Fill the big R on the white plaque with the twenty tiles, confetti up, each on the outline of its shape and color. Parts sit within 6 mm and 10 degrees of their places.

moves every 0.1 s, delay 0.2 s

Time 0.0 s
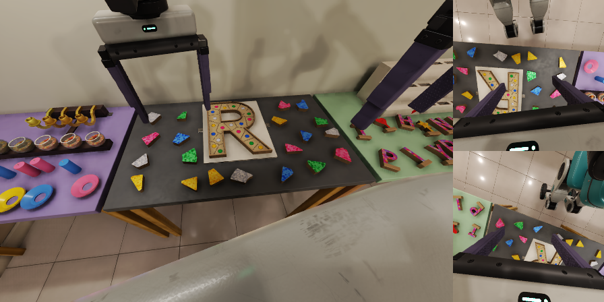C553 R571546302500600500405500468128e622491248 L471558319500600500405500467128e415502270 E481553

hold
B503500494
B512500479
B523499461
R501501501 L501501502 B531499449
B533498445
L501500500 B529499451
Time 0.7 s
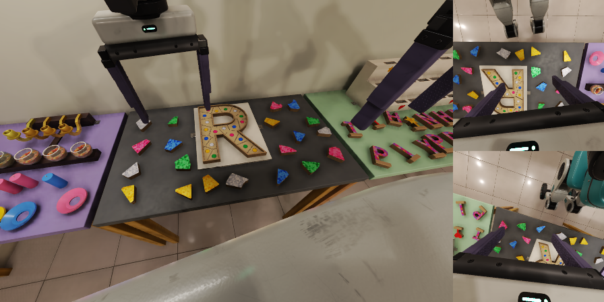C553 R571546302500600500405500468128e622491249 L471558319500600500405500467128e414502267 E481553

B520499465
B509500484
R499499499 L498499498
hold
hold
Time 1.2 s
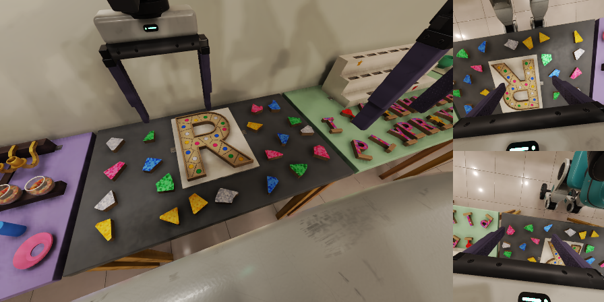C553 R571546302500600500405500468128e622491248 L471558319500600499405500467128e415502270 E481553

hold
hold
R500500500
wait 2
E507501
E529506
E558511
E579515
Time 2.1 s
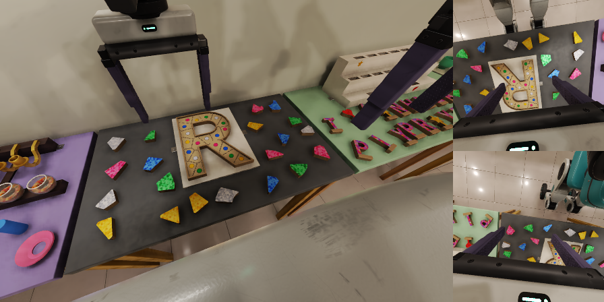C553 R571546302500600500405500468128e622491248 L471558319500600500405500467128e415502270 E481553

E579515
E557511
hold
hold
hold
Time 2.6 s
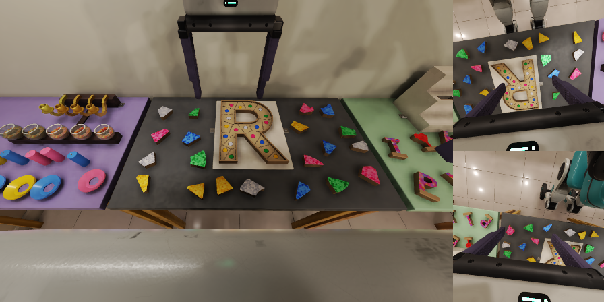C556 R590544277500600500400500499128e621490209 L500557324500600500400500499128e432501296 E500557

hold
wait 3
R501500500
R504500502501498501500
R508501505503496502500e505509498
R513502508504494504500e507512497
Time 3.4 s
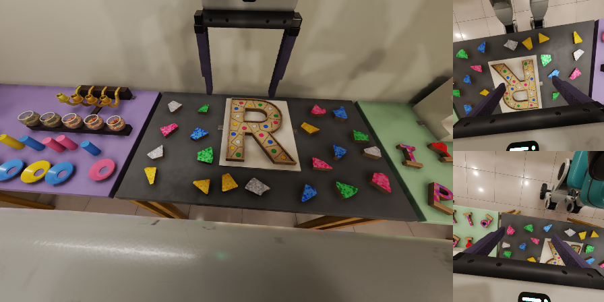C557 R594544270500600500400500506128e619489201 L507556324500600500400500506128e437501301 E504557

R517503511505491505500e510517498
R521506513506488505500e513523499
R525510515507486504500e515527500
R527514517507484504500
R528518519508482504500
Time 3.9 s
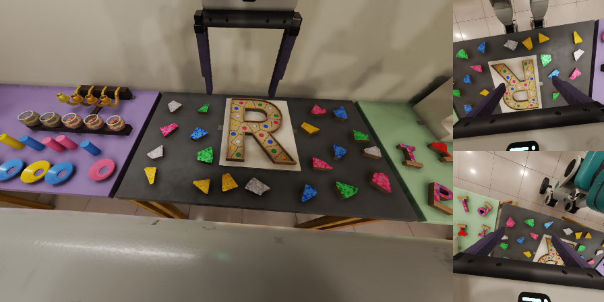C557 R601546275492599507401492491128e624498200 L507556324500600500400500506128e437501301 E504557

R528523521508480503500e515535510
R527528523507477502500e515537516
R524533526507475500500e514537522
R520537528507473498500e511532524
R516538529506471496500e509529529
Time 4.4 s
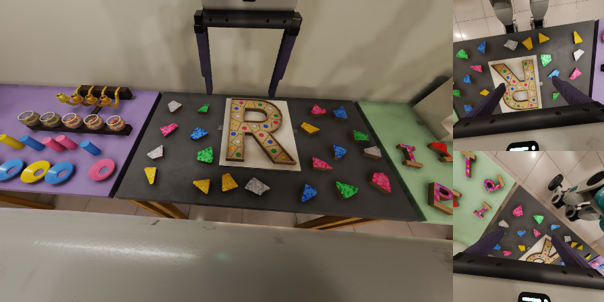C557 R617559288478596516414488451128e633516205 L507556324500600500400500506128e436501301 E504557

R512538529504469495500e507526534
R509536530503469493500
R507534530503469492500e501517536
R505530529502469491500e499511535 Le500498500
R505525526501470490500e498506534
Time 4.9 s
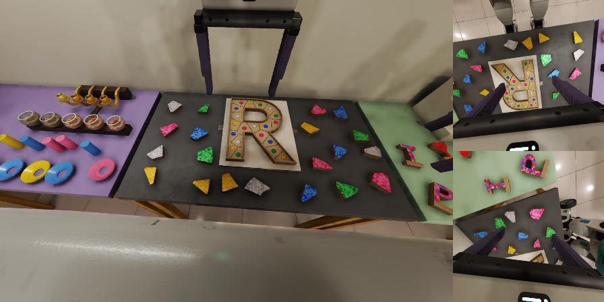C557 R624577302476596512449498414128e637532222 L507556324500600500400500506128e436501301 E504557

R506518525501471489500e496502532 Le500500499
R506515522500475490500e496500528
R507510519500479490500e496497524
R506507515499482491500e496496520
R505503511499486493500e497497514
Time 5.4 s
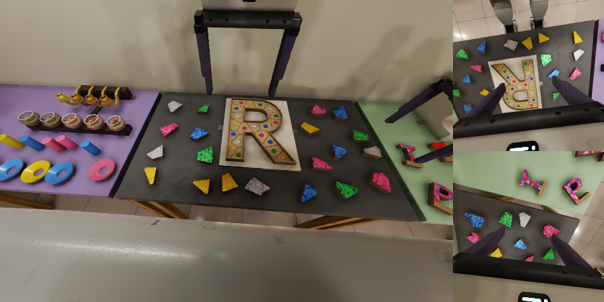C557 R627590317490600502505503400128e635535240 L507556324500600500400500506128e437500301 E504557

R504502508499491495500e498498509
R502501504500495497500e499499505
R501500502500498499500e500500501
Re500500500
hold
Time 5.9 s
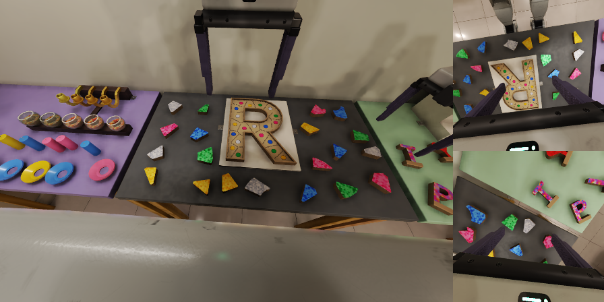C557 R629592322500600500525500403128e633534247 L507556324500600500400500506128e437500301 E504557

hold
R500502500500500500460 L496522505501502500460
R500504500500500500460 L492542512502505500460
R500508500500500500460 L485545523502508500460
R500510500 L479537533502510500500
R500511499 L476534537502511499460
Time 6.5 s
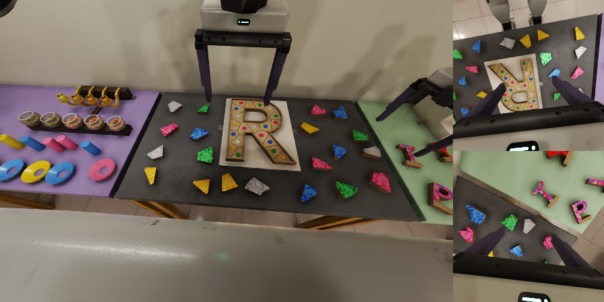C557 R629592322500600500525500403128e633534248 L505566326500600501400500510128e434505303 E504557

R500512500500500500460 L477533537503512499460
R500512500500500500466 L477533537503512500476
R500512500 L476532537503512500500e491516502
R500512500 L476530537503512499500
R499512500 L476528537503512499500
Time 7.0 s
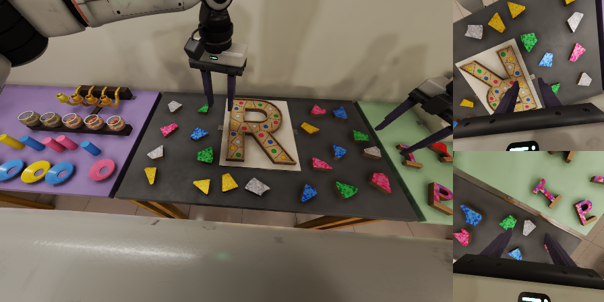C557 R630599322500600500525500403088e633536247 L493585346502600505405500530052e427518306 E504557

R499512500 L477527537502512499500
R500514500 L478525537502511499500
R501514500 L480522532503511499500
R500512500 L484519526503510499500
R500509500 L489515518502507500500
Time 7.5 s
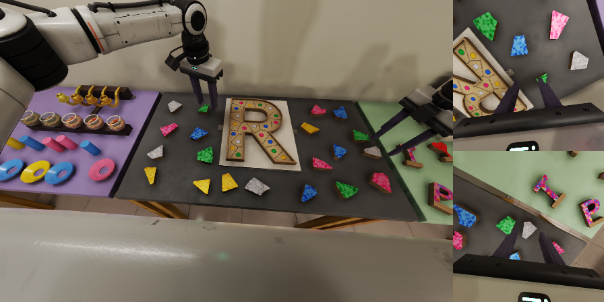C557 R629605322500600500525500403058e633537247 L480600366505600507414501551052e425528307 E504557

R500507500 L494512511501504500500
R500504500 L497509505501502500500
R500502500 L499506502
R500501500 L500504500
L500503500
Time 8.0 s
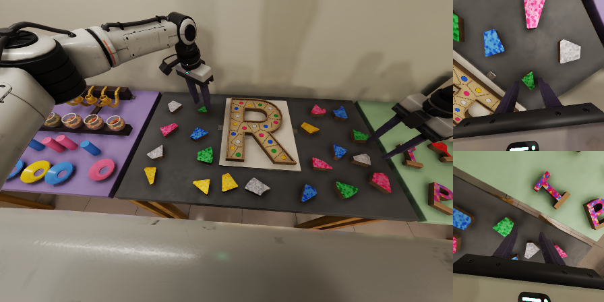C557 R629610322500600500525500403058e633538247 L474608374507599509420500560052e426534307 E504557

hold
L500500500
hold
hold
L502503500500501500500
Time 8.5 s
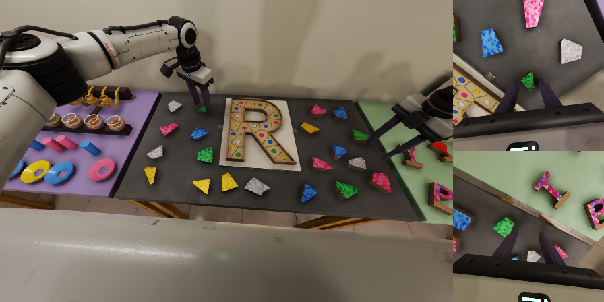C557 R629610322500600500525500403058e633538247 L474610375507599510420500561052e426535307 E504557

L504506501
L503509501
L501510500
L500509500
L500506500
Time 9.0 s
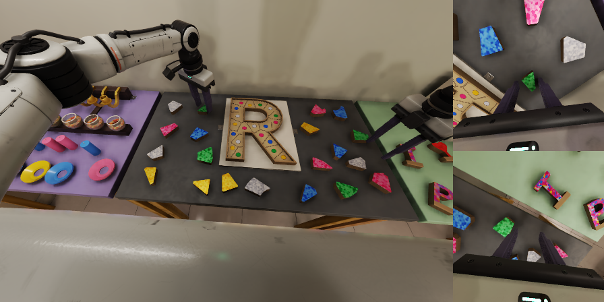C557 R629610322500600500525500403058e633538247 L475613375507599509421500561052e428536307 E504557

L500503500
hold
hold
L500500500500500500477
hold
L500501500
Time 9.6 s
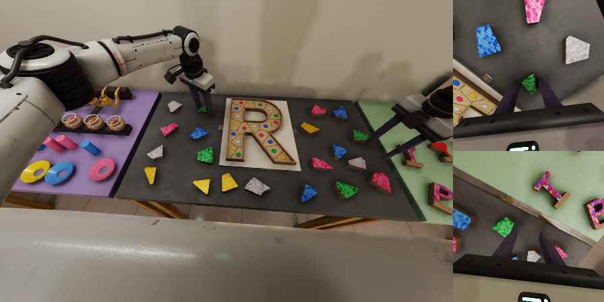C557 R629610322500600500525500403058e633538247 L475615375507599510421500561052e428537307 E504557

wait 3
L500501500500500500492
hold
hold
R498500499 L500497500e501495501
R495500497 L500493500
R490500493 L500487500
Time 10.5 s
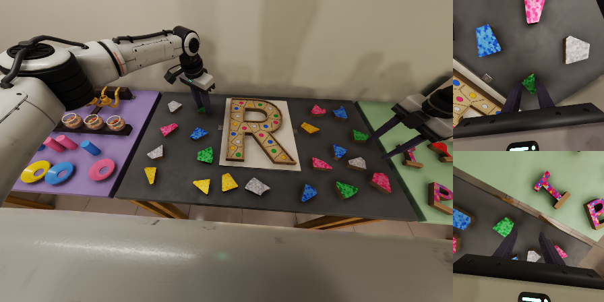C557 R629610322500600500525500403058e633538247 L475615375507599509421500561035e428538307 E504557

R486500490 L500483499
R484500489 L503478495500499500500
R484500490 L508476487500498500500
R484499490 L516481474
R484499489 L522488464500499500500e488487497
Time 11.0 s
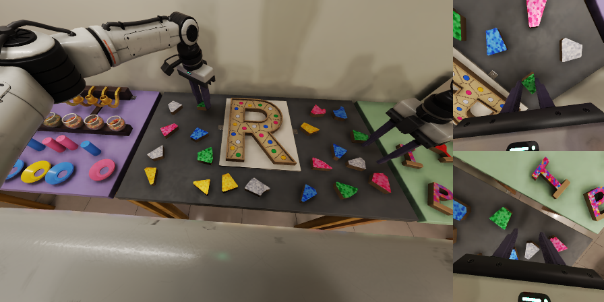C557 R623611317500600500525500403058e634538243 L476607373507599510420500560035e427533307 E504557

R484500489500499500500 L525495459499499500500e491490497
R485501490 L525499458499498500500e495493498
R487501491 L526501458e500493499
R489500492 L526500458499499499500
R492500495 L525500458499499499500
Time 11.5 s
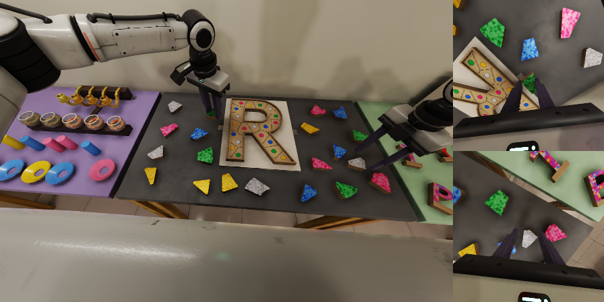C557 R614611312501600501526500403058e635538240 L488602353506599511419499558035e421527306 E504557

R495500497 L525500458499498500500
L526500458
L525500459499499500500
L522500464500499500500e516495502
L518501471500499500500e514493501
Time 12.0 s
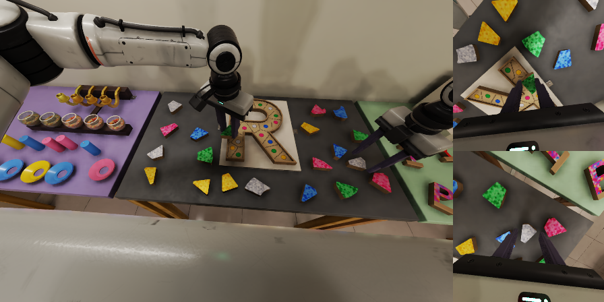C557 R611610310500600500526500403058e635538239 L503602330506599510417499556035e425525306 E504557

L512503480e511499501
L507506487499499500500e506503501
L503507494
L501506498
L500504500
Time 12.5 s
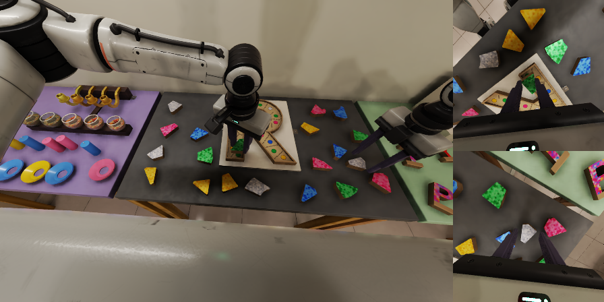C557 R611611310500600500526500403058e635538239 L510604318506599510416499554035e432523307 E504557

L500502501
L500501501
hold
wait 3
R500503499 L500501500
R500506499 L500502500
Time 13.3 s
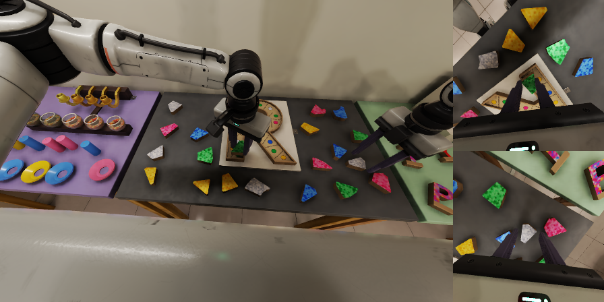C557 R611611310500600500526500403058e635538239 L510605318506599510416499554035e433525307 E504557

R500508499 L500504500
R500509500 L500506500
R500508500 L500508500
R500506500500500500477 L500508500
R500504500 L500507499
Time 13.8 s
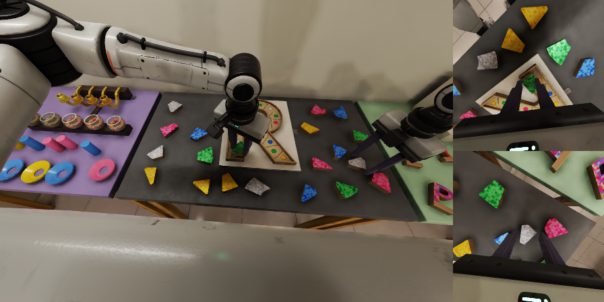C557 R611614309500600500526500403058e635538238 L510607318506599510416499554035e433526308 E504557

L500506499
hold
L500501500
hold
hold
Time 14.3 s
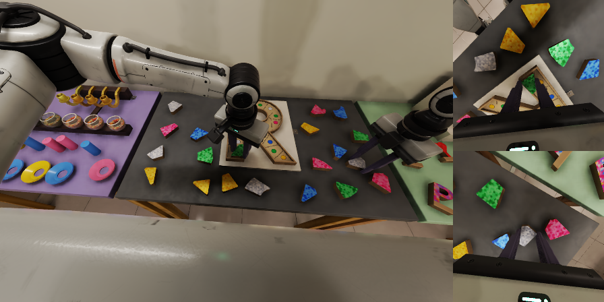C557 R611616309500600500526500403042e635539239 L510610318506599510416499554035e433527308 E504557

R500500500500500501492
hold
R500500500500500500500
hold
hold
R500497500 L500501500500500500510
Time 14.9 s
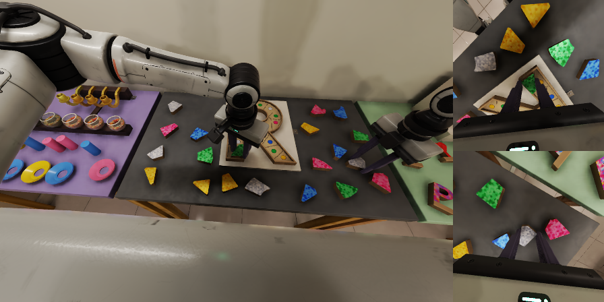C557 R611616309500600500526500403041e635539238 L510610318506599510416499554035e433527308 E504557

R500493500 L500501500500500500507
R500487500500503500500
R499482500500507500500
R495478501500512500500
R488477503500516500500 L500499500
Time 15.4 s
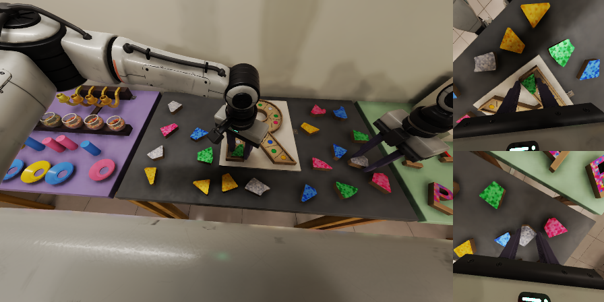C557 R611612309500600500523500403041e635538238 L510611318506599510416499554042e433528308 E504557

R476482505499518500500e498495514 L500496500
R467489508499519500500 L500492500
R462495509500519500500 L500487500500501500500
R461499508500519500500 L500484500500502500500
R462500508500518501500 L496489499500503500500
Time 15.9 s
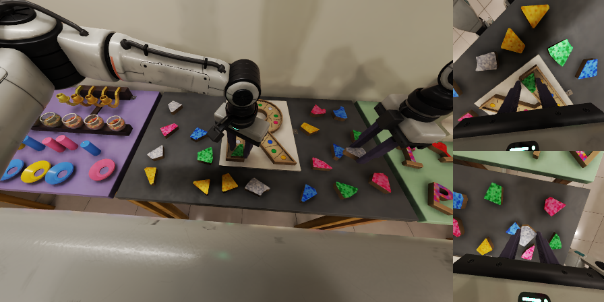C557 R599602312500600500491500400041e634536244 L510608318506599510416499554042e433527308 E504557

R462500509500518501500 L490496498500504500540
R461500509500519501500 L481499495499504501500
R462500509500519500500 L473500493499504501500e476497496
R462500508500518500500 L470500492499504501500e472495494
R462500508500518500500e482501528 L469500491499504501500
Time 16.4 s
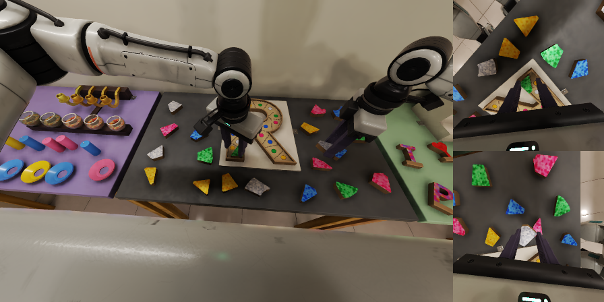C557 R578602316500600500457500410041e628538258 L504604316506599509420499560042e428524307 E504557

R462500509500519501500e481499527 L470500491498504501500
R462500509500519501500 L470500492498504501500
R463500508500519500500 L469501492499504501500
R462500509501519500500 L469500491499504501500
R462500509501519500500 L469500491498504501500
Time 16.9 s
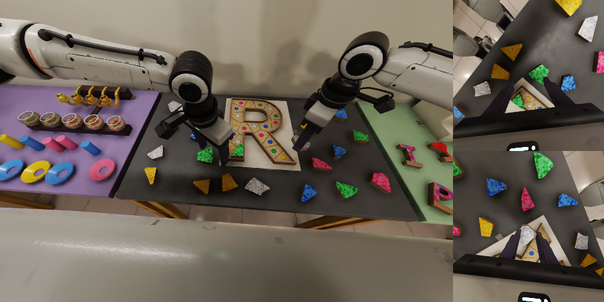C557 R557602321500600500429500430041e618539274 L487604311506600507425500566082e412523302 E504557

R462500508500518501500 L470500492498504502500
R462500509500518501500 L470501492499504502500
R462500509500519500500e469499521 L470500491499504501500
R462500508500519500500e469497519 L469500492499504501500
R462500508501518501500 L469500492499504501500
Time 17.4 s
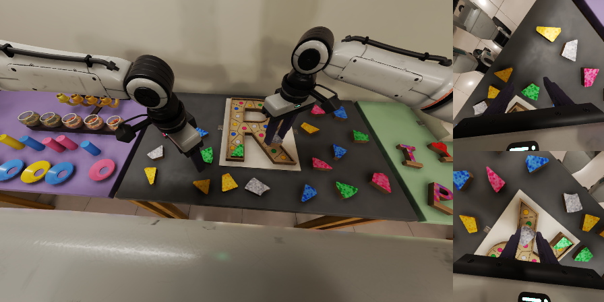C557 R536602326500600500409500459041e603540287 L471604306504600504430500572082e396524295 E504557

R462500509501518501500 L470500492499504502500
R463499509500518500500 L470500492499504502500e478500478
R467500507500517500500 L469500491499504501500e477501474
R473501506501515500500 L469500491499504501500e479501473
R482503504501511501500 L470500492499504502500e479505473
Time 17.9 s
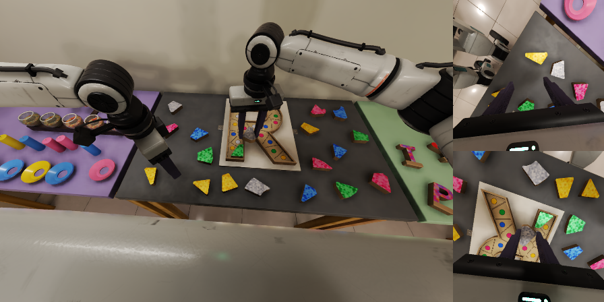C557 R516602330500600499400500493041e584540296 L454604302503600502436500577082e382525282 E504557

R489505503500507501500 L471501492499504502500e481507473
R495506502 L473504493499504501500e485506474
R498506500500501500500 L478507494499503501500
R500505500 L485509496499502501500
L491511497
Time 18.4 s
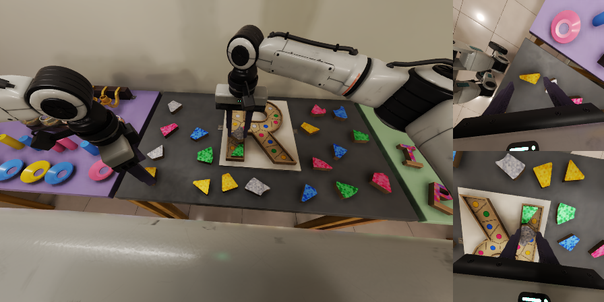C557 R508604332500600500400500508041e576540299 L438605297501600501442500582082e371527267 E504557

R501501500 L496510499
L499507500500500501500
L500504500
L500502500
L500501501
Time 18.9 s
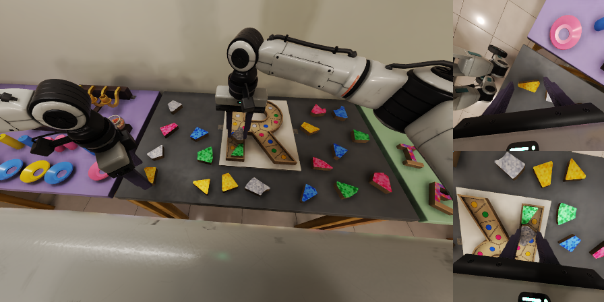C557 R508605332500600500400500508041e576541298 L435609296500600500443500582082e369529263 E504557

hold
hold
hold
R500501500 L500503500
R501502501 L501507500
R501505500 L501509500
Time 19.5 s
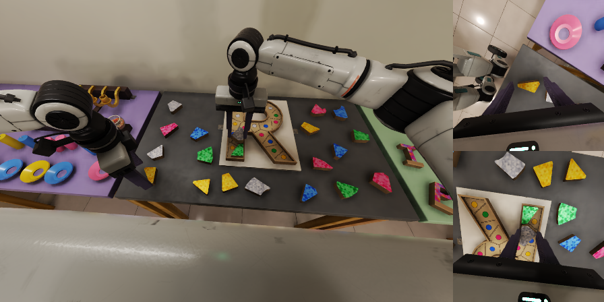C557 R509605332500600500400500508041e576541298 L435610296500600500443500582082e369530263 E504557

R501507500 L500509499
R500508500 L500508500
R500508500 L500506500500500500477
R500507499 L500504500
R500505499
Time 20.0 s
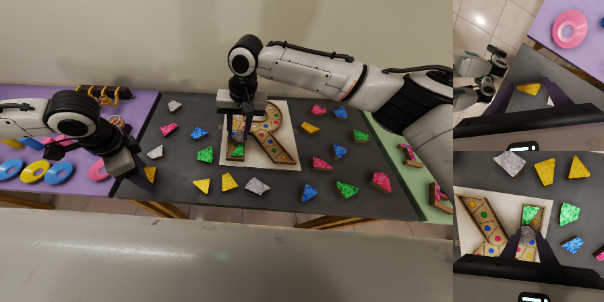C557 R509608332500600500400500508041e576542298 L435614296500600500443500582082e369531264 E504557

R500503500
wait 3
L500500500500500500492
hold
hold
R500500500500500500510 L500497500
R500500500500500500507 L500493500
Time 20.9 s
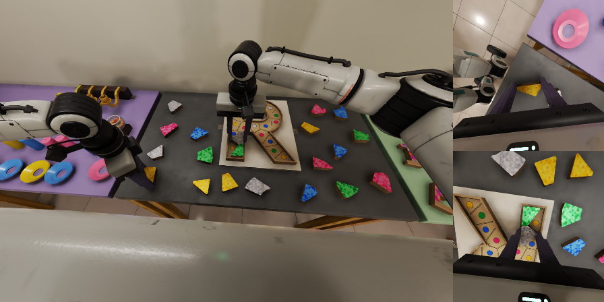C557 R509610332500600500400500508041e576544298 L435615296500600500443500582064e369531265 E504557

L500487500500502500500
L501482501500504500500
L506478505500507500500
L513477510500509500500
R500497500 L525482519500510500500
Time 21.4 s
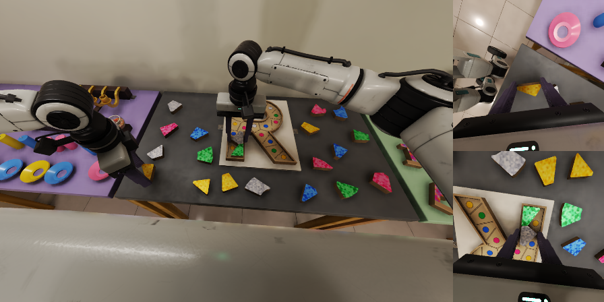C557 R509610332500600500400500508048e576544298 L436609297500600500447500585064e369530264 E504557

R500492500 L536490527500510500500e529486543
R500487500500501500500 L542496528500510500500e535487545
R501484499 L542499526500510500500e536492540
R506488495500502500500 L541500523500510499500e536497534
R513495490500503500505 L541500520501510499500e536497529
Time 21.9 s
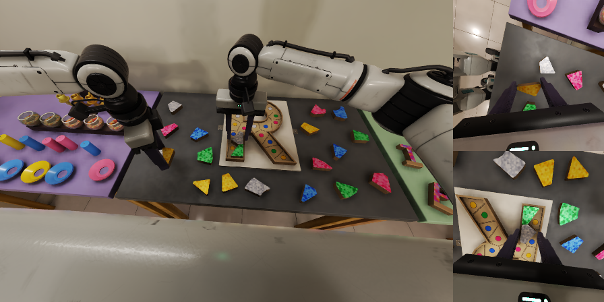C557 R509607332500600500400500509048e576542298 L450602307499600500462500592064e381524281 E504557

R525499481500504500500 L541500518501510499500e535498525
R535500472500504500500 L541499516501510500500e537499523
R539500468500503500500 L541500512500510500500e536499520
R540500468499503500500 L540500509500510499500
R540500468499503500500 L539500508501510499500
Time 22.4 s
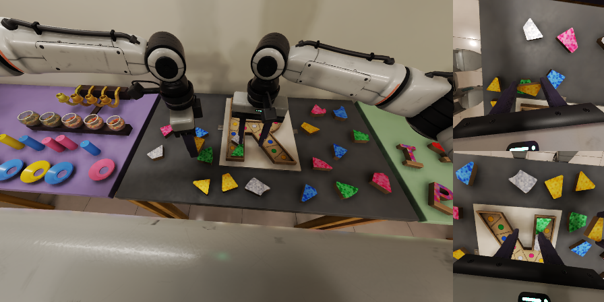C557 R521604322500600501401500515053e589541294 L475602319499600500482500598064e402522298 E504557

R540501467499503500500e540497472 L538500505501509500500
R540501467499503499500 L535500502501509500500
R540500468499503499500 L529500501500508499500
R540500468499504500500 L519503500500506499500
R539501468499504500500 L511505500500504500500
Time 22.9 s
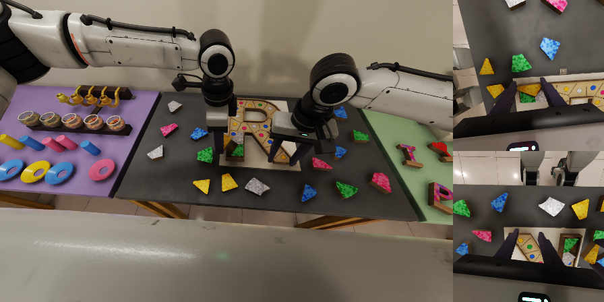C557 R543604304500600501402500520053e612541280 L495602322499600500501500600064e422523306 E504557

R534504472499503499500 L505506500
R528507477499502499500 L501507500
R520510485 L499505500
R512511491499501500500 L499502500
R506510496
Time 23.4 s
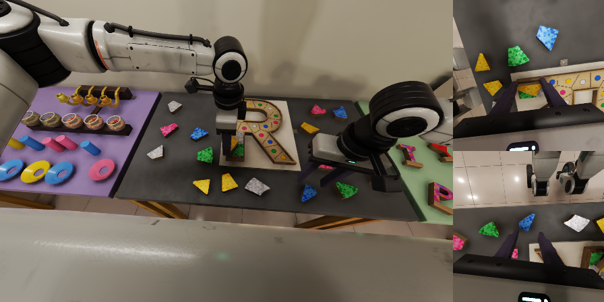C557 R562606290500600501403500526053e629540258 L499605322500600500505500600064e428525307 E504557

R502507499
R500504500 L500500500
R499502500
R500501500
hold
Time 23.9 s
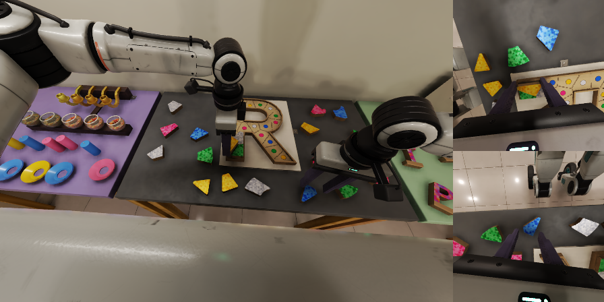C557 R564610288500600500404500527053e631541253 L499605322500600500505500600064e427526307 E504557

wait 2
R499503500 L500501500
R499506500 L500502500
R500509499 L501505500
R500510499 L501507500
R500508500 L501508500
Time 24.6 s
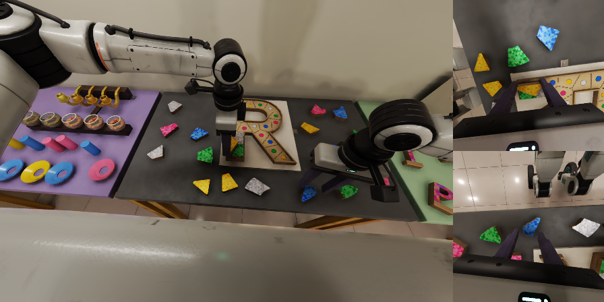C557 R564612288500600500404500527053e630542253 L499606322500600500505500600064e427526307 E504557

R500506500500500500477 L500508501501500499500
R500504500 L500507500e500500500
L500507500
L500504500
hold
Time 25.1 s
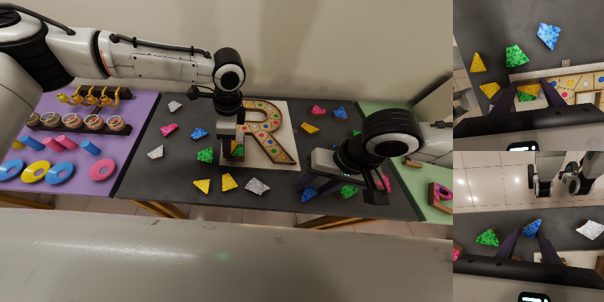C557 R564615288500600500404500527042e630543253 L500610322500600501505499600064e428527307 E504557

hold
R500500500500500500491
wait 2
R500497500 L500500500500500500510
R500493500 L500500500500500500507
R500487500
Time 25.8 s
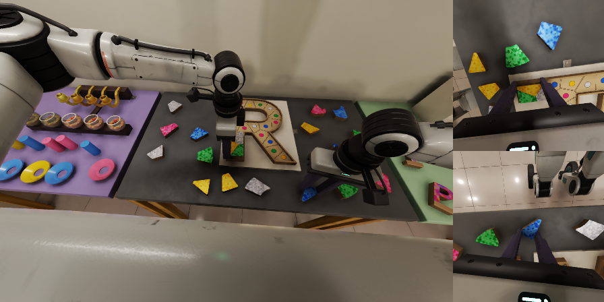C557 R564615288500600500404500527037e630543253 L500611322500600500505500600064e428528307 E504557

R500482501500499500500
R499478505500497500500
R498477511500496500500e497490509
R495482522500496500500e492492518 L500497500
R493489530500496500500e489496523 L500493500
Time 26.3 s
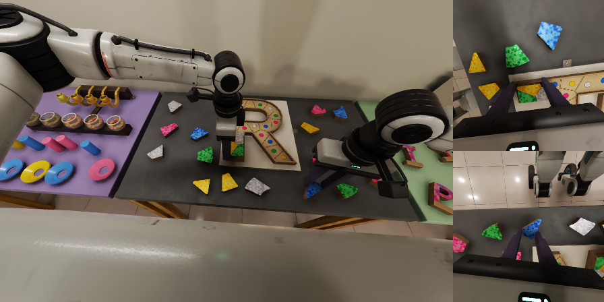C557 R563606289500600500403500524037e630541254 L500611322500600500505500600071e428528307 E504557

R491495533500496500500 L500487500500503500500
R490499532501496500500 L500484500500507501500
R488500531501496500500 L499487498500512501500
R487500530501496500500 L497494495499516500496
R486500529501496500500 L493498492499518500500
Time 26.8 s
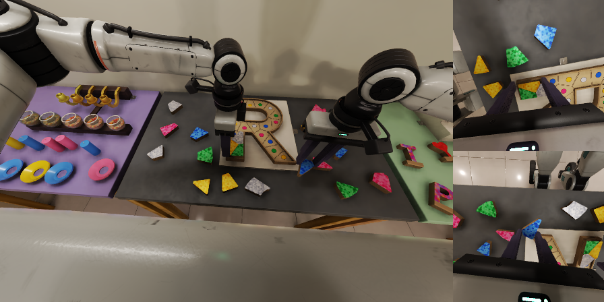C557 R559602305500600500401500516037e624539266 L500605322500600501513499599071e427525307 E504557

R484500527501496500500 L492500488500519500500
R483500525500496500500 L491500486500519500500e491497498
R482500524500496500500 L491500485500518500500
R481500523501496500500 L491500486500518500500
R480500521501496500500 L491501486500518500500
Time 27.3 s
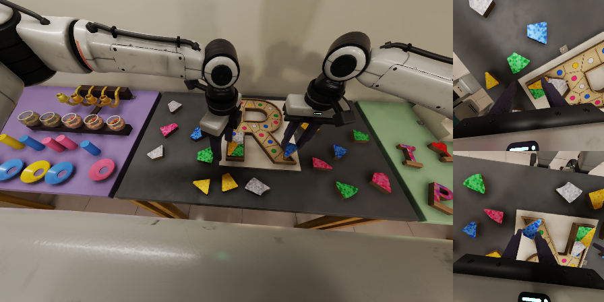C557 R551602319500600499400500509037e614540278 L496604317500600500543500590067e423524306 E504557

R479500520501496500500 L491500486500518500500
R477500519501496500500 L491500486499518500500
R476500518501496500500 L490500486499518501500
R475500517500496500500 L491500485500518501500
R473500515500496500500 L491500486500518500500e493498497
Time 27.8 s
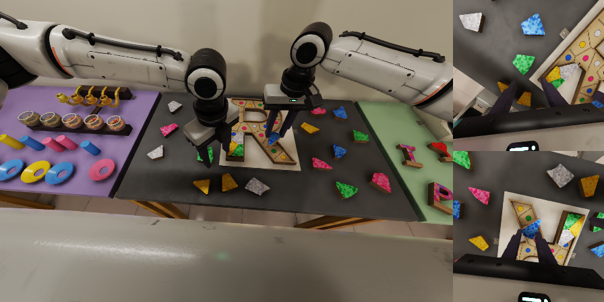C557 R540602330500600500400500501037e601540288 L491604309501600500571499570067e417525305 E504557

R472500513501496500500 L491500486500518500500e492498497
R471500512501496500500 L491500486500518500500e492499497
R470500511501496501500 L491500486500518500500e492500497
R468500510500496501500 L490500486499518500500e491499496
R468500508500496500500e470496508 L490500485499518500500
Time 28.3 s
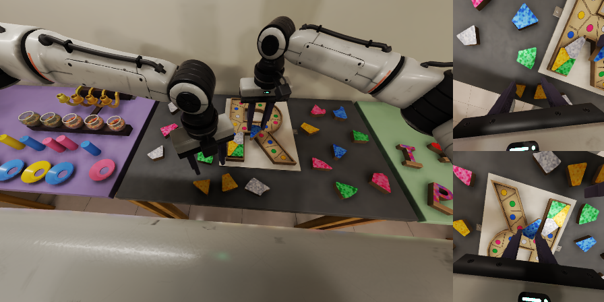C557 R523603339501600500400501493037e586540296 L486604300500600501592500539067e413524303 E504557

R470500506501496500500 L491500486500518500500
R475499505501497500500 L491501486500518500500
R483503503500498500500 L492504487500517501500
R490506502500498501500 L494507490500515501500
R495507500 L496510494499511500500
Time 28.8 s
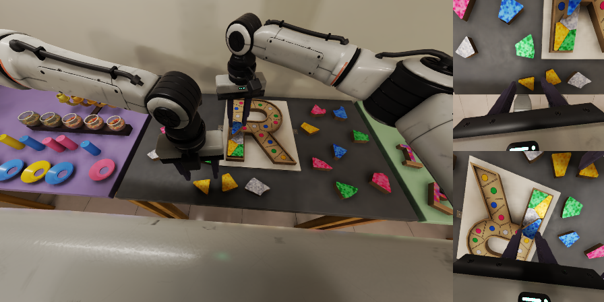C557 R508602343501600500401501486037e570538300 L481604293500600500600500505067e408524301 E504557

R499506500 L497511496499506500500
R500504500 L499510498500503500500
R501503500 L500507499
L500504500
R500500500 L500502500
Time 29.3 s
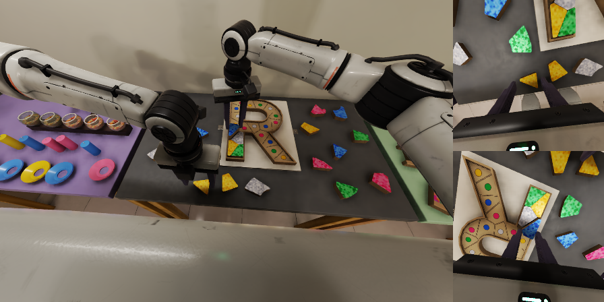C557 R506605343500600500401500485037e568540300 L479610290500600500599500490067e407527301 E504557

hold
hold
hold
R500501500 L500503500
R499502500 L500507500
R500505500 L500509500
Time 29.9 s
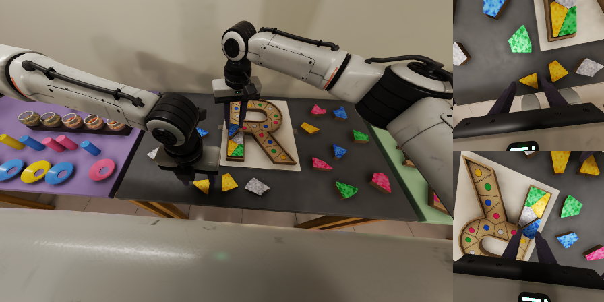C557 R506605343500600500401500485037e568540300 L479610290500600500599500490067e407528301 E504557

R501507500 L500509501
R501508500 L500508501
R500507500 L500506500500500500477
R500507500 L500504500
R499506499
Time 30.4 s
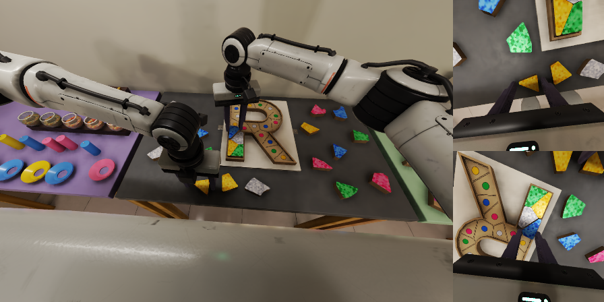C557 R506609343500600500401500485037e568542300 L479615290500600500600500490067e407530301 E504557

hold
hold
R500500500
hold
L500500500500500500492
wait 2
R500500500500500500510 L500497500
R500500500500500500507 L500493500
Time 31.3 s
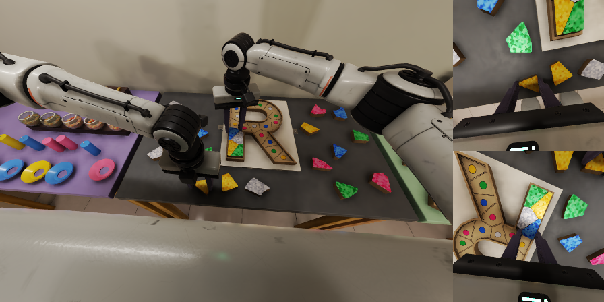C557 R506611343500600500401500485037e568543300 L479616290500600500600500490050e407531301 E504557

L500487500500498500500
L501482500500496500500
L503478501500493500500
L507477502500491500500
R500497500 L513482504500490500500e512488504
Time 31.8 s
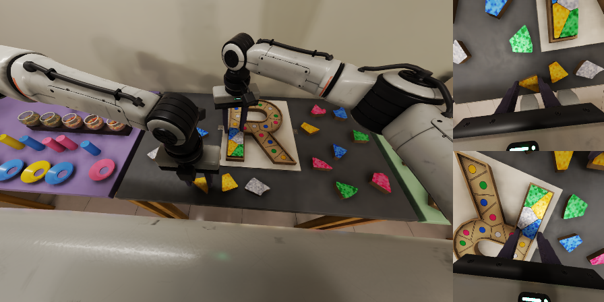C557 R506611343500600500401500485044e568543300 L480609290500600500600500494050e407528301 E504557

R500493500 L518489506500489500500e518490506
R500487500 L520495506500489500500
R501484500501501500500 L520499506500490500500
R507487503 L520500507500490499500
R515494507501501500523 L521500507500490499500
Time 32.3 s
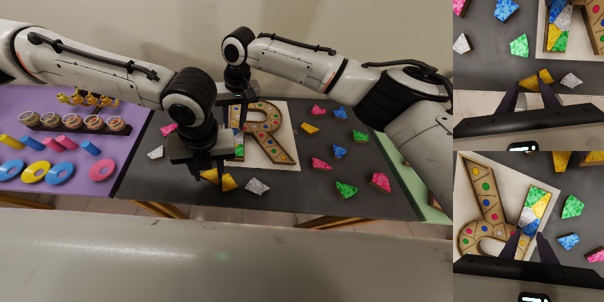C557 R506608343500600500401500485044e568542300 L487602292500600500599500512050e414523303 E504557

R527499513 L521500506500490500500
R539500519502500500500 L520501506500490500500
R544500521502501500500e525497495 L520500507501490499500
R544500521502501500500e523495495 L521500507501490499500
R545500522502501500500 L520500507500490500500
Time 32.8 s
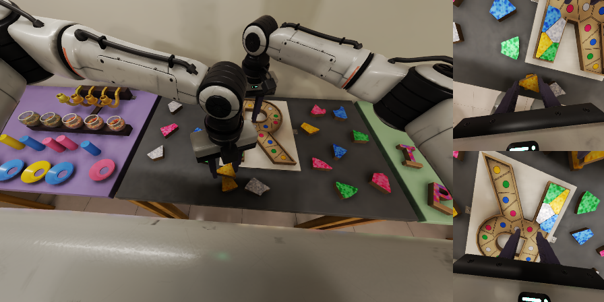C557 R520604349500600503401500486051e575540299 L499603296500600500594500533050e425524306 E504557

R546500522502501500500 L520500507500490500500
R545499522502500500500 L520500507500490500500e520497501
R544500521503500500500 L520500506500489500500
R544500521503501500500 L521500506500489499500
R544500521502501500500 L520500506501490499500
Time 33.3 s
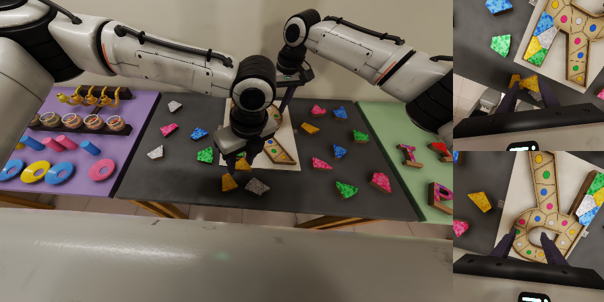C557 R544604361499600506401500487067e587539295 L510602300500600500586500551050e436524307 E504557

R545499522502501500500 L517500506501491500500
R544500521503501500500 L514500505500492500500
R538500519 L510500504500494499500
R531500516502501499500 L506500502500496499500
R521499511
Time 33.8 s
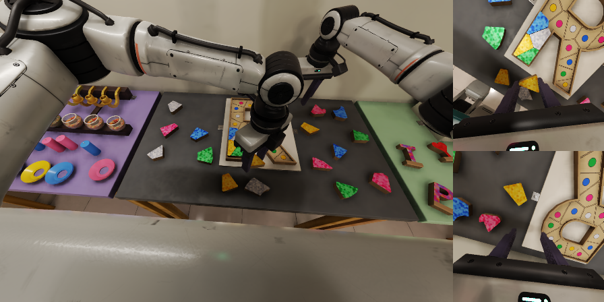C557 R568604373498599511401499489067e591539294 L519602303500600500576500565050e445524307 E504557

R513500506 L501500500
R506500503
hold
hold
hold
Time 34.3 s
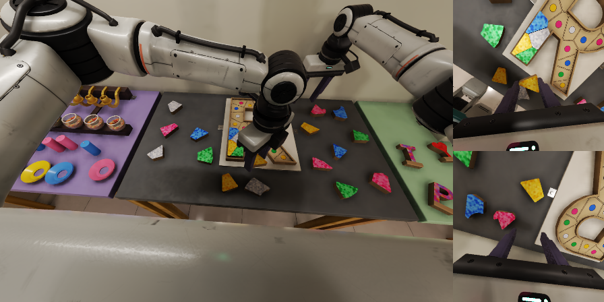C557 R577604377499599512401500490067e589538295 L521602304501600500574500567050e446524307 E504557

B500500499
B505500490
B514500473
R502501500 L501500501500500501500 B523499455
B529498444
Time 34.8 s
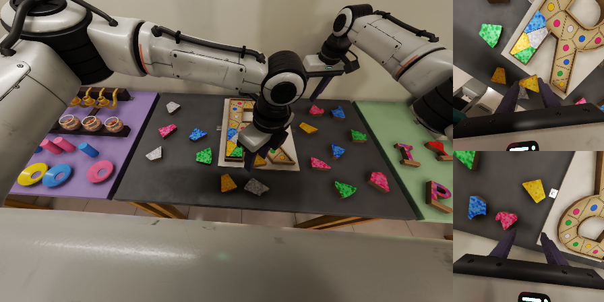C557 R577604377499599512401501490067e589538295 L521602304501600500574499567050e446524308 E504557

R502501500 B531498441
B528499445
B522499456
R499499499 B513500473
hold
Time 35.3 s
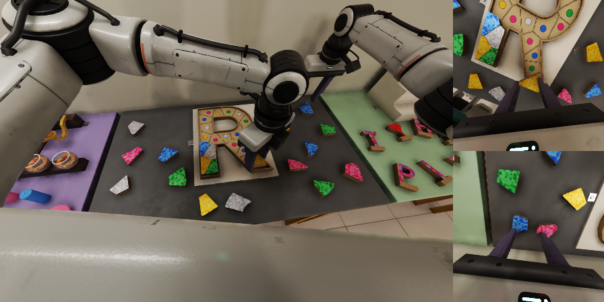C557 R577604377499599512401500490067e588538295 L521602304500600500574500567050e445524305 E504557

R497499500
hold
hold
hold
hold
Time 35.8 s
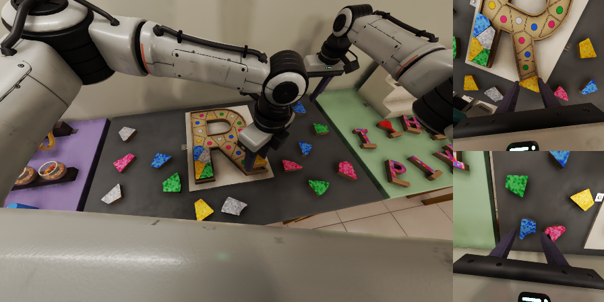C557 R577604377499599512401500490067e589538295 L521602304500600500574500567050e447524307 E504557

L499503500
R500501500 L498506501500499500500
R500503501 L498507501
R500506501 L499506501
R500509500 L500504501
R500511500500499500500 L500502500
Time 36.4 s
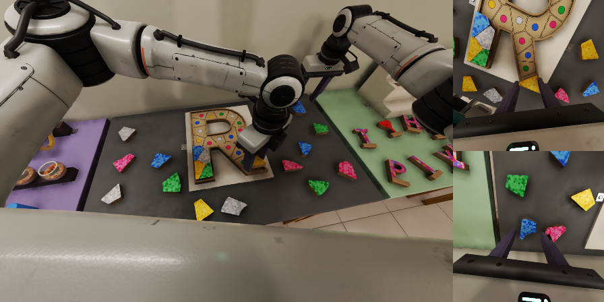C557 R577605377499599512400500490067e588539295 L520604304500600500574500568050e446525307 E504557

R501510500
R500507500
R500504501
R500502501
R500501500
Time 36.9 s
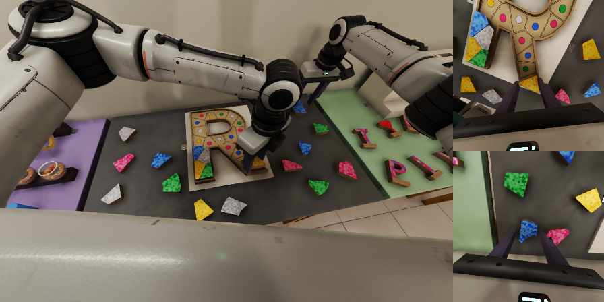C557 R577609377499599512401500489067e588541295 L520605304500600500574500568050e446526308 E504557

hold
hold
L501500500
L502501500
R499500500
L500502500
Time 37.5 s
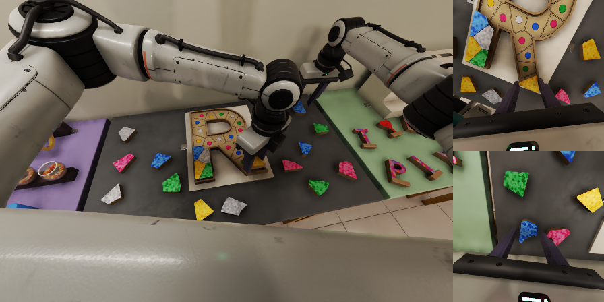C557 R577610377499599512401500489067e588541295 L520605304500600500574500568050e446526308 E504557

L500504500
L500507500
L500508500
L500508500
L500507500
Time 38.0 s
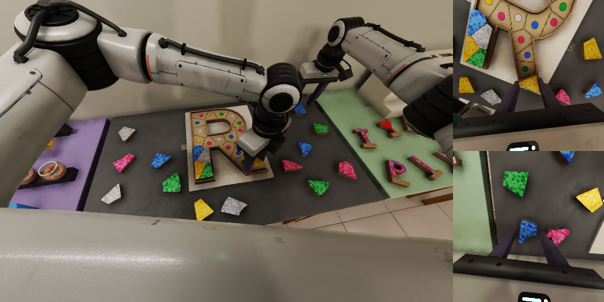C557 R577610377499599512401500489067e588541295 L520607304500600500574500568050e447527308 E504557

L501505500
L501503500
hold
hold
hold
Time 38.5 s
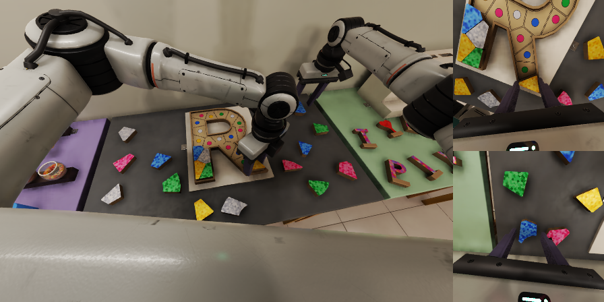C557 R577610377499599512401500489067e588541295 L521611304500600500574500568050e447529308 E504557

R501503500
R501507500
R500510500
R500510500
R500508500
R500506500
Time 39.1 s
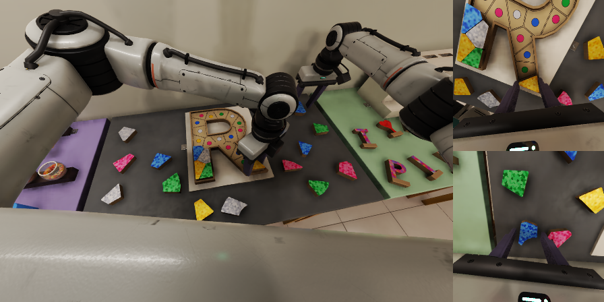C557 R577613377499599512401500489067e587543295 L521611304500600500574500568050e447529308 E504557

hold
R500501500
R500500500500500501477
R500501500
hold
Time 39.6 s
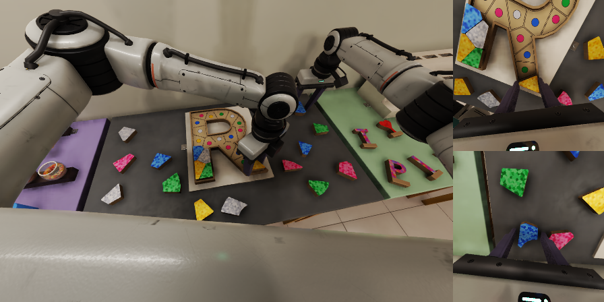C557 R577615377499599512401500489067e587544295 L521611304500600500574500568050e447529308 E504557

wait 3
R500500500500500500492
hold
hold
R500497500 L500500500500500500510
R500493500 L500500500500500500507
R500487500
R499482500
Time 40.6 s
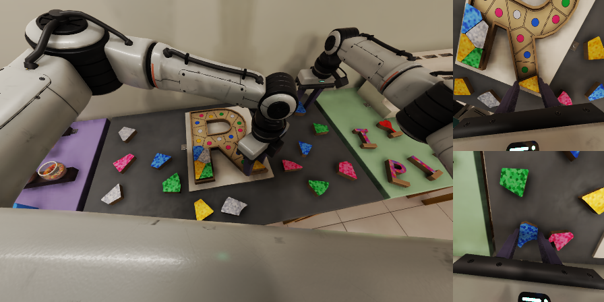C557 R577615377498599512401500489049e587544295 L521611304500600500574500568050e447529308 E504557

R494477500
R487477498500499500500
R475482495 L500497500
R465489493500499500500 L500493500
R460495490e497496502 L500487500500503500500
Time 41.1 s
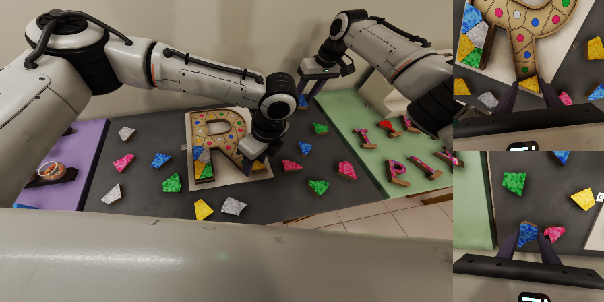C557 R574605377498599512401500489049e588540295 L521611304500600500574500568057e447529308 E504557

R459498488499499500500 L498483500500506500500
R459500486499498500500 L493487501500509500500
R459501485 L485495502500512500514
R459500483500499501500 L471498504500514500500
R459500480500499501500 L458499506500514500500e458495499
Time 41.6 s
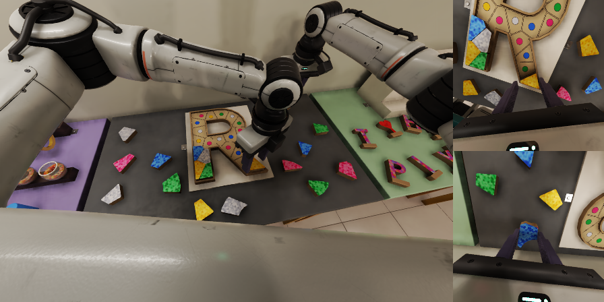C557 R553602371499599512401500486049e586539296 L519605304500600500579500561057e445526308 E504557

R459500478 L452500507499514500500
R459501476499499500500e490501503 L451500506499514500500
R458500474499498500500e489500503 L451501506500514501500
R458500472e489499503 L452501506500514501500
R459500471500499500500 L452500506500514501500
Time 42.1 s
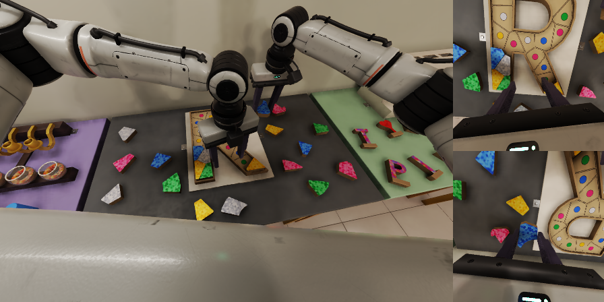C557 R531602360498599512401500485049e583540297 L498604307501600500592499538071e423525306 E504557

R459500470500499501500 L451499507500514501500
R464500471 L452500507500514501500
R470501475499499500500 L452500506500514501500e460500475
R479503482 L452500506499514501500e463500473
R487505489500499500500 L453501507499513500500e465502471
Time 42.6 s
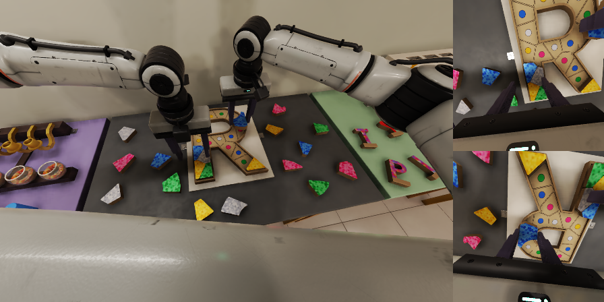C557 R510602346498599512401500483049e576541299 L474604310500600500599500515071e398526296 E504557

R495507496 L458504505500513500500
R499506499 L466507504500512501500
R500505500 L477510503500509501500
L486511503500505501500
L493510501
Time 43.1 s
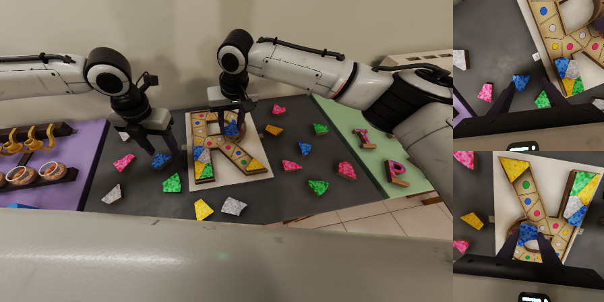C557 R502605339498599512402500482049e572542299 L448606313501600500599499488071e380528281 E504557

L498507501
L500504500
L500502500
R500500500 L500501500
hold
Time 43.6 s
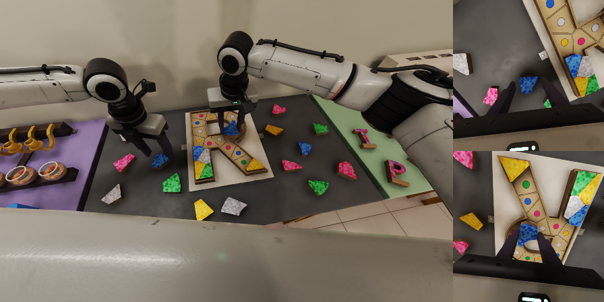C557 R502606339498599512402500482049e572543299 L444610314500600500599500483071e379530279 E504557

hold
R501501500 L501503500500501500500
R501502500 L501507501
R501504500 L500509501
R500506500 L500509501
R500508500 L501508500
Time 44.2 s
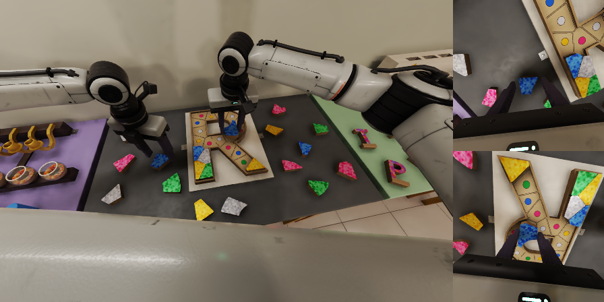C557 R503606339498599512402500482049e572543299 L444612314500600500598500482071e379531280 E504557

R500508500 L501506500500500500477
R500507500 L500504500
R500506500
hold
R500501500
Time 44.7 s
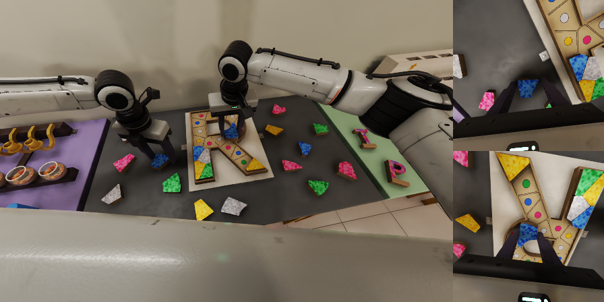C557 R503610339498599512402500482049e572545299 L444616314500600500598500482071e379532280 E504557

hold
hold
L500500500500500500492
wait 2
R500500500500500500510 L500497500
R500500500500500500507 L500492500
L500486500500497500500
L500482501500493500500
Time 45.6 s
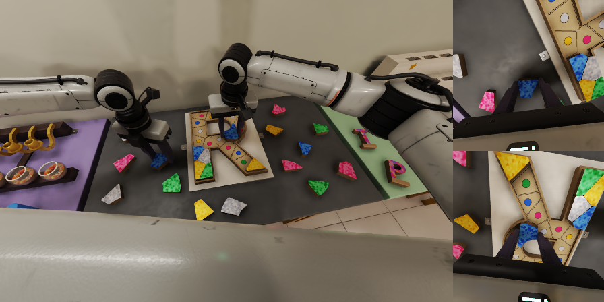C557 R503611339498599512402500482049e572546299 L444615314500600500598500482054e379532280 E504557

L501479502500488500500
L502478504500484500500e502488501
R500497500 L505482508500482500500
R500492500 L508489512500481500500
R500487500500498500500 L509495514500482500500
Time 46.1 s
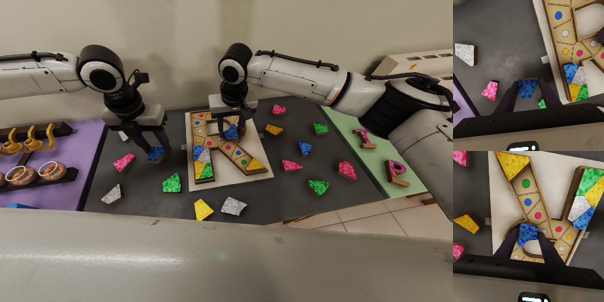C557 R503610339498599512402500482056e572545299 L445604316500600500600500503054e379528280 E504557

R501484500499496500500 L508499515500482500500
R503488501499493500500 L507500514500482500500
R506495502499490500503 L508500514501482500500
R512500501499488500500 L508500514501482500500
R516500502499488500500 L508500514501482500500
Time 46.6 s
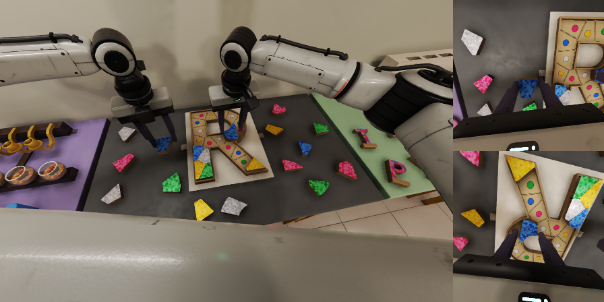C557 R504604339497599511404500474056e573542299 L449602323500600499593500537054e384526285 E504557

R518500503499489499500 L508500514500482500500
R519500503499489499500 L508500514500482499500e510496508
R520500503498489499500 L508500514500482499500
R519500503498489499500 L509500514501482500500
R519501503499489499500 L508501514501482500500
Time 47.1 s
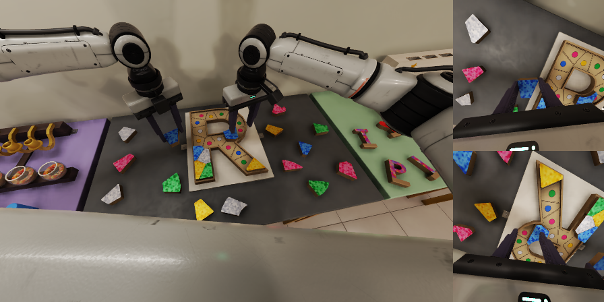C557 R513604340496600508412500453059e580543297 L453602331500600500574500567054e390526290 E504557

R519500503499488499500 L508500514501482500500
R519500503499488499500e512496496 L508499514500482500500
R519500503499489499500e512494496 L508499514500482500500
R519500503499489499500e511496496 L508500514500482500500
R519499503499489499500e510498496 L508500514500482500500
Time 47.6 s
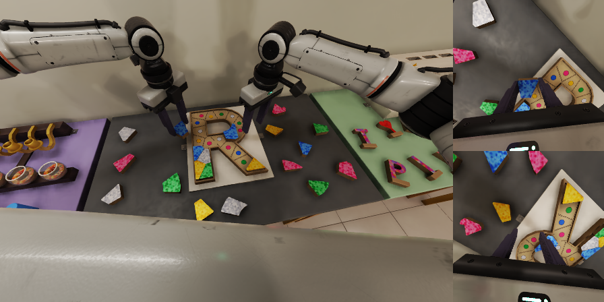C557 R523604342496600505424500435059e586542295 L458602339500600500547500588054e396526295 E504557

R519500503499489499500 L508500514500482500500
R519500503499489499500 L508500514501482500500
R519500503499489498500 L508500514501482500500
R519500503499489498500 L508500514501482500500e513498506
R519500503499489499500 L508500514500482500500e514498506
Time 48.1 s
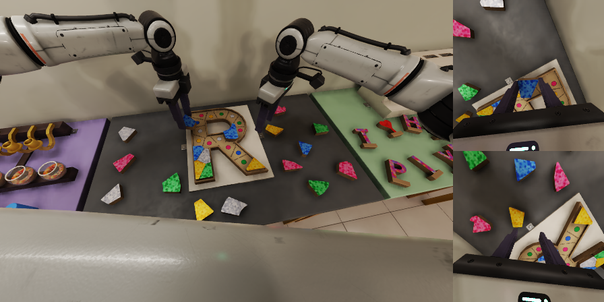C557 R534604344497600502440500420059e592540293 L462602346500600500514500599054e404526299 E504557

R519501503500489499500 L508500514500482499500e514498506
R517504502500489499500 L507500512500483500500e513499505
R513507502500490499500 L505500510501485500500
R509510501500494499500 L504503507501490500500
R506511501500496499500 L502506504500494500500
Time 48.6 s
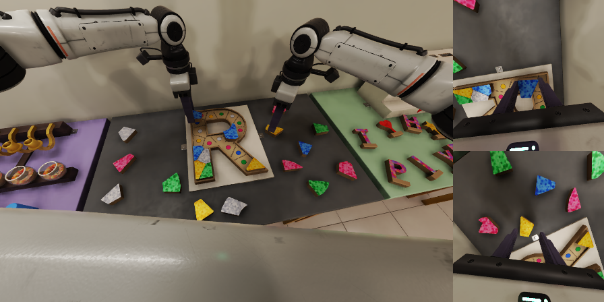C557 R543605345499600501458500409059e596540291 L466602354500600500481500598054e411525303 E504557

R503510501500498499500 L501507502
R501507500 L501506501500499500500
R499504500 L500504500
R500502500
R500501500
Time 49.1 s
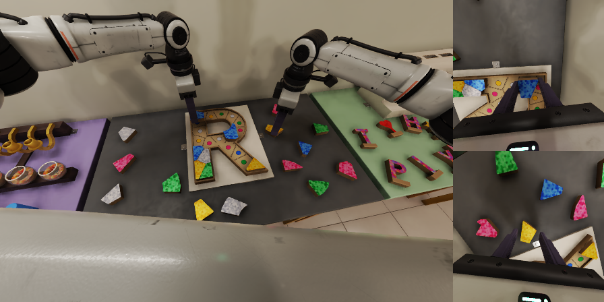C557 R546610346500600500463500407059e597542290 L467605355500600500472500596054e414527304 E504557

hold
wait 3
R500503500 L500501500
R500507499 L500502500
R500509499 L500505500
R500509500 L500507500
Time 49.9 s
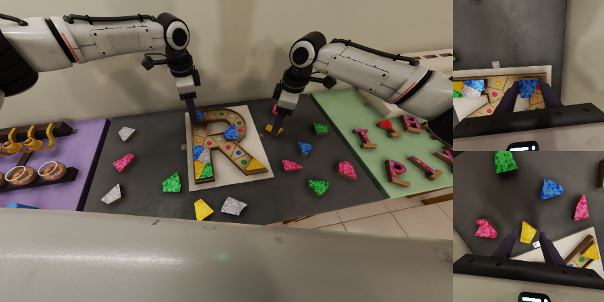C557 R546611346500600501463500407059e597543290 L467606355500600500472500596054e414527304 E504557

R500508500 L500508500
R500507500499500500477 L500508500
L500507500
R500501500 L500506500
hold
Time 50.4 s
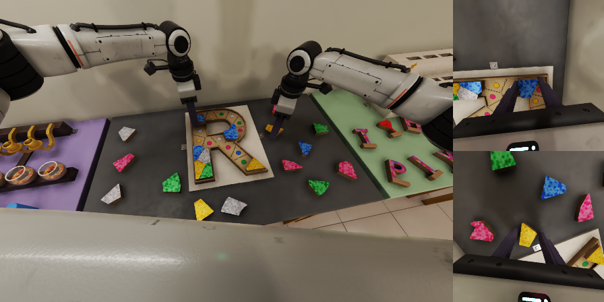C557 R546615345500600500463500407059e597545290 L467610355500600500472500596054e414529304 E504557

hold
hold
hold
R500500501500500500492
hold
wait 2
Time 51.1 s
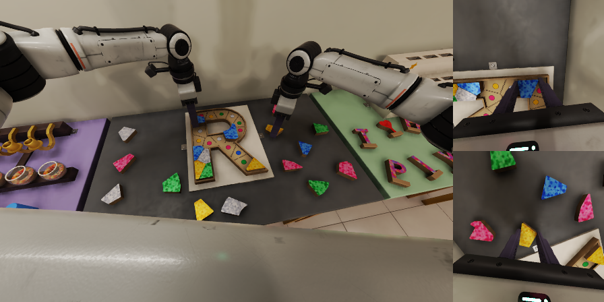C557 R546616345500600499462499407042e596545290 L467611355500600500472500596054e414530304 E504557

R500497500 L500500500500500500510
R500493500 L500500500500500500507
R500487500501497500500
R499482499500492500500
R497478499500487500500
R492477499500483500500
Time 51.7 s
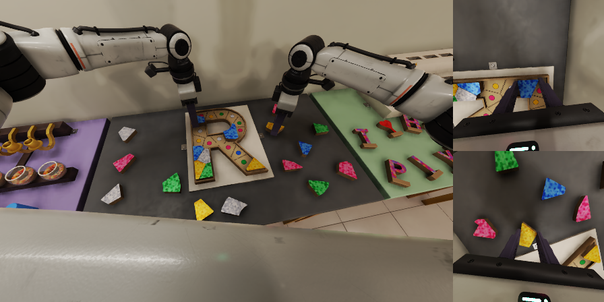C557 R546611346500600500466500406042e597544290 L467611355500600500472500596063e414530304 E504557

R485482497500481500500 L500497500
R478489496500481500500 L500493500
R476495495499481499500e486494507 L500487500500502500500
R475499495500481500500e486495507 L500484499500505500500
R475500496500481500500 L497487497500508500500
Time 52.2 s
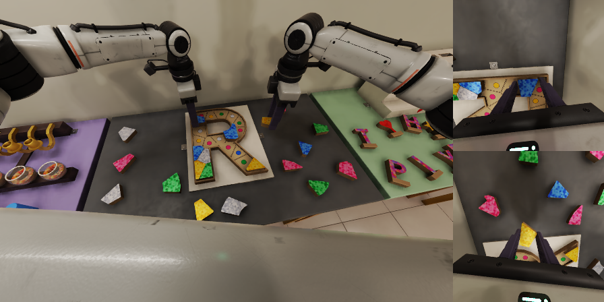C557 R539603344500600500495500400042e594539292 L467609355500600500472500596061e414529304 E504557

R475501496500481500500 L492494494500510500520
R475501496500481500500 L484499488499511500500
R476500496500481500500 L478499483499512500500
R476499495500481500500 L476499481500512500500e472496486
R475500496500481501500 L476500481500512500500e473496485
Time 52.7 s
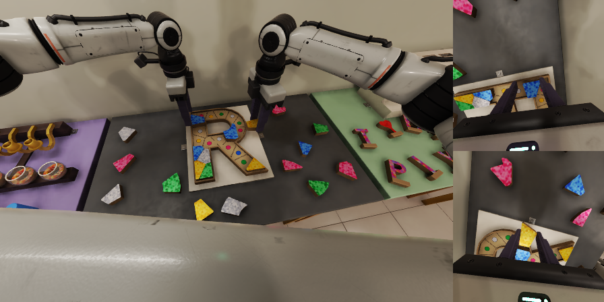C557 R524602342500600500534500406042e585538296 L462604351500600500490500599061e409527302 E504557

R475500496500481501500 L476501480500511500500e475498485
R476500496501481500500 L476501480499511500500
R476500496501481500500 L475500480499512500500
R475500496500481500500 L475500480500512500500
R475500495500481500500 L476500481500511500500
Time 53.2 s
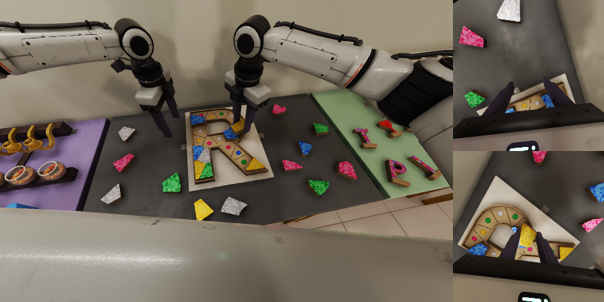C557 R511602339500600500566500425042e575538299 L449604340500600500512500599081e394526293 E504557

R475500495500481500500 L476500481499511501500
R476500496500481501500 L476500480499512501500
R476500496500481501500 L475500480499512500500
R475500496501481500500e479496501 L475500480500511500500
R475500496501481500500e477495501 L476500481500511500500
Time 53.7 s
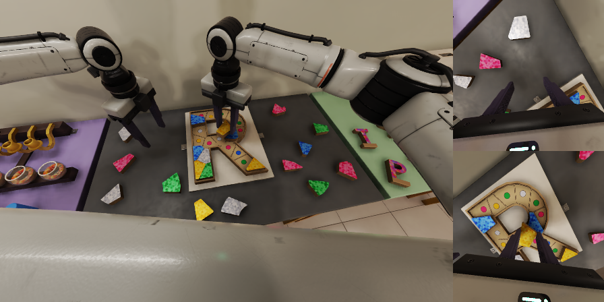C557 R498602337500600500589500454042e564538300 L436604329500600500534500594081e381527281 E504557

R476499496500481500500 L476500481499512500500
R476500496500481500500 L476500481499512500500
R475500495500481500500 L475500480500511501500
R476500495500481501500 L476501480500511501500
R479500496501482501500 L479504483500511500500
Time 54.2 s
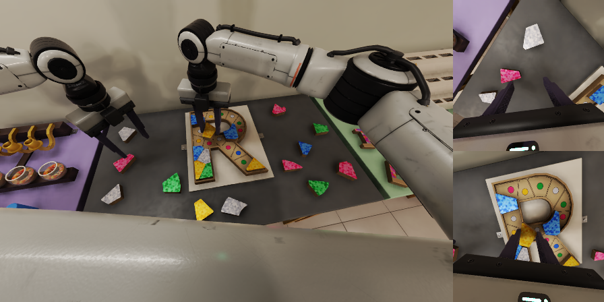C557 R484602334500600500599500489042e552537300 L422604319501600500554500584081e371529267 E504557

R483500498501484500500 L483507486499510500500
R488503499500489500500 L488510491499507500500
R493506499500494500500 L493511495500504500500
R497507499500497500500 L497510497
R499506500 L499507499
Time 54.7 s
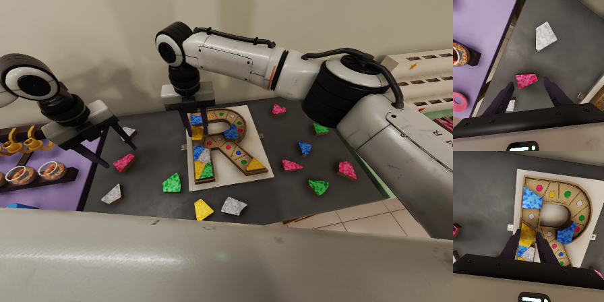C557 R475603333500600500599500517042e542537299 L413608311500600500568500574081e365532254 E504557

R500504500 L500504501
R500502500 L500502501
R500501500 L500501500
hold
hold
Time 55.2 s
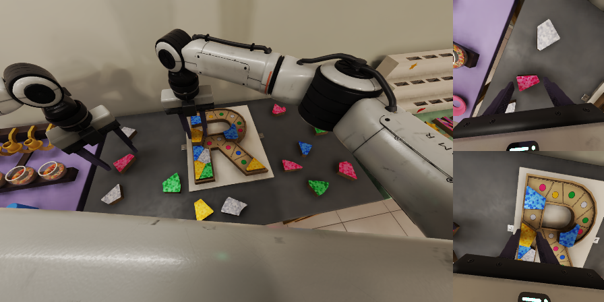C557 R474606332500600500598500518042e541539298 L412610311500600500568500573081e365533253 E504557

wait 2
R500500500 L500503500
R500502500 L500506500
R500504500 L500509500
R501506500 L501510500
R500507500 L501508500
R500508500 L500506500500500500477
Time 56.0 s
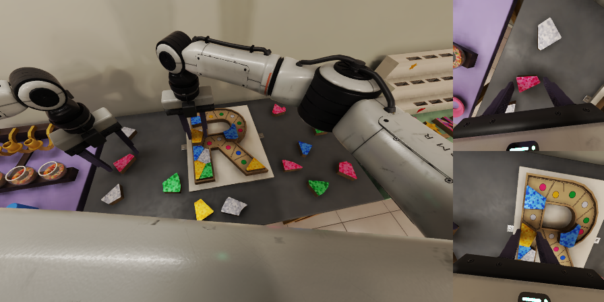C557 R474607332500600500598500518042e541539298 L412613311500600500568500573081e365533254 E504557

R500508499 L500504500
R500506500
R500503500
hold
hold
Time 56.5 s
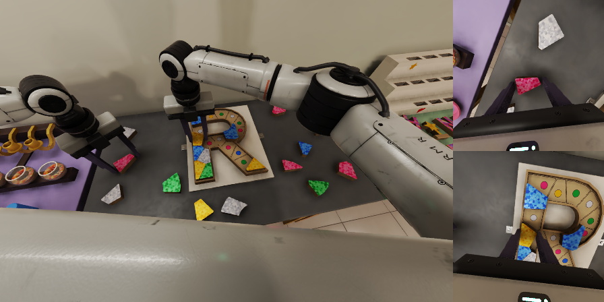C557 R474610332500600500598500518042e541541298 L413616311500600500568500573075e365534254 E504557

L500500500500500500492
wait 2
R500500500500500500510 L500496500
R500500500500500500507 L500492500500499500500
L500487500500497500500
L500483500500493500500
L502479503499488500500
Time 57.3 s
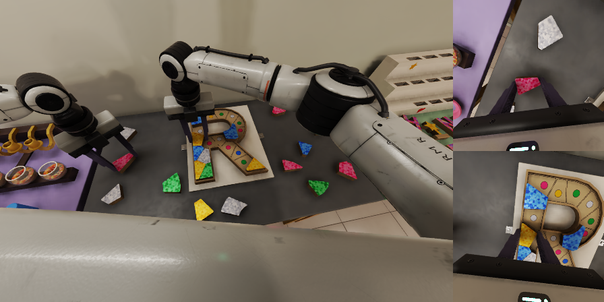C557 R474611332500600500598500518052e541541298 L413614311500600500568499574063e365533254 E504557

L505477506499484500500
R500497500 L511482511500482501500e506490515
R500493500 L517489515500482501500
R500487501 L519495517500482500500
R501484500 L518500517500482500500
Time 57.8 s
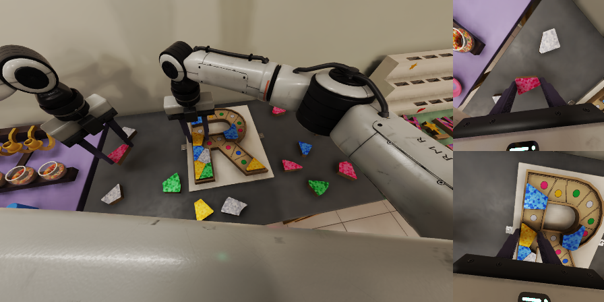C557 R474610332500600500598500518049e541541298 L415604313500600500548500588063e366531257 E504557

R504488498e506492502 L518501517500481500500
R511494497500501500528e512494504 L519500517501481499500
R520498494e524497505 L519499517501482499500
R528500491499501500500 L518499517500482500500
R533500490499501500500 L519499518500482500500
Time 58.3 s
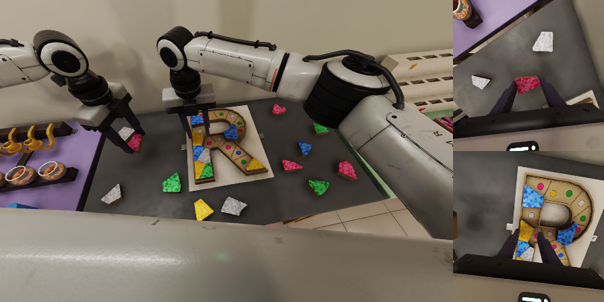C557 R476604332500600501598500518049e544537299 L425602323500600500515500599063e373528270 E504557

R533501490499501500500 L519501517501482500500e516493520
R532500490500501500500 L518501517501482500500e516495519
R532500490500501500500 L518500517500482500500e516498518
R533501490499501500500 L518500517500482500500e518498518
R533500490499501499500 L518500518501482500500
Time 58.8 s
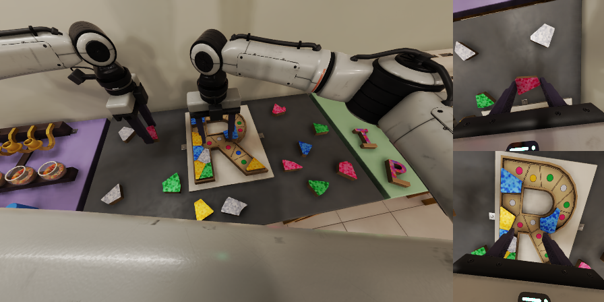C557 R493604327500600501599500516077e564538300 L435603332500600500480500598063e381526282 E504557

R532500489499501499500 L518499517501482500500
R532500490499501500500 L518500517500482500500
R533500490499501500500 L518500517500482500500
R533500490 L519500517501482500500
R532500490500501499500 L518500517501482499500
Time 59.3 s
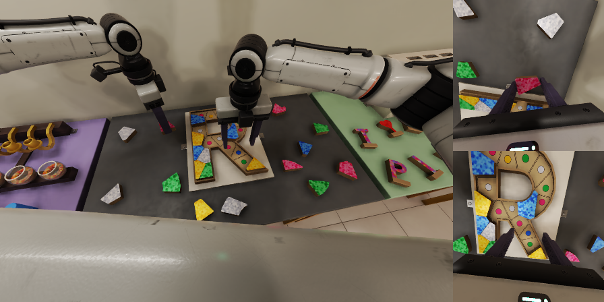C557 R511604321500600500599500514077e583538297 L445602342500600499448500585063e392525291 E504557

R532500490500502499500 L518500517500482499500
R532500490 L518500517500482500500
R533500490499501500500 L519500517501482500500
R533500490 L519500517501482500500e523499511
R532500490499501500500 L518500517501482500500e525497511
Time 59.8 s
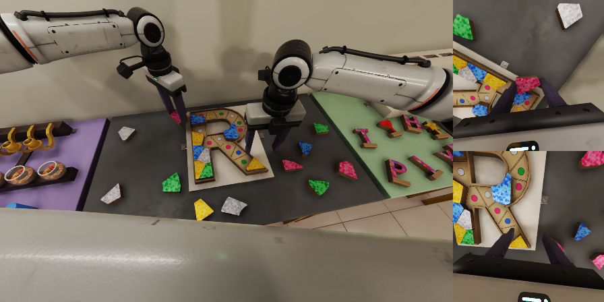C557 R529604316500600501599500512077e599539289 L455602351500600499422501562063e403526299 E504557

R532500490500501500500 L518500517500482500500
R532501490500501500500 L518500517500482500500
R528504491500501499500 L516500515501483500500
R523507493 L513500513501485500500
R516510495e510500488 L508502509501490500500
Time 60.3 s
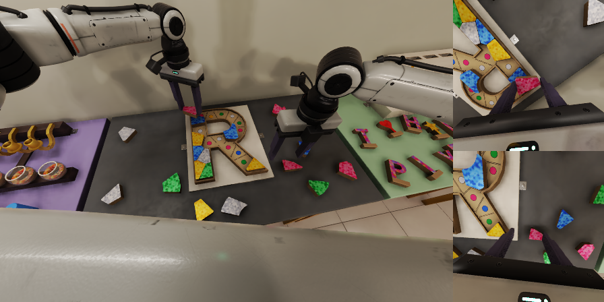C557 R547604310499600501599501510077e615539277 L465603361500600499405500532063e417526305 E504557

R509511497499501500500 L505505505500494500500
R504509499 L502507502500497500500
R502507500 L501507501
R500505500 L500504500
L500502500
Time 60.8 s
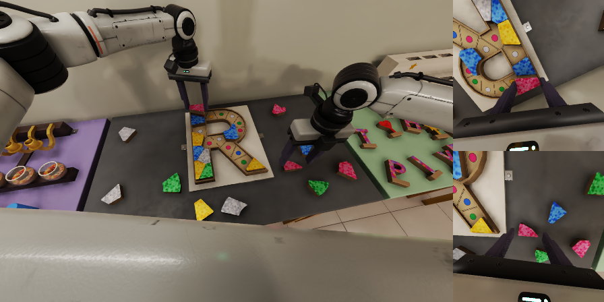C557 R554609308500600500600500509077e620540271 L470605365500600500401500514063e424528307 E504557

hold
hold
R500500500
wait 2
R500503500 L500501500
R500507500 L500502500
R500509500 L500504499
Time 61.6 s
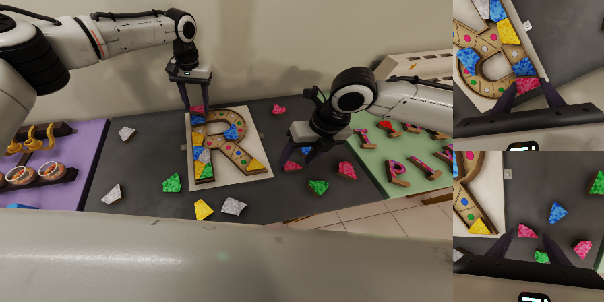C557 R554610308500600500600500509077e620541271 L470606365500600500401500515063e424529307 E504557

R500509499 L500506499
R500508499 L499508499
R500507500500500500477 L500508500
L500507501
L500506501
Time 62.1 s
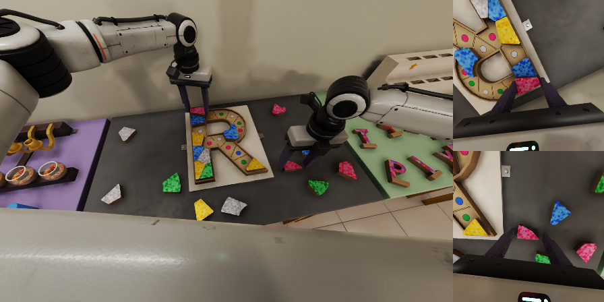C557 R555615308500600500600500509077e620543271 L470609364500600500401500515063e424530307 E504557

R500500500
hold
hold
R500500500500500500492
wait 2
R500497500 L500500500500500500510
R500493500 L500500500500500500507
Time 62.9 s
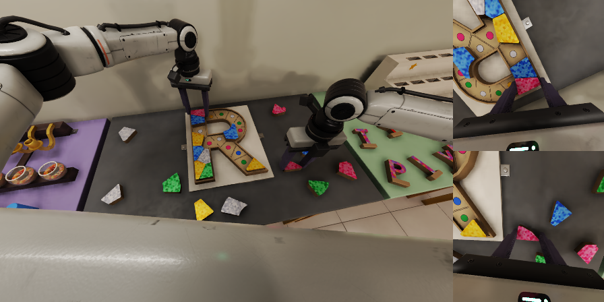C557 R555616308500600500600500509060e620543271 L470611365500600500401500515063e424532307 E504557

R500487500500503500500
R500482501500507500500
R497478503500513500500
R493477505500517500500
R487482510500519500500 L499497500
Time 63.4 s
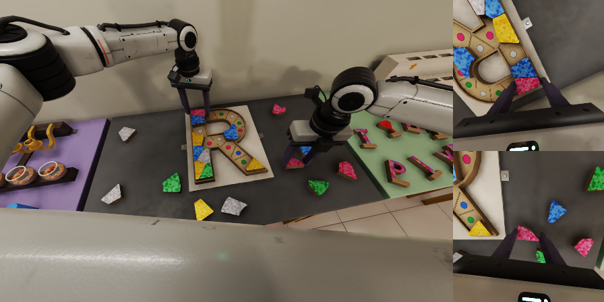C557 R554609308500600500600500501060e620541271 L470611365500600500401500515070e424532307 E504557

R482489515500520500500 L499493500
R480495517500519500500e481496520 L500487500500502500500
R479499517500519500500e481495519 L501483499500504500500
R479500516500519500500e480499518 L501487493500507500500
R479500517501519500500 L501494484500510500500
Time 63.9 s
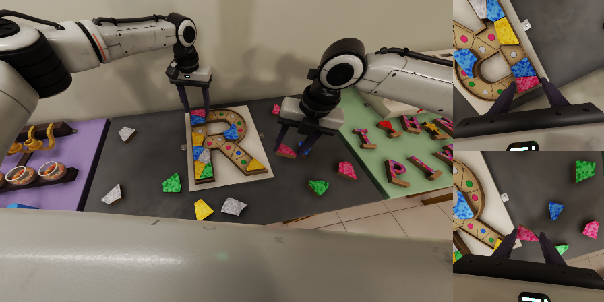C557 R546602315500600500594500465060e613538279 L470607365500600500401500517070e424530307 E504557

R479500517501519500500 L503498469500511500500e479491494
R480500517501519500500 L506500455500512500500e473491491
R480500517500519500500 L506500449499512500500e475493491
R480500516500519500500 L506500449499511500500e478494491
R479500516501519500500 L506501449499511500500e483493492
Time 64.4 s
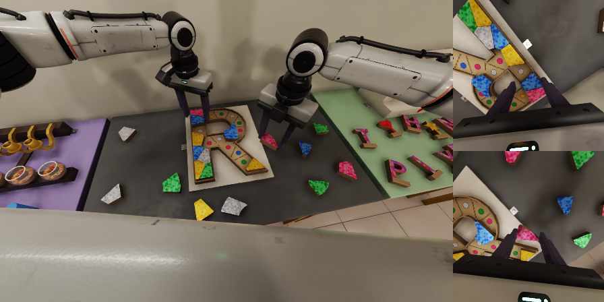C557 R534602324500600500575500434060e602538288 L472604349500600501407500536070e415525304 E504557

R479500517501519500500 L507500449499511500500
R480500517501519500500 L507500449499511500500
R480500517501519501500 L507500449499511500500
R479500517500519501500 L507500449499512500500
R480500516500519500500 L506500449499512500500e500496499
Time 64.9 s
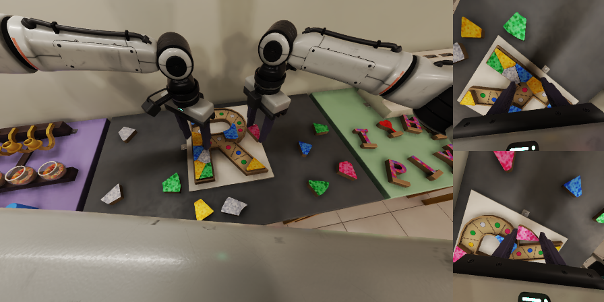C557 R523602333500600500546500411060e589538295 L475604321500600501416499555070e405522300 E504557

R482500514501518500500 L506501449499511500500e501494500
R486500512501516500500 L507501449499511500500
R490502508500511500500 L507500449499511500500
R494505505500507500500 L507500450499511500500
R498507502 L506504456499511500500
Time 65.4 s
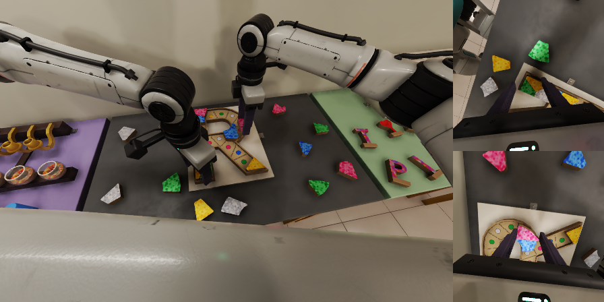C557 R514602341500600500515500401060e576538299 L479604293500600501430499572070e406520299 E504557

R500506501 L505507464499510500500
R500504500 L503510475499507500500
R499503500 L502511485499504500500
L501510493
L500507498
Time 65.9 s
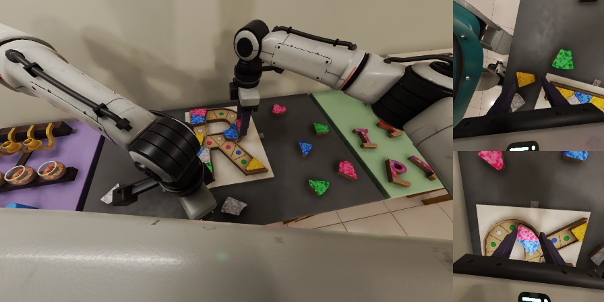C557 R513605342500600500511500401060e574540299 L482607274500600501443499582070e415521303 E504557

L500504500
L500503500
hold
hold
hold
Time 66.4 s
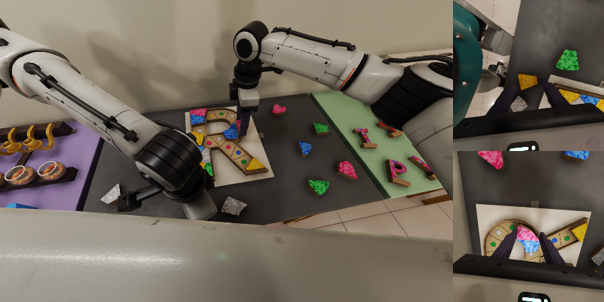C557 R512605342500600500511500401060e574540299 L482610273500600500444500583070e417524304 E504557

R501501500 L500503500
R501502500 L500506500e501500501
R500504500 L500508500
R499506500 L500509500
R499508500 L500508500
R500508500 L500506500500500500475
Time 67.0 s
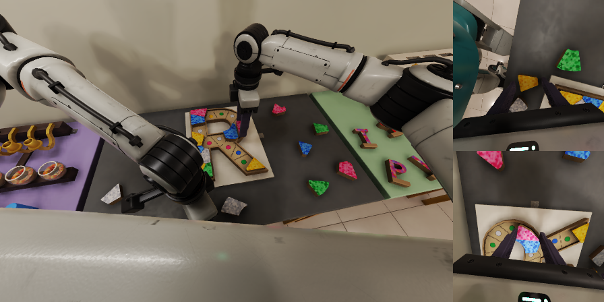C557 R512607342500600500511500401060e574540299 L482613272500600500444500583070e417525305 E504557

R500507500 L500504500
R500506500 L500502500
hold
hold
hold
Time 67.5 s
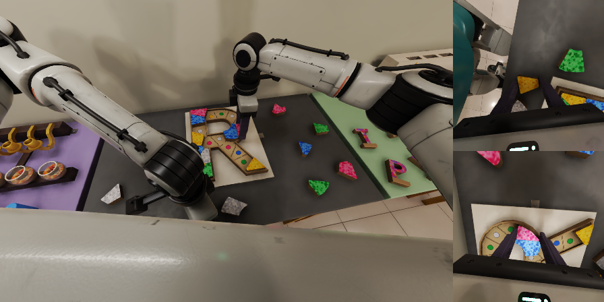C557 R512610342500600500511500401060e574543299 L482615272500600500444500583052e418527305 E504557

hold
L500500500500500500492
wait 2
R500500500500501500510 L500497500
R500500500500501500507 L500492500
L500487500500501500500
L500482501500502500500
L500478507500504500500
L500477516500505500500
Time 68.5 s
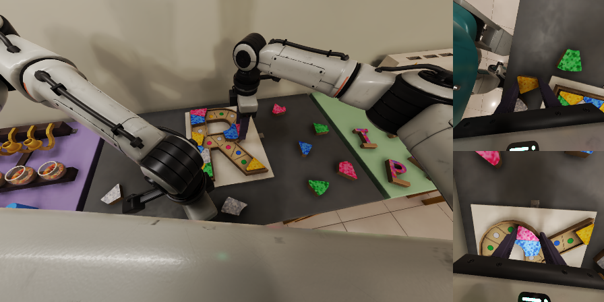C557 R512610342500600500510500400069e574543299 L482612272500600500444500583051e417525305 E504557

R500497500e503495499 L501483532500505500500
R500493500 L501490545500506500500
R500487500500503500500 L501495550500506500500
R501484500500506501500 L501499551500506500500
R505488503500511501500 L501500551501506500500e498500499
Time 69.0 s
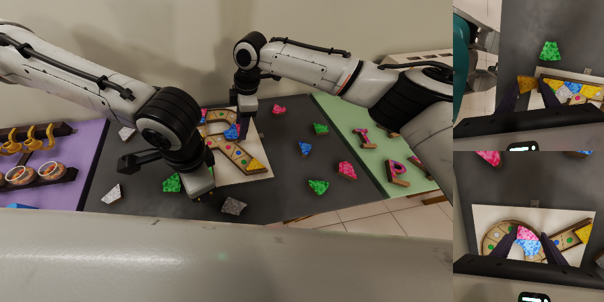C557 R512609341500600500510500400067e574541299 L482603286500600500452500588051e410520301 E504557

R510494508500515501500 L501500551501505500500
R518498516500517502500 L501500551501505500500
R525500523500517502500 L501500551501506500500
R528501525500517502500 L501500551501506500500
R529500525501517502500 L501500551501506500500e514504506
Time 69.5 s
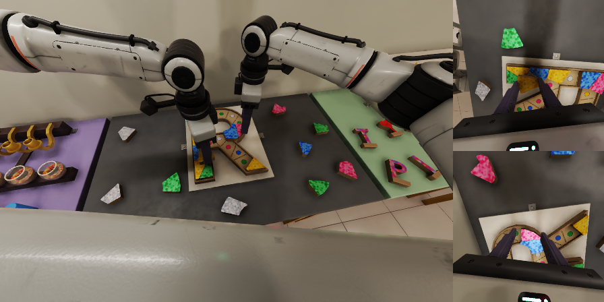C557 R517603345498600500488500401067e577539298 L482602313500600499461501592051e410521301 E504557

R529500525501517502500 L501500551501506500500e519502507
R529500525501516502500 L502501550502506500500
R528500525501516502500 L502501551502506500500
R528500525502517501500 L501500550501506500500
R529500525502517501500 L501500544501505500500
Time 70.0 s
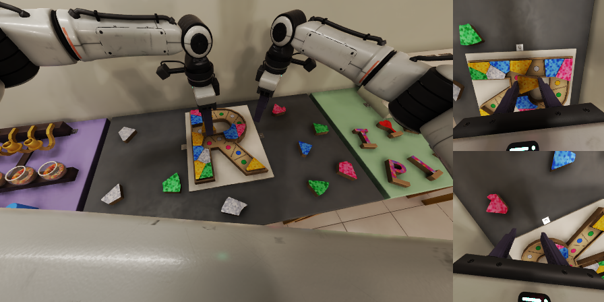C557 R532604359494600502457499410067e581540297 L482602341500600499472501596051e418524305 E504557

R528500524502517502500 L502501536501504500500
R524503521502516501500 L502503525501503500500
R520506518502513501500 L502505515502502500500
R514509513501510501500 L501507507
R509511507501506500500 L500506502
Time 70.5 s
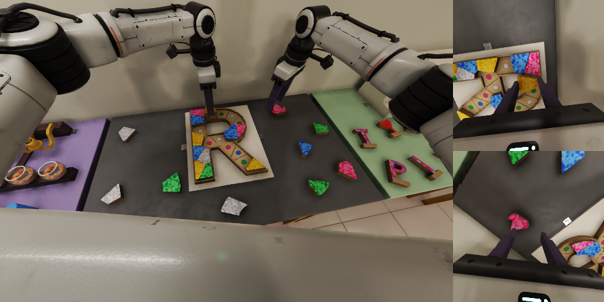C557 R547604372492599507431500428067e580540297 L483603363501600499480501598051e432529308 E504557

R503510503501503500500 L500504501
R501507502 L500502500
R500504501
hold
hold
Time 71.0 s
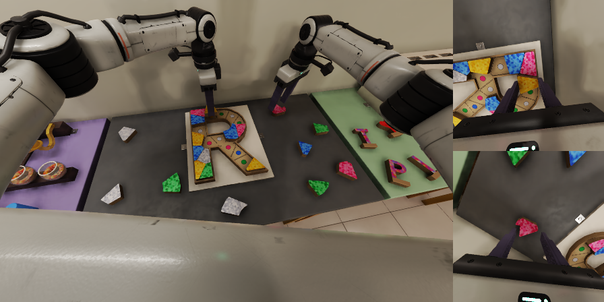C557 R552609376492599509423500436067e579542298 L483605365500600500481500598051e434531308 E504557

L500500500
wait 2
R501504500 L500501500500501500500
R501507500 L500502500
R500509500e500502499 L499505500e501499501
R499509500e499501500 L499507500
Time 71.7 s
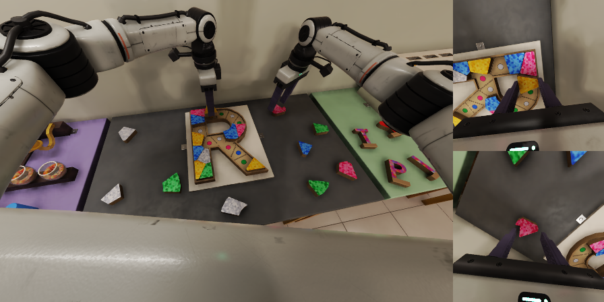C557 R552610376492599509423500436067e579542298 L483606365500600500482500598051e434531308 E504557

R500508500 L499507500
R500507500500499500478 L500508500
R500504500 L500507500
L500506500
hold
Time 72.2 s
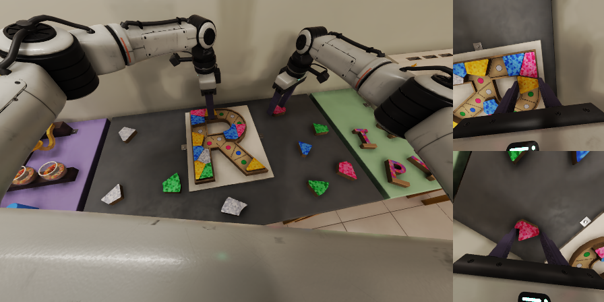C557 R552615376492599509424500435067e578544298 L483609365500600500482500598051e434532308 E504557

L500501500
R500501500
hold
R500501500500500500492
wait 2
R500497500 L500500500500500500510
R500493500500501500500 L500500500500500500507
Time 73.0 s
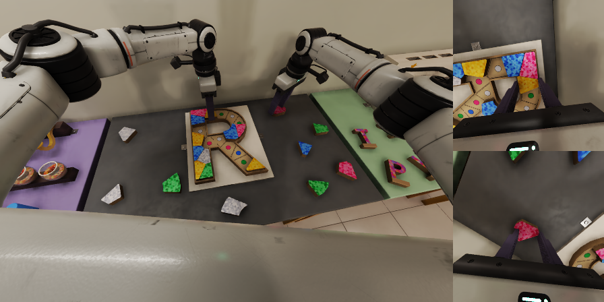C557 R552616376492599509424500435051e578544298 L483611364500600500482500598051e434533308 E504557

R500486500500504500500
R499482500500507500500
R497478498500512500500
R493477495500517500500
R487481491500518500500 L500497500
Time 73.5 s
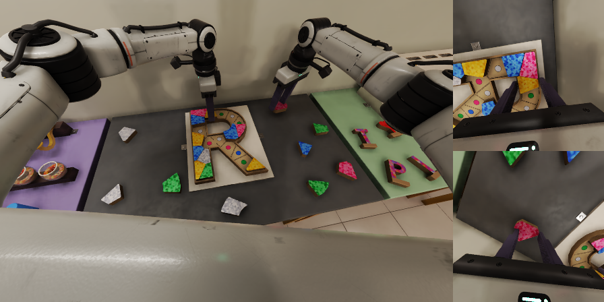C557 R551609376493599510419500442051e579542298 L482611364500600500482500598058e434533308 E504557

R480489486499518500500 L500492500
R477495484499519500500e503496499 L500487501500502500500
R477498484500519500500e502496500 L499484499500506500500
R478500485500519501500 L495488494500510500500
R478501485499519501500 L489494487500513500511
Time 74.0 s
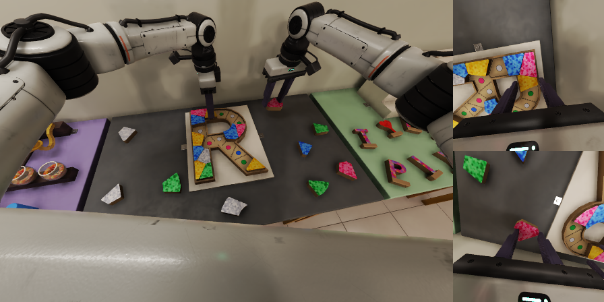C557 R542602369497599512404501473051e583538297 L482607365500600500484500599058e433531308 E504557

R477500485499519501500 L479498475499514499500e461492493
R476500484500519500500 L470500464499514498500e448491488
R477500484500519500500 L466500459499515498500
R477501485500519500500 L465500457499515499500
R478500485499519500500 L466500458499515499500
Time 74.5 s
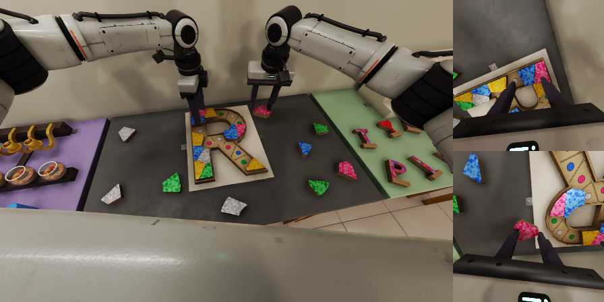C557 R530602361501599513400500509051e581538297 L472604352502600500509500600069e417527305 E504557

R478500484499518500500 L466500458499514498500
R477500485500518501500 L466500458498514498500
R477500485500519500500 L466500458498515499500e461499468
R477499485500519500500 L465501458498515499500
R477499485500519500500 L465501457498515499500
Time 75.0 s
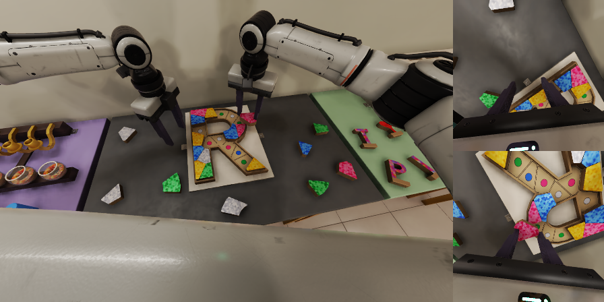C557 R518602353505599511410500543051e574539299 L454604329505600499536499593069e390528291 E504557

R477500485500519500500 L465500458498515499500
R478501485500519500500 L466500459498514499500
R478500485500519500500e482500501 L466500458498514499500
R478500485500519500500e481498501 L465500457498515499500
R478500485500518500500 L465501458498515499500
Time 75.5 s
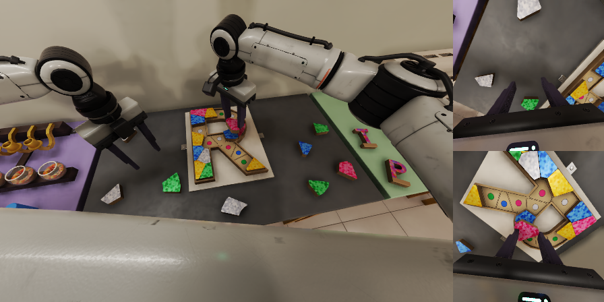C557 R505602344509599509431500572051e565540300 L435604306507600496561499579069e371530268 E504557

R477500485500518501500 L467501459498514500500
R477500485500519501500 L471503464498513500500
R478500485500519500500 L476506471498512500500
R480500487500517500500 L483509480498509500500
R484501489500515500500 L490511488499506500500
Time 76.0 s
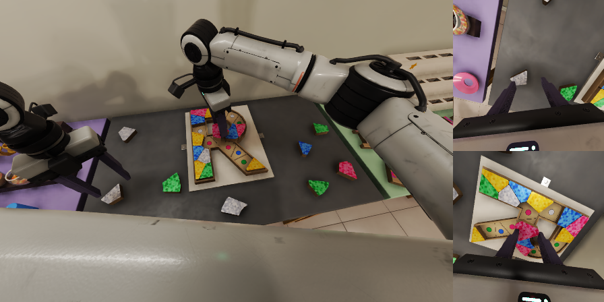C557 R493602336511599505461500592051e554540300 L418605284507599492579499561069e362534238 E504557

R490503493500511500500 L495510494
R494505496500507500500 L498507498
R497506498 L500504500
R499507500 L500502501
R500505500 L500501501
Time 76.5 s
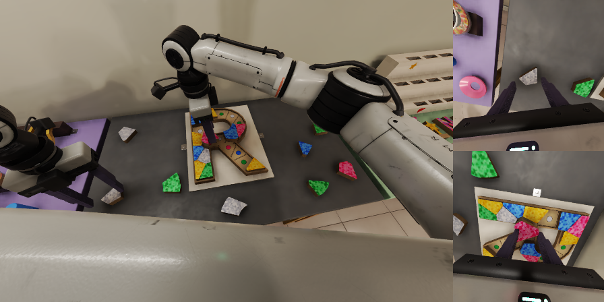C557 R486603331512599502481500598051e547542299 L414609279507599490584500554069e362536229 E504557

R500502500500501500500
hold
R500500500500500500500
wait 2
R500501500 L500503500
R500502500 L500507500
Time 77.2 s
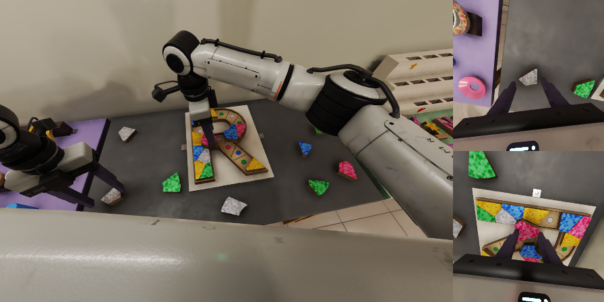C557 R486605331512599502482500598051e546543299 L414610280506599490584500555069e362536229 E504557

R500505500 L500509500
R499507500 L500509500
R499508500 L500508500
R500508500 L500507500500500500477
R500507500 L500504500
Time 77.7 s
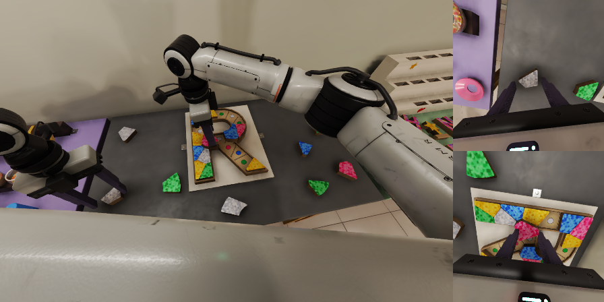C557 R486607331512599502482500598051e546544299 L414613280507599490584500555069e361535230 E504557

R500506500 L500502500
hold
hold
hold
L500500500500500500492
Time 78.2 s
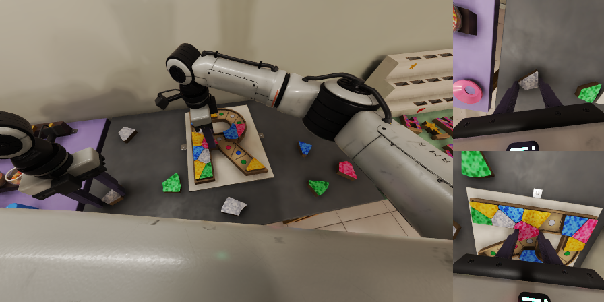C557 R486610331512599502482500598051e546546299 L414615280507599490584500555052e361535231 E504557

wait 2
R500500500500499500510 L500497500
R500500500500499500507 L500493500
L500487500500497500500
L501482500500494500500
L505478502500490500500
L512477504500486500500
R500497500 L524482508499484500500
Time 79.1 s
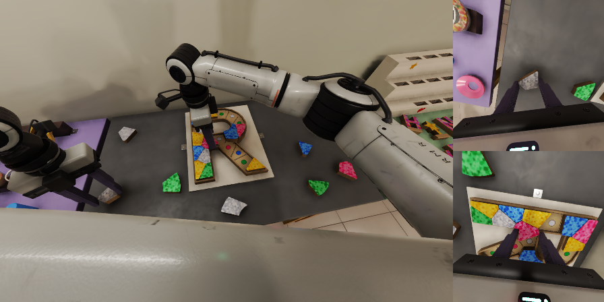C557 R486610331512599502481500598061e546546299 L414610280507599491581500558052e362535229 E504557

R500493500e501493501 L534489512499484500500
R500487501 L538495516500485500500
R502484500500499500500e500494502 L539499517501484499500e509490547
R506488497500498501500e511495502 L539500518500484499500
R515496492500497501508 L539500520500484499500
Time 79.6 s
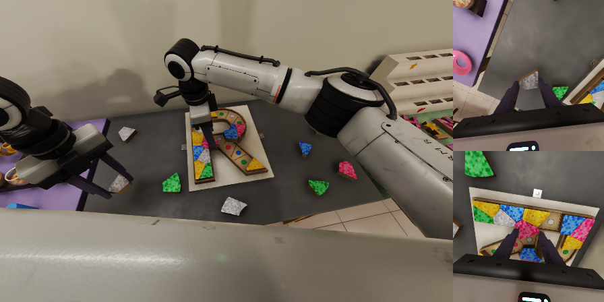C557 R486607331512599502481500598058e546543299 L428602285509599492562501579052e363533245 E504557

R529499486500497501500 L540500522500484499500
R540500479499497501500 L540500523501484500500
R546500477499496502500 L540500524501484500500
R546500476499496502500 L539500526501484499500
R546501476498497501500e552503489 L539500528500484499500e531492536
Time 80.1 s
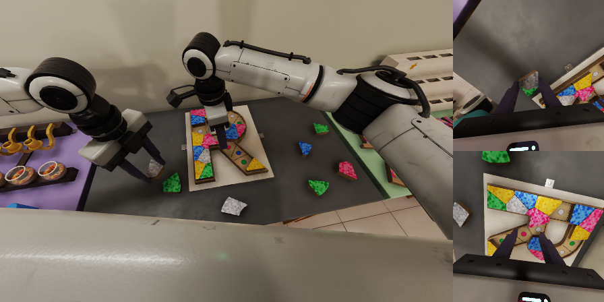C557 R495604327510599504476499597058e562544300 L447602295511599495538501592052e373528271 E504557

R546501476498497501500 L539500530500484500500e536492535
R547500477498497501500 L540499532501485500500
R547500477498497502500 L540500532501485499500
R546500477499496502500 L540500534501484499500
R546501476499496501500 L539500535501484500500
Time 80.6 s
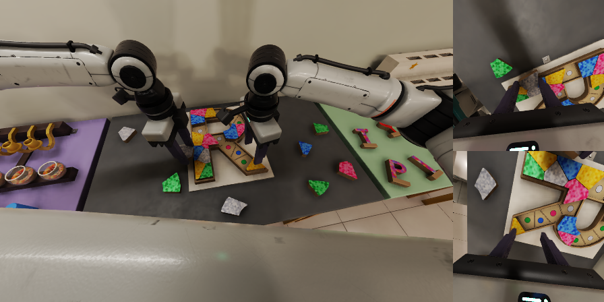C557 R523604313506600503469499595066e591546293 L471602312511599498506501600052e392525292 E504557

R546500476498497501500 L534500532501486500500
R546500477498497501500e542494460 L528500527501487499500
R546500477499497501500e540490455 L519502520501490499500
R545501477498497501500 L512505512501494500500
R539504480498497501500 L505507506
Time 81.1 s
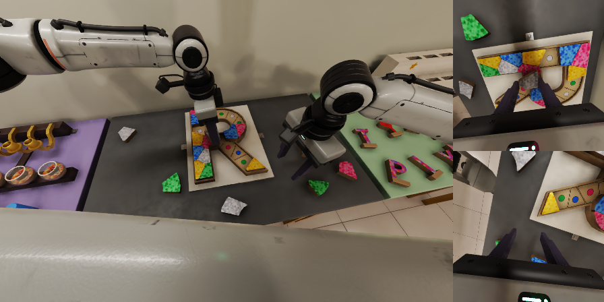C557 R548604300502600502463499593066e617546274 L491602330511599502478501598052e413526303 E504557

R532507484499497501500 L501506502
R522510488 L499504500
R514511493499499500500 L499503499
R507510497
R502507500
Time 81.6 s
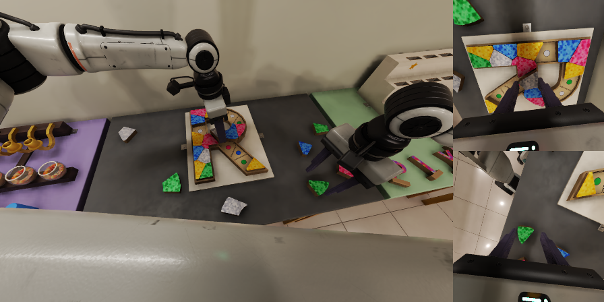C557 R568607290500600501458499591066e632543251 L494605333511599503473500596052e417527305 E504557

R500504500
R500502500
R500501500
hold
hold
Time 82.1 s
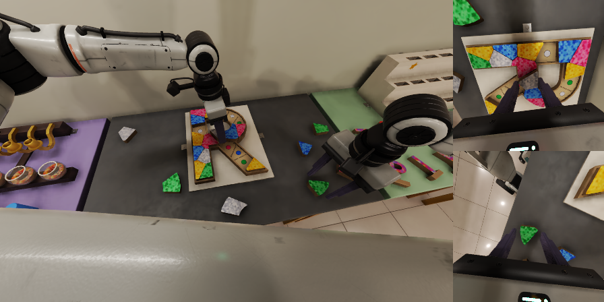C557 R569610290500600500458500591066e632543248 L494605333511599503473500596052e417527305 E504557

R500503500
R499507500 L501502500
R499509499 L501504500
R500509500 L500507499
R500508500 L500508499e500500500
R500506500500500500477 L500508500
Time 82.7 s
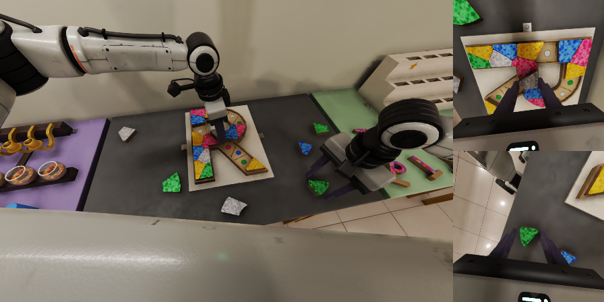C557 R569613289500600500458500591066e632544249 L494606333511599503473500596052e417528305 E504557

R500504500 L501506501
L500506500
hold
L500501500
hold
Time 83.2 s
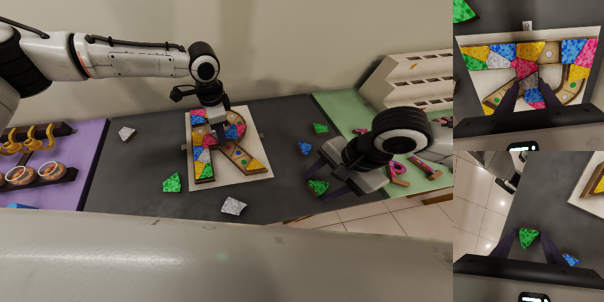C557 R569616289500600500458500591061e632545249 L494610333511599503473500596052e417529305 E504557

hold
R500500500500500500492
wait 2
R500497500 L500500500500499500510
R500492500500499500500 L500500500500499500507
R501487501500497500500
R500482501500493500500
R495478505500488500500
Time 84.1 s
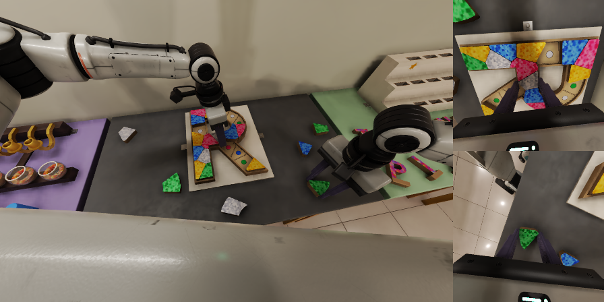C557 R569614289500600500457500590050e632545249 L494610333511599503472500596052e417529305 E504557

R488477513500484500500
R477483525500483500500 L500497500
R468490535500482500500 L500493500
R464496540500482500500e467502551 L500487501500498500500
R463499541501483500500 L500484499500495500500
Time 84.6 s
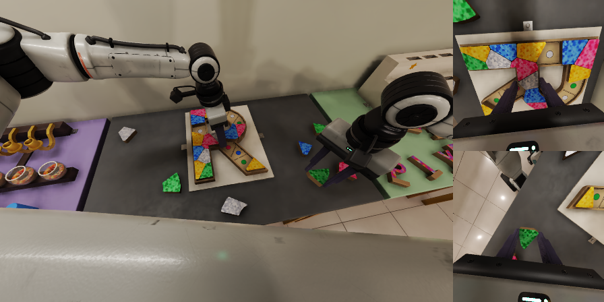C557 R564604296500600500438500578050e628543258 L494610333511599503472500596059e417529305 E504557

R463500541501483500500 L501488493500491500500
R463500541501482500500 L502495484499488501511
R463500541501482501500 L505499469499487502500
R464500541501482501500 L508500456499486502500e508491501
R464500541501482500500 L509500450498486502500e509489501
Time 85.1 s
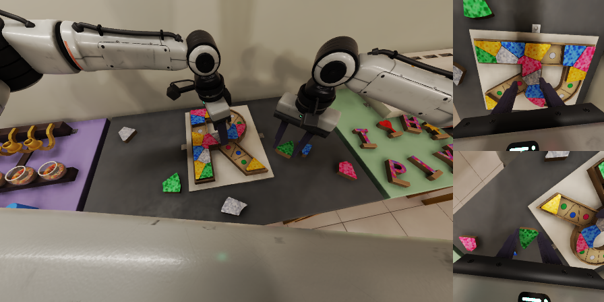C557 R544602317501600499415501553050e608545282 L494604329510599504460500592059e417526305 E504557

R464500541502483500500 L509500449498486502500
R464501541502483501500 L508501449498486503500
R465501541502483501500 L508500449498486502500
R469500536502483500500 L509500449497486502500
R474501530501485500500 L509500451497486502500e526495503
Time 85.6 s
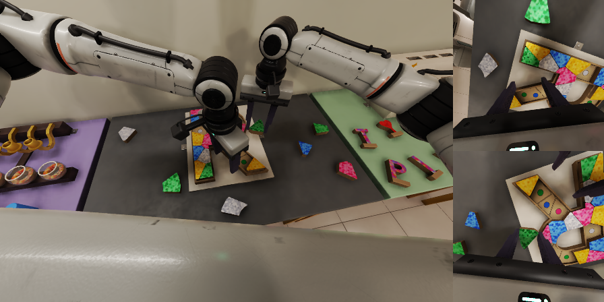C557 R523602339500600499402500522050e584543296 L499604303504600504438499578070e423521306 E504557

R483504521501490500500 L508503456497487501500e524496502
R490506514502494500500 L506507464498489501500
R496507507 L504510475498492501500
R499507502500499501500 L503512485498495500500
R501505501 L501510493
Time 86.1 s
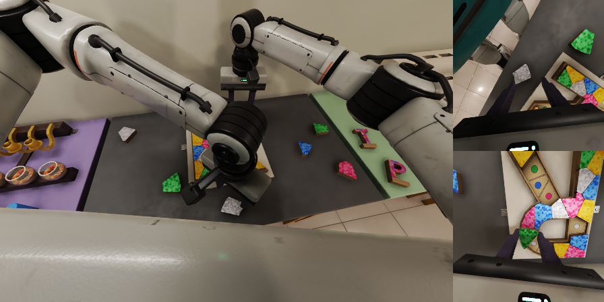C557 R511604353500600500400500498050e564541300 L503606279500600502421499561070e437520307 E504557

R501502501500500500500 L500507498
L500504500
L501502500
R500500500
L500501500
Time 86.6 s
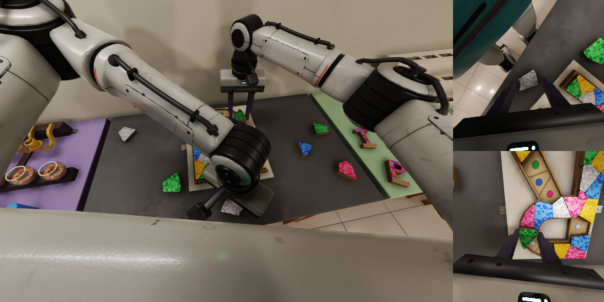C557 R511606354500600500400500497050e563542300 L504610275500600500418500558070e440523307 E504557

hold
hold
R500501500 L500503500
R500502500 L499506500
R500505500 L500508500
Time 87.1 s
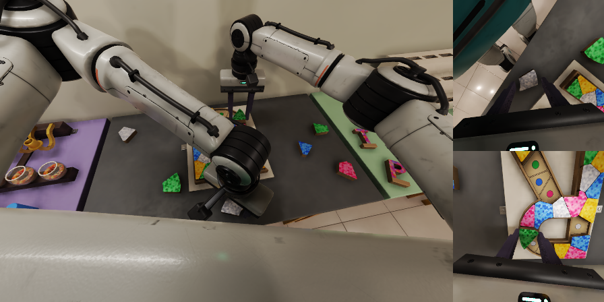C557 R511606354500600500400500497050e563542300 L504611275500600500418500558070e440523307 E504557

R500507499 L500509500
R500508499 L500508500
R500508500 L500506500500500500477
R500507500 L500504500
R500506500
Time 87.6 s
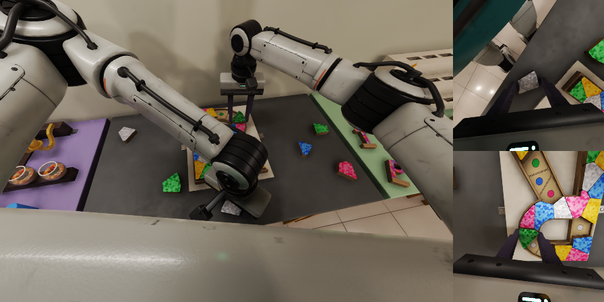C557 R511608353500600500400500497050e563543300 L504615275500600500418500558070e440525308 E504557

hold
hold
hold
hold
L500500500500500500492
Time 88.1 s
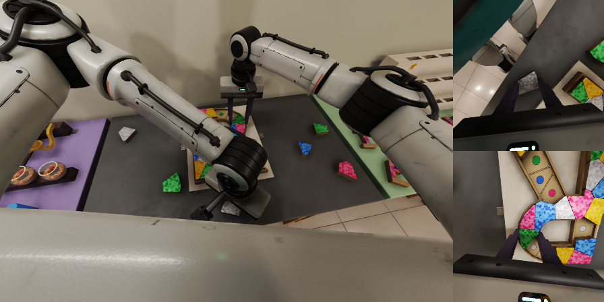C557 R511611353500600500400500497050e563545300 L504616275500600500418500558053e441526308 E504557

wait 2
R500500500500500500510 L500497500
R500500500500500500507 L500493500
L500487500500503500500
L500482501500506500500
L500478505500510500500
L500477511500514501500
R500497500 L500482520500516501500
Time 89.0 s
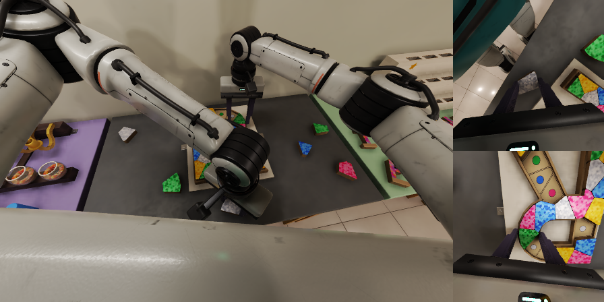C557 R511611353500600500400500497057e563545300 L504610275500600500421500561053e439523308 E504557

R500493500 L500489529500517500500
R500487500500498500500 L500495533500517500500
R501484500500495500500e503488501 L500499533500516500500e492500499
R508487498500492500500 L501500532501516500500
R517493496500489500511 L501500533501516500500
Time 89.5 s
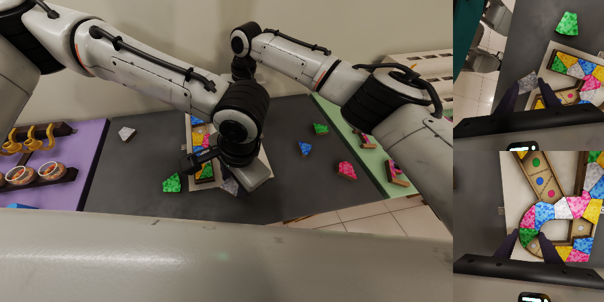C557 R511608353500600500400500496057e564543300 L504602287500600499442500582053e433520307 E504557

R531498492500488500500 L500500533500517500500
R544500488500487500500 L500500533500517500500
R549500485499487500500 L501500532501516500500
R549500483499488500500 L501500532501516500500
R548501481499488500500e546500480 L500500533501517500500
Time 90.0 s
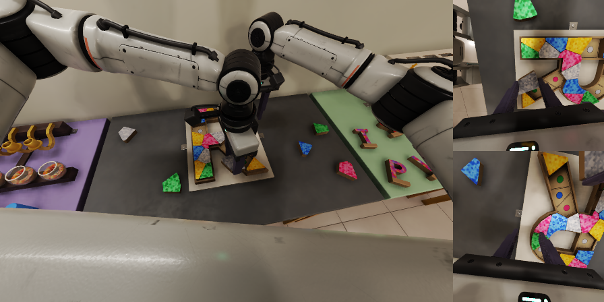C557 R524604350500600501403500476057e578541298 L504602305500600499470501595053e430522307 E504557

R548501480500488500500e544497478 L500500533501517500500
R547500479500488500500 L500500532501516500500
R546500478499487499500 L501500532500516500500
R545500477499487499500 L501500533500516500500
R544500475499488500500 L501500532501517500500e510502501
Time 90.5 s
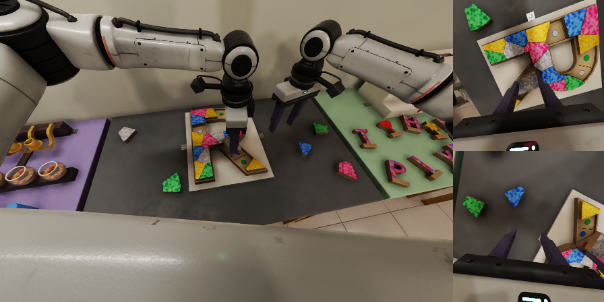C557 R548604341499600501410500456068e604542286 L504602321500600499498501600053e431525307 E504557

R544500474499488500500 L500500532501517500500e509500500
R543500472499488500500 L500500533501516500500
R542500471499488500500 L500500533501516500500
R541500470500488499500 L501500532501517500500
R541500468500487499500 L501500532501517500500
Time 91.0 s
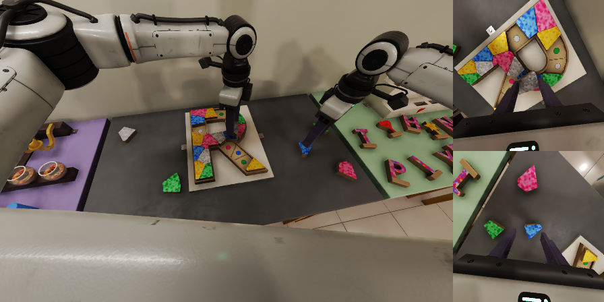C557 R575604326499600500425500434068e623541268 L504602341500600499531501595053e438527308 E504557

R539501467499487500500 L500500532501516500500
R534504470499489500500 L500500529501515500500
R527507475499490500500 L501500524501513500500
R519510482499492500500 L500502517501510500500
R511511489500496500500 L500505510501506500500
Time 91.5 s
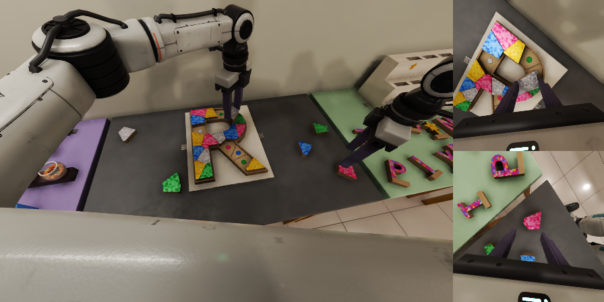C557 R594604311500600501440500420068e634539244 L504602356500600499556501583053e449531308 E504557

R505510495500498499500 L500507505500503500500
R501507499 L500506501500501500500
R500505501 L500504500
L500503500
R500501500 L500501500
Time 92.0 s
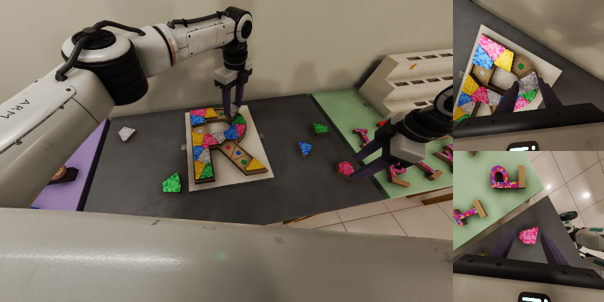C557 R602610304500600500449500414068e636538237 L504605362500600500567501574053e455533307 E504557

hold
hold
hold
R500503500 L500501500
R500506499 L501502500
R500508499 L501505500
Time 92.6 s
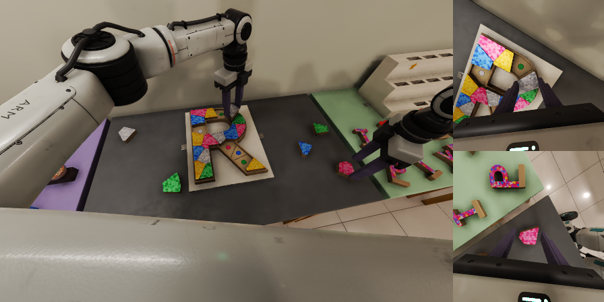C557 R602611304500600500449500414068e636538237 L504606362500600500567500575053e455534307 E504557

R500509500 L501506500
R499509500 L500508500
R499507500500500500477 L500508500
R500503500 L500507500
R501501500 L500505500
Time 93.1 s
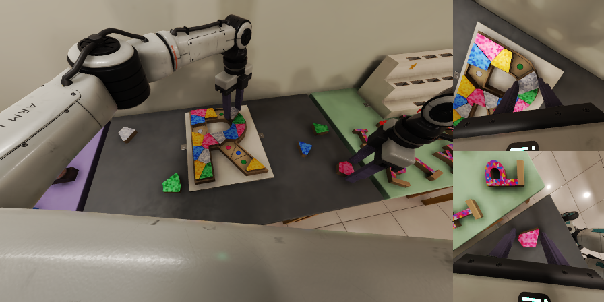C557 R602615303500600500449500414068e636539237 L505609362500600500567500575053e455535307 E504557

L500503500
hold
hold
R500500500500500500492 L500500500
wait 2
R500497500 L500500500500500500510
R500493500 L500500500500500500507
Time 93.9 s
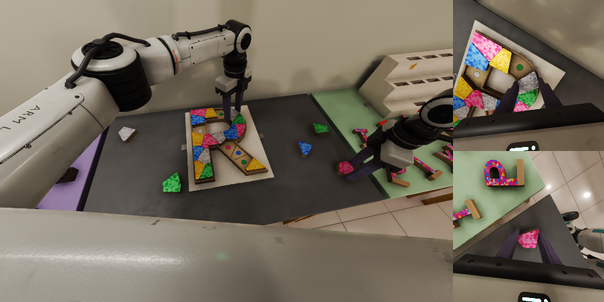C557 R602616303500600500449500414050e636539237 L505611362500600500567500575053e455536307 E504557

R500487500500501500500
R499482500
R492478502500503500500
R483477504500504500500
R467483507499504500500e496498523 L500497500
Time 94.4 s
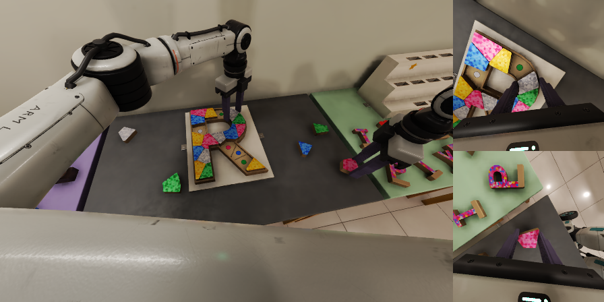C557 R601609304500600500448500415050e636538237 L505611362500600500567500575060e455536307 E504557

R452489509499504500500 L500493500
R446495511500504500500 L500487500500497500500
R446499511500504501500 L498484500500493500500
R446500510500504501500 L494487499500487500500
R446500511500504500500 L488494498500483500509
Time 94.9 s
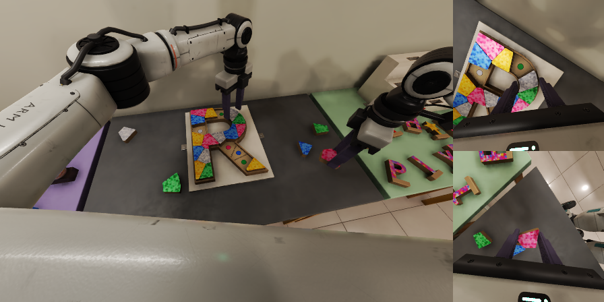C557 R579602308501600500441500419050e632539251 L505607362500600500564500577060e455535307 E504557

R446500511500503500500e471503543 L476499496500482500500e468491504
R446500511500503501500e468501540 L466500493500481499500e456490504
R446500511501504501500 L462500492500481499500e453493501
R446500511501504501500 L462500492499482500500
R446500511500504501500 L462500493499482500500
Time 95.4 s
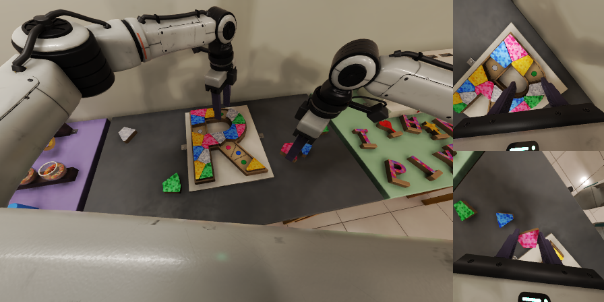C557 R549602314500600499435500424050e616541275 L493604360500600501536499593069e441531308 E504557

R446500511500504500500 L462500493499481500500
R446500510501504500500 L461500492499481500500
R448500510501504501500 L462500492500481500500e466495491
R454500509501503501500 L462500493500482500500
R462500508500503501500 L462500493499482500500
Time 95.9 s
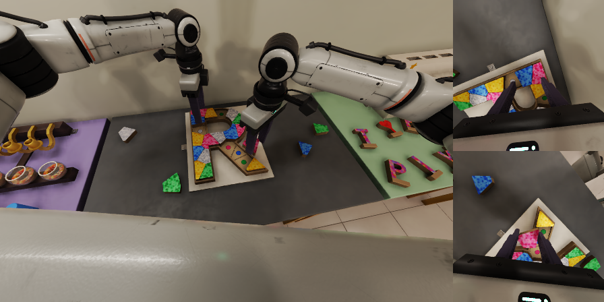C557 R520603319501600500430500429050e592543293 L472604356501600500501500600069e419529305 E504557

R473502506e476497507 L462500493499481501500
R484505504501501500500 L462500493500481501500
R493506501501501500500 L462500492500482500500
R498506500 L462500492499482500500
R500505500 L462500493499482500500e476497483
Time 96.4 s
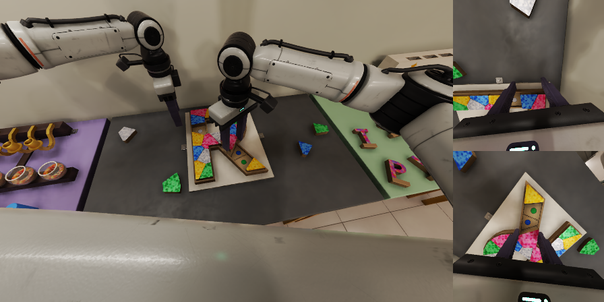C557 R504604322501600500427500432050e575542299 L451604352500600501466499594069e401528298 E504557

R501503500 L462500493500482500500
L462500492500481500500
L462500492499481500500
L462500493499482500500
L462500493500482501500
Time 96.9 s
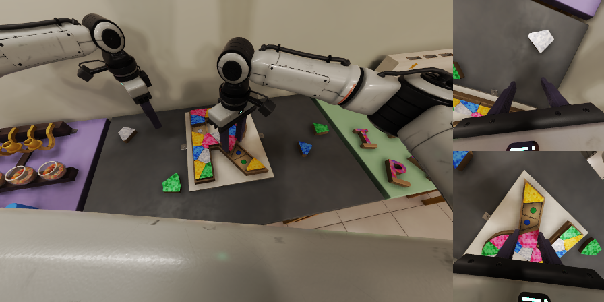C557 R504605322500600500427500432050e575543299 L430604347501600500435500576069e387528288 E504557

L462500492500481501500e484499482
L463501493500481500500e485497481
L467504494500483500500e488502485
L473507495500485500500e491503488
L481510497500489500500e494504492
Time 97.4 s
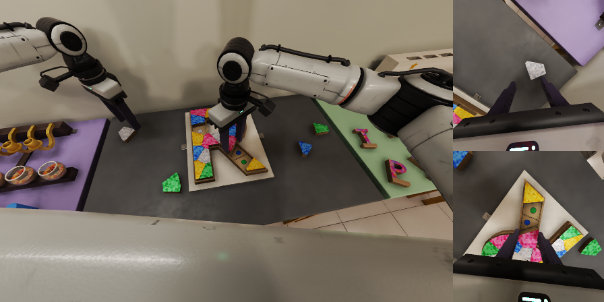C557 R504605322500600500427500432050e575543299 L409604343501600500413500549069e377528277 E504557

L488511498500493501500
L495510499
L499507500
L500504500
L500502500
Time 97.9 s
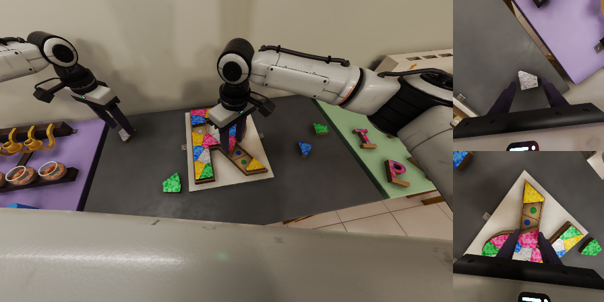C557 R504606322500600500427500432050e575543298 L402610342500600500407500536069e374530273 E504557

hold
hold
R500501500 L500503500
R500502500 L500506500
R500504501 L500509500
R500506501 L500510500
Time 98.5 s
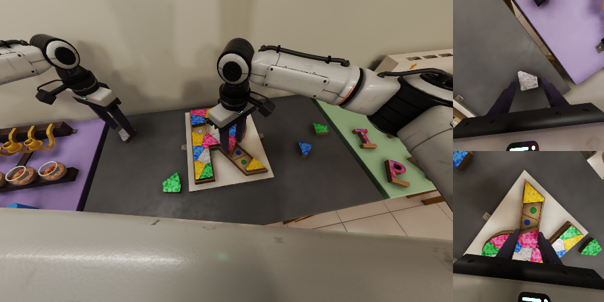C557 R504606322500600500427500432050e575544298 L402611342500600500407500536069e374531273 E504557

R499508500 L500509500
R499509500 L500506500500500500477
R500508500 L500503500
R500506500 L500502500
hold
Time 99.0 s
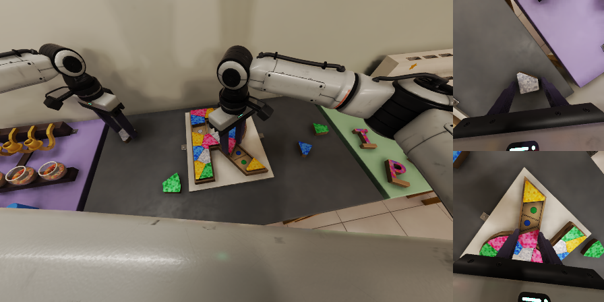C557 R504609323500600500427500432050e574545298 L402615342500600500407500536069e375532274 E504557

hold
hold
L500501500500500500492
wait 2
R500500500500500500510 L500497500
R500500500500500500507 L500493500
L500487500500498499500
L501482500500496500500
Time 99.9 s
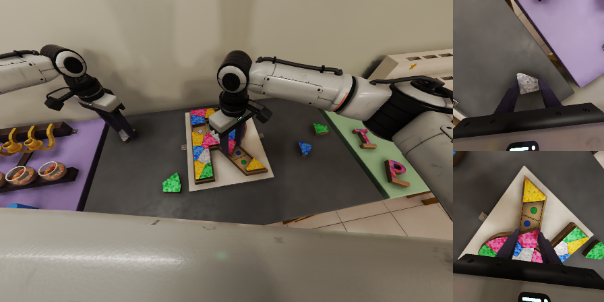C557 R504611323500600500427500432050e574546298 L402615342500600500407500536051e375532274 E504557

L507477501500494500500
L516477500500492500500
R501497500 L532482500500490500500e509490512
R500493500 L546489501500490500500e514491518
R500487500500499500500 L552495501500491500500e518493522
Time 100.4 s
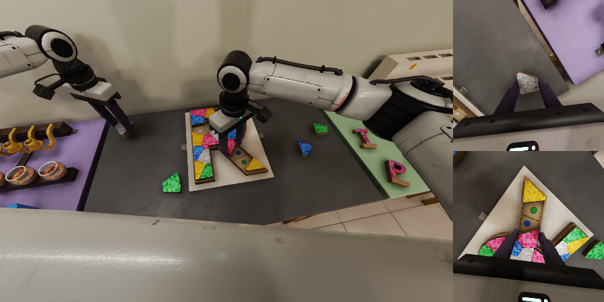C557 R504611323500600500427500432057e575546298 L404607342500600500404500529051e375530274 E504557

R501484500500497500500 L552498501500491500500
R507488500500495500500 L551499501500490499500
R516494500500494500510 L552500500500490499500
R530498501500493500500 L552501500500490499500
R543500501500492500500 L552500501500490499500e530496523
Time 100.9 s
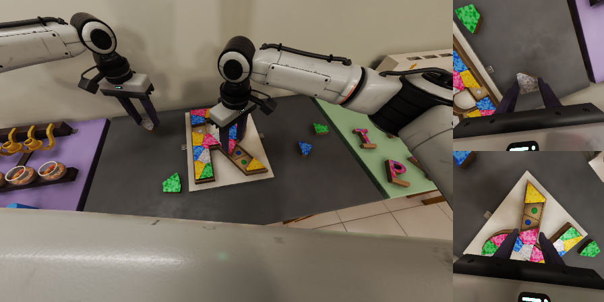C557 R505605323500600500430500429057e576543298 L432602343499600500400499509051e385526285 E504557

R549501500500492500500 L552500501500491499500
R549500500499493500500 L551500501500491500500
R549500501499493500500e538496480 L545500501500491500500
R549500501500493500500 L537500501500492499500
R549500500500493499500 L525503500500494499500
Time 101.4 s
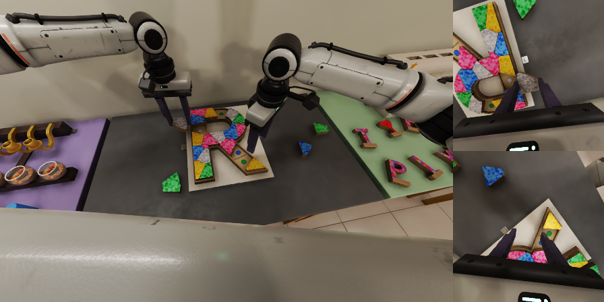C557 R527604323500600500440500420067e595543291 L460602343500600500400500491051e402525298 E504557

R549500500500493499500 L515506500
R549500501500493500500 L507506500501499500500
R547501500500492500500 L502506500
R542504500500493499500 L499504500
R535507501500494499500 L499503500
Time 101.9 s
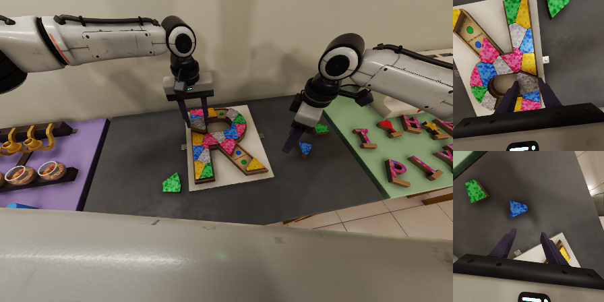C557 R554604324499600501452500412067e614542278 L473604343500600500402500481051e411526303 E504557

R524509501500496500500
R514511500500498500500e505500493
R507510500500499499500e502500497
R502507500
R500505500
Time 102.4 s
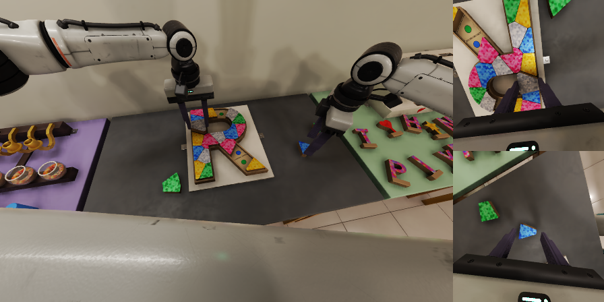C557 R570608324499600500461500408067e622542268 L473606343500600500402500481051e411527303 E504557

hold
hold
hold
R500503500
R500507500 L500502500
R500509500 L500504501
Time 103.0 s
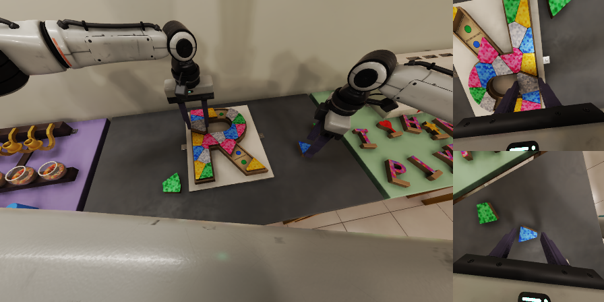C557 R571610324500600500461500408067e622543268 L473606343500600500402500481051e411527303 E504557

R500509500 L499507500
R500508500 L499508500
R500507500500499500477 L500508500500499500500
R500504500 L500507500
L500506500
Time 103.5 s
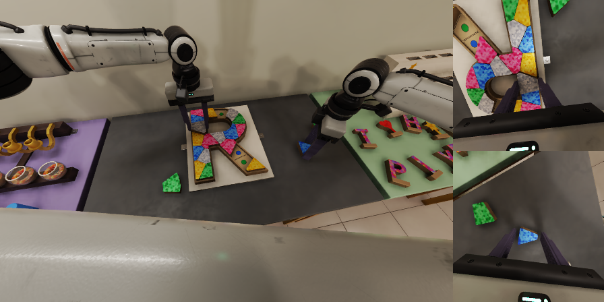C557 R571615324500600500461500408067e622544268 L473608343500600500402500481051e411528303 E504557

hold
hold
hold
R500500500500501500492
hold
hold
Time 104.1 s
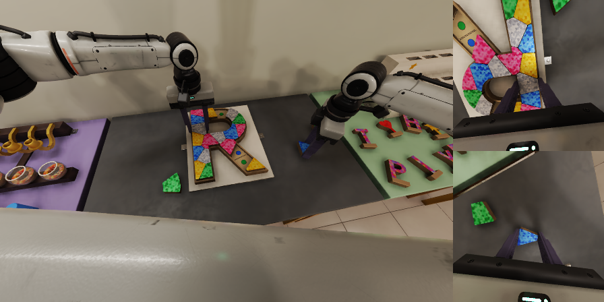C557 R571616324500600500462500408050e622545268 L473611343500600500402500481051e411529303 E504557

R500497500 L500500500500500500510
R500493500 L500500500500500500507
R500487500500501500500
R499482500500502500500
R495478499500504500500
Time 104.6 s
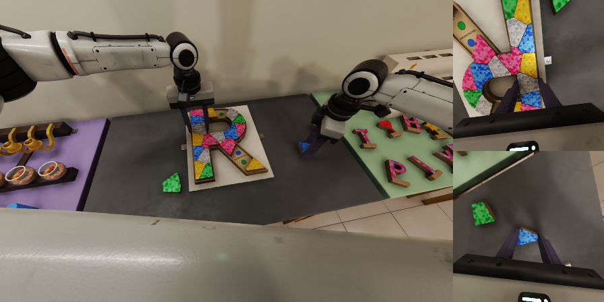C557 R571614324500600500461500408050e622544268 L473611343500600500402500481051e411529303 E504557

R488477499499506500500
R476482497499506500500 L500497500
R466489496500506500500e486495518 L500493500e499494499
R461495496500506500500e483497520 L500487500e500490499
R461499496500506500500e480501521 L500484499
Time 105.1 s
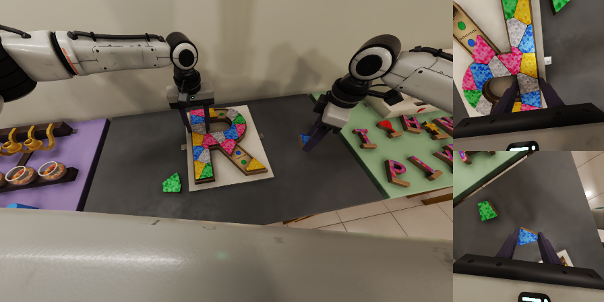C557 R565604323500600500453500412050e620541271 L473610343500600500402500481058e411529303 E504557

R461500495500506500500e478502521 L498488493500499500500
R461500495500507501500e477502520 L495494486500498500511
R461500496500507501500e477501519 L491498472500498500500
R462500496500506501500 L487500460500498500500
R461500496500506501500 L485500454499497500500
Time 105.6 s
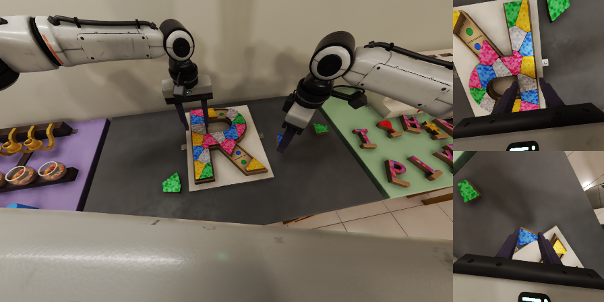C557 R544602320500600500443500418050e609541283 L472604340500600500402500479058e409525302 E504557

R461500496500506500500 L485500453
R462500496500506500500 L485500454499498500500
R462500496500506501500 L485500454499498500500e477497483
R466500496500506501500 L485500453499498500500e480495483
R473501496500505500500 L486501454499498500500
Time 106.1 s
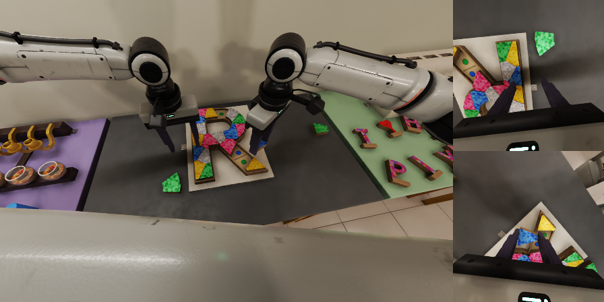C557 R523602318500600500434500425050e593542292 L464604316500600501403500475069e394524293 E504557

R482503498500504500500 L488504460499498500500
R489505499 L490508467499498500500
R495506500500501501500 L493510477
R498506500 L496511486
R500505500501500500500 L498510494
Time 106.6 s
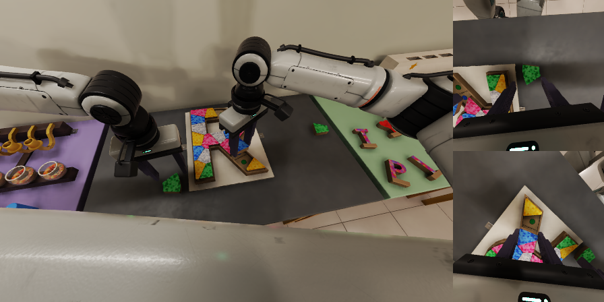C557 R510603317500600499427500431050e582543297 L458606294500600500404501471069e384525285 E504557

L499507498
L500504500
L500503500
hold
hold
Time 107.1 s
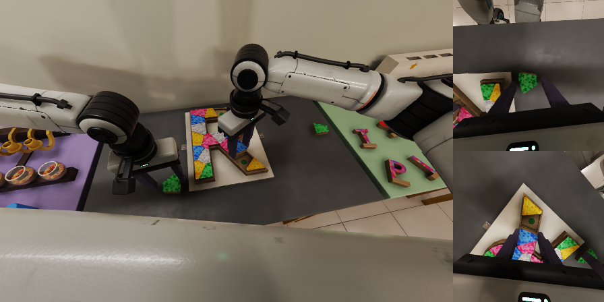C557 R509605317500600500427500431050e582544297 L456610290500600500404500471069e383527284 E504557

hold
R500501500 L500503500
R500503500 L500506500
R500505500 L500508500
R500506500 L500509501
R500507500 L500508500
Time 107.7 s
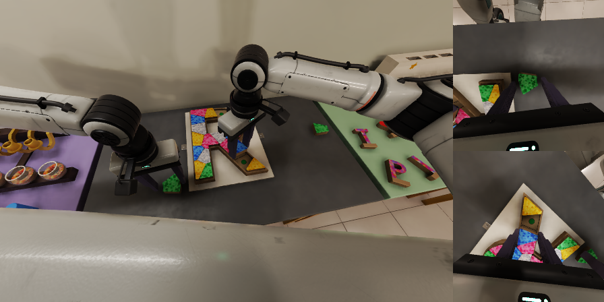C557 R509606317500600500427500431050e582544297 L456612290500600500404500471069e383528284 E504557

R500508500 L500507500500500500477
R500508500
R500506500 L500501500
R500503500
hold
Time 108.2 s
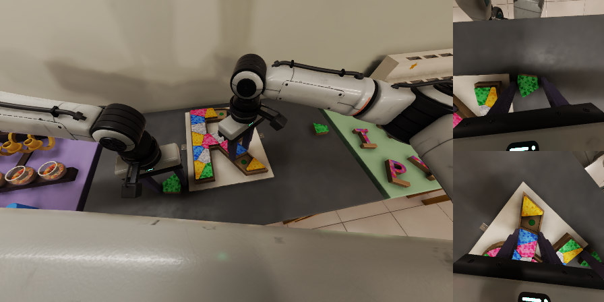C557 R509610316500600500427500431050e582546296 L456616290500600500404500471069e384530285 E504557

hold
hold
L500500500500500500492
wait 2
R500500500500500500510 L500497500
R500500500500500500507 L500493500500499500500
L500487500500497500500
L500482501500494500500
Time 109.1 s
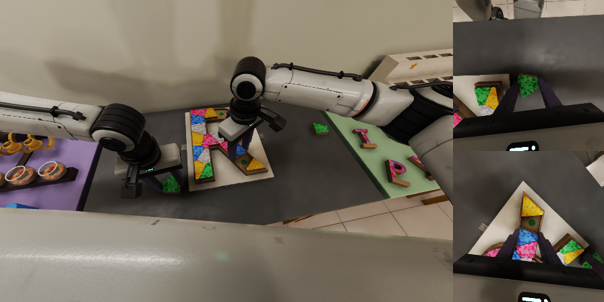C557 R509611317500600500427500431050e582547296 L456615290500600500404500471053e383530285 E504557

L501479506500490500500e502487499
L502477514500486500500
R500497500 L505482527500484500500
R500492500 L507489538500484500500
R500487501500502500500 L509495542500485500500
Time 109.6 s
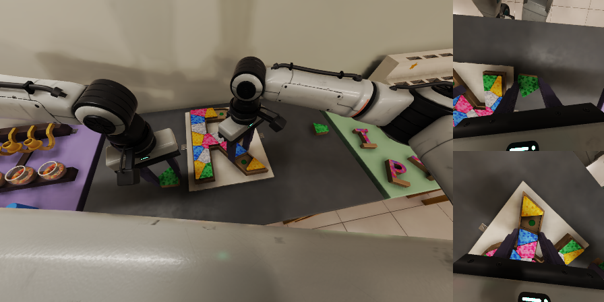C557 R509611317500600500427500431057e582547296 L457605293500600500410500457053e383524284 E504557

R501484501500505500500 L511499542500485500500
R507488503500509500500 L512500541501484500500e520497516
R517495506499511500510 L513500540501484500500e520496515
R532498512499512500500 L515500539501485500500
R545500518500512500500e533495487 L516500538501485500500
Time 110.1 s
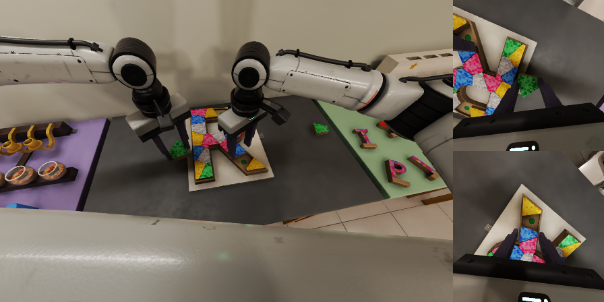C557 R511605317500600501422500437057e583544296 L462602315500600499427499432053e392523291 E504557

R552500520500512500500 L518500538501485500500
R553500520500513500500 L519500538501485500500
R552500520500513500500 L521500537501484500500
R552500520500512499500 L522500536501484500500
R552500520500512499500 L523500535501485500500e534501511
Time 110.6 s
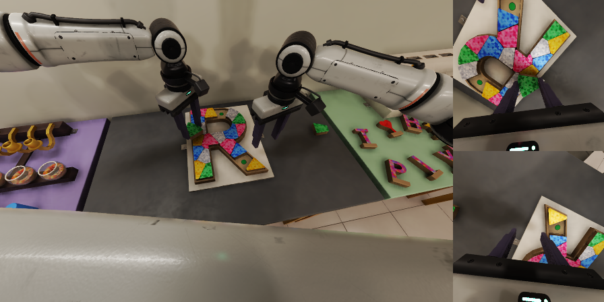C557 R534604326499600500410499457067e599543289 L471602336500600499449499414053e406524300 E504557

R552500520500512500500 L525500534501485500500e538502510
R552500520500512500500 L526500534501484500500e543503509
R552500520500512499500 L527500533501485500500
R552500520501512499500 L525500528502486500500
R551501519501513499500 L521500523502487500500
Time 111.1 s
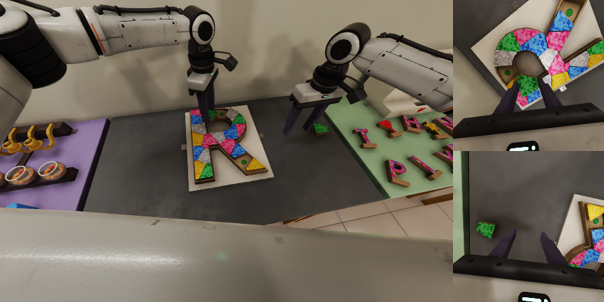C557 R563604337499600499402499479067e611542280 L484602355500600499478499403053e428526307 E504557

R545504517500512499500 L515502516501491500500
R537507514500510500500 L509505510501495500500
R525510510501507500500e502499498 L504507505501497500500
R515511506501504499500 L501507502
R507509503501502499500
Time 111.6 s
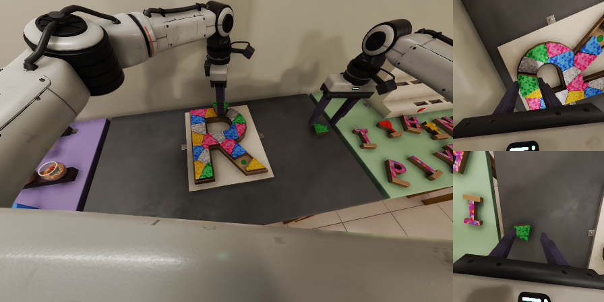C557 R588606347499600499400499501067e614542277 L494603366500600500497500400053e447530308 E504557

R502507501 L500502500
R500504500
R499502500
R499501500
hold
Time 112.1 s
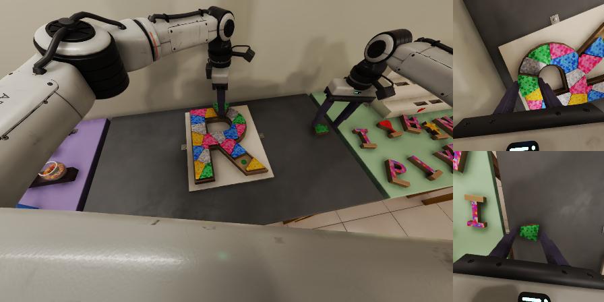C557 R593610349500600500400500505067e615542277 L494605366500600500499500400053e448531308 E504557

hold
R499503500 L499501500
R499506499 L499502500
R500509499 L499504499
R501509500 L500506499
R500508500 L500508499
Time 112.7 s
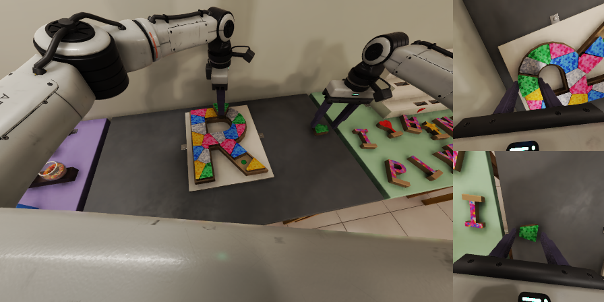C557 R592612349500600500400500505067e615543277 L494606366500600500499500400053e447531308 E504557

R500507500500500500477 L500509500
R500504500 L500508500
L501506500
R500500500
hold
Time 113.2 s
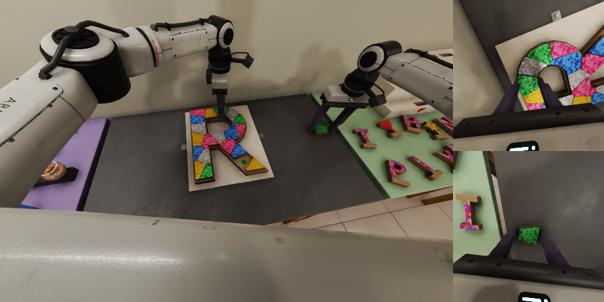C557 R592616349500600500400500505067e614545277 L494610366500600500499500400053e447533308 E504557

hold
hold
R500500500500500500492
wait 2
R500497500 L499500500500500500510
R500493500 L500500500500500500507
R500487500500498500500 L500500500
R499482500500495500500
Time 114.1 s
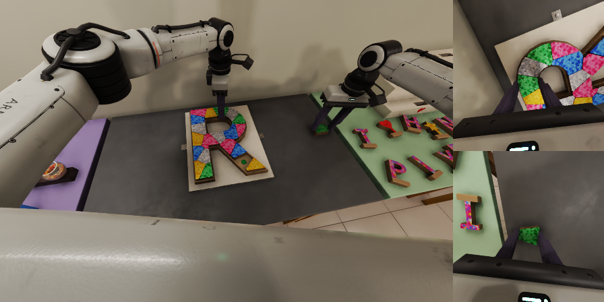C557 R592615349500600500400500505050e614545277 L494611366500600500499500400053e447534308 E504557

R493478497499492500500
R484477493499490500500 L500500500
R470482485500488500500 L500497500
R458489479500488500500 L500492500
R452495476500488500500e499498501 L500486500
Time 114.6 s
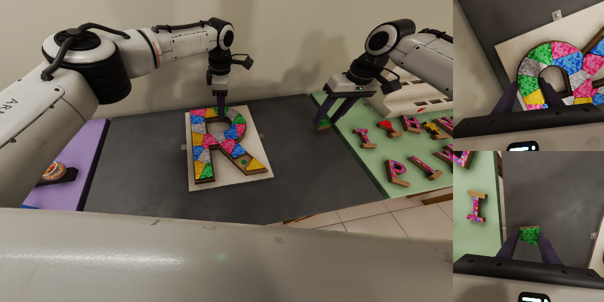C557 R587604346500600500400500492050e615541277 L494611366500600500499500400060e447534308 E504557

R450499476499488501500e495500505 L499482500
R451500476499488501500e491501509 L494479498
R451500476499488500500e488503511 L487477495500500500530
R450500476499488500500e487502512 L475474491
R450500476500489501500 L465473487
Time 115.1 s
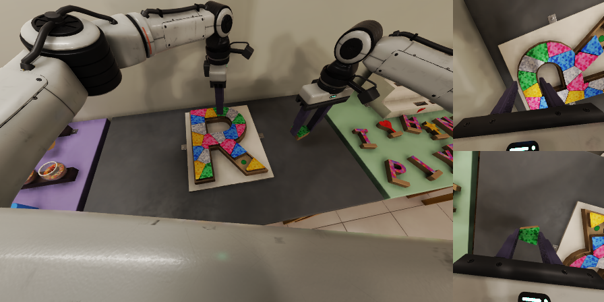C557 R561603333500600500405500469050e613541278 L492602365500600500499500400060e445530308 E504557

R451500477500489501500 L459477486e453482493
R451500476499488500500 L459481486e455485490
R451500476499488500500 L459490485e458491489
R452500477500488501500 L459497485
R458500480500489501500 L459500486
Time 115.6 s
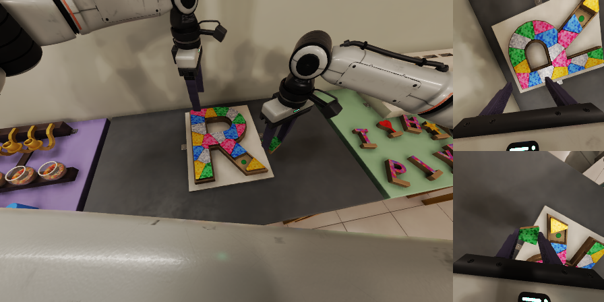C557 R534602320501600500414501448050e603542287 L472589358500600501499501400090e422520305 E504557

R465501483500490500500 L459500486
R476503488500493500500 L459500486
R486505493500496501500 L460500486
R494506497499498501500 L466500487e474500483
R498506500 L472500490e480498485
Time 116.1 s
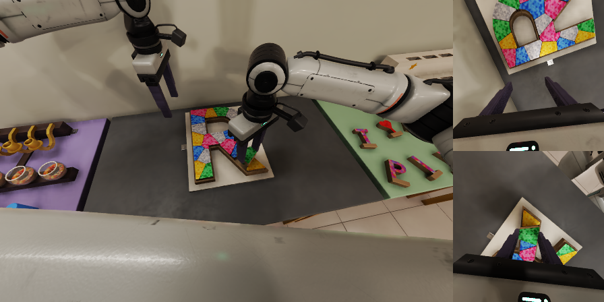C557 R515603311500600500424501434050e589543294 L450589350500600501499501400090e400520296 E504557

R500505501500500500500 L480500493
L487500496
L494500498
hold
hold
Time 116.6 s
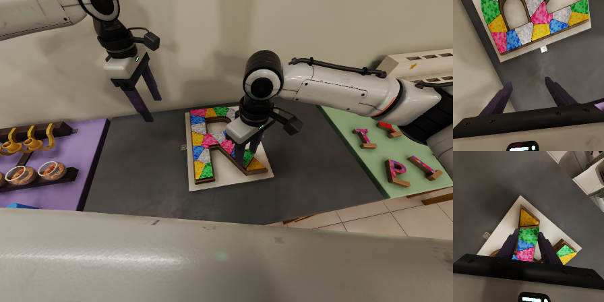C557 R514605311500600500425500434050e588545295 L438589346500600500499500400090e390520289 E504557

R500501499
R500503500
R501505500
R501506501
R500507501
R500508501
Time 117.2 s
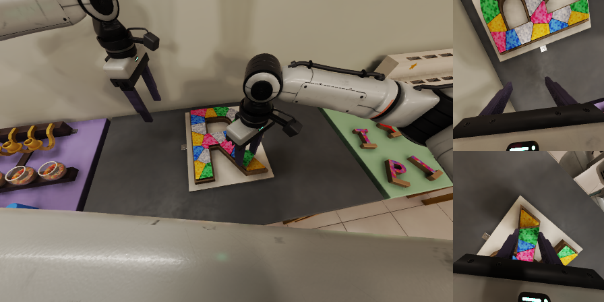C557 R515607310500600500425500434050e588545294 L438589346500600500499500400090e389520289 E504557

R500507500
R500506500
hold
hold
hold
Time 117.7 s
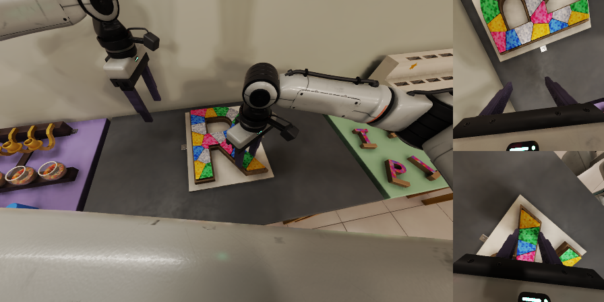C557 R515610311500600500425500434050e588547294 L438589346500600500499500400090e389520289 E504557

R500500500500500500510
R500500500500500500507
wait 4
R500499500
R500495500
R500490500
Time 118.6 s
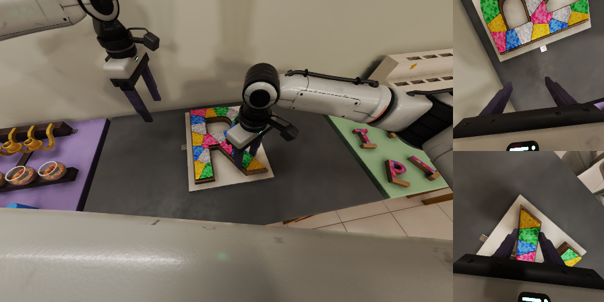C557 R515611311500600500425500434057e588547294 L438589346500600500499500400090e389520289 E504557

R500485500
R502480502
R507476505
R516475510500500500533e512482497
R526474517e517482494
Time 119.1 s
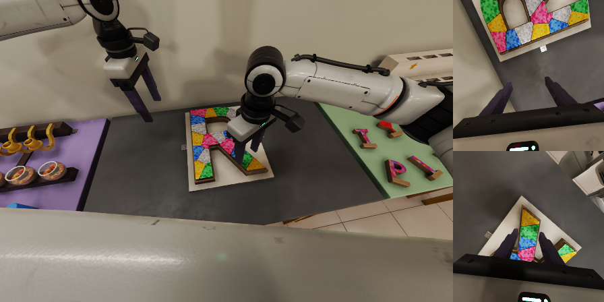C557 R515604311500600500425500434057e588544294 L438589346500600500499500400090e389520289 E504557

R532472521
R534469522
R534473522
R534483522
R532493520
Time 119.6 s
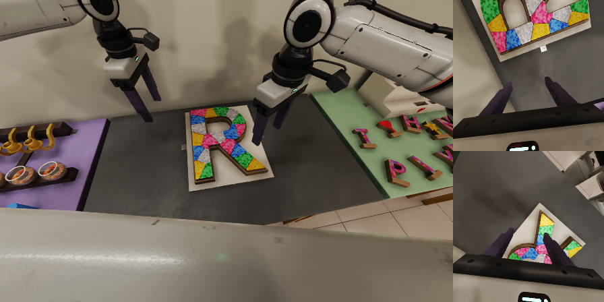C557 R531587321499600500425500434090e597536291 L438589346500600500499500400090e389520289 E504557

R528498517
R521500514
R513500509
R506500505
R503500502
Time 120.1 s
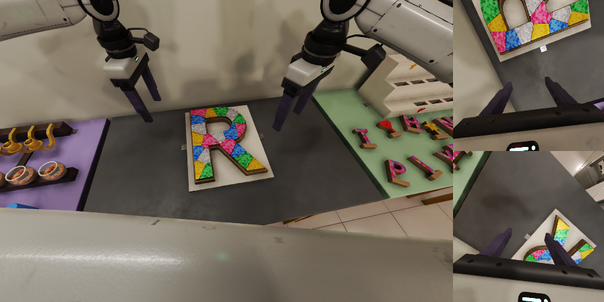C557 R545584331499600500425499434090e604534287 L438589346500600500499500400090e389520289 E504557

hold
hold
hold
hold
hold
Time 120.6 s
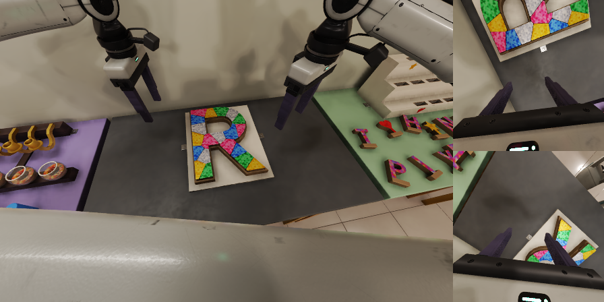C557 R546584331500600500425500434090e604534286 L438589346500600500499500400090e389520289 E504557

hold
hold
hold
hold
hold
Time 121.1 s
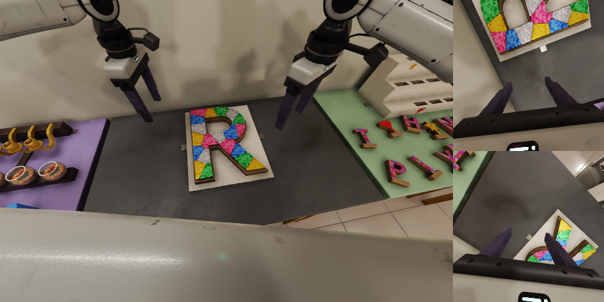C557 R546584331500600500425500434090e604534286 L438589346500600500499500400090e389520289 E504557

done
